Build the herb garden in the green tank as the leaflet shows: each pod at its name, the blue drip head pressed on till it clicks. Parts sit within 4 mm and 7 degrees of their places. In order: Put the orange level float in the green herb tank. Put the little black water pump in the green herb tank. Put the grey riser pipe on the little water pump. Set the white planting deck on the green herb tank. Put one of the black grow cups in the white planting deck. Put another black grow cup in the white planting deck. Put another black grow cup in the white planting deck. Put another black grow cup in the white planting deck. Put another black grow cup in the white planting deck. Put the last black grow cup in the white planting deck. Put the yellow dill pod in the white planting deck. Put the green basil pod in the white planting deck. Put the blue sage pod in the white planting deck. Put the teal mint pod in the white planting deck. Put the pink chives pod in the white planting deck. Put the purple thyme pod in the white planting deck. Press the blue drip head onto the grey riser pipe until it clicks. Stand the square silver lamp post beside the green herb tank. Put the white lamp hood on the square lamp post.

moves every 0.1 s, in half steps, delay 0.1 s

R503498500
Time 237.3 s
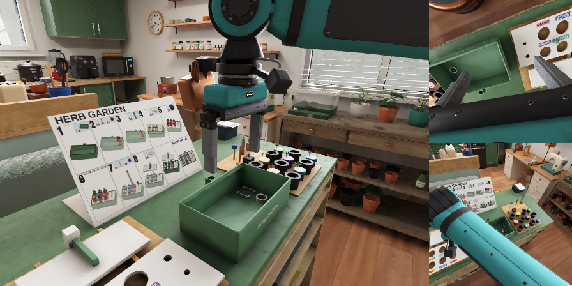C521 R510546347500600500432500427110

E505490
E519465
E535433
E548409
E550404
E541423
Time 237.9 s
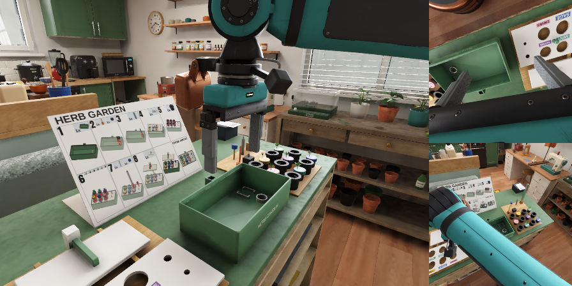C521 R510546347500600500432500427110

hold
hold
hold
hold
hold
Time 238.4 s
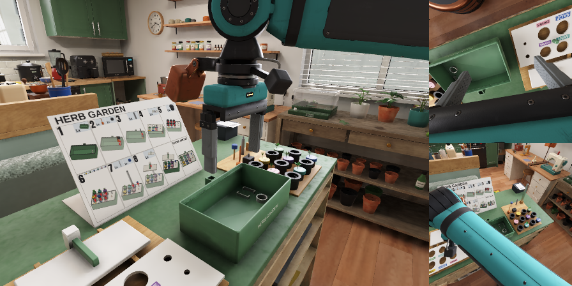C521 R510546347500600500432500427110

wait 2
E500506
E500527
E500560
E500595
E500621
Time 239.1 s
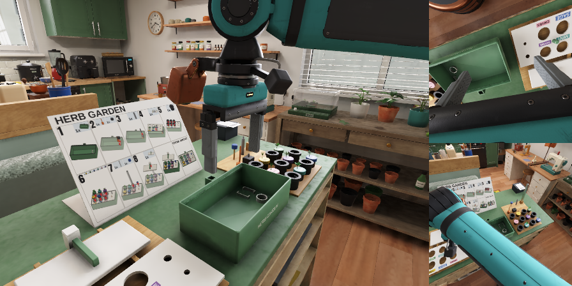C521 R510546347500600500432500427110

E500632
E500626
E500604
E500568
hold
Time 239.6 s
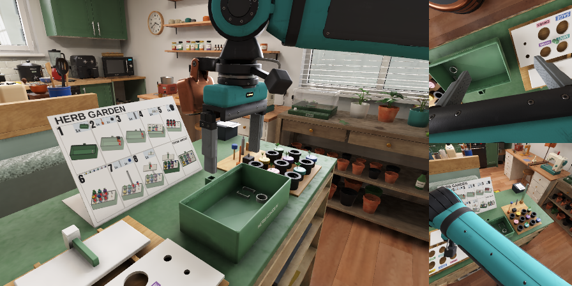C521 R510546347500600500432500427110

hold
hold
hold
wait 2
R504500513500500500460
R506504530500498500460
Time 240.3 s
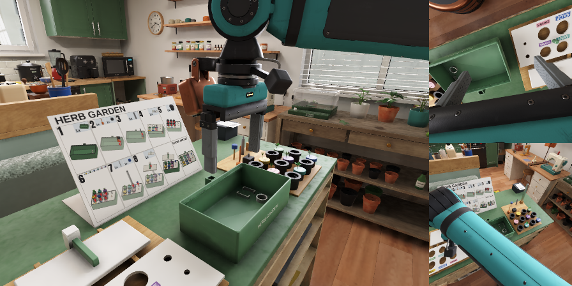C521 R510546347500600500432500427110

R512512563500492500460
R517520588500484500460
R520528614500476500469
R522532629501468502500
R522532636501466502500
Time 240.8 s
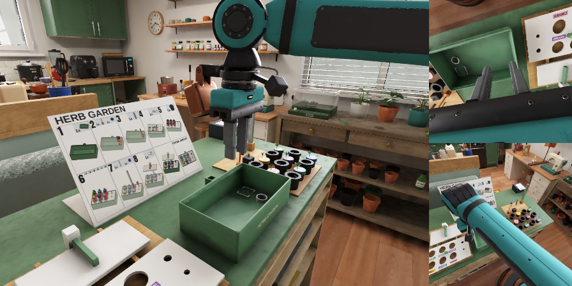C521 R512550363500600499439500421031

R524530638501464502500
R522530638500464500500
R523532637502464499500
R522534637502464499500
R521534639503464501500
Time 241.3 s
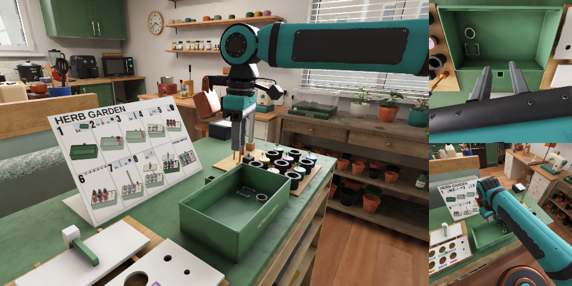C521 R517557393500600499462499407031

R522532639503464501500
R522532638503464501500
R523532637502464500500
R522532638502464500500
R522532638502464500500
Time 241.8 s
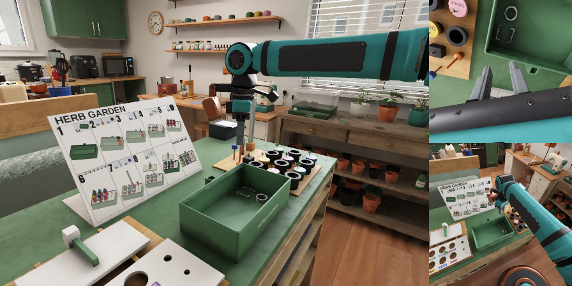C521 R521565422500600499488499401031

R520534637502464500500
R521538625502468500500
R518542610502474500500
R513542577
R507536545502492500500
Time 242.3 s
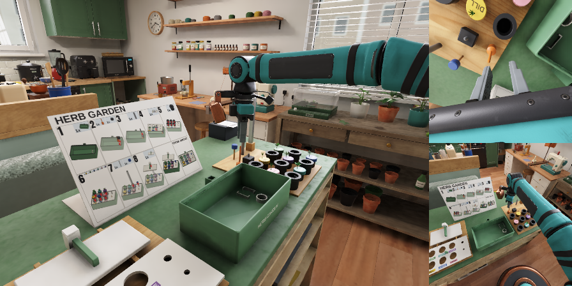C521 R525572447500600499510499401031

R502524516
R501510504
hold
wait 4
R501496496
R503494496
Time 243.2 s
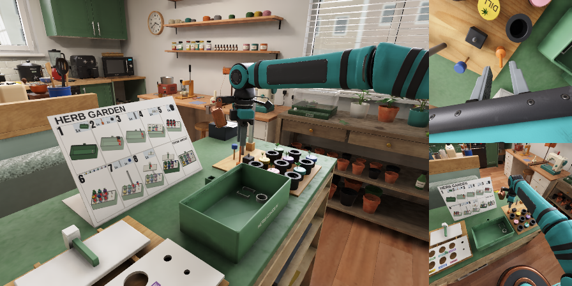C521 R525577453500600500514500401031

hold
R502496498
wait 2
R498506500
R496514499500500498500
R496536499
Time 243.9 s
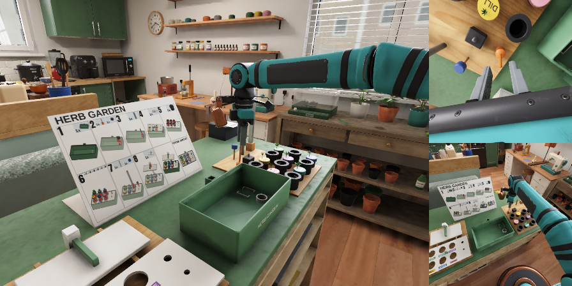C521 R525578453500600500514500401031

R498550498
R500554498
R500542498
R500524498
hold
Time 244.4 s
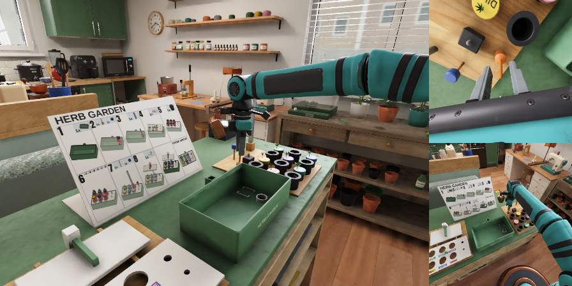C521 R525587453501600500514500401031

hold
hold
R502496498500500500469
hold
hold
hold
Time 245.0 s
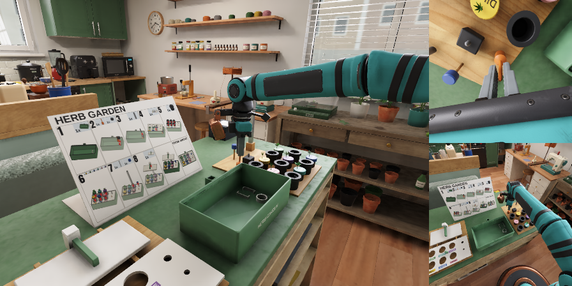C521 R525588453501600500514500401005

R500496498
R500484498
R500468498
R503438490
R507412481
R512396459
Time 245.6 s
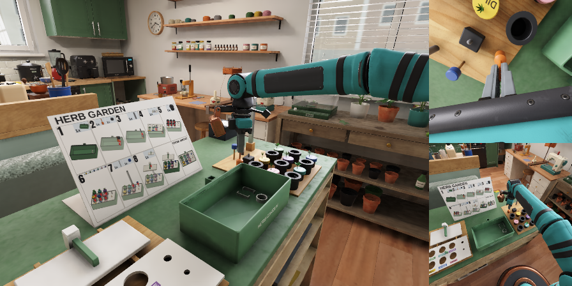C521 R525584453501600500514500401005

R517396438
R522410414
R527430395
R533452379
R534472371
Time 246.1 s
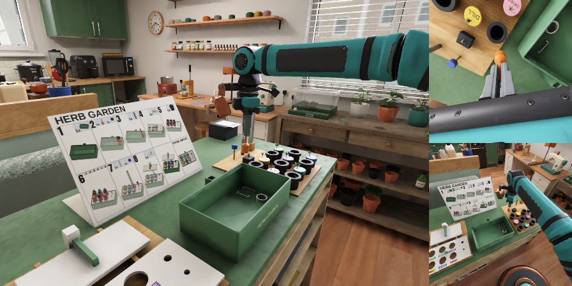C521 R528564439501600500514500401005

R536492372
R533514377
R529540395
R524562415
R517582440
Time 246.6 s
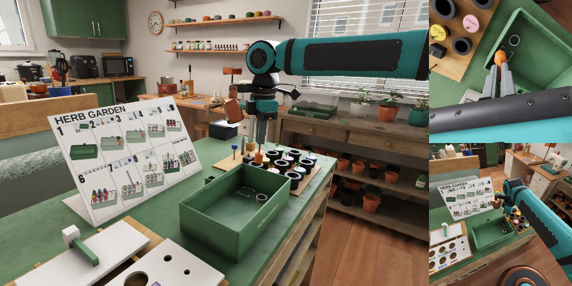C521 R535564413501600501514501401005

R512592459
R507580479
R503560490
R503530496
R502512498
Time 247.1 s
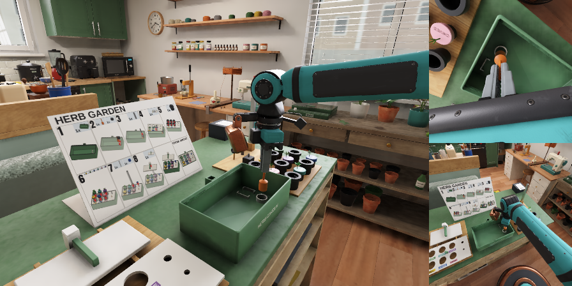C521 R537581405501600500514500401005

hold
hold
hold
R500504500
R500512500
R500522500
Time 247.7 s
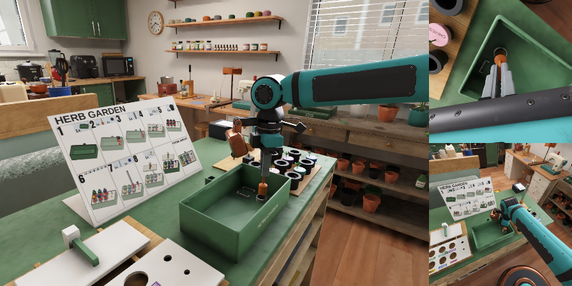C521 R537583405501600500514500401005

R500526498
R500524498
R502520498
R502512498
hold
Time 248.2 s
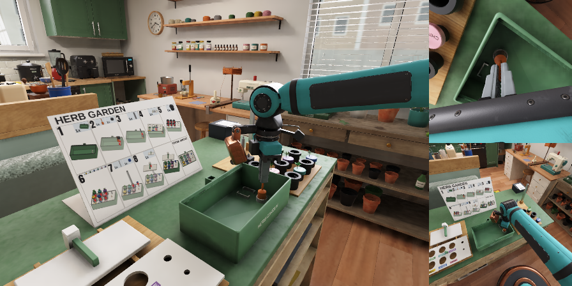C521 R537589405501600500514500401005

hold
hold
R502498500500500500539
hold
hold
hold
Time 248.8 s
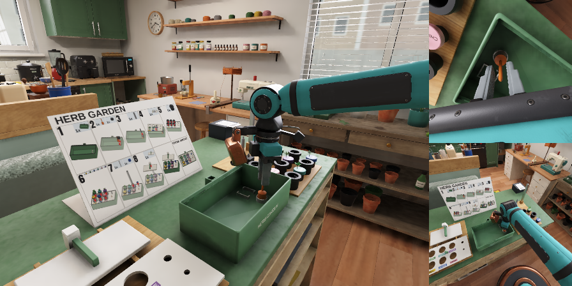C521 R537589405501600500514500401033

R500498498
hold
R500492498
R502482498
R502464498
R502446500
R499432508500496500500
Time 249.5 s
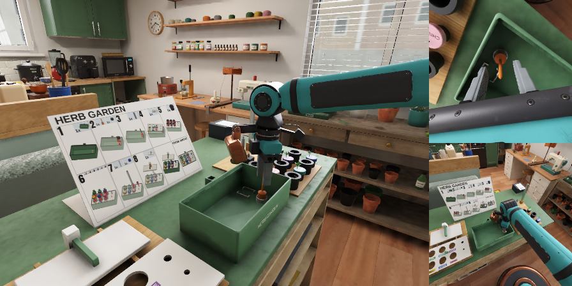C521 R537587404501600500514500401044

R495424522500488500500
R489434545500478500500
R482452570500472500500
R477478593500466500500
R473502611500462500500
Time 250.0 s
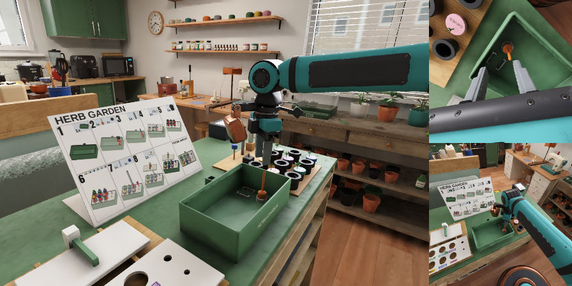C521 R536574409501600500522500402044

R472520619500458500500
R473528620500456500500
R477532621500456500500
R486534621502456501500
R500534622502458501500
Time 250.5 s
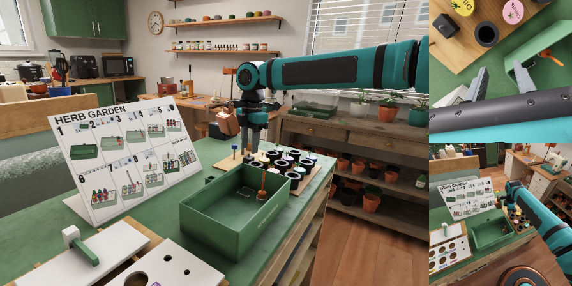C521 R529576436500600499552499415044

R518532620502458501500
R532534610502460501500
R540540596500466500500
R534540570500474500500
R521538543
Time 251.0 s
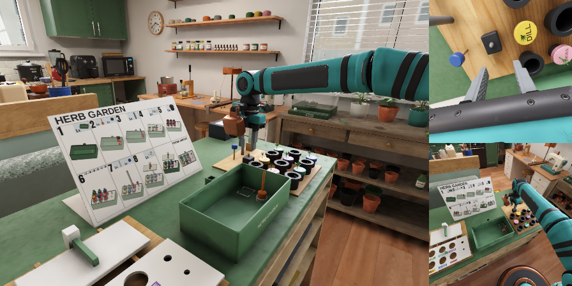C521 R533585461500600499576500435044

R509526518503494500500
R504514505
hold
hold
R500498497
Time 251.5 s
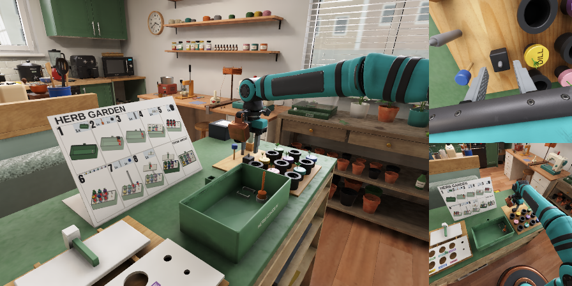C521 R535590467500600500580500440044

hold
R500500497
R499506498499498498500
R498518497
R498534497
R500540497
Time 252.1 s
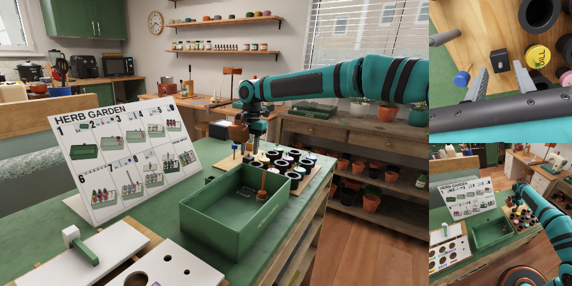C521 R535592467500600500580499440044

R502538499
R502524499
R500512497
hold
hold
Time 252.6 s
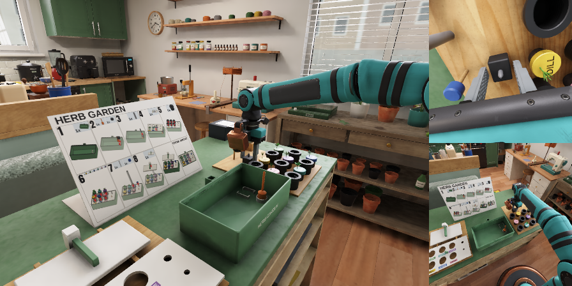C521 R535599466501600499580499440044

hold
R502498499500500500460
R502498499500500500460
R502498499500500500462
hold
R500496497
R500486497
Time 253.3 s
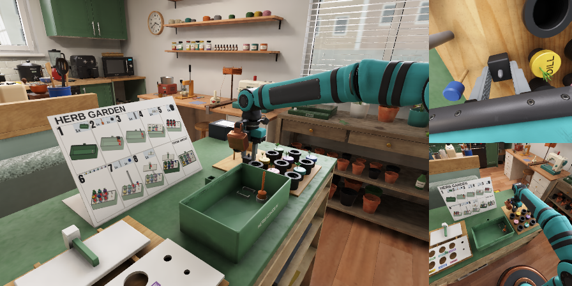C521 R535599466501600499580499440033

R499470496
R494448482
R486430465
R473422438
R464424415
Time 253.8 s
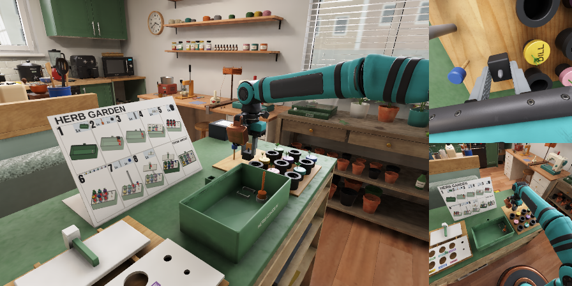C521 R534591463501600499580499440033

R457436395
R455446386501500502500
R457454380
R463454378
R478456377
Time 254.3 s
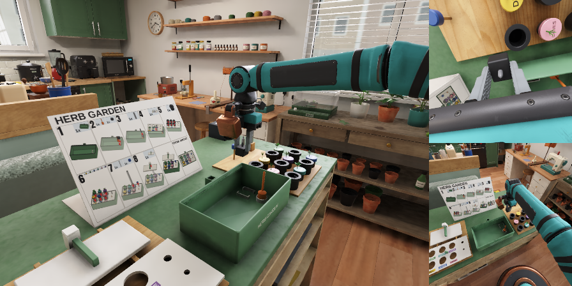C521 R524578441500600501580500440033

R493460380
R513474393
R523494410
R525534434
R521570452
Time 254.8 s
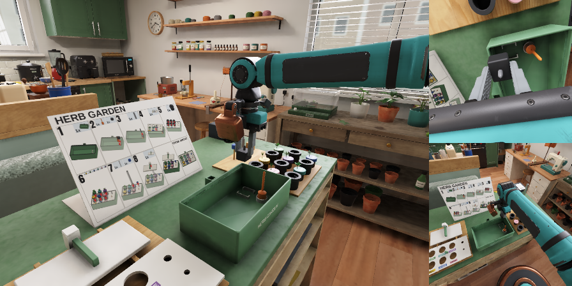C521 R524573418500600501580500440033

R514594469
R508596481
R504578492
R503554498
R502526499
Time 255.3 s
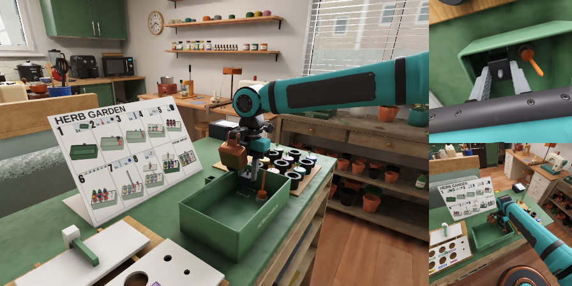C521 R526591412500600500580500440033

hold
R502500499
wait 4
R503496500
hold
hold
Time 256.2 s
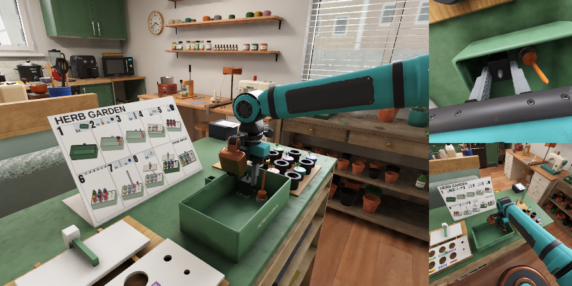C521 R527594412500600500580500440033

hold
R500504500507502502500
R498508501515502504500
R500512500519500506500
R502510499518500504500
R502508496
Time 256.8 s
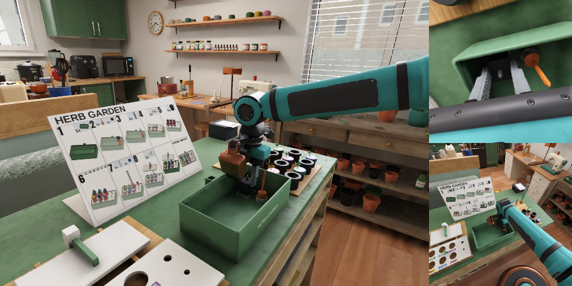C521 R527595413499600505580504439033

R501506494506500501500
R502504493
R504502492
R502502493497500500500
R500502497494500499500
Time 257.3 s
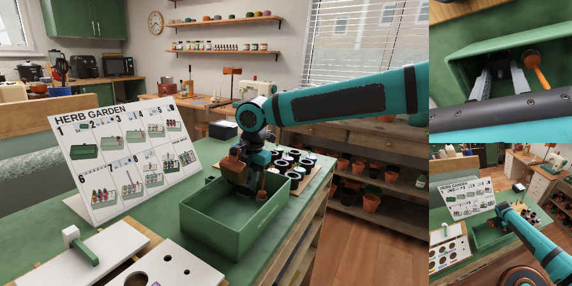C521 R527597412498599512580509440033

R500506500488500497500
R500508503483500498500
R501510504483500498500
R501510504486500498500
hold
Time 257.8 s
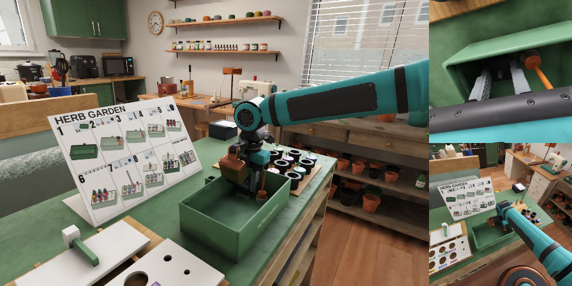C521 R527599412499600503580503440033

hold
hold
R502498499500500500510
R502498499500500500507
hold
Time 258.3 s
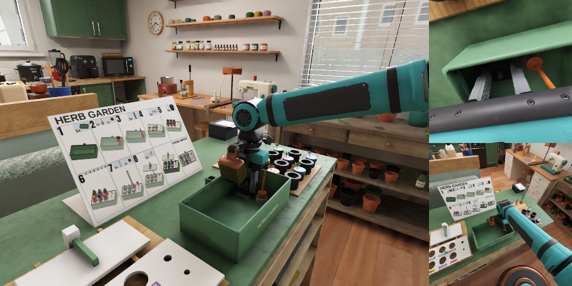C521 R526600413500600500580500440039

hold
R502496499
R502488499
R502474499
R503452500
R502432503500502500500
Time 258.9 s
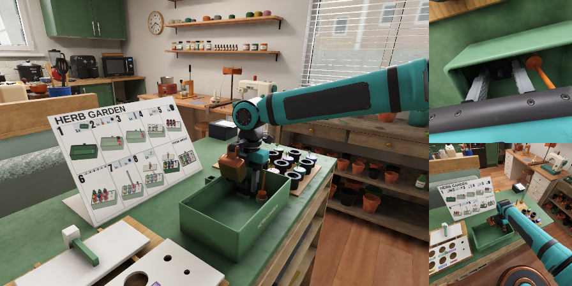C521 R526598413500600500580500440040

R510414513500508500500
R515404526500514500500
R527416548500518500500
R534436567500520500500
R540466592500522500500
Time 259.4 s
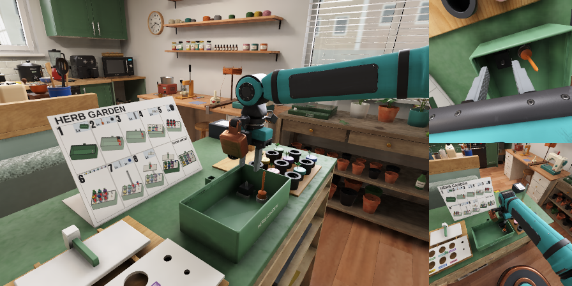C521 R529581417500600500576500435040

R542484611500522500500
R534496623501524499500
R521500628501524499500
R508500630501524499500
R500500632501524498500
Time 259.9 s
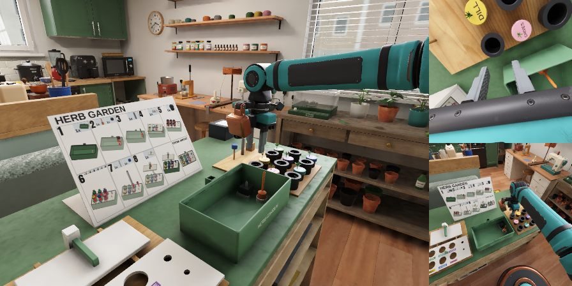C521 R536577440500600500564500423040

R495500632501522498500
R490500631503524500500
R489500629502524501500
R487500628502524501500
R488502619500520500500
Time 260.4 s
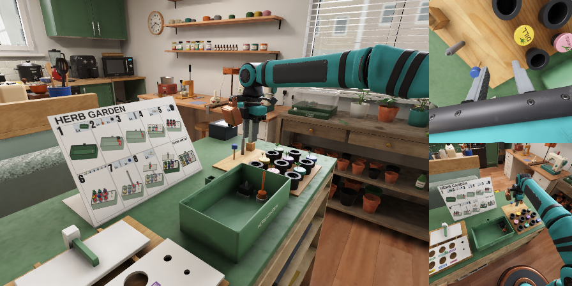C521 R534578468500600500549500413040

R488504606501516498500
R493510576
R497514547
R498510519502502501500
R499504506
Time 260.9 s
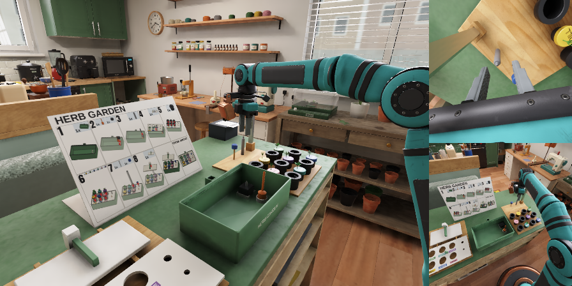C521 R532579488500600499539499408040

hold
hold
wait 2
R500496496
R498496495
hold
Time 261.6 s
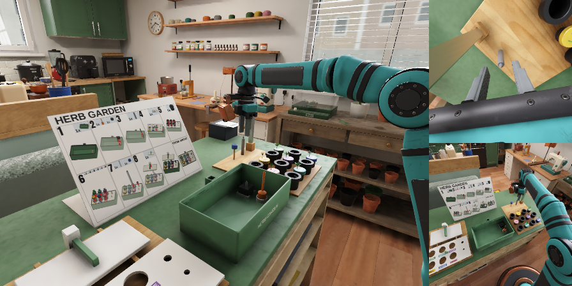C521 R532580490500600500539500408040

hold
hold
R499506497500500500494
R499518497
R499538497
R499552497
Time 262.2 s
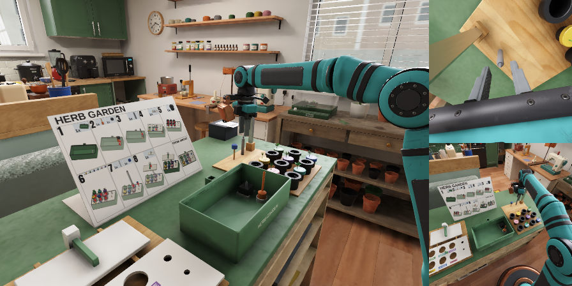C521 R532582490500600500539500408034

R502552496
R501538498
R502520496
hold
hold
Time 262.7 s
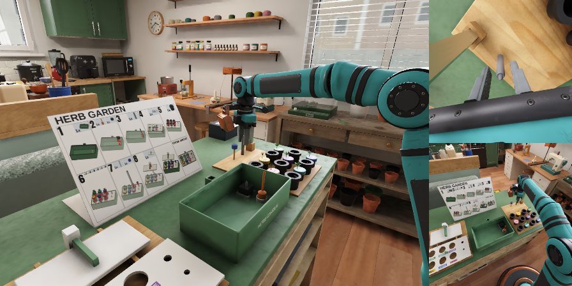C521 R532591490500600500539500408034

hold
R501498498502498501466
hold
hold
hold
hold
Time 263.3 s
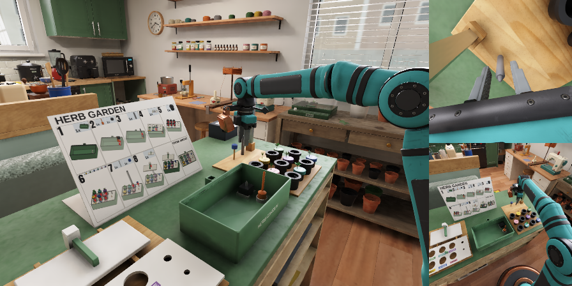C521 R532591490500600500540500408034

hold
hold
hold
R499494497
R499484497
R499470497
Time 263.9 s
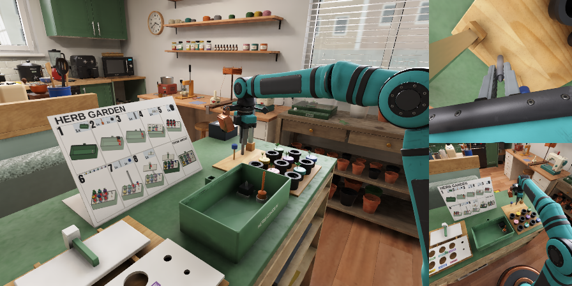C521 R532591490500600500540500408013

R501450494
R501430487
R499418462
R495418435
R494428404
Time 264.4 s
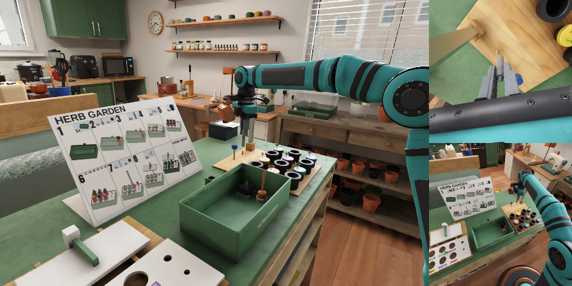C521 R532579487500600501539501408013

R492440381
R494452369498502499500
R491460363
R491466363
R492468364
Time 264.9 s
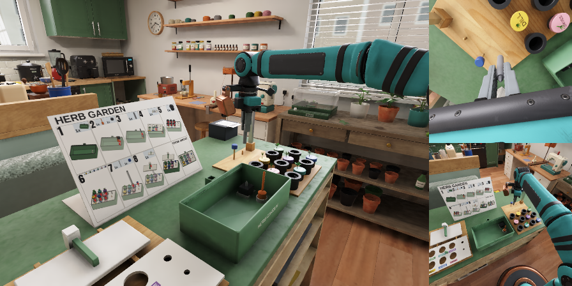C521 R530568461500600501539500408013

R493470362
R493472362
R493480362
R493492367
R495512378
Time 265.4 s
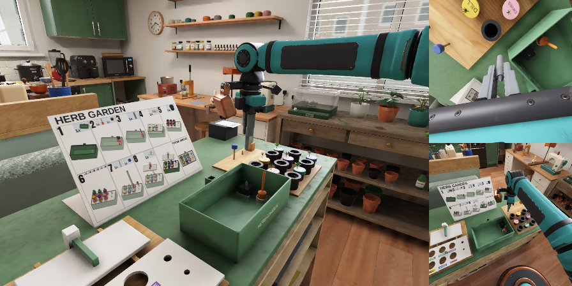C521 R528563432500600501539500408013

R494532396
R496554422
R497568446
R500564470
R502550486
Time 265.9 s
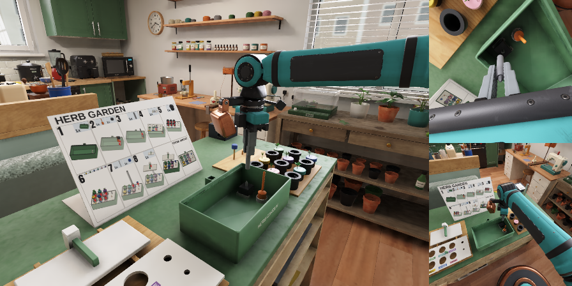C521 R527572414500600500539500408013

R502528494
hold
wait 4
R502498501
R504498502
hold
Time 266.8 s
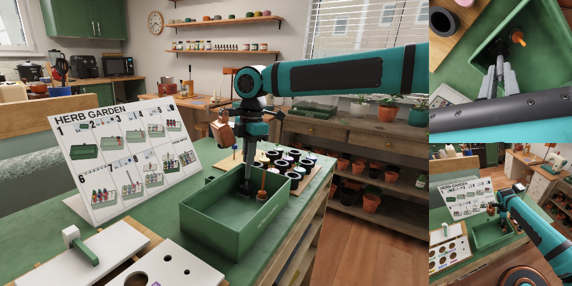C521 R527578413500600500539500408013

hold
hold
R501506498
R499514497
R499524497
R500528500
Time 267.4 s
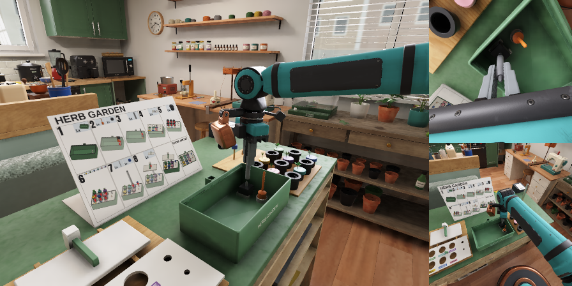C521 R527579413500600500539500408013

R502528501
R503522499
R501512498
hold
hold
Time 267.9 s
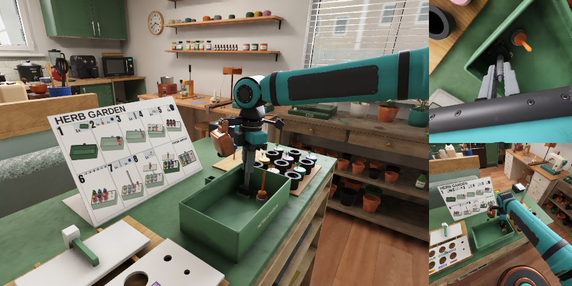C521 R527584413500600500539500408013

R503498499
R503498499
R503498499500500500521
hold
hold
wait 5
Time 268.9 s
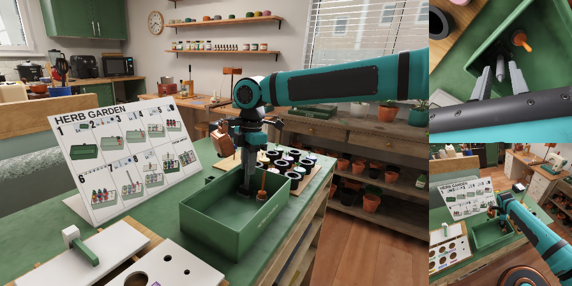C521 R527585413500600500539500408034

R501496498
R503486499
R501472498
R501450498
R495434496
R482430481500506500500
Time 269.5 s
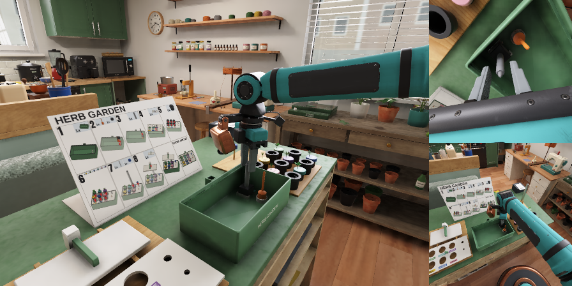C521 R527581413500600500539500408034

R463438465500514500500
R437462442500524500500
R418486423500530500500
R408508409500534500500
R410518401499538502500
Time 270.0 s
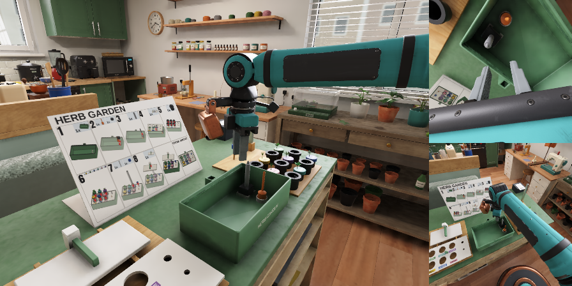C521 R517570404500600500528500404034

R416524396500538502500
R422526391500540502500
R428526387500538502500
R435526382500538502500
R440526380498538502500
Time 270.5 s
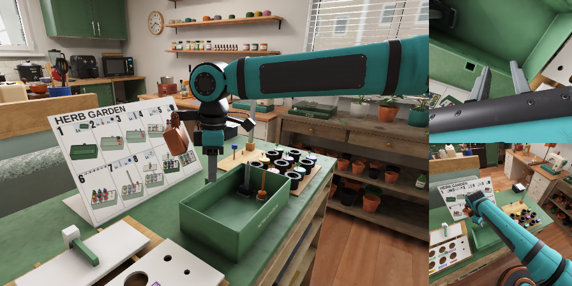C521 R499575382500600501500501400034

R443528379498540500500
R444526378498540500500
R446526378500538500500
R448526377499538502500
R449526378499538502500
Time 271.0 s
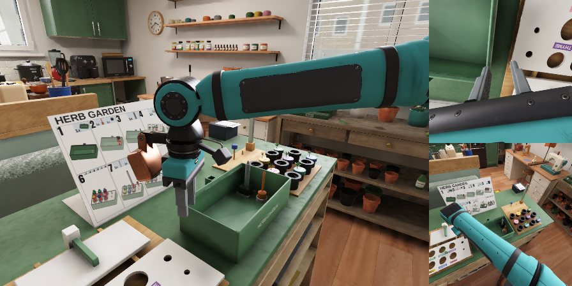C521 R486581357501600500471501404034

R449526376499540503500
R449526376498538501500
R451526384498532501500
R456522396498526501500
R468516421
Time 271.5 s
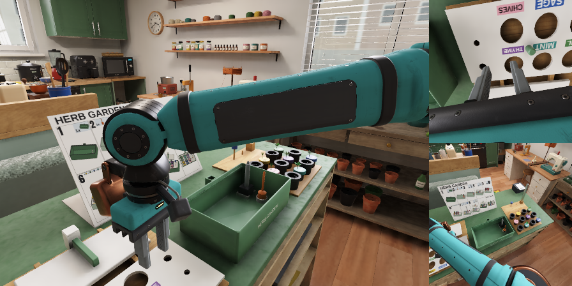C521 R474588330500600500446500416034

R479508446498508501500
R491504472
hold
R500498497500500500500
hold
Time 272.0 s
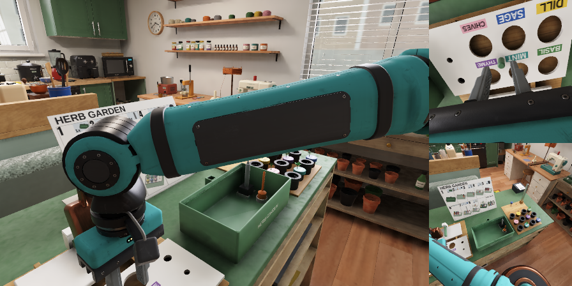C521 R469590319500600500440500420034

hold
R501502502
R501510502
R501526502
R500536500
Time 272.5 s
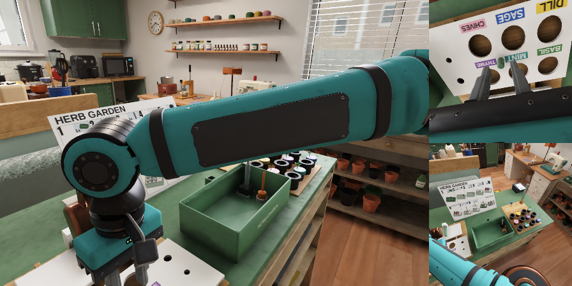C521 R469591319500600500440500420034

R503538500
R503530500
R503516500
R503506500
hold
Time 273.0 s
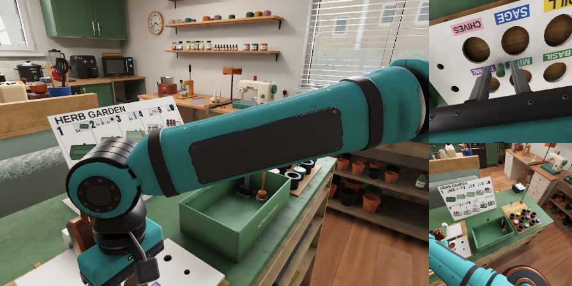C521 R469598319500600500440500420034

hold
hold
R503498500500500500466
hold
hold
hold
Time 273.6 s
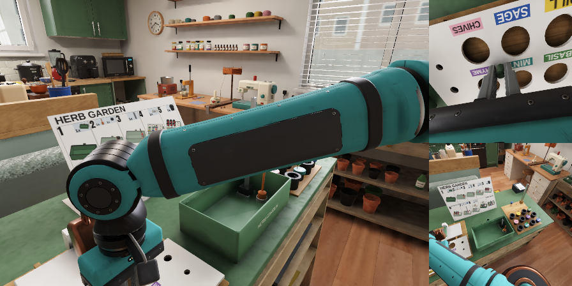C521 R469599319500600500440500420013

R502490499
R502480499
R504458502
R509432508
R518410521
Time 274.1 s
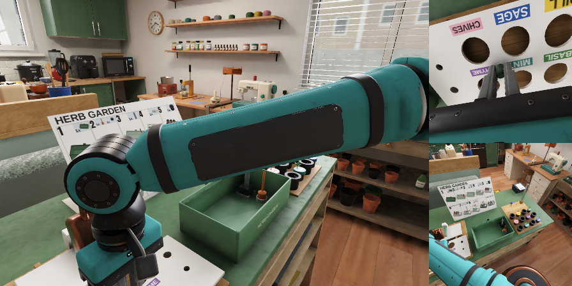C521 R469595319500600500440500420013

R526402535
R538410551
R550422567
R563438583
R569452596
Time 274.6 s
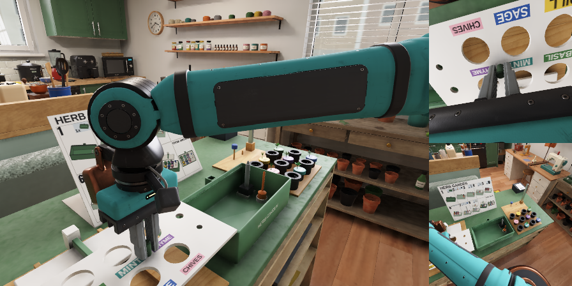C521 R475577329500600500440500420013

R574466602
R577478605
R579482608
R581486607
R581486607
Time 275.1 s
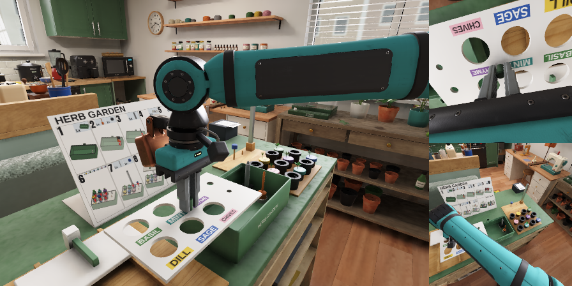C521 R491572351500600500440500420013

R581488607
R579488608
R579488608
R575488604
R570490597
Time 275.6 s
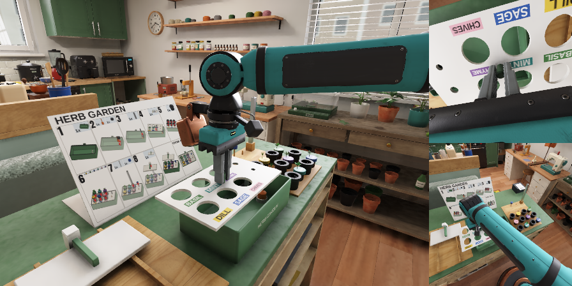C521 R508570374500600499440499420013

R557496580
R541508554
R522512529
hold
hold
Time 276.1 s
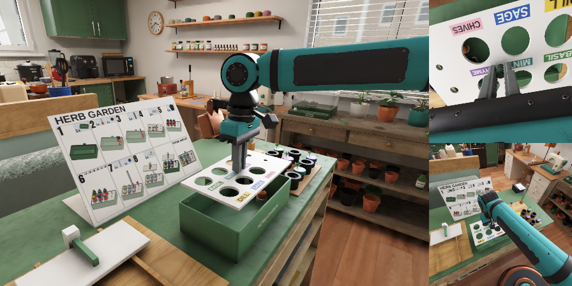C521 R517570387500600500440500420013

hold
R503508500
R503518500500500497500
R503530500498500494500
R503536500498500491500
R504536499
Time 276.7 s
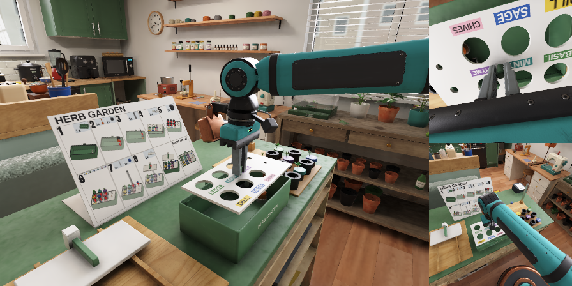C521 R517573387501600500440501420013

R504530499499500496500
R504522499
R500516500
R497512500
R494508499
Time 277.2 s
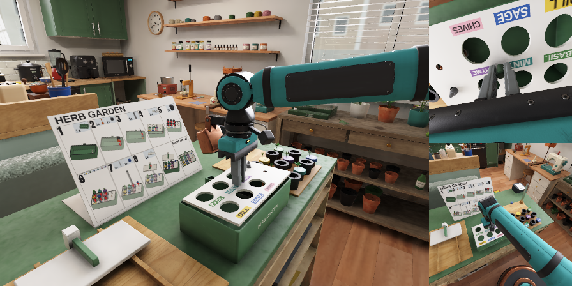C521 R517581388505600499440502420013

R496506498501500502500
R499506498502500503500
R502506499501500504500
R504506499502500506500
R506506501
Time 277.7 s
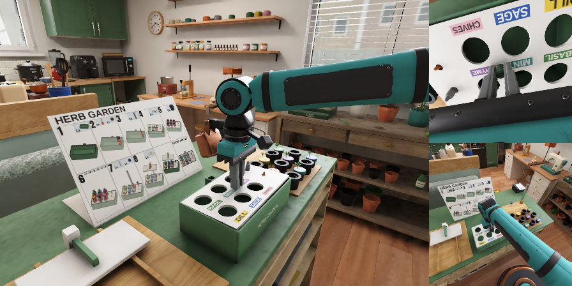C521 R516583387503600500440502420013

R506504501501500504500
hold
R504500499500500503500
hold
hold
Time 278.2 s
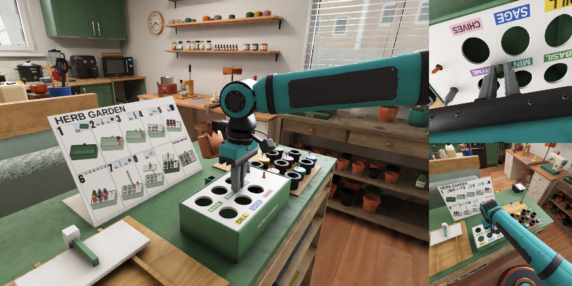C521 R517584388500600500440500420013

hold
R502498499500500500540
R502498499500500500540
R502498499500500500540
R500498500500500500523
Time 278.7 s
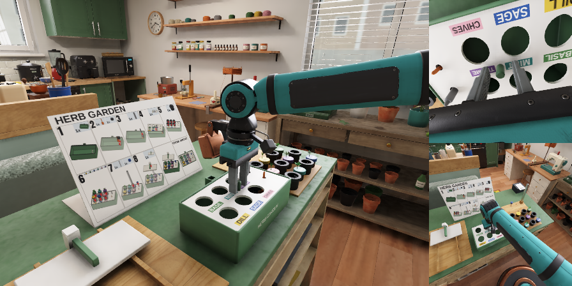C521 R517584387500600500440500420049

hold
hold
R503496500
R504486499
R504472499
R508456504500496500500
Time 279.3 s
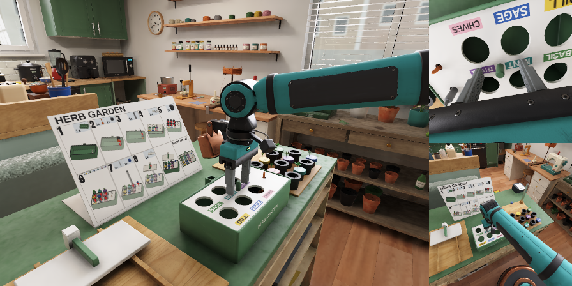C521 R517584388500600500440500420062

R516444511500492500500
R535450524500482500500
R554464537500470500500
R570484549500462500500
R579500555500456500500
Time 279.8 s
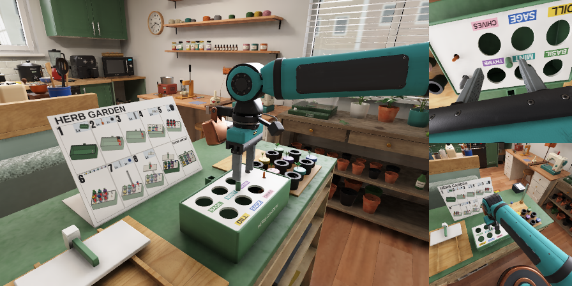C521 R522575391500600500447500415062

R581510559500454500500
R583514557500454500500
R583516557500454500500
R581516557502454499500
R580518558502454500500
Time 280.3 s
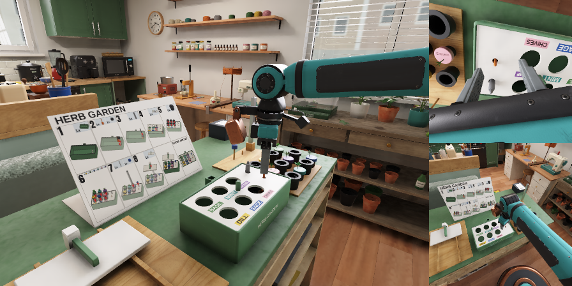C521 R539577403500600499478499402062

R581516559502454500500
R581518558500454500500
R580520557500454500500
R575524553502458498500
R568530547502462498500
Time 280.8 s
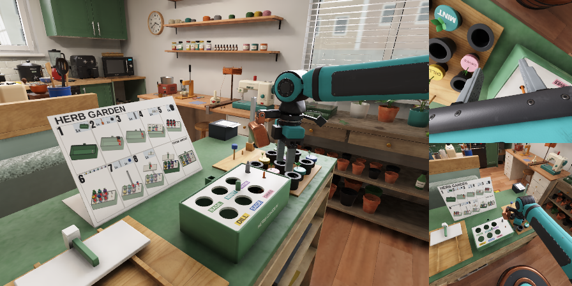C521 R556581416499600499513499401062

R549534532502474498500
R530532520
R513522506
R506510502500498500500
hold
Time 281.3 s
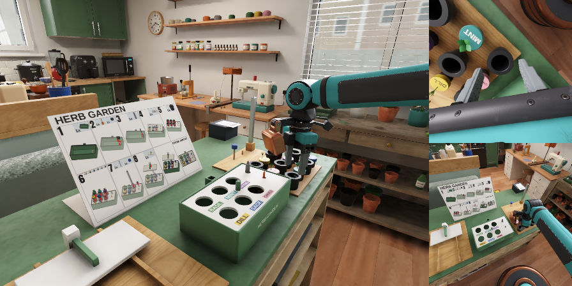C521 R565587423500600500531500405062

hold
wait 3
R499496497
hold
hold
R501498498
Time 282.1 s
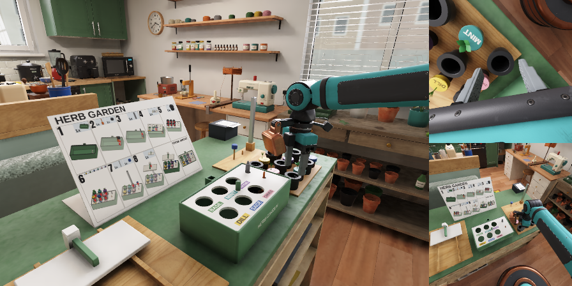C521 R565588423500600500531500405062

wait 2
R501512498
R499524497
R498534499
R500534500
R503524499
hold
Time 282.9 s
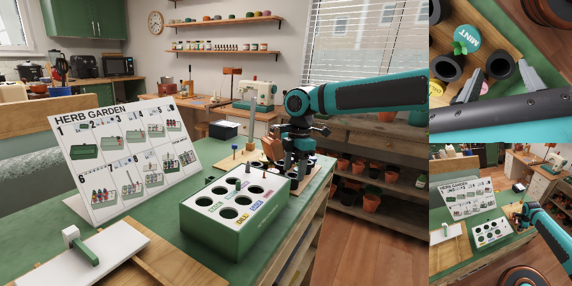C521 R565593423500600500531500405062

hold
R501498498
hold
R500498500500500500460
R500498500500500500460
R501498498500500500460
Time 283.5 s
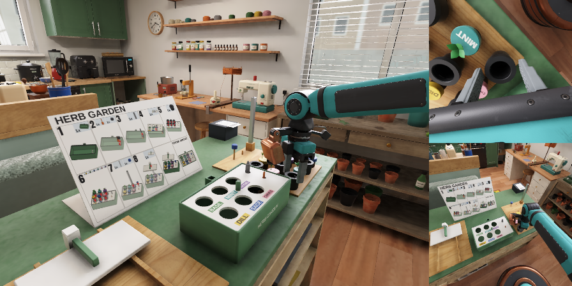C521 R565595423500600500531500405060

R501498498502500501490
R501496498502500501490
R501486498500500500490
R501468498
R496438494
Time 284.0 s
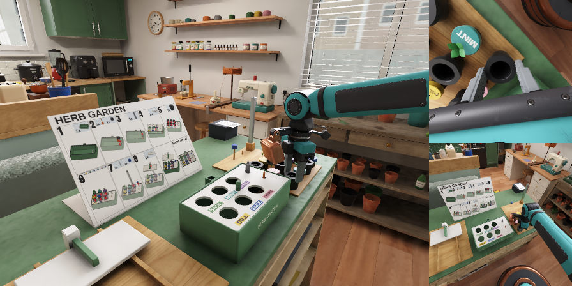C521 R565594423500600500531500405050

R490412491
R477398482
R463398471
R444410458
R429424447
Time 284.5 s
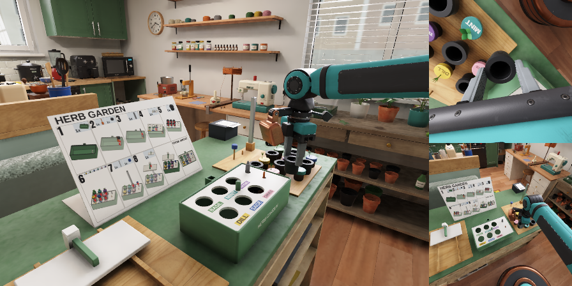C521 R561577420500600500531500405050

R412444435
R400462427
R392480420
R388490417
R386498416
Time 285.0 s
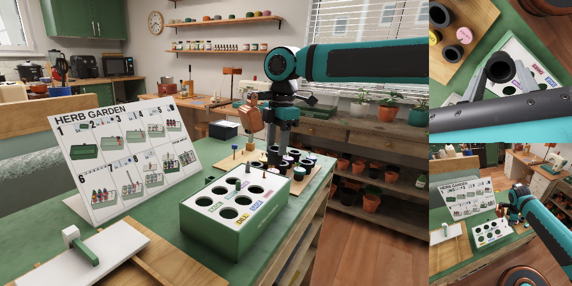C521 R543566407500600500531500405050

R386500416
R386502416
R386500416
R386502416
R388506419
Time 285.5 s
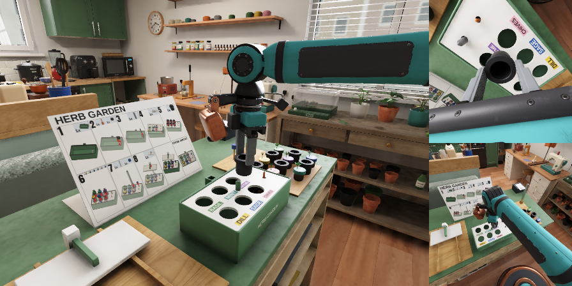C521 R518566390501600500531500405050

R397520424
R410532435
R439538455
R466536474
R490524491
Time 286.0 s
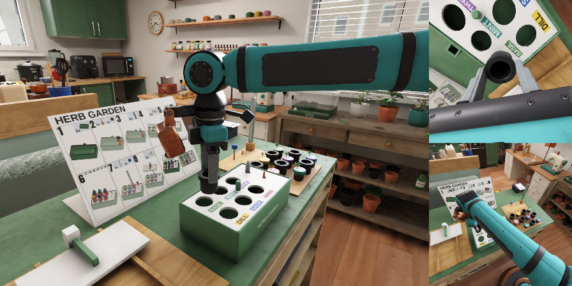C521 R497570375501600500531500405050

hold
hold
hold
R502498501
hold
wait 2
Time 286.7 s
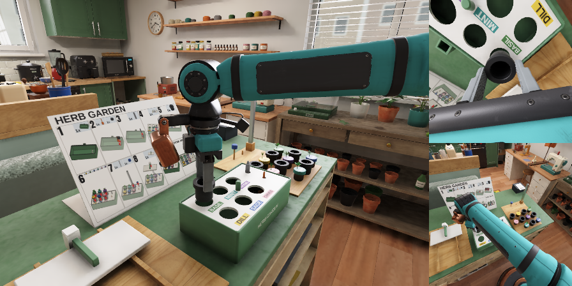C521 R496574373500600500531500405050

R504498501
hold
hold
R504496501
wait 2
R502508501
R500522500
R500542500
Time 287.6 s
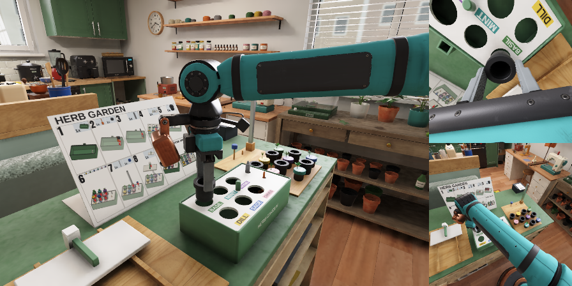C521 R496574374500600500531500405050

R502552501
R502548501
R504536501
R503518499
hold
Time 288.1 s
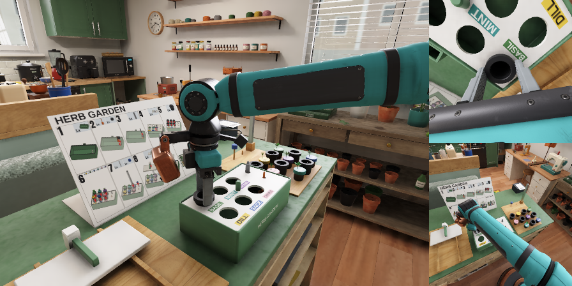C521 R495584374500600500531500405050

R503500499
hold
hold
R502496501500500500511
hold
hold
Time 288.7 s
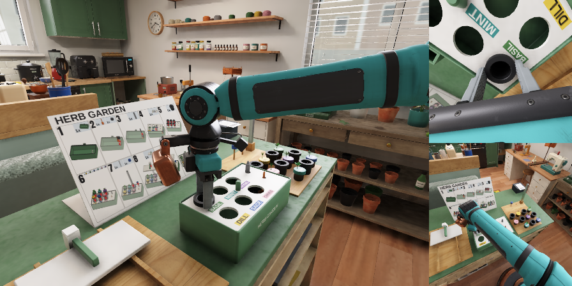C521 R496585374500600500531500405054

hold
R502492501
R502480501
R505460504
R510438508
R521428520
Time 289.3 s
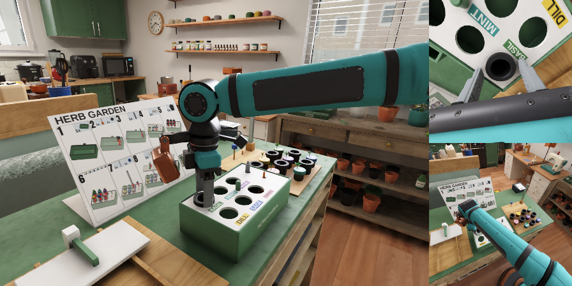C521 R496582374500600500531500405061

R533428534
R551442555
R569460573
R582482588
R589500595
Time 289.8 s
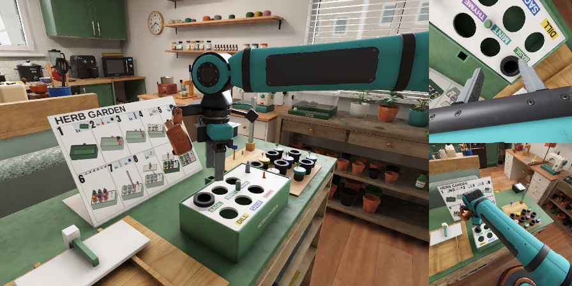C521 R503569382500600500531500405061

R590512599
R590518599
R586524602
R583526605
R578526608
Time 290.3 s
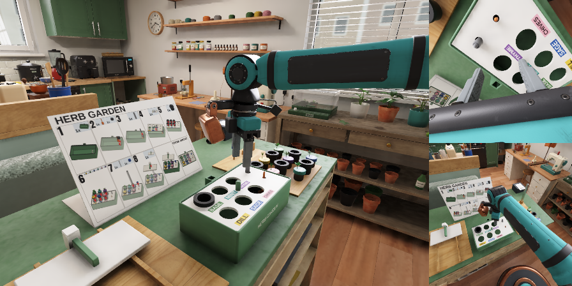C521 R521572403500600499531499405061

R571526612
R559526616
R546526623
R533534618
R524546607
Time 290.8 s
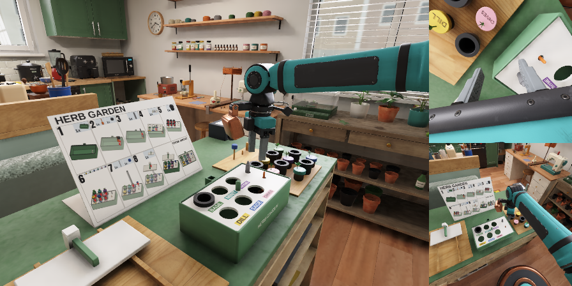C521 R535577427500600499531499405061

R517552577
R510548545
R505532518
R501516504
hold
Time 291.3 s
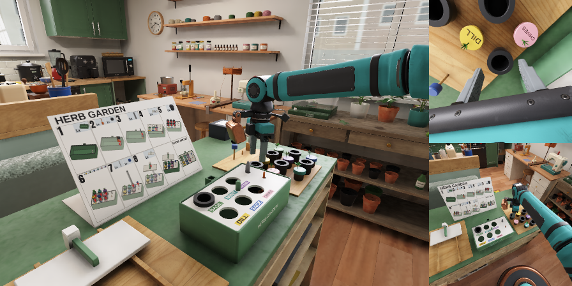C521 R539587443500600499531499405061

hold
hold
R501498498
hold
hold
R499498496
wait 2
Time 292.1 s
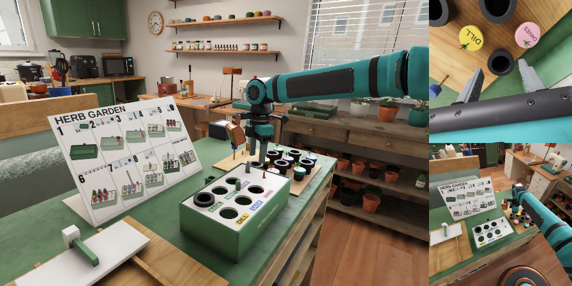C521 R539588443500600500531500405061

hold
hold
R501510498500502500500
R498522499
R498534499
R501534498
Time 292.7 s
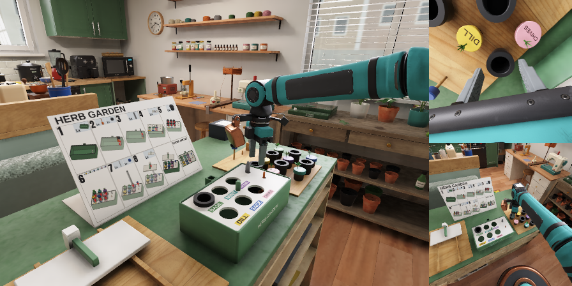C521 R538590443500600500530500405061

R501524498
hold
hold
hold
R503498499502500501460
R503498499502500501460
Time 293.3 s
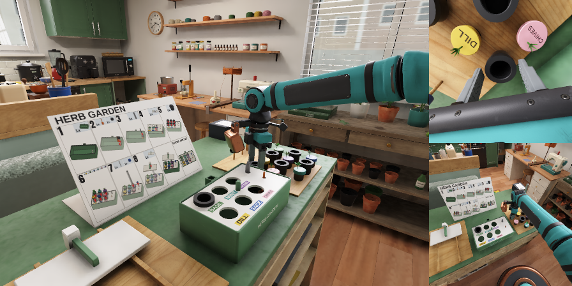C521 R538595443500600500530500405061

R503498499500500500460
R501498498500500500490
R501496498500500500490
R501486498500500500490
R501470498
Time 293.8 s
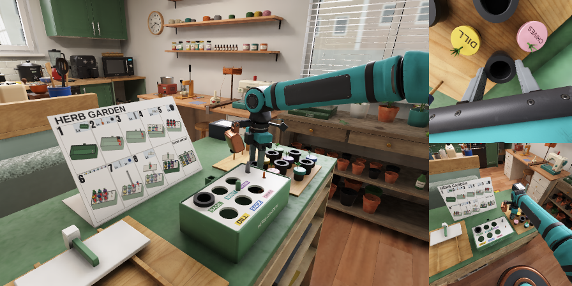C521 R538595443500600500530500405050

R501440496
R500412494
R497394484
R491390474
R486398458
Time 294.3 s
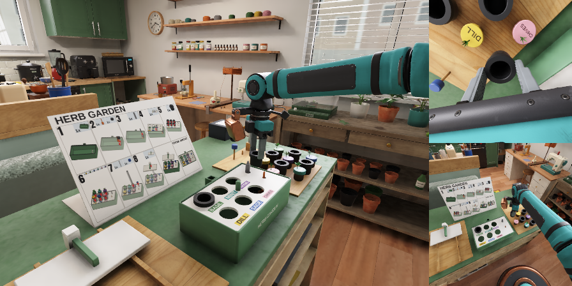C521 R538582442500600500530500405050

R480408443
R476428425
R470444409
R465464392
R460480382
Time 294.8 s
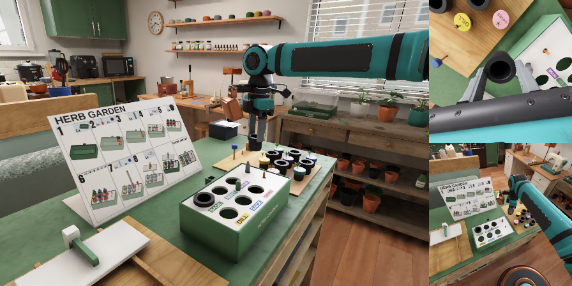C521 R533564430500600500530500405050

R456496375
R457504371
R457508371
R457510371
R457510371
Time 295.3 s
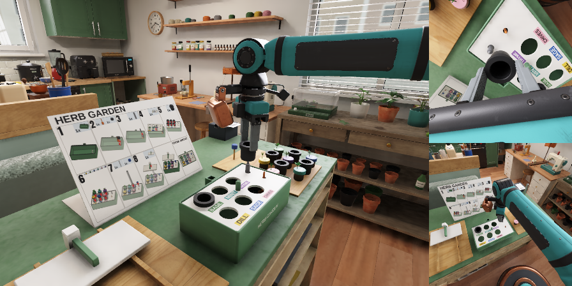C521 R524562404501600501530500405050

R457510371
R457512371
R459516373
R461528387
R468540404
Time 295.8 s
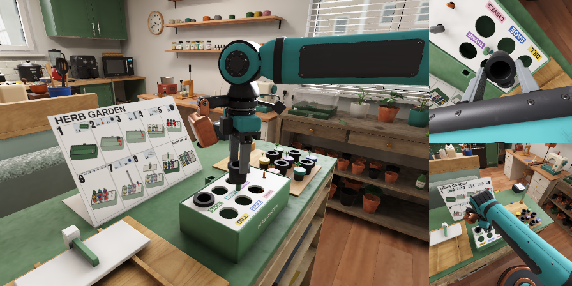C521 R515565376501600501530501405050

R479544434
R491538463
R498524487
hold
hold
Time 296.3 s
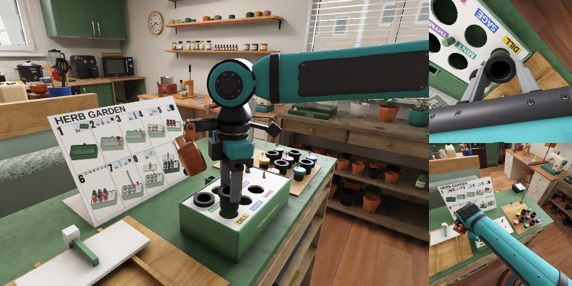C521 R510573363500600500530500405050

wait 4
R504498501
hold
hold
R502496501
hold
hold
R502510501
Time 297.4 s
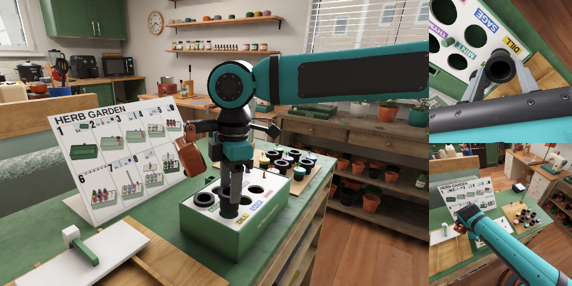C521 R510573363500600500530500405050

R502522501
R502542501
R503552499
R503550499
R503538499
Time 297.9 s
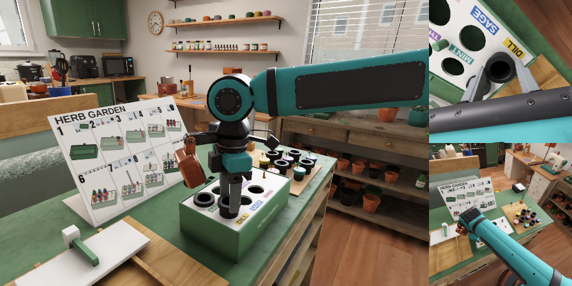C521 R510581363500600500530500405050

hold
hold
hold
hold
R502498501500500500511
hold
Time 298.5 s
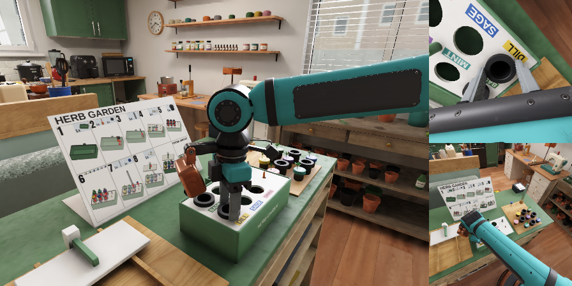C521 R510585363500600500530500405050

hold
hold
R503492499
R503482499
R508464502
R514444509
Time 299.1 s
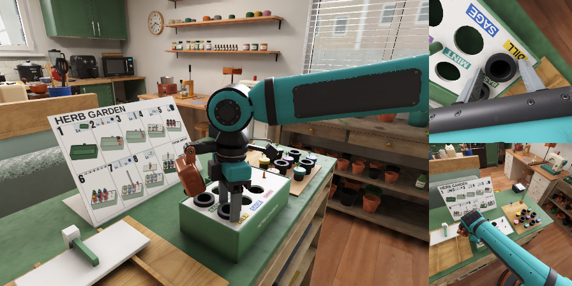C521 R510584363500600500530500405061

R532436525
R557444545
R578466565
R593486578
R593500589
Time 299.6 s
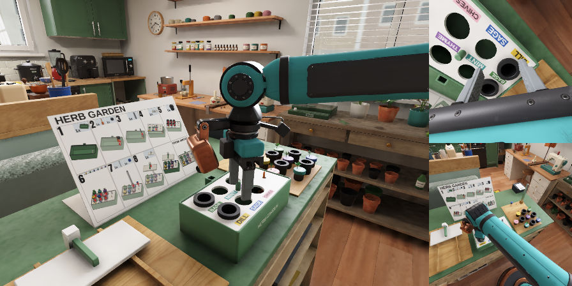C521 R516574368500600500530500405061

R589508598
R582510606
R574512610
R568512614
R565510617
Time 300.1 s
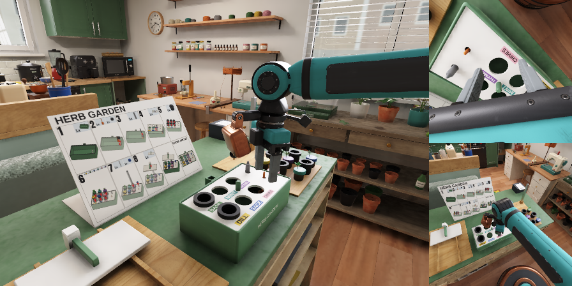C521 R536575390500600499530499405061

R560512620
R558510621
R556512621
R556510621
R556512621
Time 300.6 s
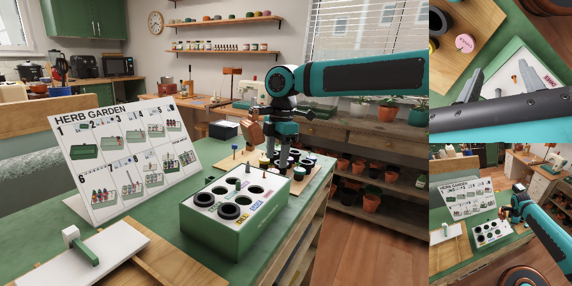C521 R547577413500600499530499405061

R555516623
R552524615
R546536601
R535542574
R521542545
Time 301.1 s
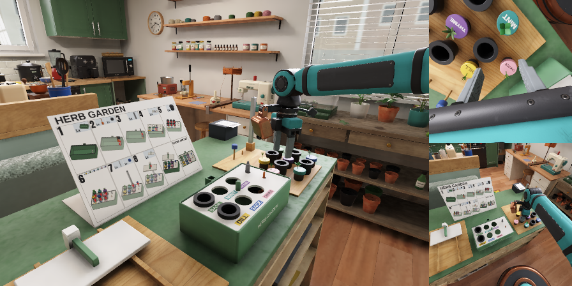C521 R560582440500600499530499405061

R508530519
R503518505
hold
hold
hold
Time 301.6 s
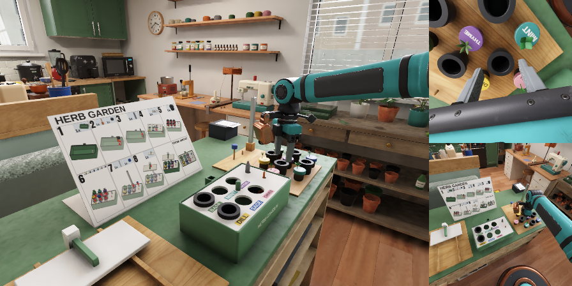C521 R562588446500600500530500405061

hold
hold
hold
R499498497
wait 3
R501508498
R499522497500498500500
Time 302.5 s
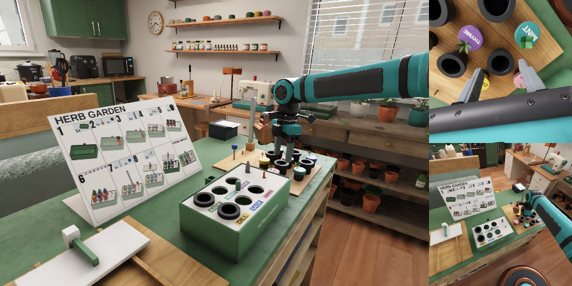C521 R562588446500600500530500405061

R499532497
R499532497
R501522498
hold
hold
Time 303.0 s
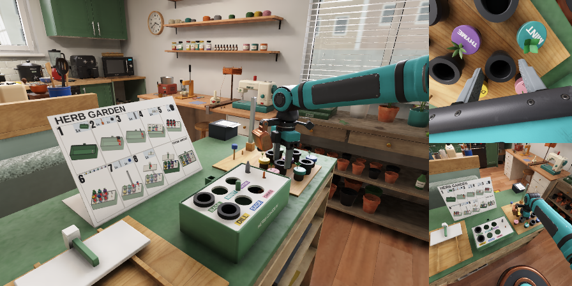C521 R562594446500600500531500405061

hold
R501498498501500503460
R501498498501500503460
R501498498500500500460
R501498498500500500490
R501496498500500500490
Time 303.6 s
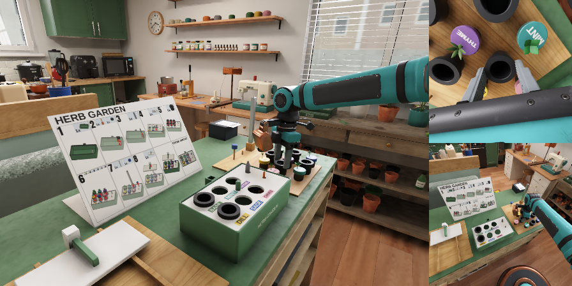C521 R562594446499600500531500405050

R501484498500500500490
R501466498
R496434494
R490408486
R477392474
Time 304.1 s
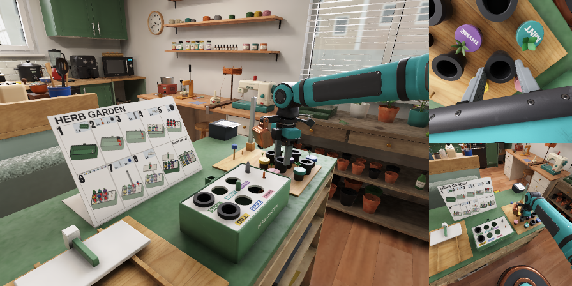C521 R562591446500600500531500405050

R465392459
R449404443
R436416431
R422436416
R413452406
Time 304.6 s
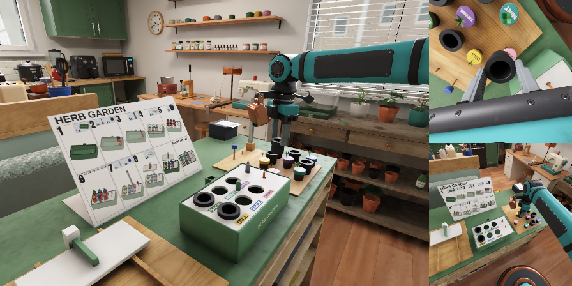C521 R553569437500600500531500405050

R407470398
R404480395
R404486395
R403488392
R402492394
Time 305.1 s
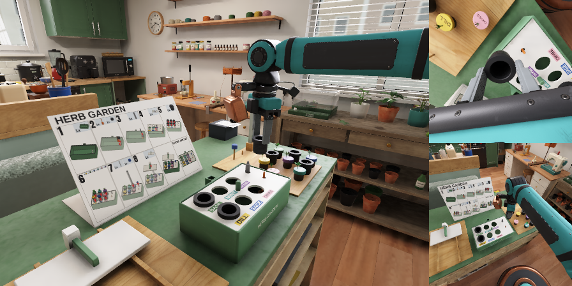C521 R534562417500600500531500405050

R402496394
R405508397
R412522404
R428544419
R444558440
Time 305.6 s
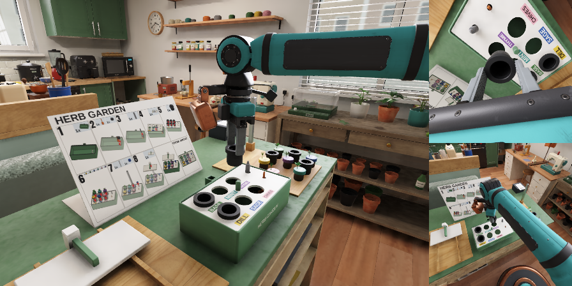C521 R513562395500600500531500405050

R468560462
R485548482
R497530495
hold
R503502499
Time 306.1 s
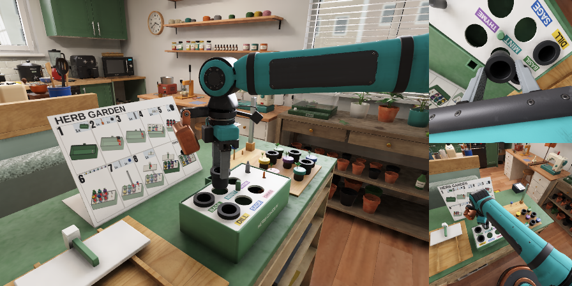C521 R505573386500600500531500405050

hold
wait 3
R504498501
hold
hold
hold
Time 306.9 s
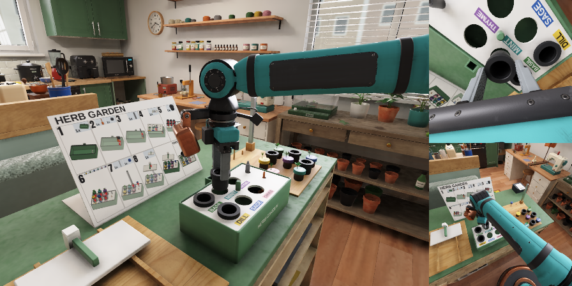C521 R505573386500600500531500405050

R500510500
R500522500
R500542500
R503552499
R503548499
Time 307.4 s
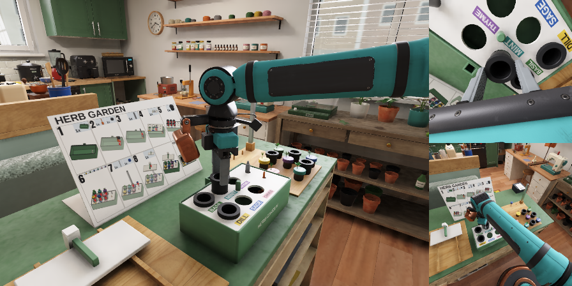C521 R505578387500600500531500405050

R503536499
R502518501
hold
hold
R503498499
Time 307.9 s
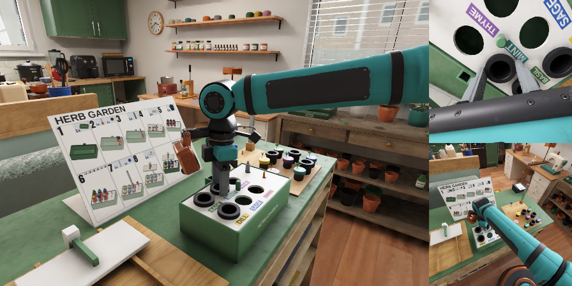C521 R505585387500600500531500405050

hold
R503498499500502500511
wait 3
R502496501
R502486501
R504472501
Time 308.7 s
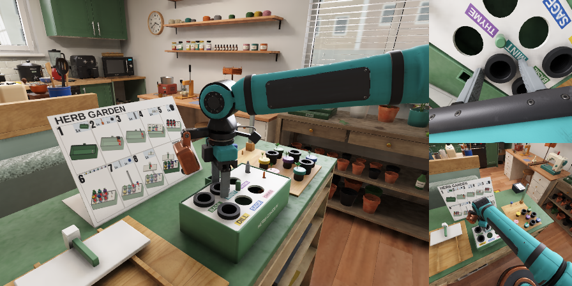C521 R505585387500600500530500405061

R513450504
R529438509
R557442518
R585458529
R609480541
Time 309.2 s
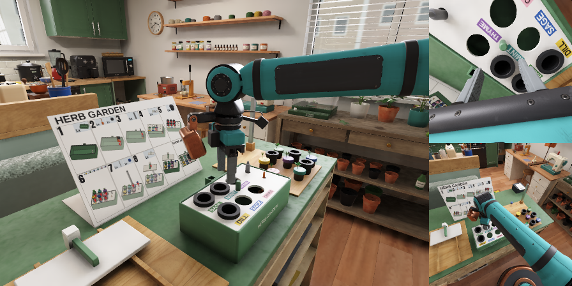C521 R511575389500600500530500405061

R618498550
R620508559
R617512569
R612514576
R608514583
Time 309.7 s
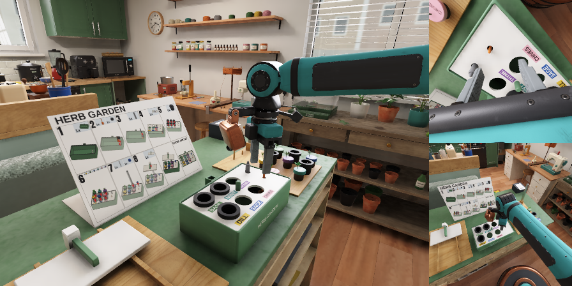C521 R535575401499600499530500405061

R604514588
R601514591
R598514594
R597514596
R597514598
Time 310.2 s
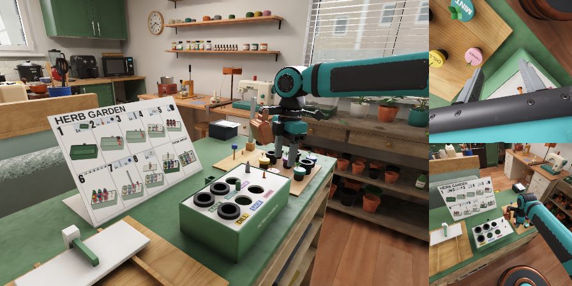C521 R557578420499600499530499405061

R597514598
R595514597
R594514595
R587522589
R576528579
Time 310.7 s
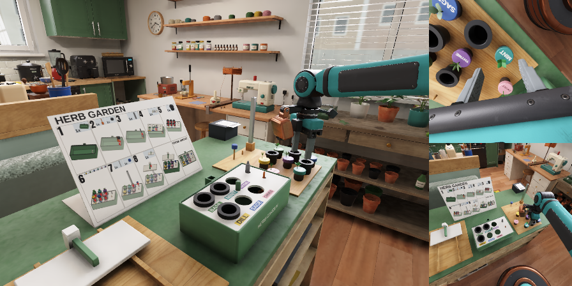C521 R577582440499600499530499405061

R554532555
R532530531
R513522511
hold
hold
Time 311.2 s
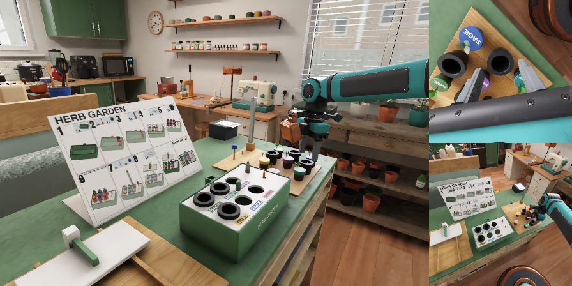C521 R586588450500600499530500405061

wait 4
R499498497
hold
hold
hold
R499510497502498501500
R499522497
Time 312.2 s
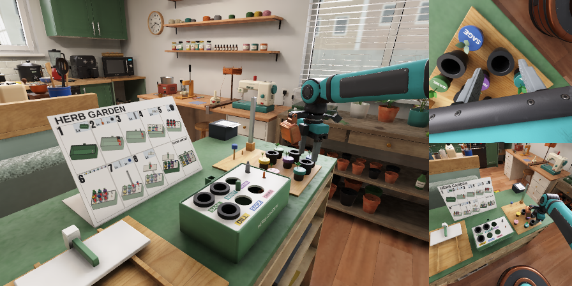C521 R585588450500600500530500405061

R499532497
R499532497
R501522498
hold
hold
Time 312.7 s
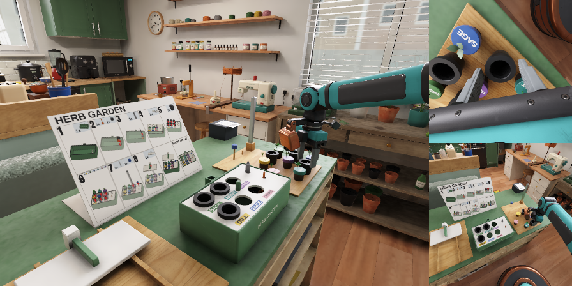C521 R585594450500600500531500405061

hold
R501498498500500500460
R501498498500500500460
R501498498500500500460
R501496498500500500490
R501494498500500500490
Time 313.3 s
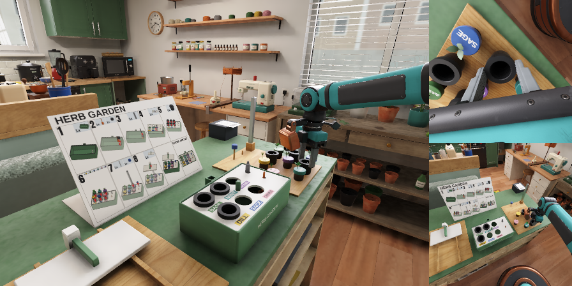C521 R585595450500600500531500405050

R501484498500500500490
R499470497
R496440492
R490414486
R481398475
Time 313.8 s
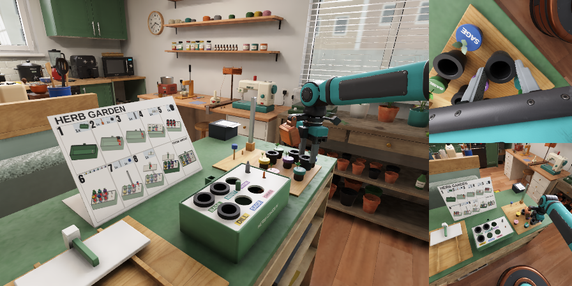C521 R585588449500600500531500405050

R470398465
R456412450
R445426438
R431444421
R421460409
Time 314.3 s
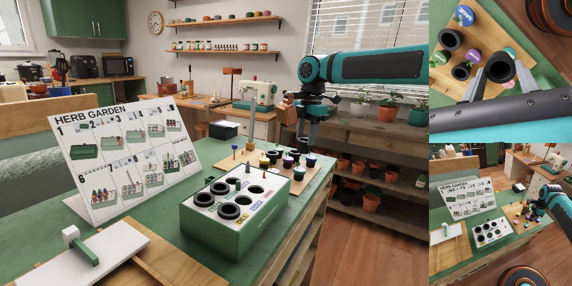C521 R576569440500600501531501405050

R412476402
R409488399
R408496396
R408500396
R408502396
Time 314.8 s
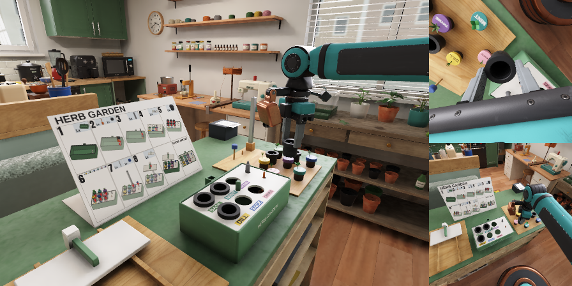C521 R557565419501600501531501405050

R408502396
R408504396
R410506397
R416518405
R428532419
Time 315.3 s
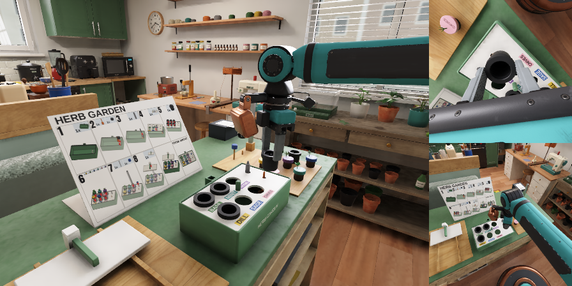C521 R538566398501600501531501405050

R451540444
R474538470
R491524489
hold
hold
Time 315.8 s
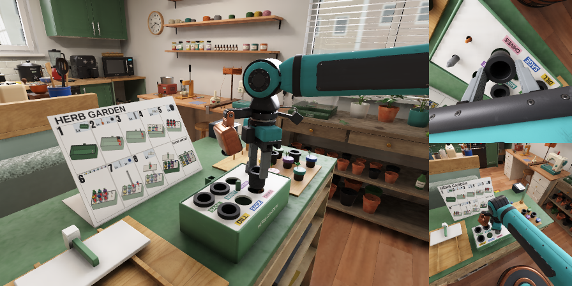C521 R529573388500600500531500405050

hold
R503498499
hold
hold
R504498499
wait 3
R500510500
R500522500
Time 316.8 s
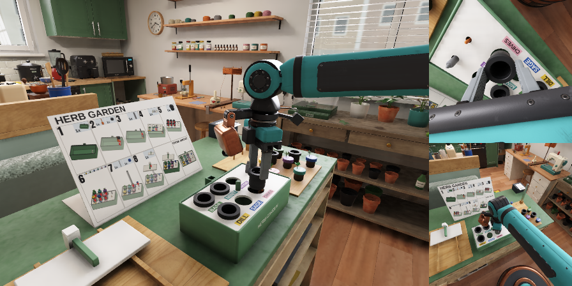C521 R530574388500600500531500405050

R500542500
R501552498
R501550498
R501538498
hold
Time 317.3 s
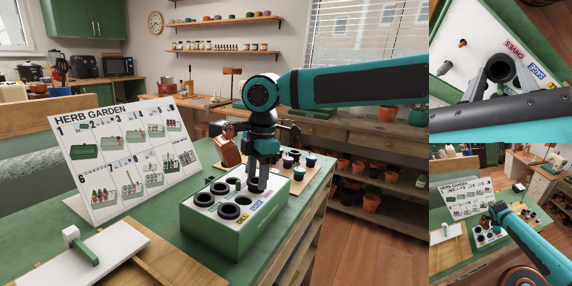C521 R529582388500600500531500405050

hold
R503500499
hold
hold
R502498501500500500511
hold
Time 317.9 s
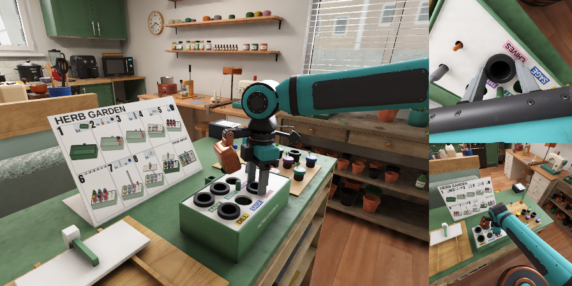C521 R529585388500600500531500405050

hold
hold
R503490499
R503478499
R503462503500506500500
R505448510500516500500
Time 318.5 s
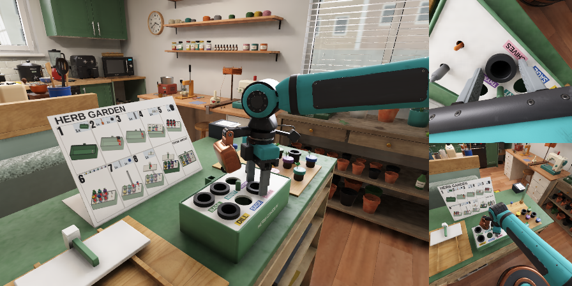C521 R529584388500600500531500405061

R509446518500528500500
R512454524500534500500
R513466532500538500500
R515476539500540500500
R518480545500542500500
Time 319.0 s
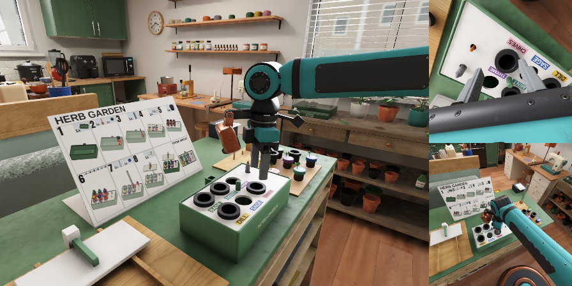C521 R531574392500600500513500401061

R521486550500544500500
R522490552500546500500
R521496553500548500500
R521498554502550500500
R522500555502550500500
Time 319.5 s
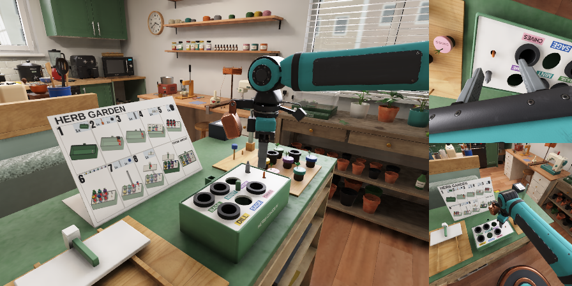C521 R534572403500600499480499402061

R522502554502548499500
R522506554500548500500
R522508554500548500500
R522508552500548500500
R522508552502548499500
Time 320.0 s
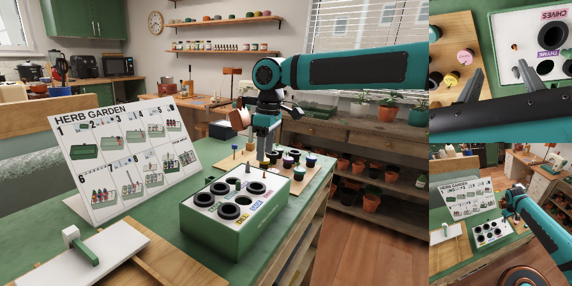C521 R539573415500600499446499416061

R523506553502548499500
R521506554502548499500
R520508554500548500500
R520510554500548500500
R521510553501548498500
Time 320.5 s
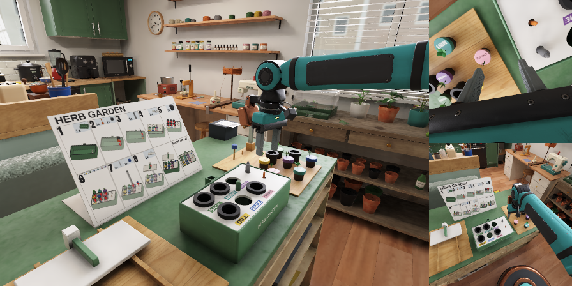C521 R543575427500600499419500441061

R522508552503548499500
R522508552503548499500
R525510561502546501500
R530512578500540500500
R537516597500530500500
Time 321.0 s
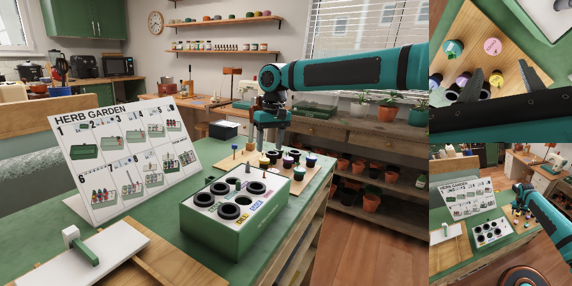C521 R548577439500600500404500473061

R543520615
R545526619
R544532615
R536536590
R522536558
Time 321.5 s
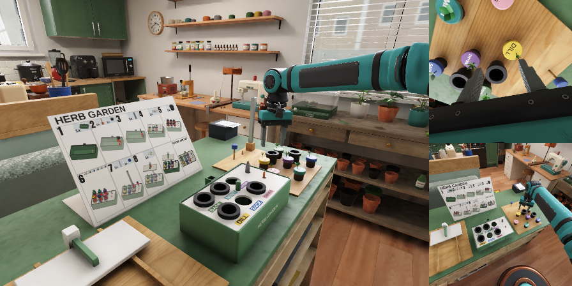C521 R556582462500600499401499487061

R511528526
R503514506
R502504500
hold
hold
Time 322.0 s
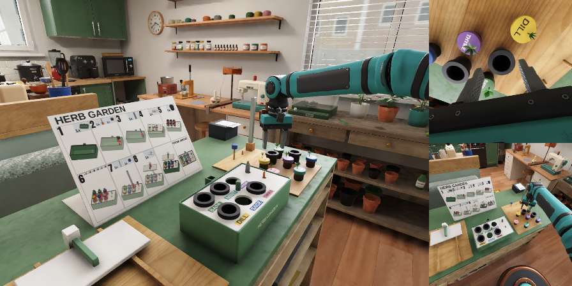C521 R559588470500600500401500486061

hold
hold
R499496496
hold
hold
R498498498
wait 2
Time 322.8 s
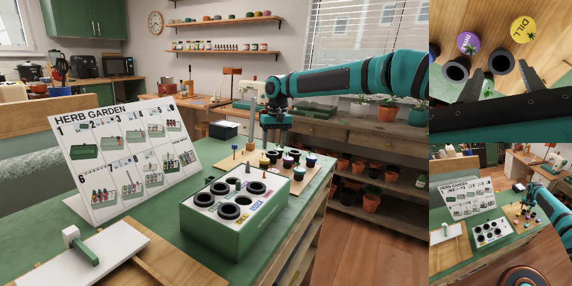C521 R559588470500600500401500486061

R500510498
R500522498
R498534498
R498532498
R500522498
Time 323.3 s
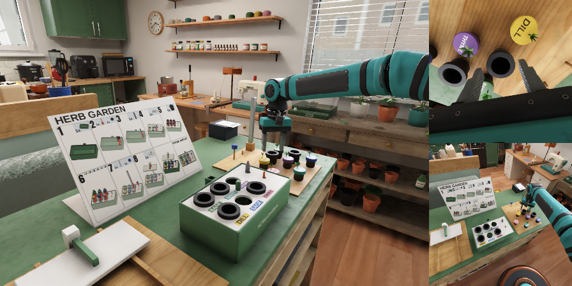C521 R558591470500600500401500486061

hold
hold
hold
R500498498500500500460
R500498498500500500460
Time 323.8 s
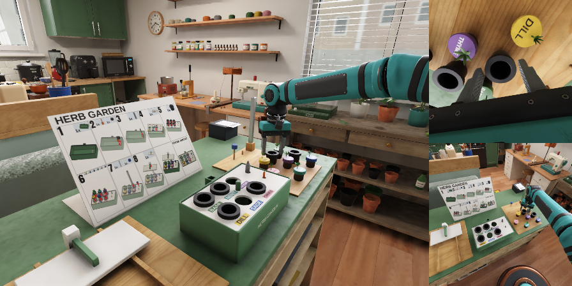C521 R558595470500600500401500486061

R500498498500500500460
R501498496502500500490
R501496496502500500490
R501484496500500500490
R499470496
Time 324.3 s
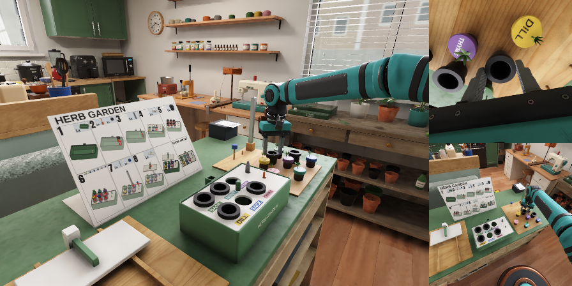C521 R558594470500600500401500486051

R497442492
R492420483
R487404466
R479404447
R472414425
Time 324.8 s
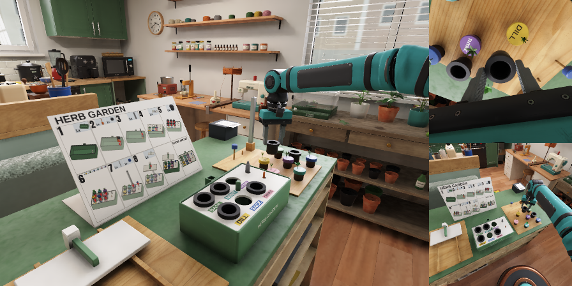C521 R557581466500600500401500486051

R464430410
R458444393
R454458384
R451468376
R449478374
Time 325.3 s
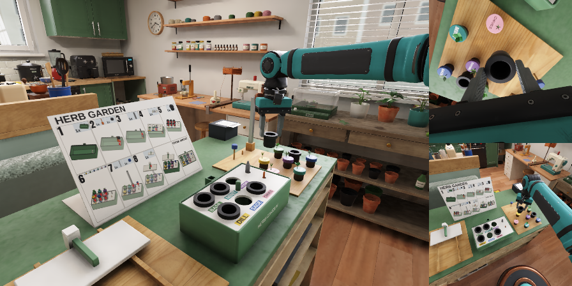C521 R549568446500600500401500486051

R449480372
R449482372
R449482372
R449484374
R449484374
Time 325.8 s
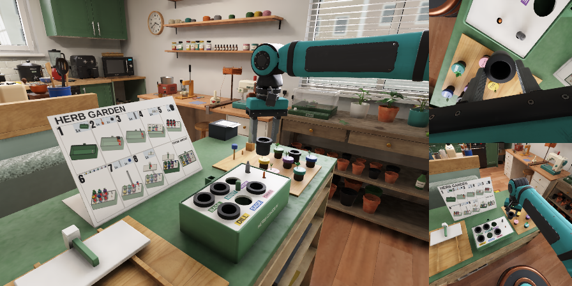C521 R537564419500600501401500486051

R449486374
R451488372
R451494374
R452506378
R455520387
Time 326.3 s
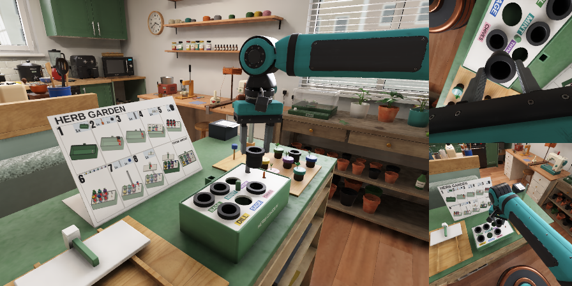C521 R526562392500600501401500486051

R462540408
R473554432
R485556460
R495546479
R499526494
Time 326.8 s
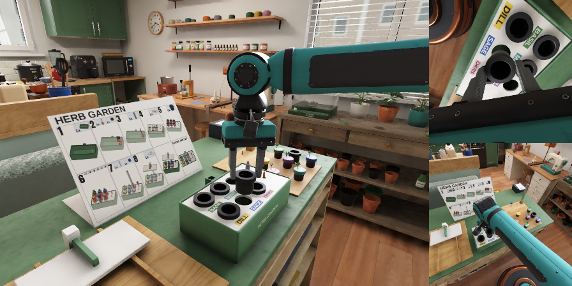C521 R520571376500600500401500486051

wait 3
R502498498
hold
R504498499
hold
R504498501
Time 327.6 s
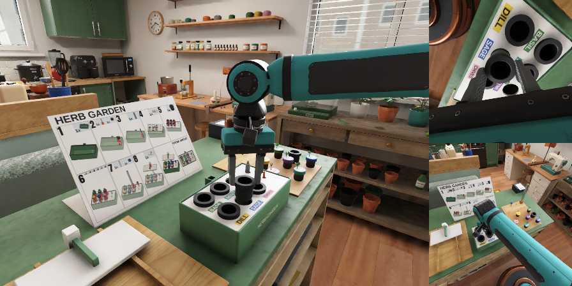C521 R520573375500600500401500486051

hold
hold
R502510500
R500522500
R500542500
R502552500
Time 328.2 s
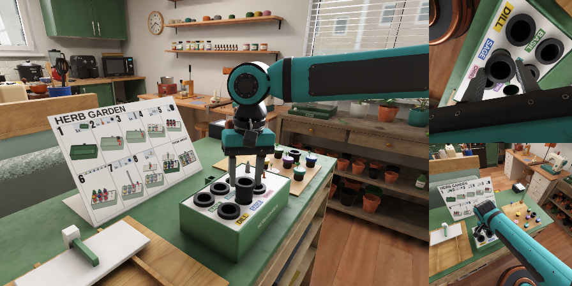C521 R520575376500600500401500486051

R502550500
R502538498
R502520498
hold
hold
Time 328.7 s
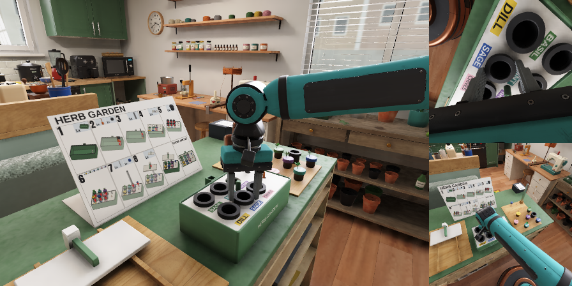C521 R519585376500600500401500486051

R502498500
hold
R502498500500500500510
hold
hold
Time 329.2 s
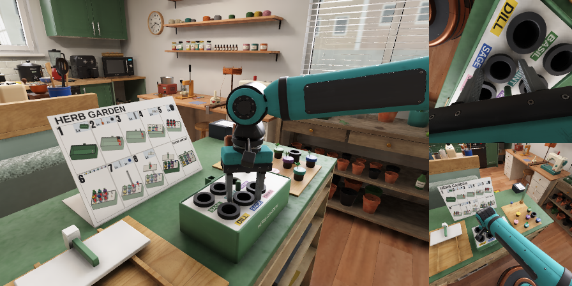C521 R520585376500600500401500486061

hold
R502496498
R502486498
R502474500
R509456511
R518444527
R537444554
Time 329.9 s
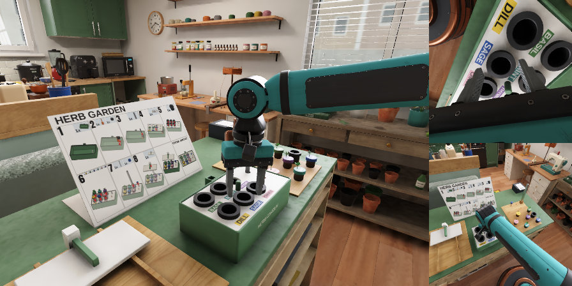C521 R520580377500600500401500486061

R554458578
R565478598
R572494607
R573504611
R575508613
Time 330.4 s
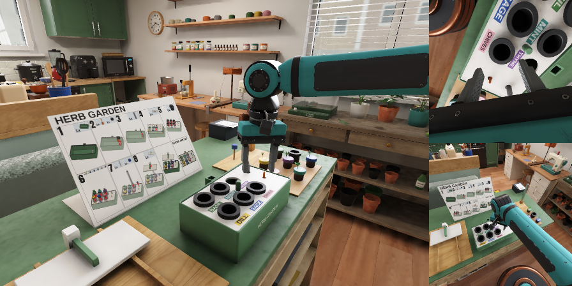C521 R532574395500600499401500486061

R575510613
R575512613
R575512611
R575514613
R575512613
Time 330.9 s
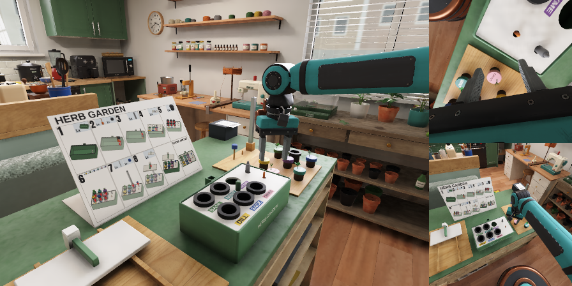C521 R547577419499600499401499486061

R575512613
R575512611
R575514611
R575512611
R575512613
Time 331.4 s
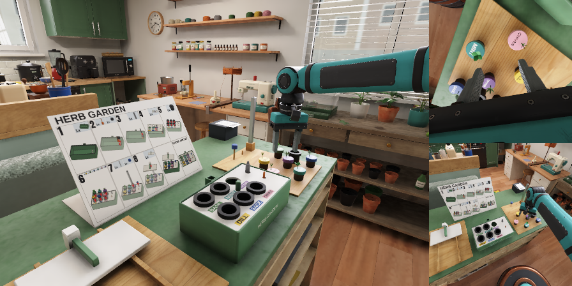C521 R563579443499600499401499486061

R573512613
R573514611
R569522602
R560528589
R540532560
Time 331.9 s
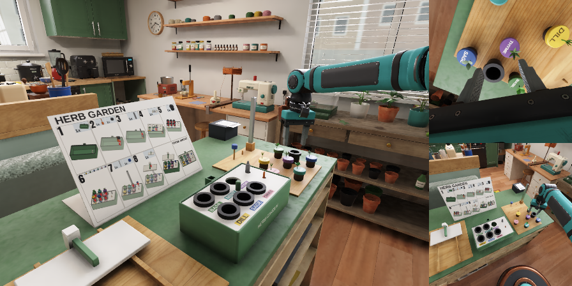C521 R578583466499600499401499486061

R522530533
R509520511
hold
hold
hold
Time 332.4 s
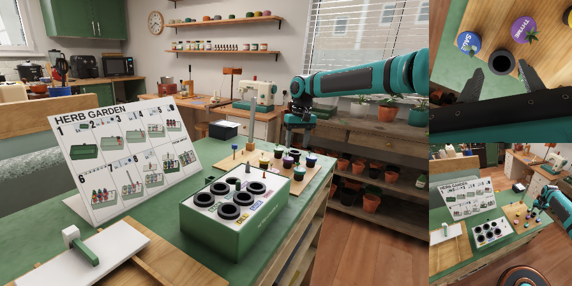C521 R582588473500600500401500486061

R500498498
hold
R498498498
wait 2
R498502498
R496506497
R496518497
R498526498502500500500
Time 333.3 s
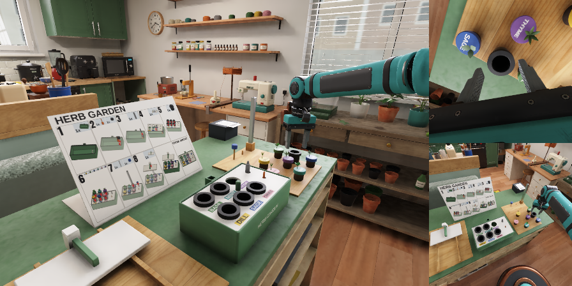C521 R582589473500600500401500486061

R501528496
R500522498
R500512498
R500506498
hold
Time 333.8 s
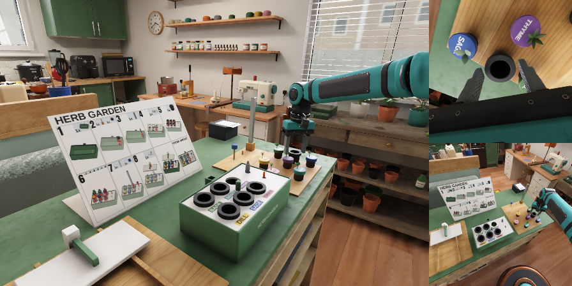C521 R582594473500600500401500486061

hold
hold
R498496498500500500460
R498496498500500500460
R501498496500500500460
R501498496500500500490
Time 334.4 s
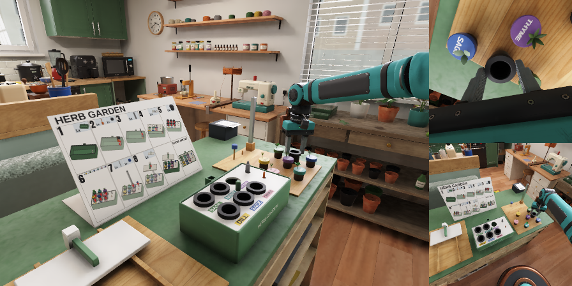C521 R582594473500600500401500486051

R501490496500500500490
R500478498500500500490
R499454496
R495426491
R484402482
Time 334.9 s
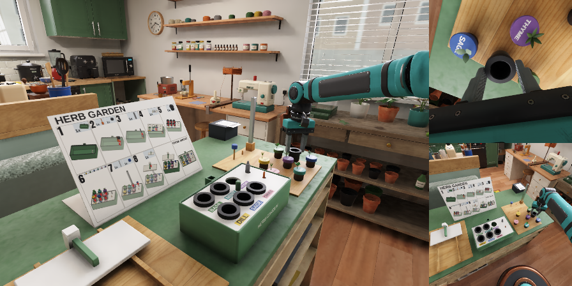C521 R582592473500600500401500486051

R474392470
R462398456
R451410443
R438428427
R427442415
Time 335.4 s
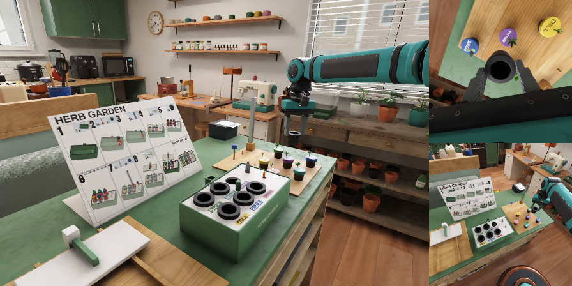C521 R576571467500600500401500486051

R418460406
R413472401
R411482399
R409488396
R407490396
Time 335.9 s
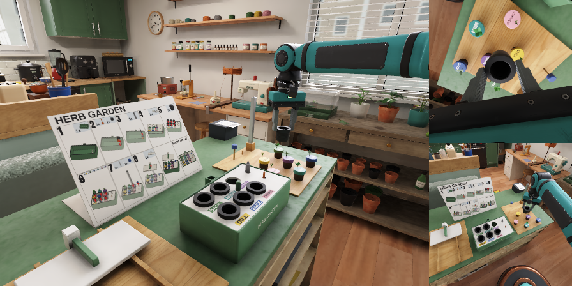C521 R560563450500600501401500486051

R408490394
R407490396
R409490396
R409492396
R409496396
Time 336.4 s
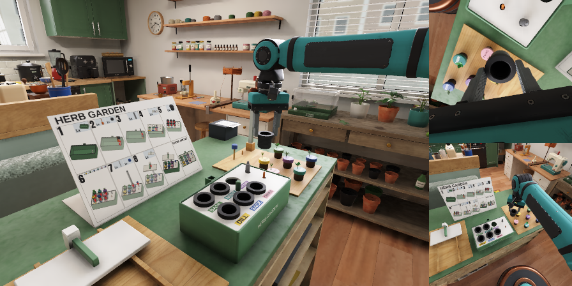C521 R539561425500600501401501486051

R411506399
R414520405
R427536417
R442554435
R464560457
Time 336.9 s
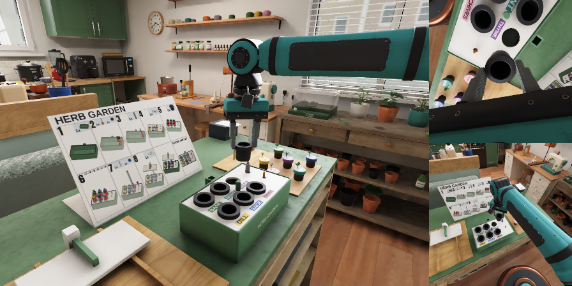C521 R520563405500600501401501486051

R481554477
R493536491
R500518498
hold
hold
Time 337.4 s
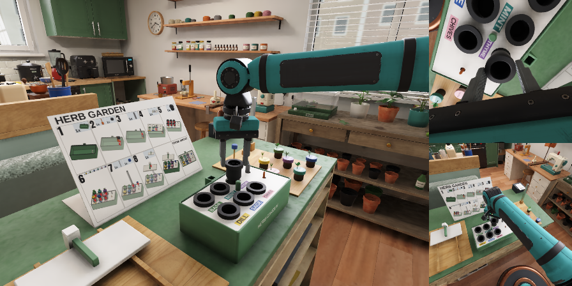C521 R515573399500600500401500486051

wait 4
R504498501
hold
hold
hold
R500508500
R500522500
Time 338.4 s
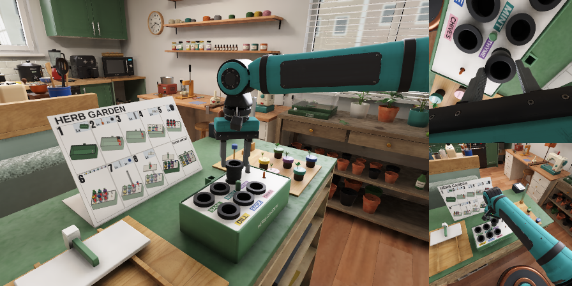C521 R515574399500600500401500486051

R500542500
R502552498
R502548498
R502536498
R502520500
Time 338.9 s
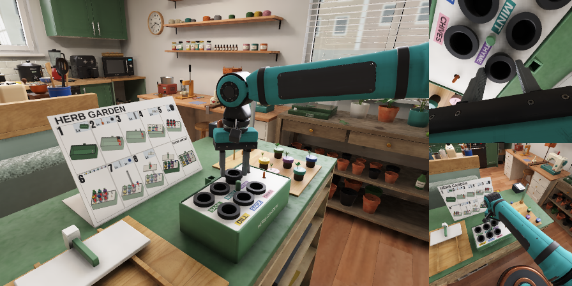C521 R515582399500600500401500486051

hold
hold
R502498498
hold
R502498498500500500510
hold
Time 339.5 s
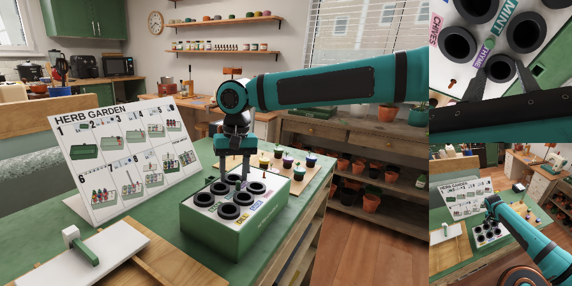C521 R515585399500600500401500486051

hold
hold
R502496500
R502486500
R502472500
R503452505
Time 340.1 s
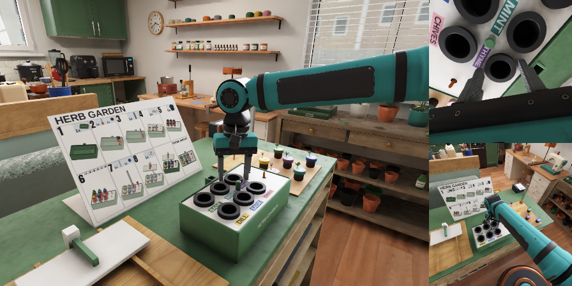C521 R515584400500600500401500486061

R509436511
R518432529
R530440547
R545458569
R555478586500496500500
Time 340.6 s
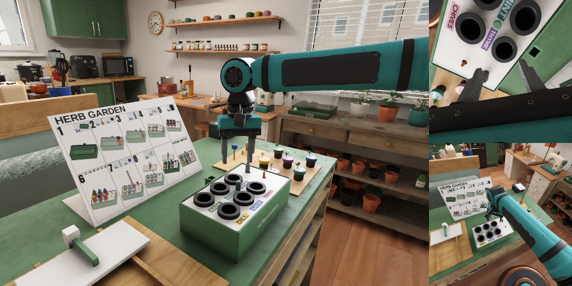C521 R518572405500600500401500486061

R559498595500484500500
R557512593500472500500
R554520588500462500500
R552524583500456498500
R550526582502454499500
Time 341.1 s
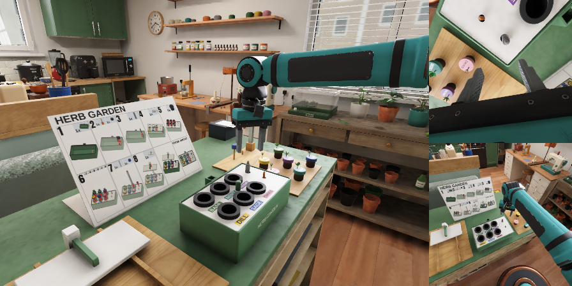C521 R530573424499600499405499470061

R550528581503454499500
R550526581502456501500
R551526580500456500500
R550526579500456500500
R547530579501456498500
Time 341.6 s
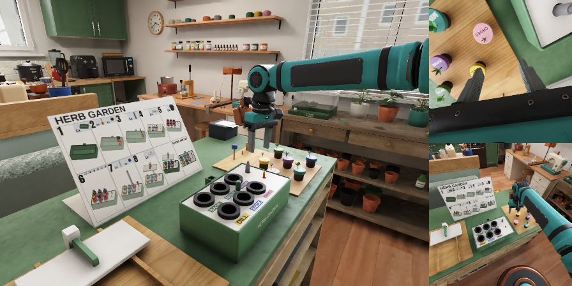C521 R540579442500600499420499440061

R545534572503458500500
R539538561503464500500
R527538540500474500500
R515532524500486500500
R506520508
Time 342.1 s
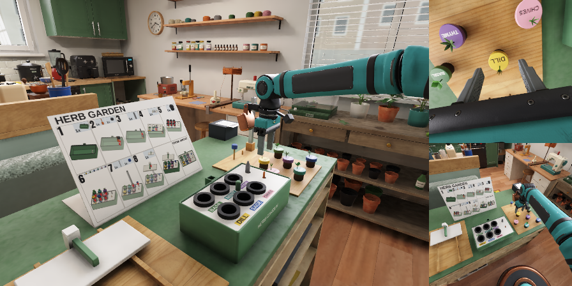C521 R548586455500600500438500422061

hold
R502500499
hold
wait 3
R499496496
hold
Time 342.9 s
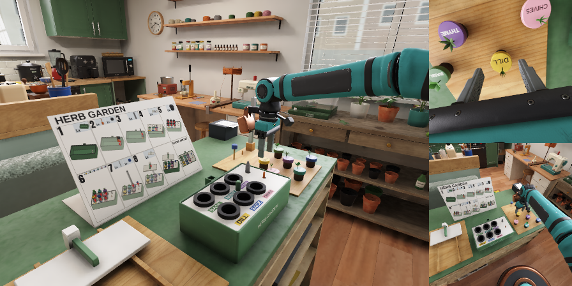C521 R549589457500600500440500420061

hold
hold
hold
R500504500500500500491
R500512500
R499526498
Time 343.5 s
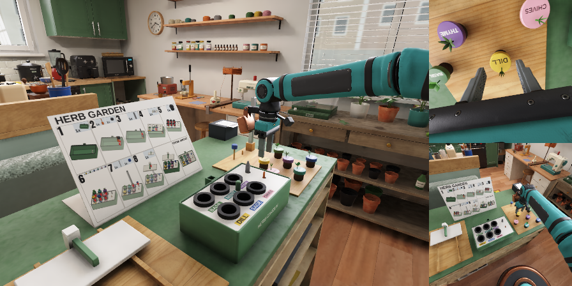C521 R548589456500600500440500420052

R500534497
R500532497
R502524499
R502512499
hold
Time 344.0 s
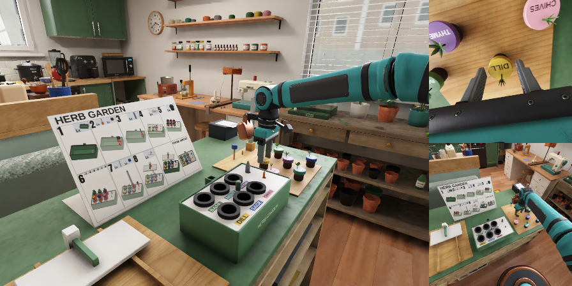C521 R548596457500600500440500420052

hold
hold
R500498497500500500460
R500498497500500500460
R500498497502500499460
R500498497502500499490
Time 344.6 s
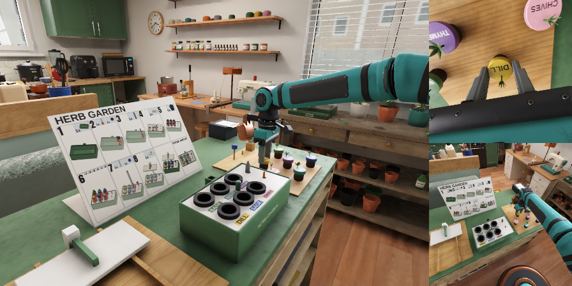C521 R548596456500600500440500420040

R500496497500500500490
R502484499500500500490
R500468497
R497440490
R496416478
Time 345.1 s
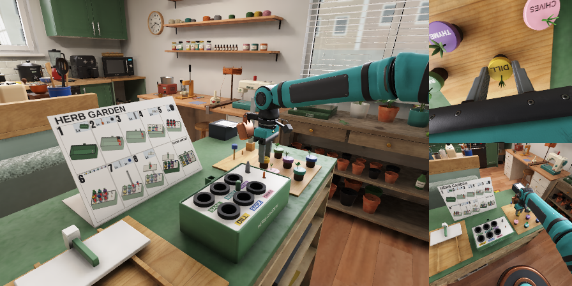C521 R548595456500600500440500420039

R491402459
R486404438
R479418413
R474434392
R469452376
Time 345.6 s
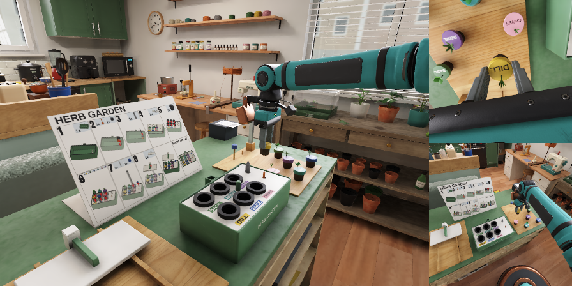C521 R546576447501600500440501420039

R467466367
R468480364498500501500
R467486362
R465488361
R461490362
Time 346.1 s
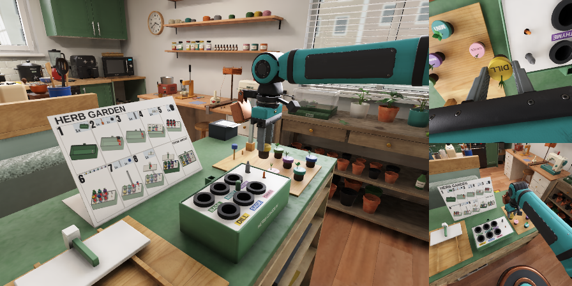C521 R539569420501600501440501420039

R459488363
R453490365
R446488368
R438490371
R429492379
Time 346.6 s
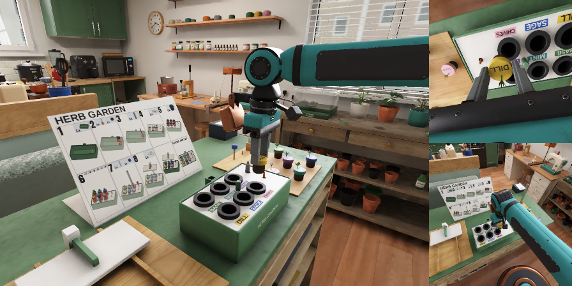C521 R531567394500600501440501420039

R423494385
R422508396
R428522411
R450534437
R472534466
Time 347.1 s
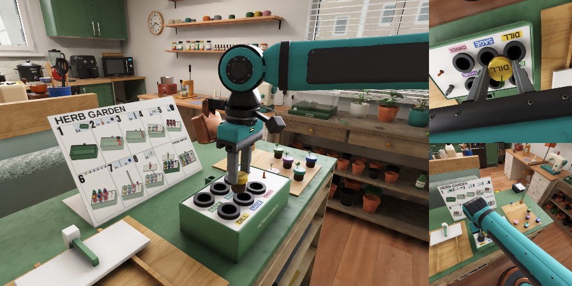C521 R514567367501600501440501420039

R490526487
hold
hold
hold
hold
hold
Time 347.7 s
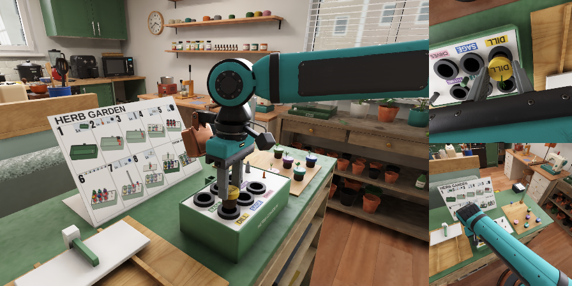C521 R510573363500600500440500420039

hold
R504498502
hold
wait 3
R502506499
R500518500
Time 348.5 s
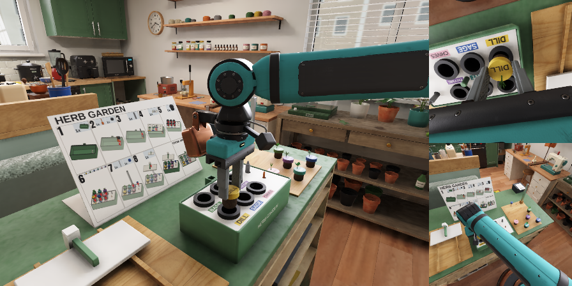C521 R510573363500600500440500420039

R500534500
R502544499
R503540498
R502530499
R503516500
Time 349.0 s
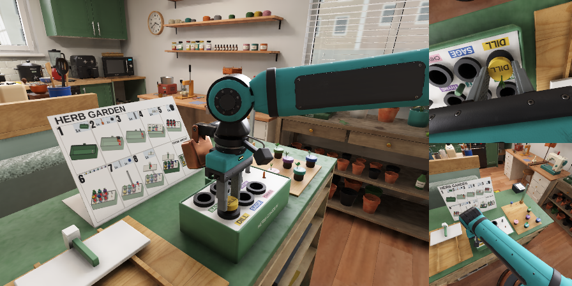C521 R510580363500600500440500420039

hold
hold
hold
R503498500500500500513
hold
hold
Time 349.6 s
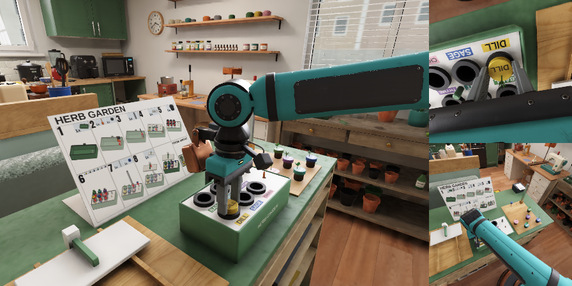C521 R510582363500600500440500420043

hold
R502494499
R502484499
R503470500
R505446504
R512426509
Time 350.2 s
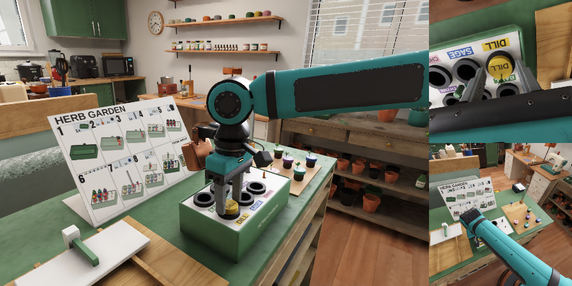C521 R510580363500600500440500420052

R524416525
R540420543
R557442565
R571466581
R581490597
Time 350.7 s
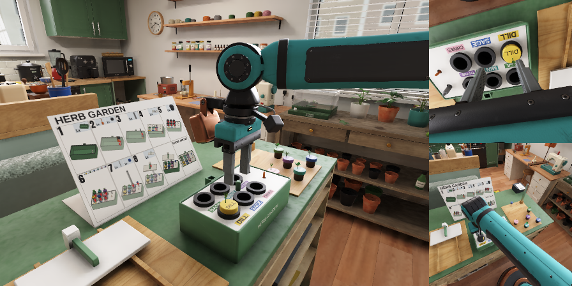C521 R515565369500600500440500420052

R586506603
R584516612
R579522615
R573520620
R567522622
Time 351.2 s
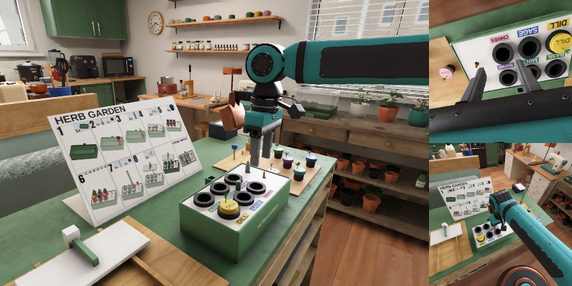C521 R532566392500600499440499420052

R562522626
R559522628
R555520629
R552520631
R550520630
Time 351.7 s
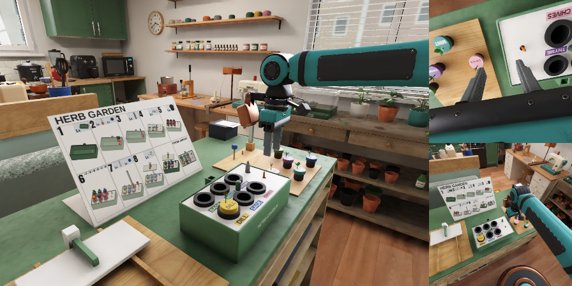C521 R545571419500600499440499420052

R550522633
R550522630
R549522631
R549522631
R549522631
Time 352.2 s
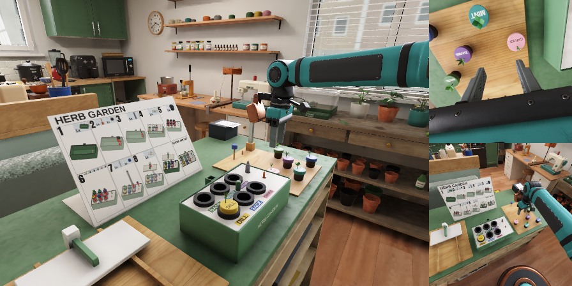C521 R556575447500600499440499420052

R549524631
R546526628
R544538617
R536546601
R525548566
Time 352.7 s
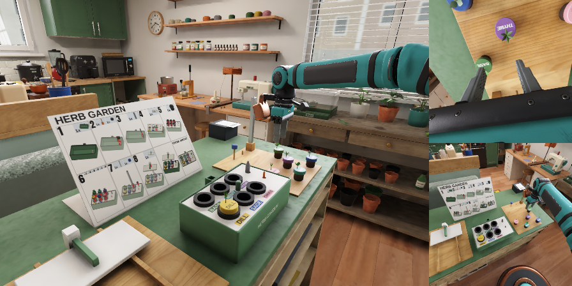C521 R566581474500600499440499420052

R514542535
R504526509
R501512502
hold
hold
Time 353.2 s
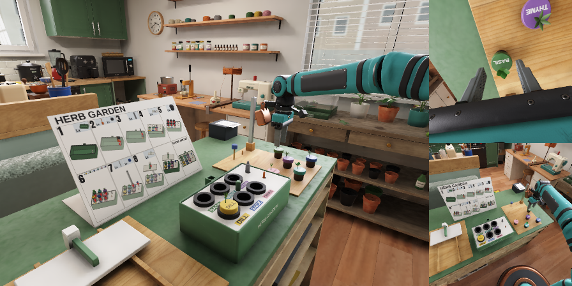C521 R569589483500600500440500420052

hold
hold
hold
R499496496
R498496494
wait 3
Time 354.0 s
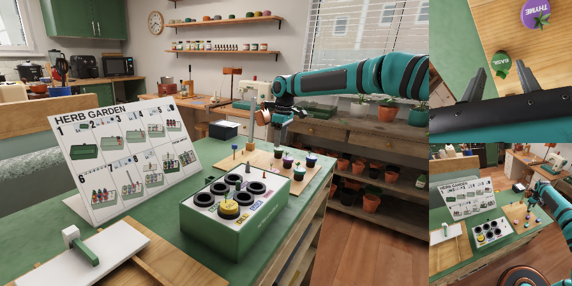C521 R569589483500600500440500420052

R499502498
R498510497501500502500
R498524497
R498532497
R499532498
R499524498
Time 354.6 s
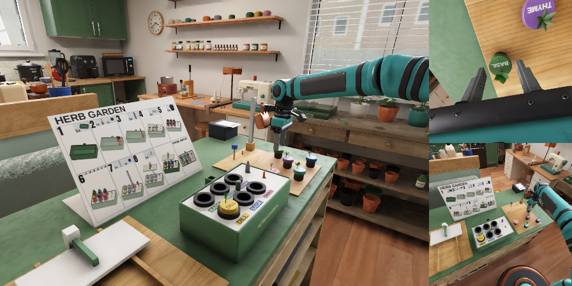C521 R568593483500600500440500420052

R500512497
hold
hold
hold
R500498497500500500460
R500498497500500500460
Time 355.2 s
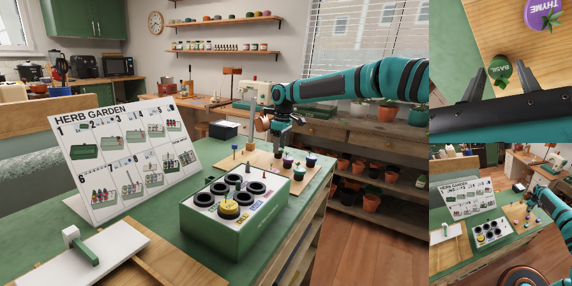C521 R568596483500600500440500420052

R500498497500500500460
R499498498500500500490
R499496498500500500490
R500484497500500500490
R499468496
R497440490
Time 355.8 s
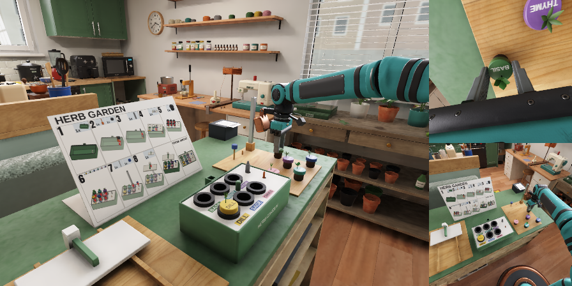C521 R568596483500600500440500420039

R493416480
R486406461
R479406443
R470422420
R465434404
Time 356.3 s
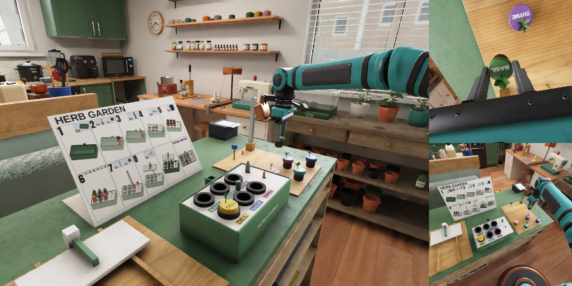C521 R566580478500600500440500420039

R457454387
R453466378
R450480370
R449486368
R450490367
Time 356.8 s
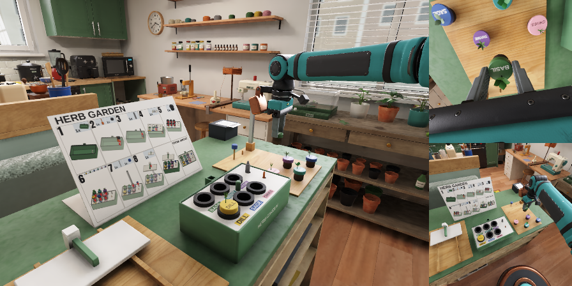C521 R557570455500600501440500420039

R450490367
R450490367
R450492367
R447492370
R443492371
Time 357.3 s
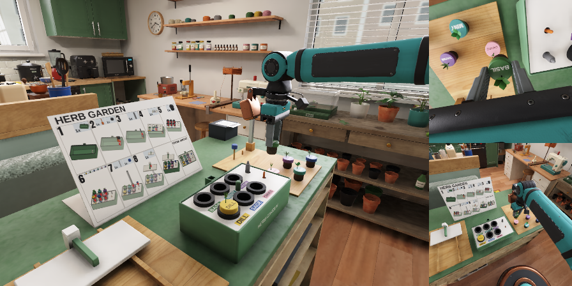C521 R546569427500600501440501420039

R435490374
R429492379
R421492385
R411492392
R401490402
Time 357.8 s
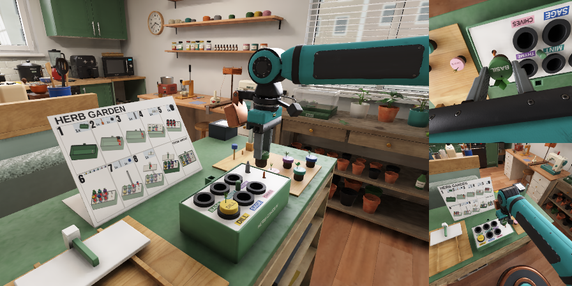C521 R532567400500600501440501420039

R393492411
R386494418
R382498426
R388510434
R403524445
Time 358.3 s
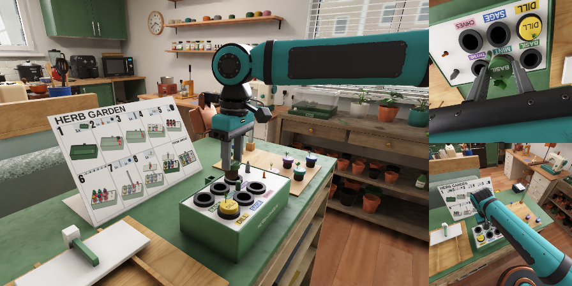C521 R512566383500600501440501420039

R434534462
R464534479
R487522492
hold
R500502500
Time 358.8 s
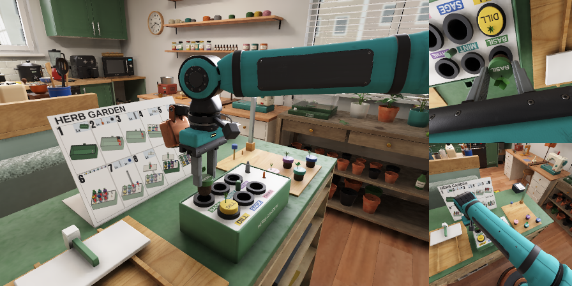C521 R496572374500600500440500420039

hold
hold
R503498500
hold
R504498502
R505498504
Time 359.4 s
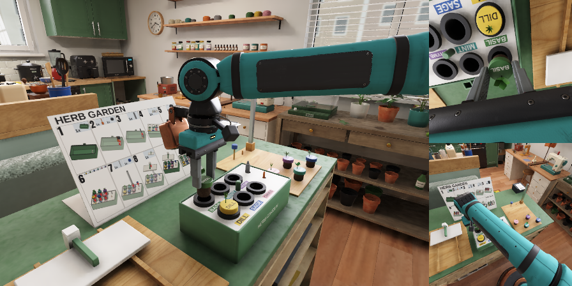C521 R495573374500600500440500420039

hold
hold
hold
R502506499
R502518499
R502534499
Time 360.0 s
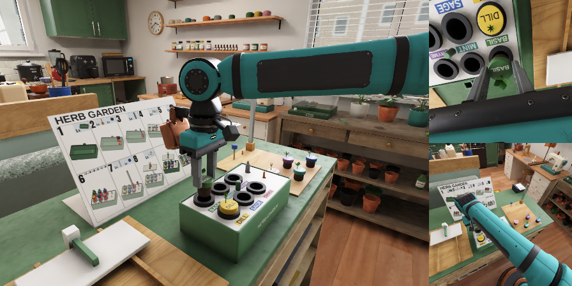C521 R496573374500600500440500420039

R503544500
R503540500
R503530500500500500500
R503516500
hold
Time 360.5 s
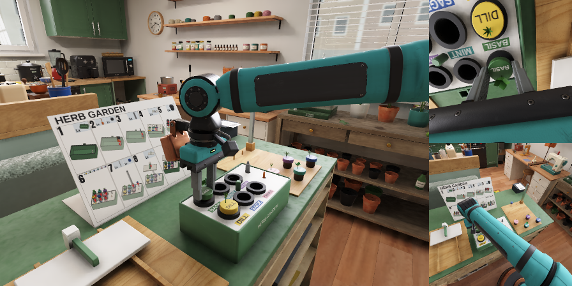C521 R496581374500600500440500420039

hold
hold
R502498499500500500513
hold
hold
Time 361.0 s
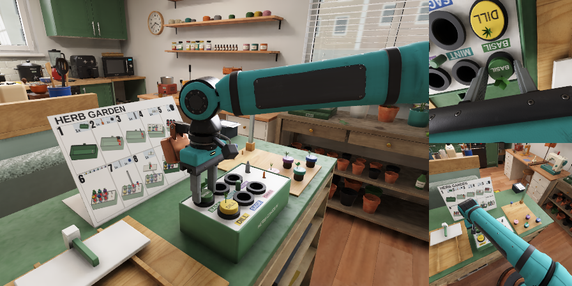C521 R496582374500600500440500420053

R503496500
R503494500
R503484500
R503472500
R508450504
R514430509
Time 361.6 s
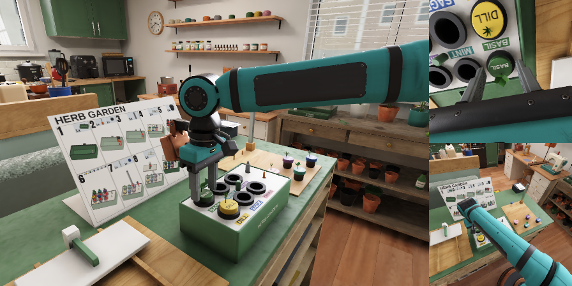C521 R496580374500600500440500420052

R528420521
R545422536
R565438556
R581452571
R594472582
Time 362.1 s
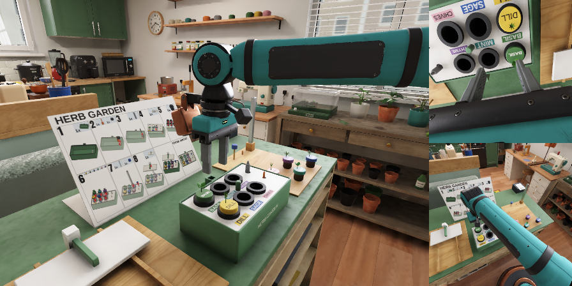C521 R504565381500600500440500420052

R601484587
R603496590
R604502592
R606506591
R606508591
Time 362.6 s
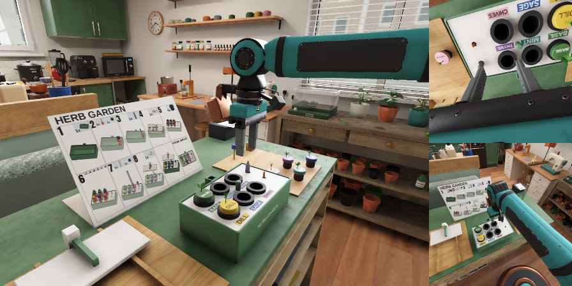C521 R524563400499600499440499420052

R606508591
R604508592
R603508590
R603508590
R604506592
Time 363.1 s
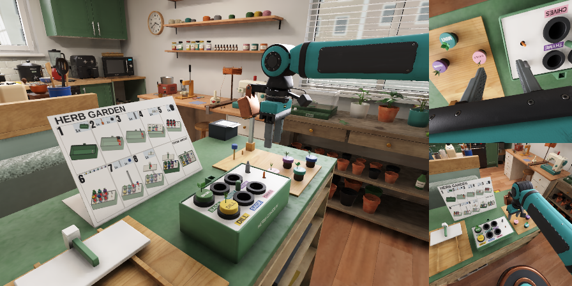C521 R546565419499600499440499420052

R604506592
R604508592
R606508590
R606510591
R603512590
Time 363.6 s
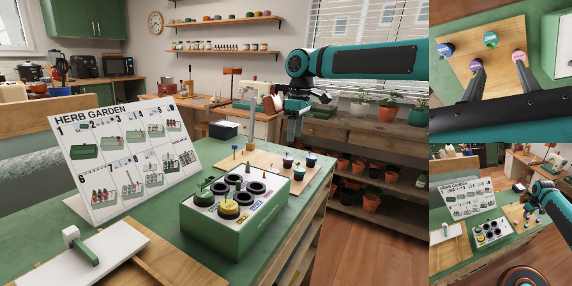C521 R569567439499600499440499420052

R602520589
R598530587
R589546578
R576562568
R557578549
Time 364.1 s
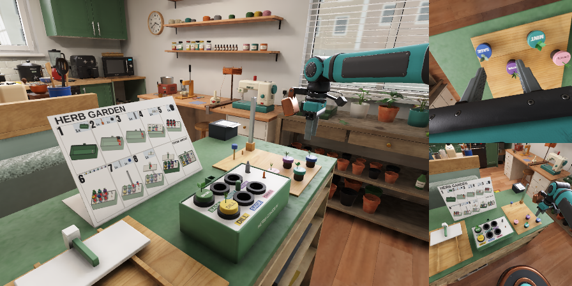C521 R589573457499600499440499420052

R540582533
R522572516
R509552506
R503528500
hold
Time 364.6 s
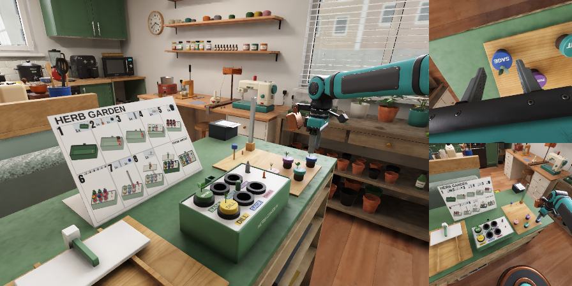C521 R596588463500600500440500420052

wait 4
R499498496
R496498495
hold
hold
R499496496
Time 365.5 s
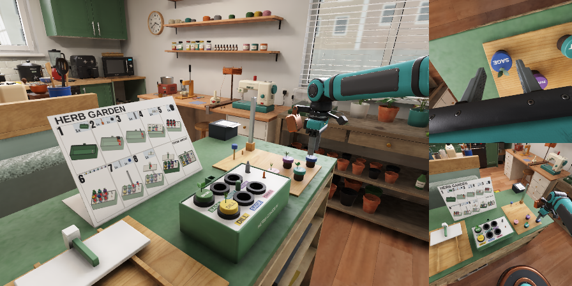C521 R595589463500600500440500420052

hold
hold
R500504497
R500512497
R499524496
R498532497
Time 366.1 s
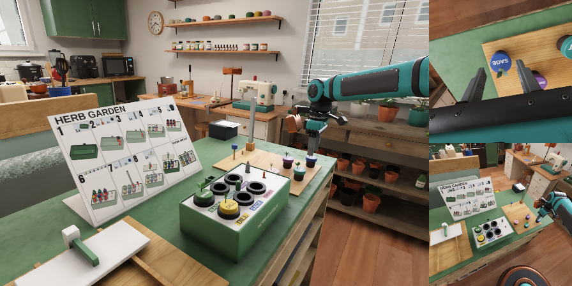C521 R595590463500600500440500420052

R499532498
R500526497
hold
R500504497
hold
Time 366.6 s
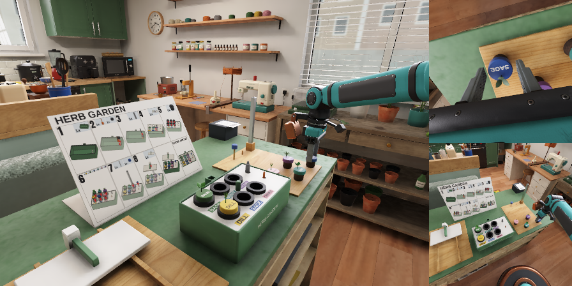C521 R595596463500600500440500420052

hold
R500498497500500500460
R500496497500500500460
R500496497500500500460
R500496497500500500490
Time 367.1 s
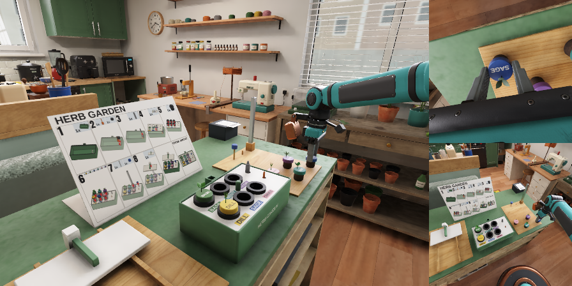C521 R595596463500600500440500420040

R500490497500500500490
R500478497500500500490
R495458494
R488434484
R473418468
R457414447
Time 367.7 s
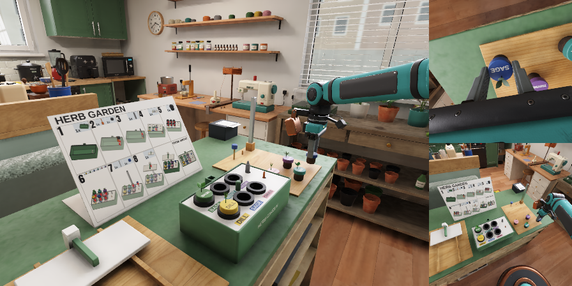C521 R594591462500600500440500420039

R440424427
R425438411
R417454403
R413468398
R411476395
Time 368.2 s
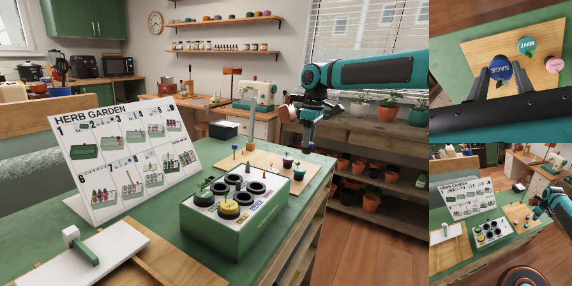C521 R582576447501600500440501420039

R412482393
R411484392
R411486395
R411484395
R411484395
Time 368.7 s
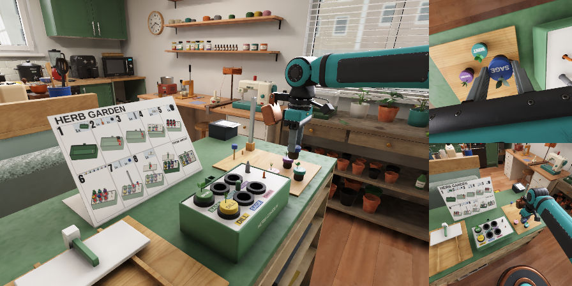C521 R563572425501600500440501420039

R411484395
R411486395
R411486395
R411486395
R411486395
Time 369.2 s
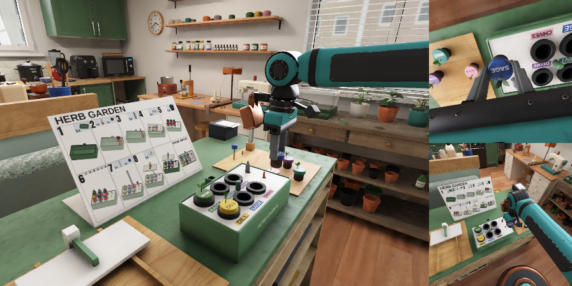C521 R543568403501600501440501420039

R411488395
R414496399
R422512406
R440526427
R462534453
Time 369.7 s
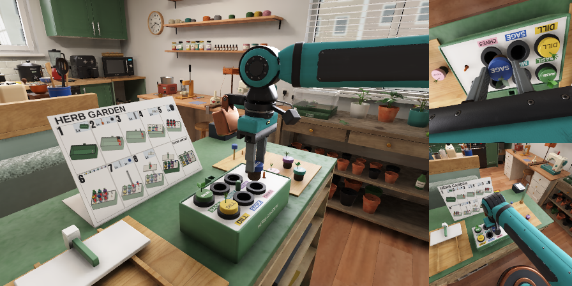C521 R525567381500600501440501420039

R483528478
R495518494
hold
hold
hold
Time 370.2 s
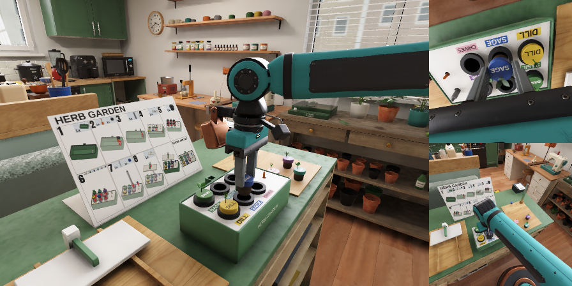C521 R520572375500600500440500420039

hold
hold
R503498500
R504498502
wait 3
R502506499
R500518497
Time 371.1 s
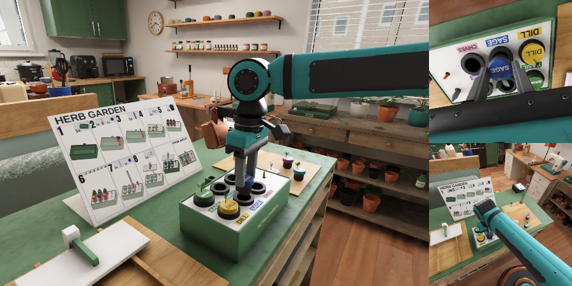C521 R520573376500600500440500420039

R499534498
R500544500
R503542500
R503532500
R503518498
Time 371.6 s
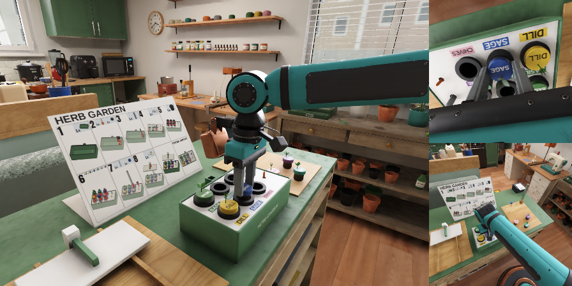C521 R519580376500600500440500420039

R502506499
hold
hold
R502498499500500500513
hold
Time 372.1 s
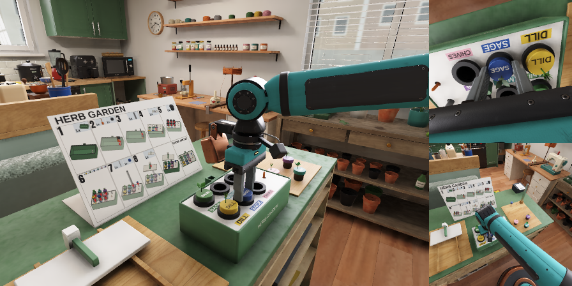C521 R520582376500600500440500420039

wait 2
R503496500
R503484500
R503470500
R506446505
R513430510
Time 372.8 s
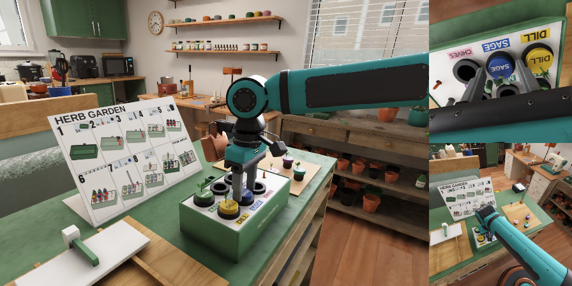C521 R520580376500600500440500420052

R528424527
R544430545
R563448568
R577466582
R590486593
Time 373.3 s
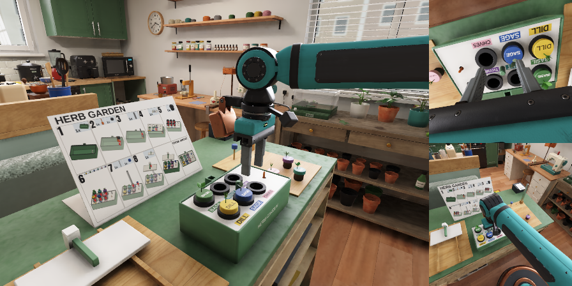C521 R526567383500600500440500420052

R595500599
R597512602
R597520602
R597522602
R596522601
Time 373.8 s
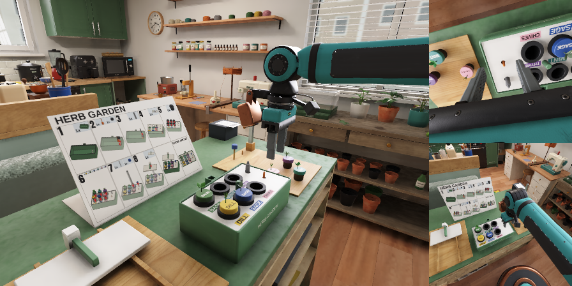C521 R545567403500600499440499420052

R596526601
R595532599
R591542597
R585554589
R570568573
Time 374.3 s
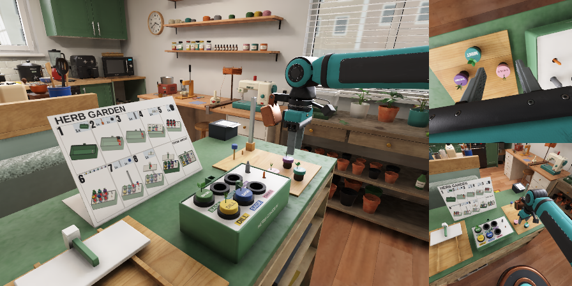C521 R565573425499600499440499420052

R554576555
R531568532
R516554515
R505530504
hold
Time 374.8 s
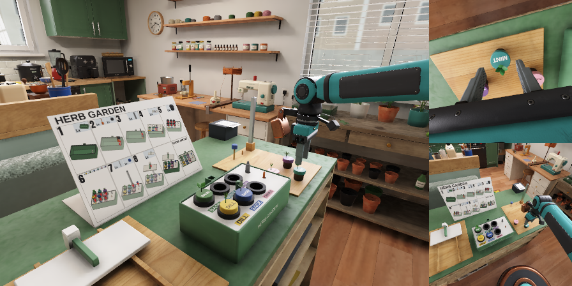C521 R575587436500600499440499420052

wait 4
R500498497
hold
hold
R498504497
R498512497501500502500
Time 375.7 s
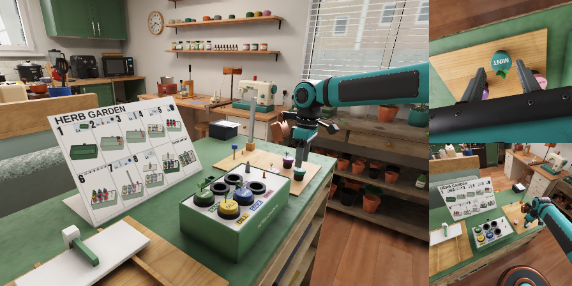C521 R575589436500600500440500420052

R498526497
R500534497
R502534499
R502524499
R502512499
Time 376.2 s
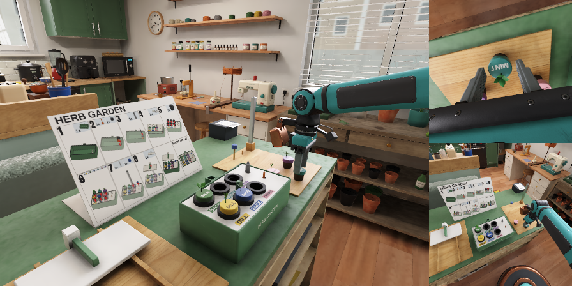C521 R575595436500600500440500420052

R500504497
hold
hold
hold
R502498499500500500460
R502498499500500500460
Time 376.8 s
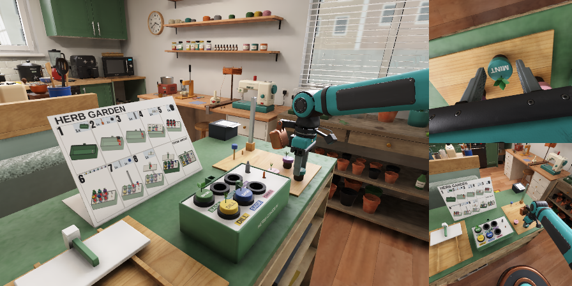C521 R575596436500600500440500420052

R502498499500500500460
hold
R500496497
R500486497
R499470498
R494442495
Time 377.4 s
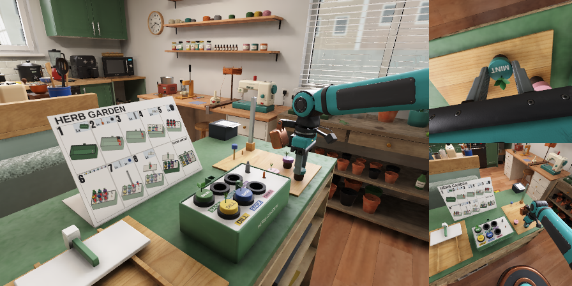C521 R575595436500600500440500420039

R486420488
R470406477
R456408465
R437418453
R421432442
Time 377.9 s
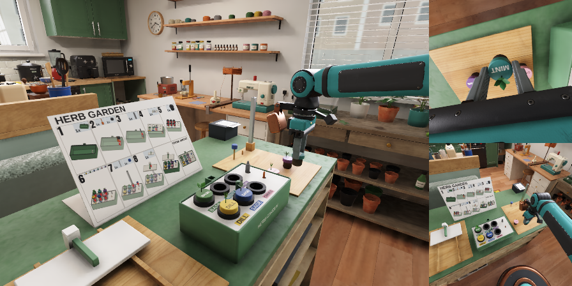C521 R569579432500600500440500420039

R407448433
R399464426
R393476421
R391482419
R389486419
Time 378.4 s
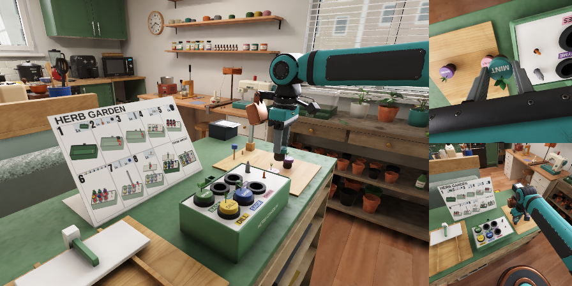C521 R551570419500600501440501420039

R389488419
R389490419
R389488419
R389490419
R390494420
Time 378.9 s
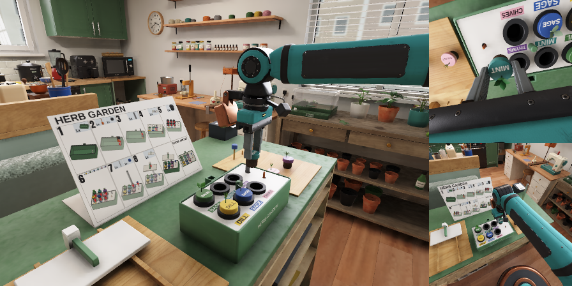C521 R525567400500600501440501420039

R400508427
R415524437
R442532456
R468534474
R488522491
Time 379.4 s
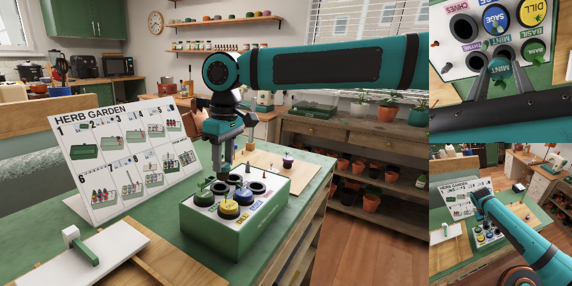C521 R506570387500600500440500420039

hold
hold
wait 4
R504498502
hold
hold
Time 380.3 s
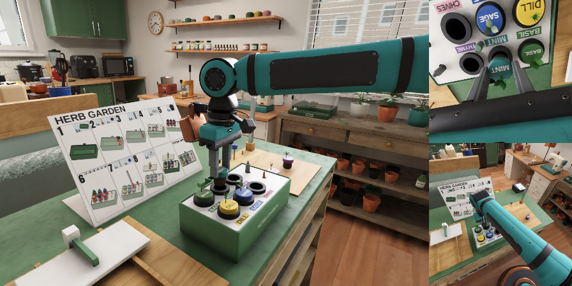C521 R505573386500600500440500420039

hold
hold
R502508499
R502518499
R502534499
R502542499
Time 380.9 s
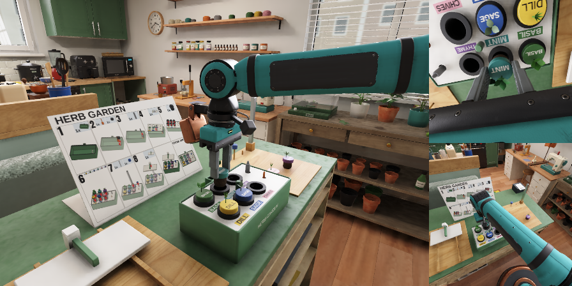C521 R505574387500600500440500420039

R503540498
R503532498500500500500
hold
hold
hold
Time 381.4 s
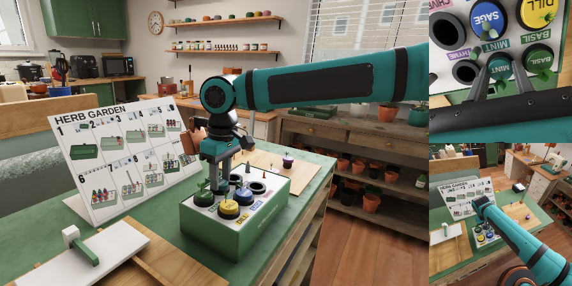C521 R505582386500600500440500420039

hold
R503498500500500500513
hold
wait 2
R502492499
R502480499
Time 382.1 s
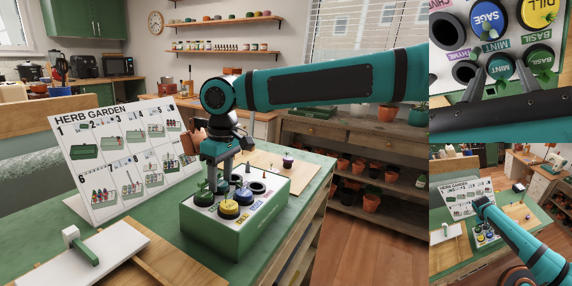C521 R505582386500600500440500420052

R504462502
R506440505
R518428517
R532426529
R552438549
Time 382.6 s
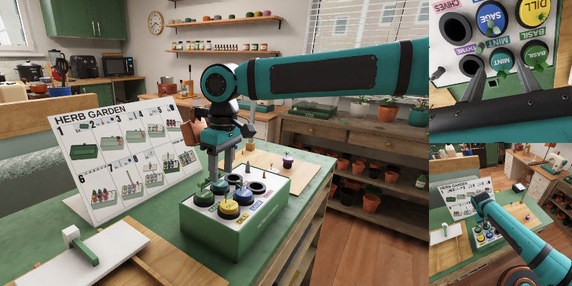C521 R506576387500600500440500420052

R569456566
R583476580
R592496589
R595510593
R595520593
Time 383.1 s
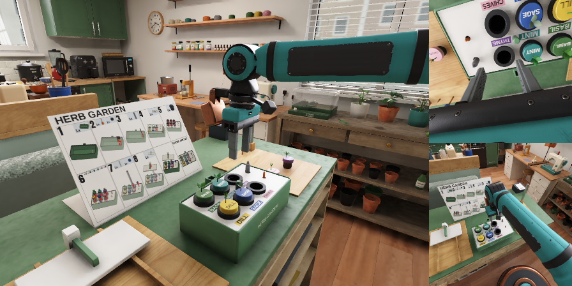C521 R520566401500600500440499420052

R597526592
R596534591
R593542590
R588554587
R575566573
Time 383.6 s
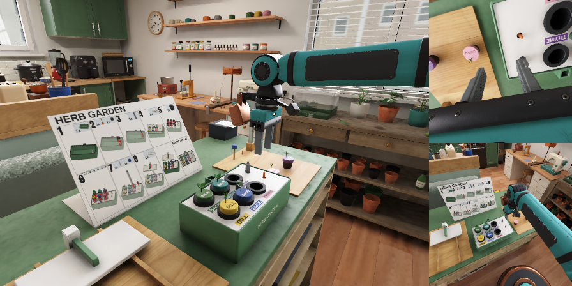C521 R540572421499600499440499420052

R559576555
R539572535
R522560519
R510538507
R503518500
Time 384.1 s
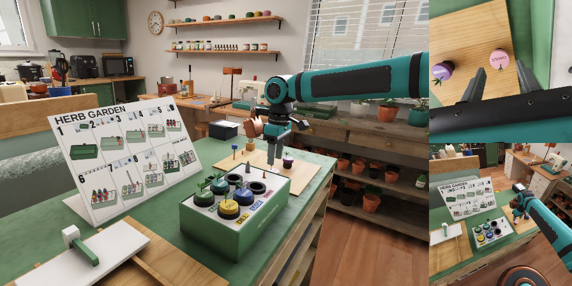C521 R552586433500600499440499420052

hold
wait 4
R500498497
hold
hold
R499504498
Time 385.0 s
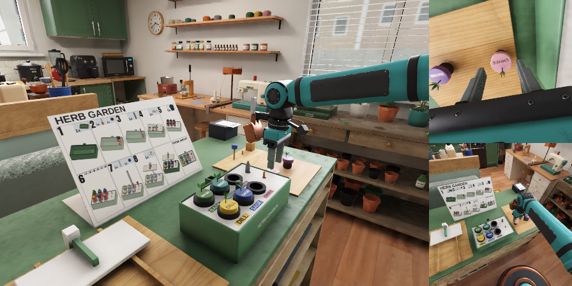C521 R552589433500600500440500420052

R498512497
R498524497
R499534498
R502532499
R502526499
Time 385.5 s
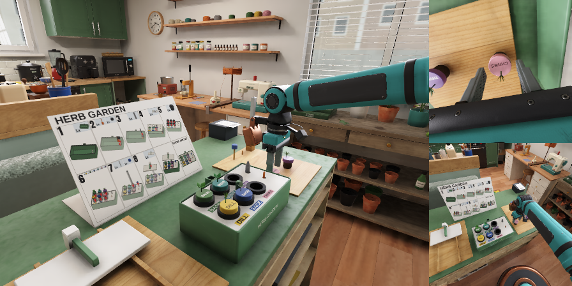C521 R551593433500600500440500420052

R502512499
hold
hold
hold
R502498499500500500460
R502498499500500500460
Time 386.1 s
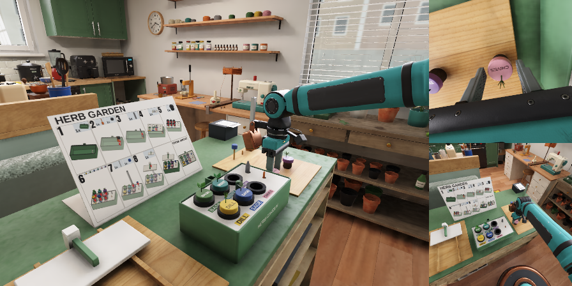C521 R551596433500600500440500420052

R500498497500500500460
hold
R500496497
R502484499
R502466499
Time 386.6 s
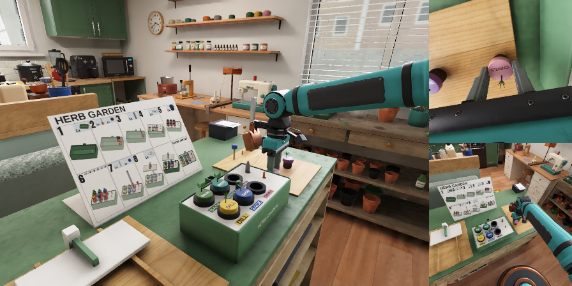C521 R551596433500600500440500420039

R498436494
R495410486
R490394473
R482392459
R473406440
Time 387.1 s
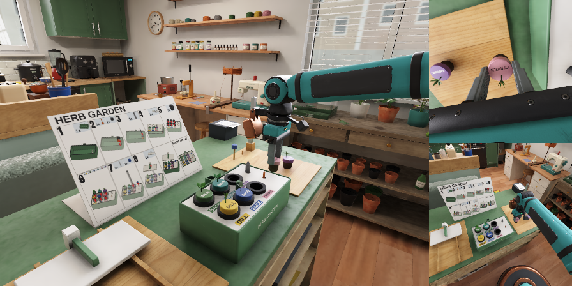C521 R551583431500600500440500420039

R462424423
R455448404
R447468390
R441486379
R439496376
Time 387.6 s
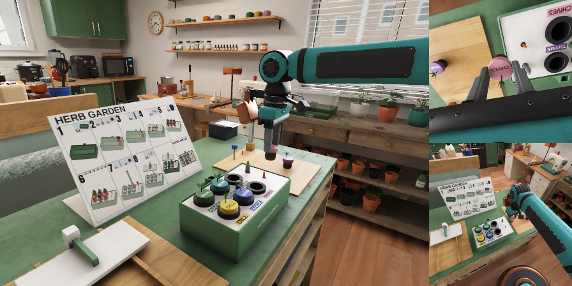C521 R542568414500600501440501420039

R441508379
R448516391
R464526422
R478528454
R491522482
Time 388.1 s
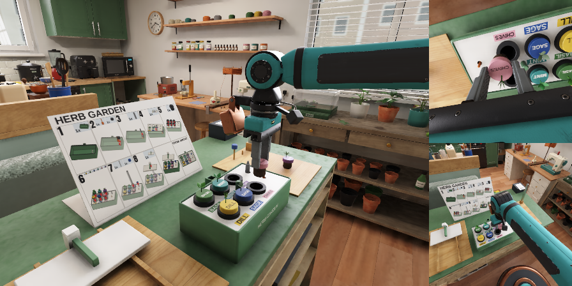C521 R530570391501600501440501420039

hold
hold
hold
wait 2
R502508499
R502518499
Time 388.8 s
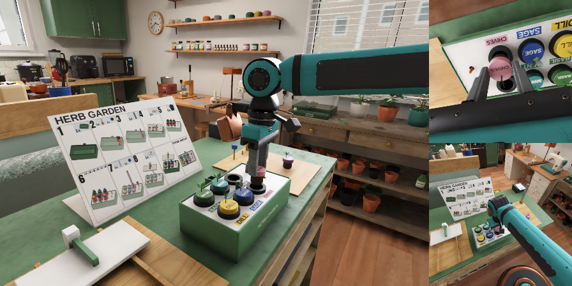C521 R529573388500600500440500420039

R502534499
R502544499
R502542499
R502532499
R502516499
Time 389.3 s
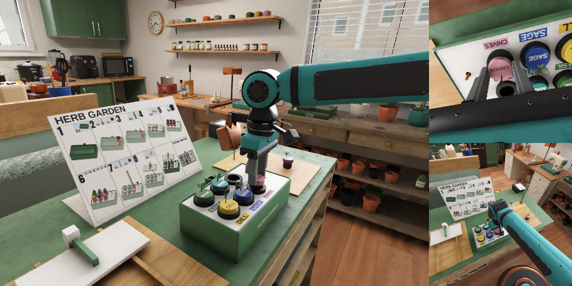C521 R529580388500600500440500420039

hold
hold
hold
R502498499500500500513
hold
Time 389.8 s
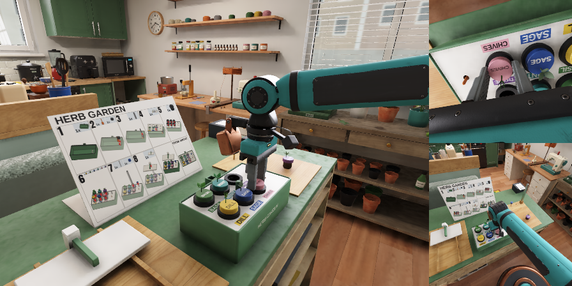C521 R529582388500600500440500420039

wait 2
R502496499
R502486499
R503470500
R506446505
R511428514
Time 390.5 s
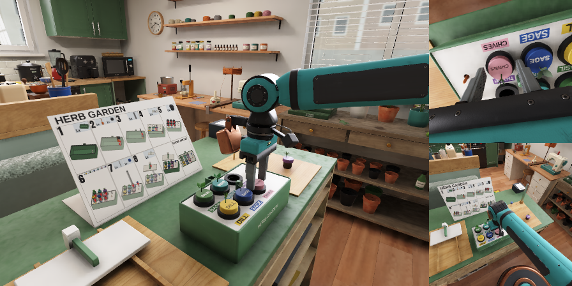C521 R529581388500600500440500420052

R521422532
R534430552
R549448578
R561466597
R569488611
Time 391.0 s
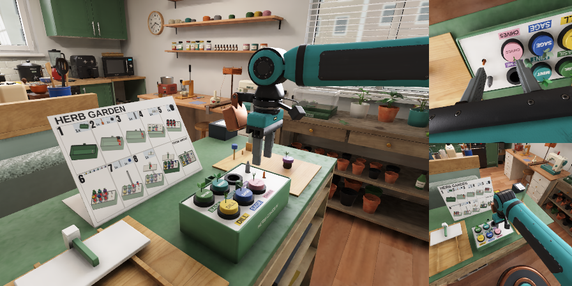C521 R533567394500600500440500420052

R573504617
R575514619
R575520619
R575522619
R575522619
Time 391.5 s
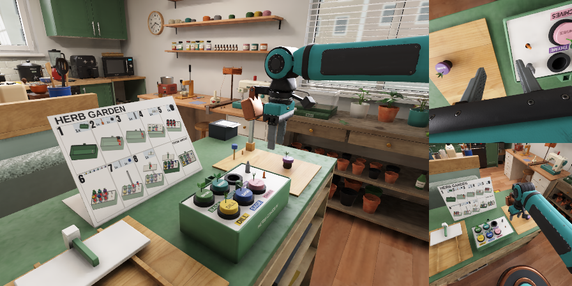C521 R549566421500600499440499420052

R575526619
R572532619
R570542613
R564554605
R554568585
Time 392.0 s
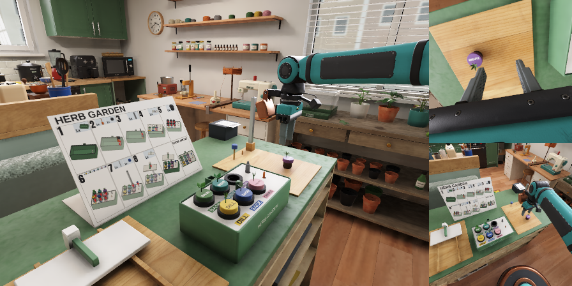C521 R564573446500600499440499420052

R541576564
R525570536
R513554518
R505530504
hold
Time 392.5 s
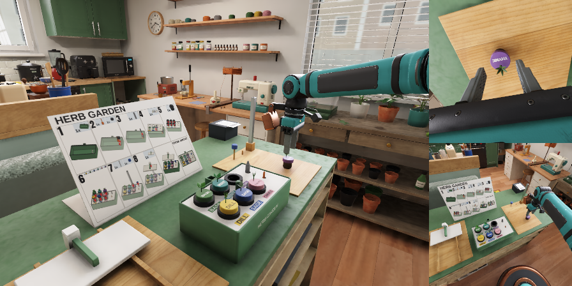C521 R572587460500600499440499420052

hold
hold
R498504497
R498510497
R498522497
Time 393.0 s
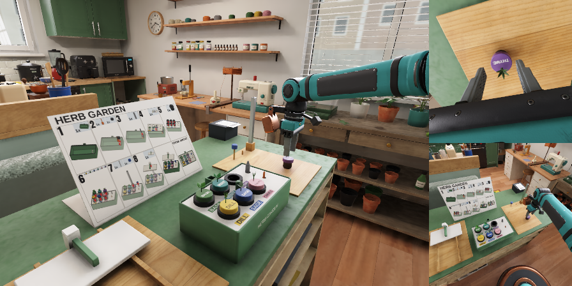C521 R572589460500600500440500420052

R498532497
R499534498
R499528498
hold
R500506497
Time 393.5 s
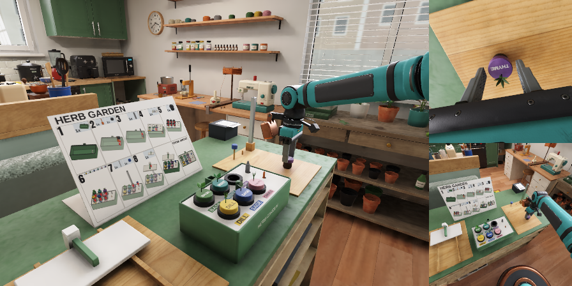C521 R572596460500600500440500420052

hold
hold
hold
R500496497500500500460
R500496497500500500460
R502498499500500500460
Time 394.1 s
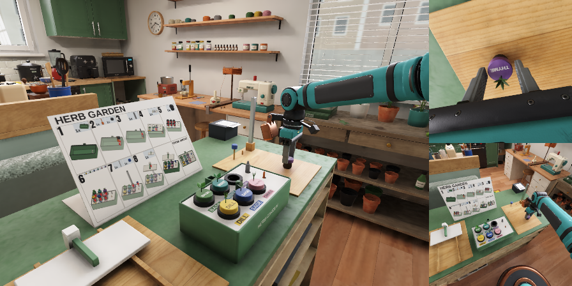C521 R572596460500600500440500420040

hold
R500496497
R499486496
R494474489
R482458469
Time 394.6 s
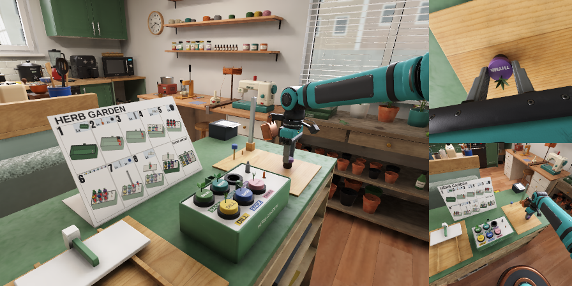C521 R572596460500600500440500420039

R465450444
R449444419
R438444404
R433446398
R432446393
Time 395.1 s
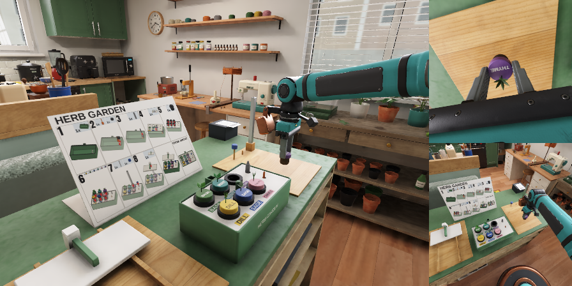C521 R564586448500600500440500420039

R432448393
R431446394
R427448397
R424446399
R419446403
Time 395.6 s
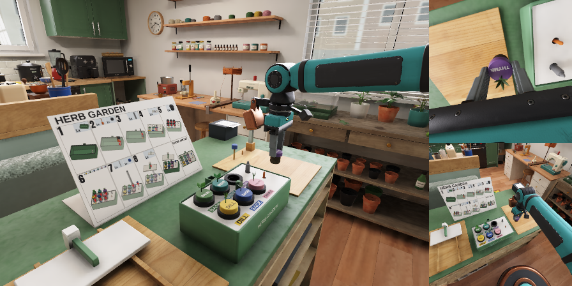C521 R549575426501600500440501420039

R414446409
R406448418
R400452427
R402468439
R407488450
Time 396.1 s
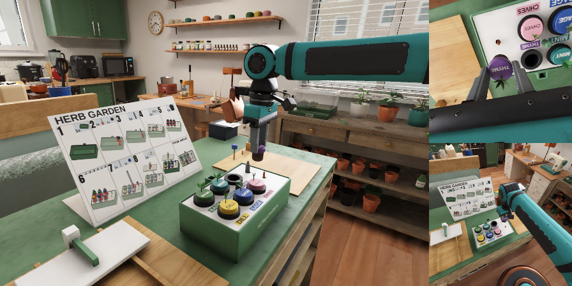C521 R530564407501600500440501420039

R428524464
R451550474
R475558486
R491546494
R499524498
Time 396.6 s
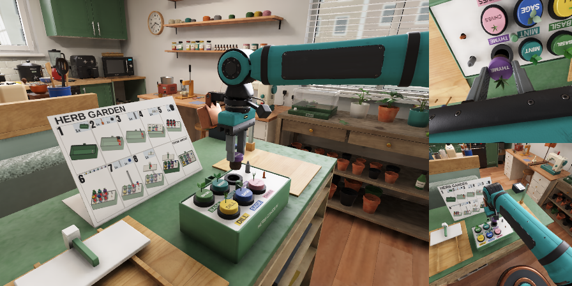C521 R515569399501600500440500420039

R503510500
hold
hold
hold
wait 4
R503506500
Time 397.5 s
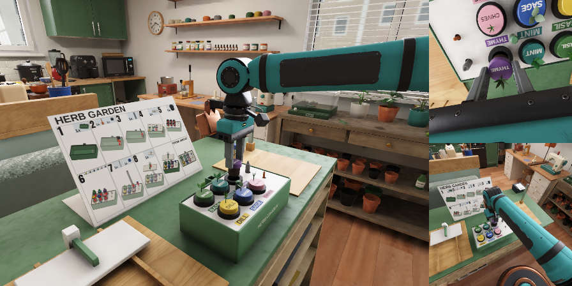C521 R515573399500600500440500420039

R501518502
R501534502
R502544499
R503542498
R502530499
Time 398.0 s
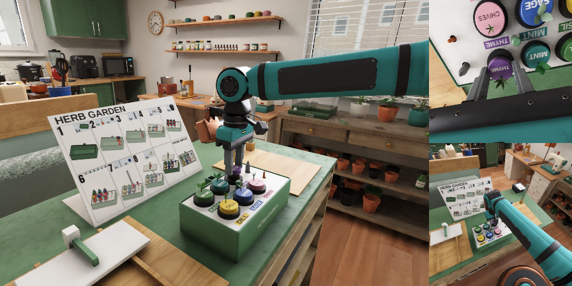C521 R515579400500600500440500420039

R502516499
hold
hold
hold
R503498500500500500513
hold
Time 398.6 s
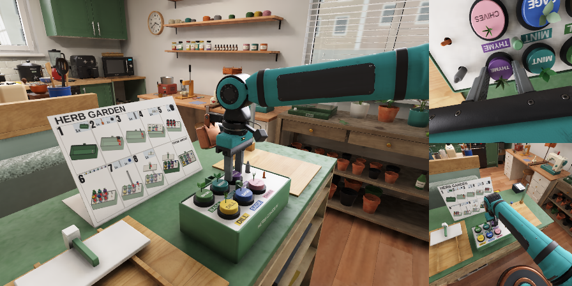C521 R515582399500600500440500420039

hold
hold
R502494499
R502484499
R502470499
R504450505
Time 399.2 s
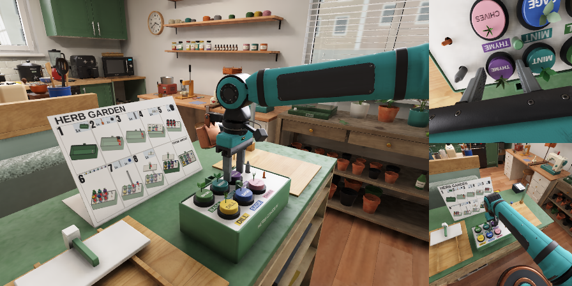C521 R515582400500600500440500420052

R504432515
R505428534
R506436555
R508460584
R511480607
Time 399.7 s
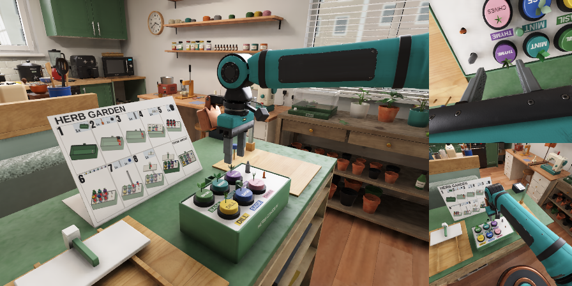C521 R515571403500600500440500420052

R513504623
R515518629
R515530634
R515534634
R514538632
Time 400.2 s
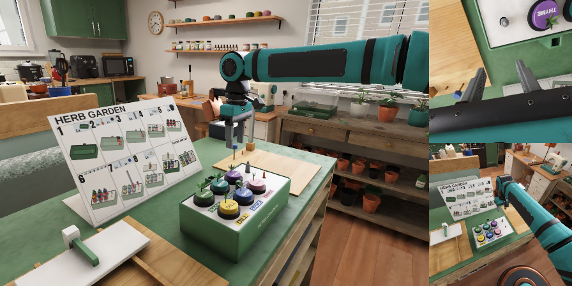C521 R518570430500600499440499420052

R514538632
R514538632
R514538632
R514536625
R510532613
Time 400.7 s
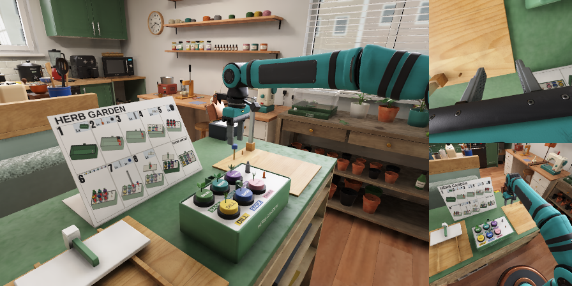C521 R520578459500600499440499420052

R509524586
R506516558
R504506529
hold
hold
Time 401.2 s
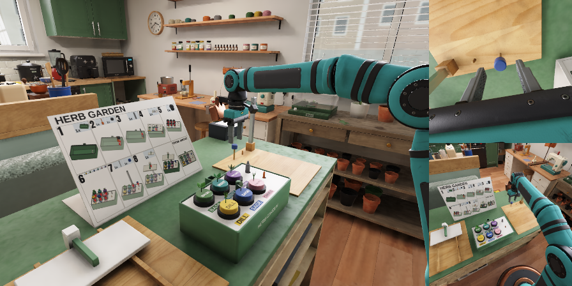C521 R522584476500600499440500420052

hold
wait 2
R499496496
hold
hold
R500498497
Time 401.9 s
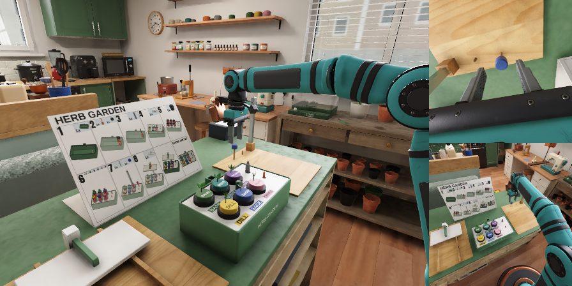C521 R522584477500600500440500420052

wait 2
R499504498501500502486
R499512498
R499526498
R499536498
R499536498
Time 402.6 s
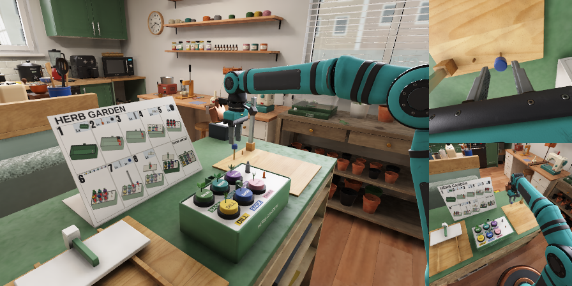C521 R522586477500600500440500420038

R500526497
hold
R500504497
hold
hold
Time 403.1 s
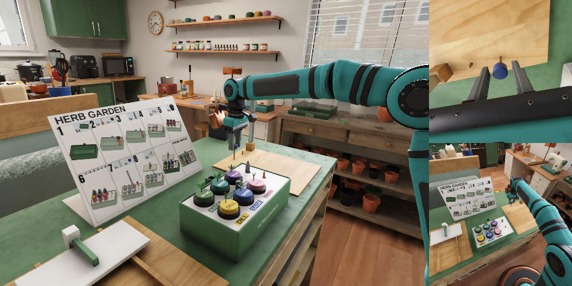C521 R522591476500600500440500420038

hold
R502496499500500500462
hold
hold
hold
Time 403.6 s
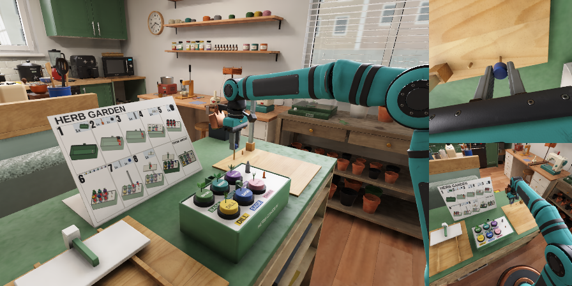C521 R521591477500600500440500420023

R500496497
R500486497
R500474497
R501454492
R502442483
R505434456
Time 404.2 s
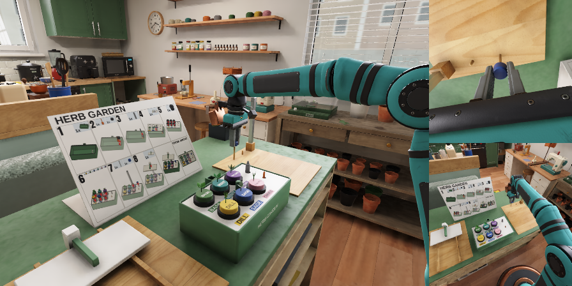C521 R521587476500600500440500420023

R507436432
R509448403
R509458386
R511472374
R510480370
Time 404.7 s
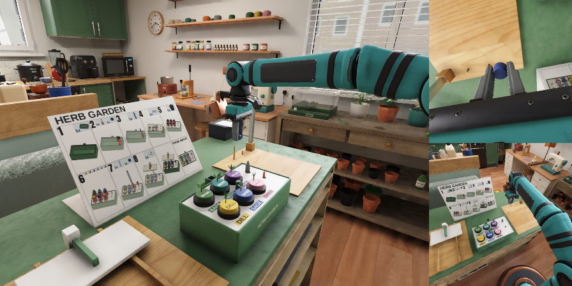C521 R523576459500600501440500420023

R511484369
R511486369
R513484370
R511486372
R510488380
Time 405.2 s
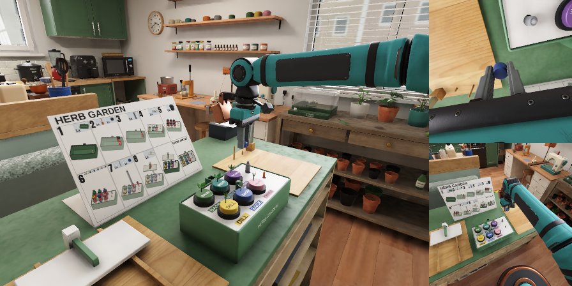C521 R525573434500600501440500420023

R509492393
R507502422
R506510451
R503510478
hold
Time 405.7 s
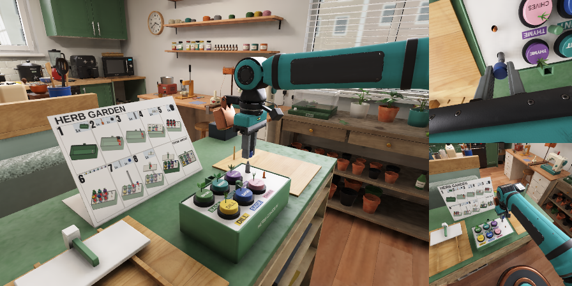C521 R526573413500600500440500420023

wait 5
R503498500
hold
hold
hold
R500506500
R500514500
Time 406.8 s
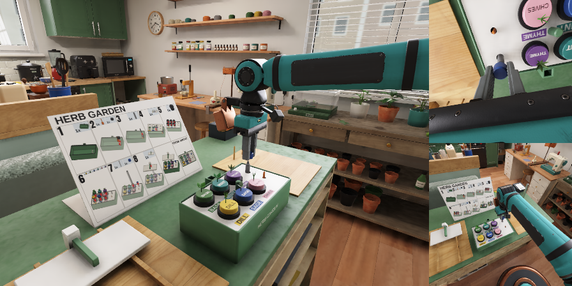C521 R527574413500600500440500420023

R500520500
R502520499
R502520499
R502520499
R502520499
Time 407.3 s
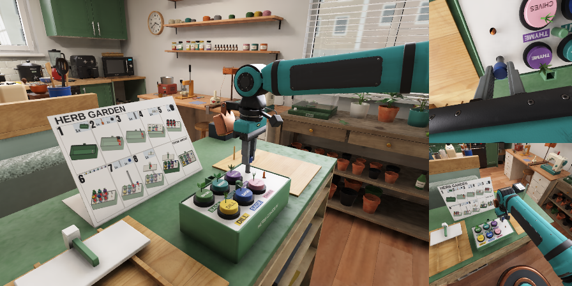C521 R526577413500600500440500420023

R502520499
R502516499
hold
hold
R500504500
R502494499
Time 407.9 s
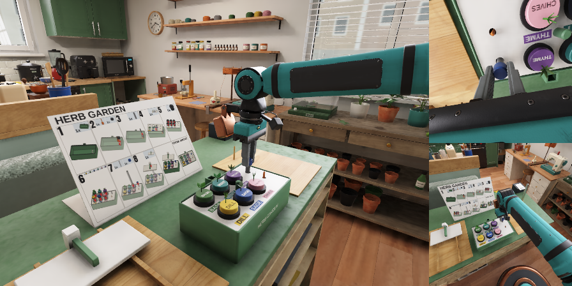C521 R526579413499600500440500420023

R502486499
R502478499
R502478499
hold
hold
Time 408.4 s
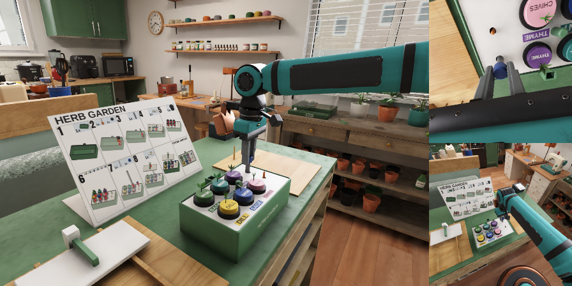C521 R526576413500600500440500420023

hold
R502502499
R502508499
R502514499
R502514499
hold
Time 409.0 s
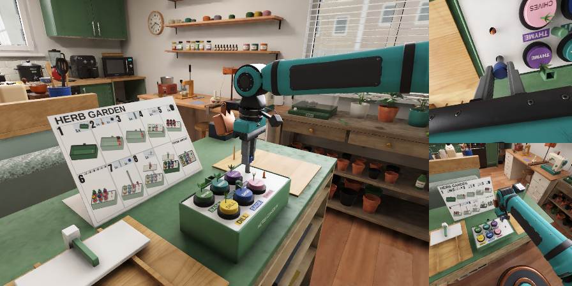C521 R526577413500600500440500420023

hold
hold
hold
R502498499500500500515
hold
hold
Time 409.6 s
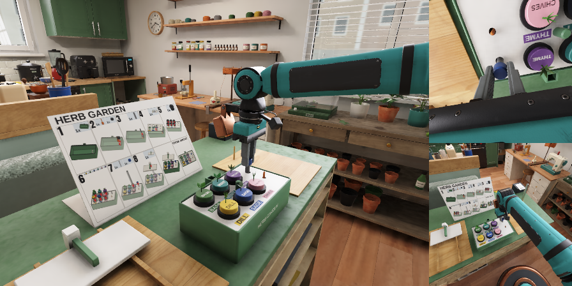C521 R526578413500600500440500420024

hold
R502492499
R502480499
R502460503
R504440512
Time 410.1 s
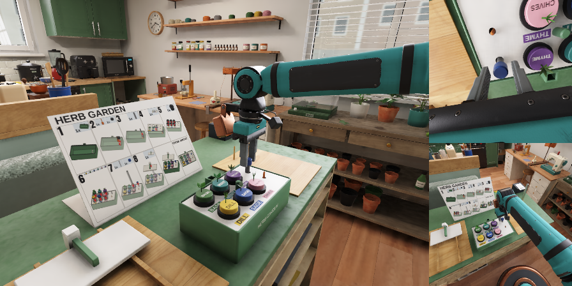C521 R526578413500600500440500420038

R508426534
R512418563
R519422591
R523432613
R525444624
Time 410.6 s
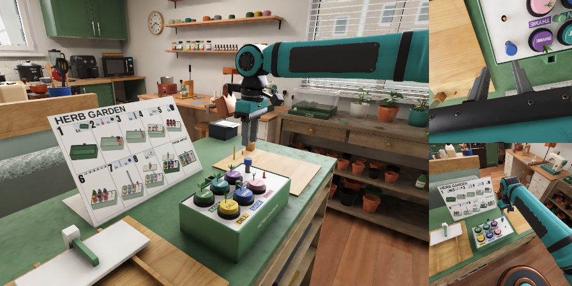C521 R528563422500600500440500420038

R525452629
R524456632
R524456632
R524458632
R524456632
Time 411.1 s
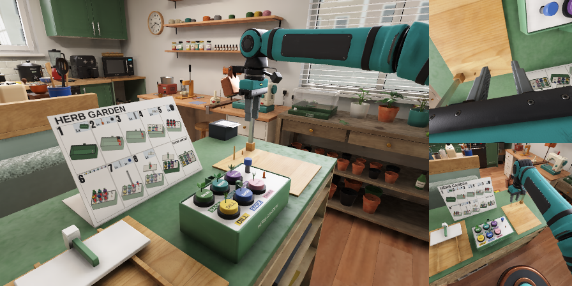C521 R533552450499600499440499420038

R526458631
R527456632
R524458632
R524458632
R523464628
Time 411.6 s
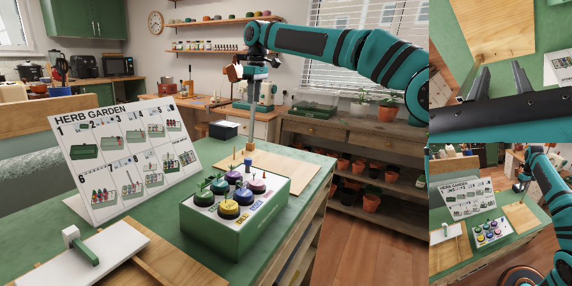C521 R538543478499600500440499420038

R523472620
R518488597
R511506562
R506514528
R502508506
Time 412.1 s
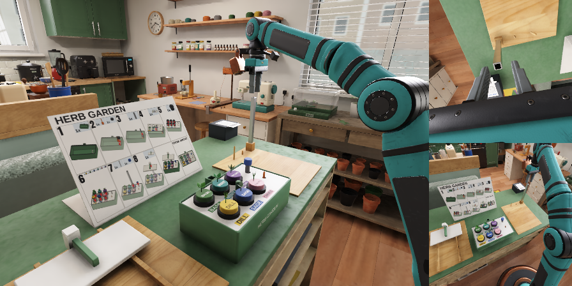C521 R542539502499600500440499420038

R500502500
hold
hold
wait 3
R498498494
hold
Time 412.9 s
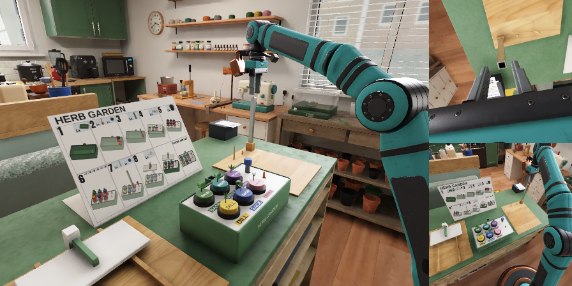C521 R542541504500600500440500420038

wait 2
R500496497
hold
R500498497
R499506496
R498516497
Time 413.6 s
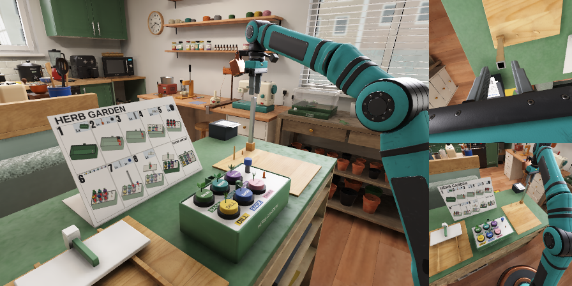C521 R542541503500600500440500420038

R498532497
R499548496
R500558497
R501560494
R500548497
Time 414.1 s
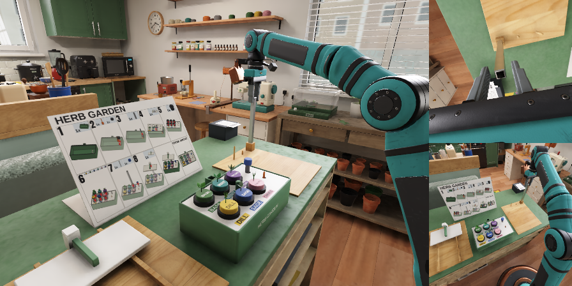C521 R542550503500600500440500420038

R500534497
R500516497
hold
hold
hold
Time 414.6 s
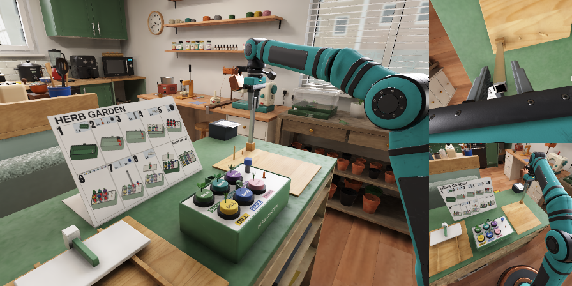C521 R542556503500600500440500420038

R500498497500500500462
hold
hold
hold
R500494497
R499484496
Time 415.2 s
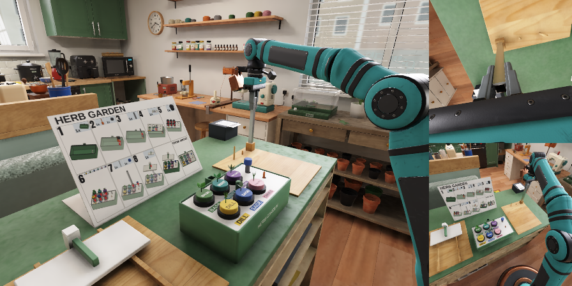C521 R542556503500600500440500420016

R499470496
R499446496
R500422497
R501396494
R500378487
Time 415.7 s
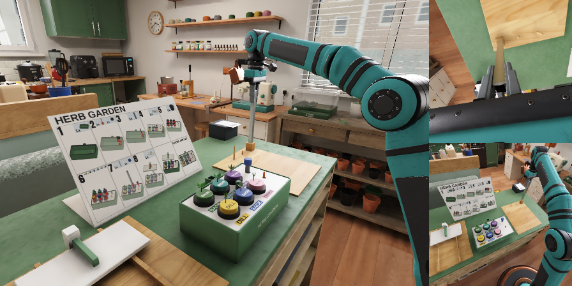C521 R542547503500600500440500420016

R497378470
R496390451
R493418428
R491444409
R487474390
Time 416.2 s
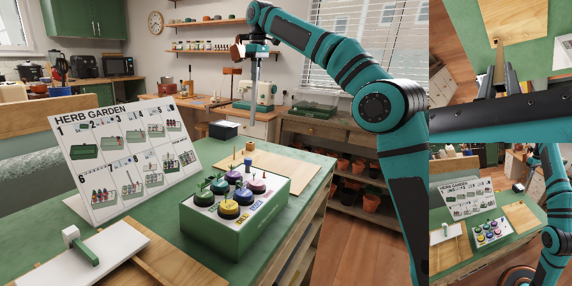C521 R541525495500600500440500420016

R481496374
R473508368
R463512365
R455514366
R447514370
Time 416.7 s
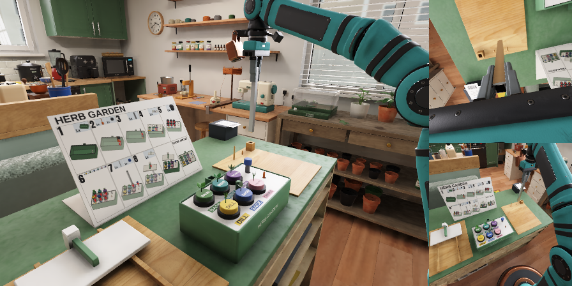C521 R535525469500600500440500420016

R441514372
R438512374
R436514375
R435514377
R433514378
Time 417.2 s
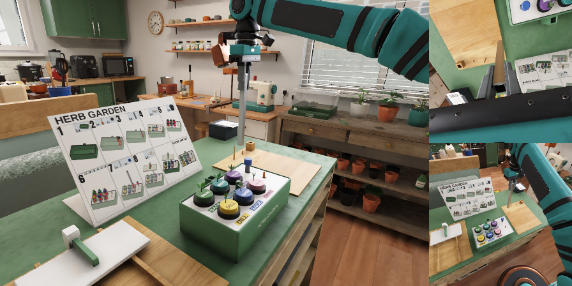C521 R522529442500600500440500420016

R431512379
R431512379
R433512378
R436514385
R442512396
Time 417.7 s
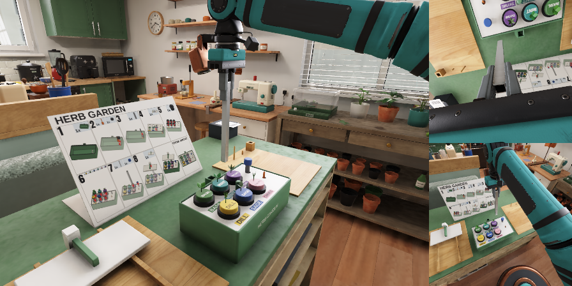C521 R508532416500600500440500420016

R455508421
R469504446
R486500471
hold
hold
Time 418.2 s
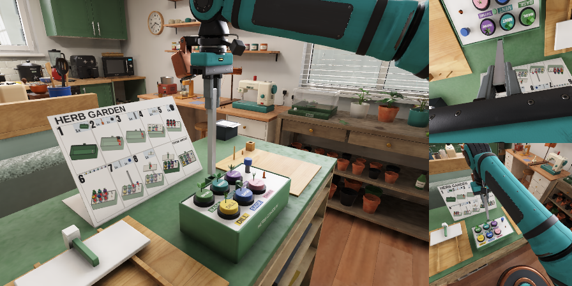C521 R499534402500600500440500420016

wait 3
R504496502
R505496504
hold
hold
R504498499
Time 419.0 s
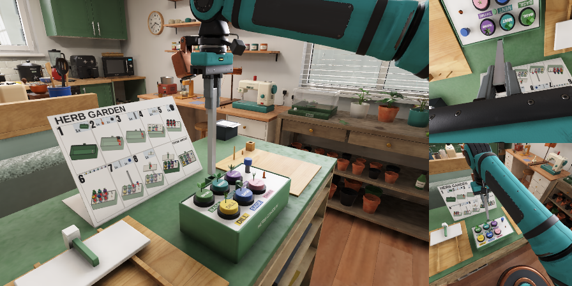C521 R500534402500600500440500420016

hold
hold
R502508499
R502524499
R502546499
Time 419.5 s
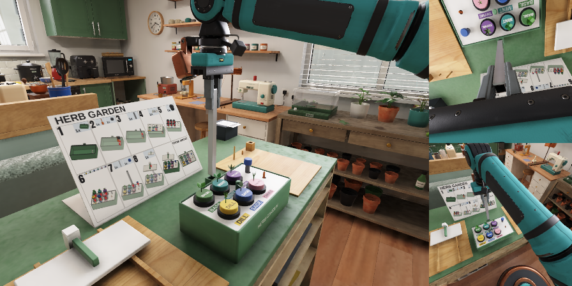C521 R500535402500600500440500420016

R503564500
R503572500
R503572500
R502556499
R502540499
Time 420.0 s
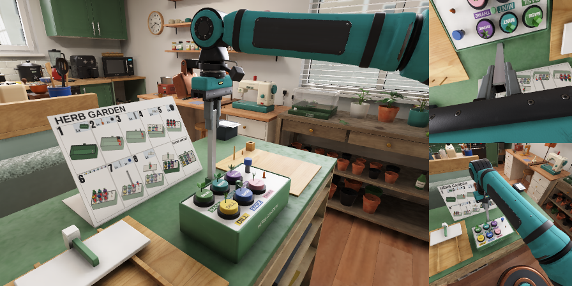C521 R500549402500600500440500420016

hold
R503506500
hold
hold
R503498500500500500522
hold
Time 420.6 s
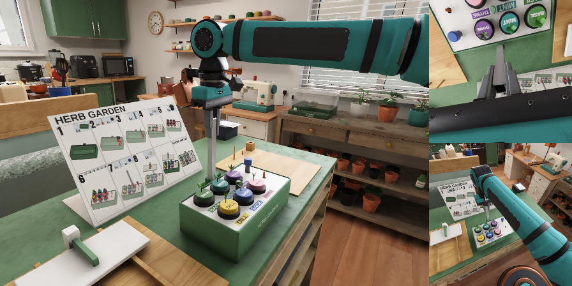C521 R500553402500600500440500420016

hold
hold
R502492499
R502480499
R502462499
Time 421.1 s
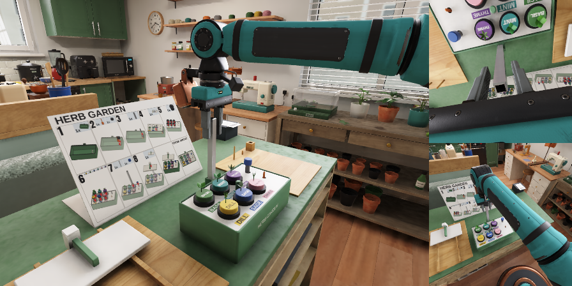C521 R500553402500600500440500420038

R504442499
R503420498
R500400493
R491400482
R482418466
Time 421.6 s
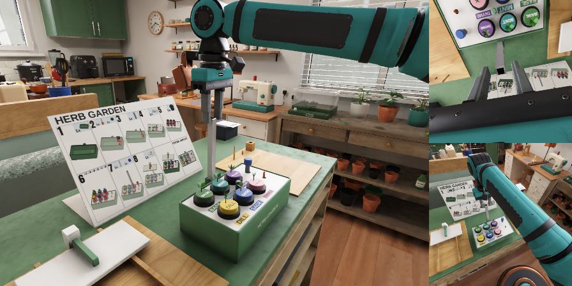C521 R499540402500600500440500420038

R472456446
R461498429
R452534416
R442558413
R433570415
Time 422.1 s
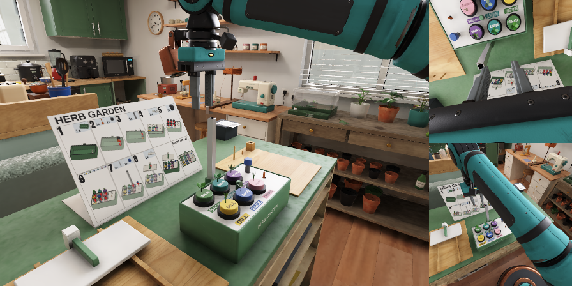C521 R493533390500600500440500420038

R427576423
R420576427
R418576434
R415574437
R413576440
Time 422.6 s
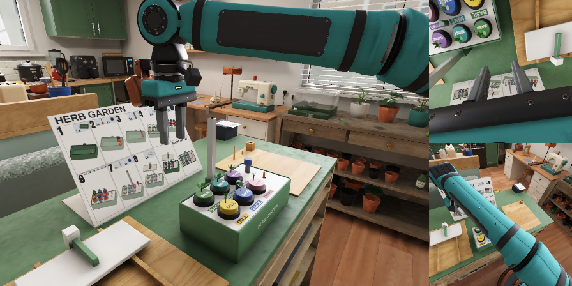C521 R476549374500600500440500420038

R410574443
R409576446
R408574447
R409574446
R409574446
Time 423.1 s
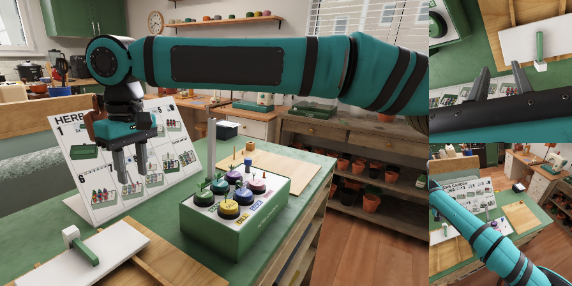C521 R456566362501600500440500420038

R409576446
R414576449
R425576457
R445566466
R468552481
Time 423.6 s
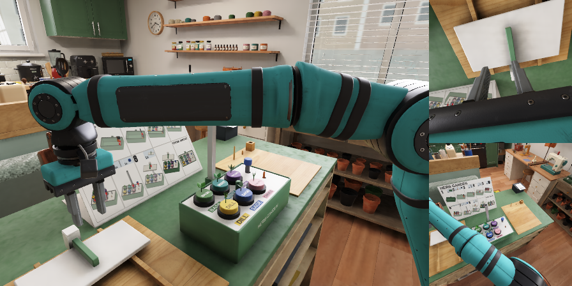C521 R437583350500600500440500420038

R486532491
R498514497
hold
hold
hold
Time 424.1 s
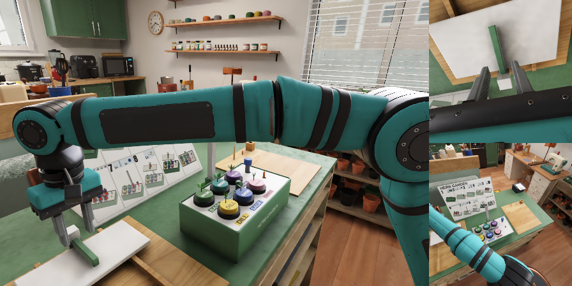C521 R432591348500600500440500420038

R503504500
R502512499
R500526500
R500534500
R503534500
R503526500
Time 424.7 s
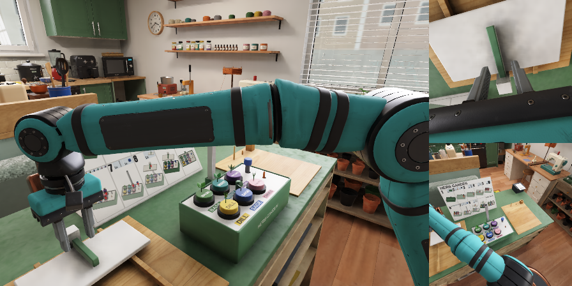C521 R432595348500600500440500420038

hold
R503502500
hold
hold
R503496500500500500462
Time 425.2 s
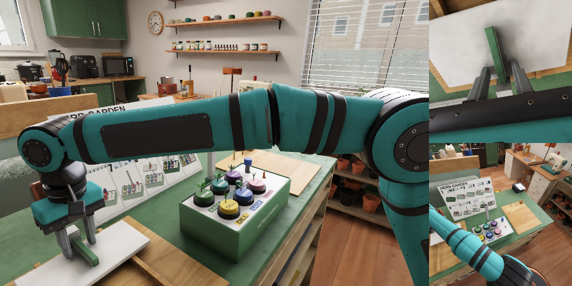C521 R432598348500600500440500420038

hold
hold
hold
R504490499
R506478501
R518456504
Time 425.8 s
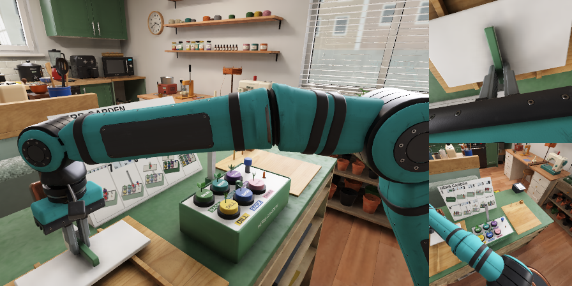C521 R432598348500600500440500420011

R540432510
R566416518
R591410524
R606412531
R611416532
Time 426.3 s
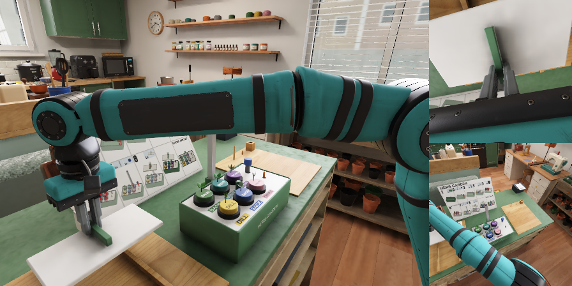C521 R441585350500600500440500420011

R614416532
R613418530
R614416532
R614416532
R614416535
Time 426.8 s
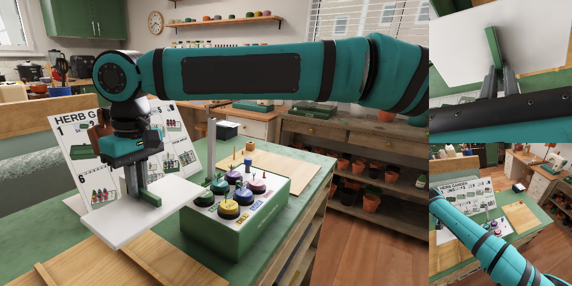C521 R465568357500600500440500420011

R611416541
R606416548
R600416557
R593416567
R583416580
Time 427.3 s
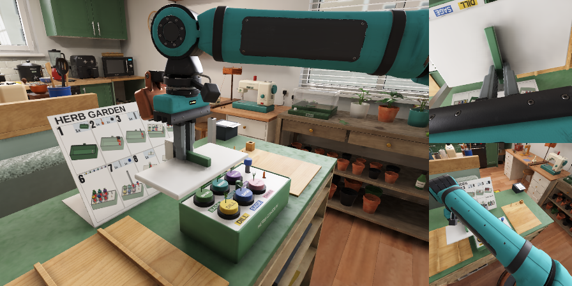C521 R486553365500600500440499420011

R571420594
R559424606
R549438608
R540456603
R528482581
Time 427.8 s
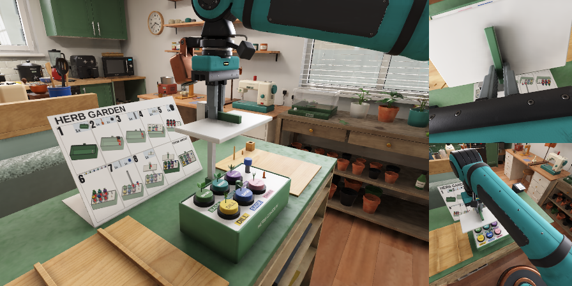C521 R503535386500600499440499420011

R520506553
R511516524
hold
R503504500
hold
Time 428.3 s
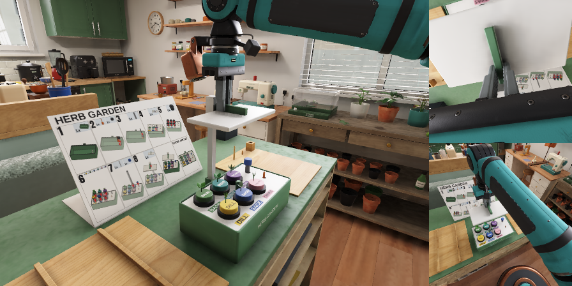C521 R507535397500600500440500420011

hold
hold
R502510499
R500524500
R500546500
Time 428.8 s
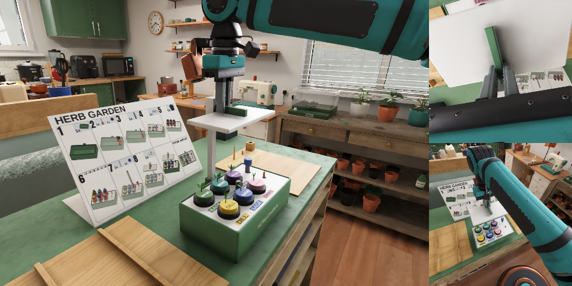C521 R506535397500600500440500420011

R502558499
R503556498
R503542498
R503522500
R503508500
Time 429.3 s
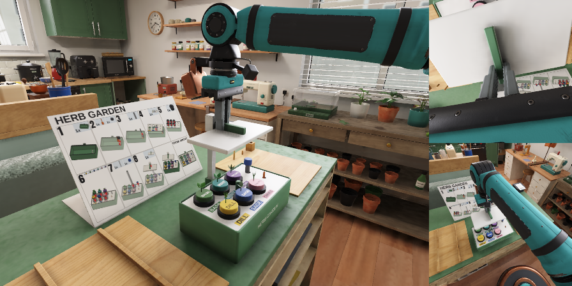C521 R506547397500600500440500420011

hold
hold
R502498499500500500540
R502498499500500500540
R502498499500500500540
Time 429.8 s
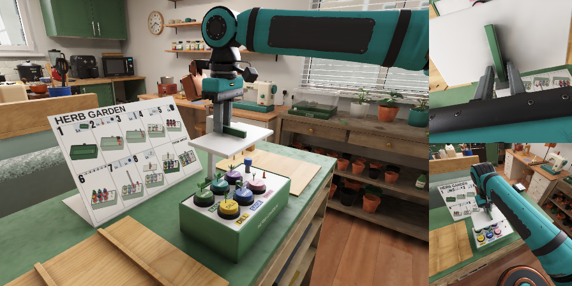C521 R506548397500600500440500420035

R503498500500500500540
R503498500500500500540
R503498500500500500529
hold
hold
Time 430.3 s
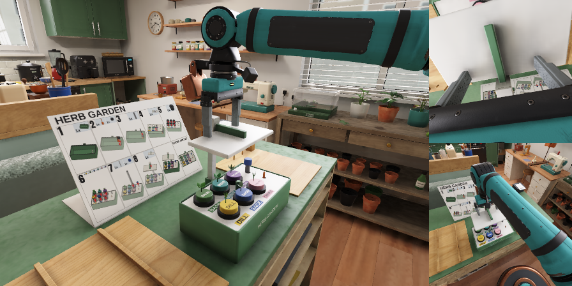C521 R506548397500600500440500420110

R502496499
R502486499
R503472498
R509450496
R517430490
R540418473
R561416454
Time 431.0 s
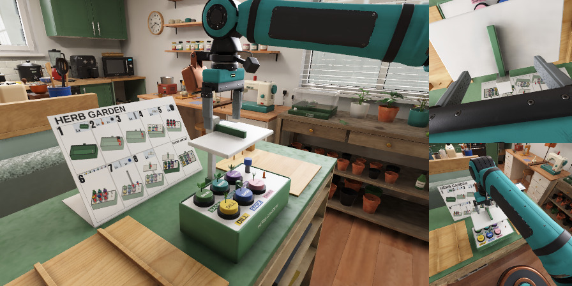C521 R507541396500600500440500420110

R580426440
R582440439
R567460452
R548474467
R527486482
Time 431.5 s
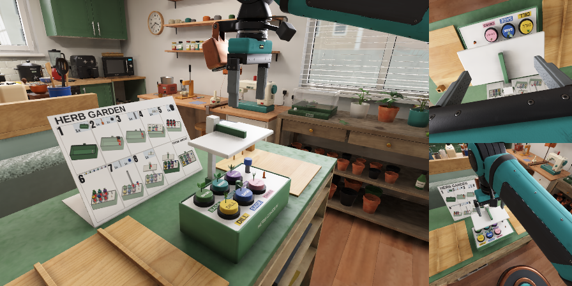C521 R521527385500600500440500420110

hold
hold
hold
hold
hold
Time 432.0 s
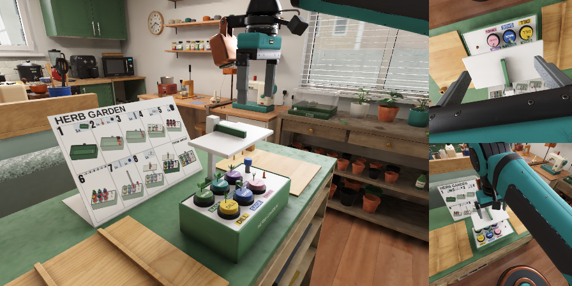C521 R524525383500600500440500420110

R502498499
hold
hold
hold
hold
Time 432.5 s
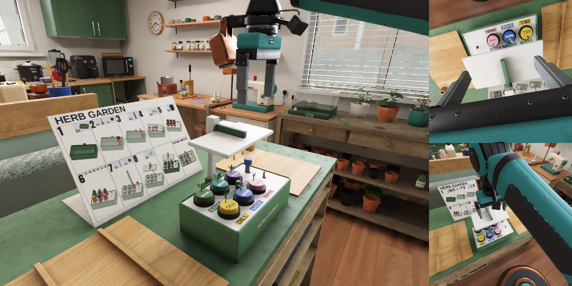C521 R524525383500600500440500420110

done
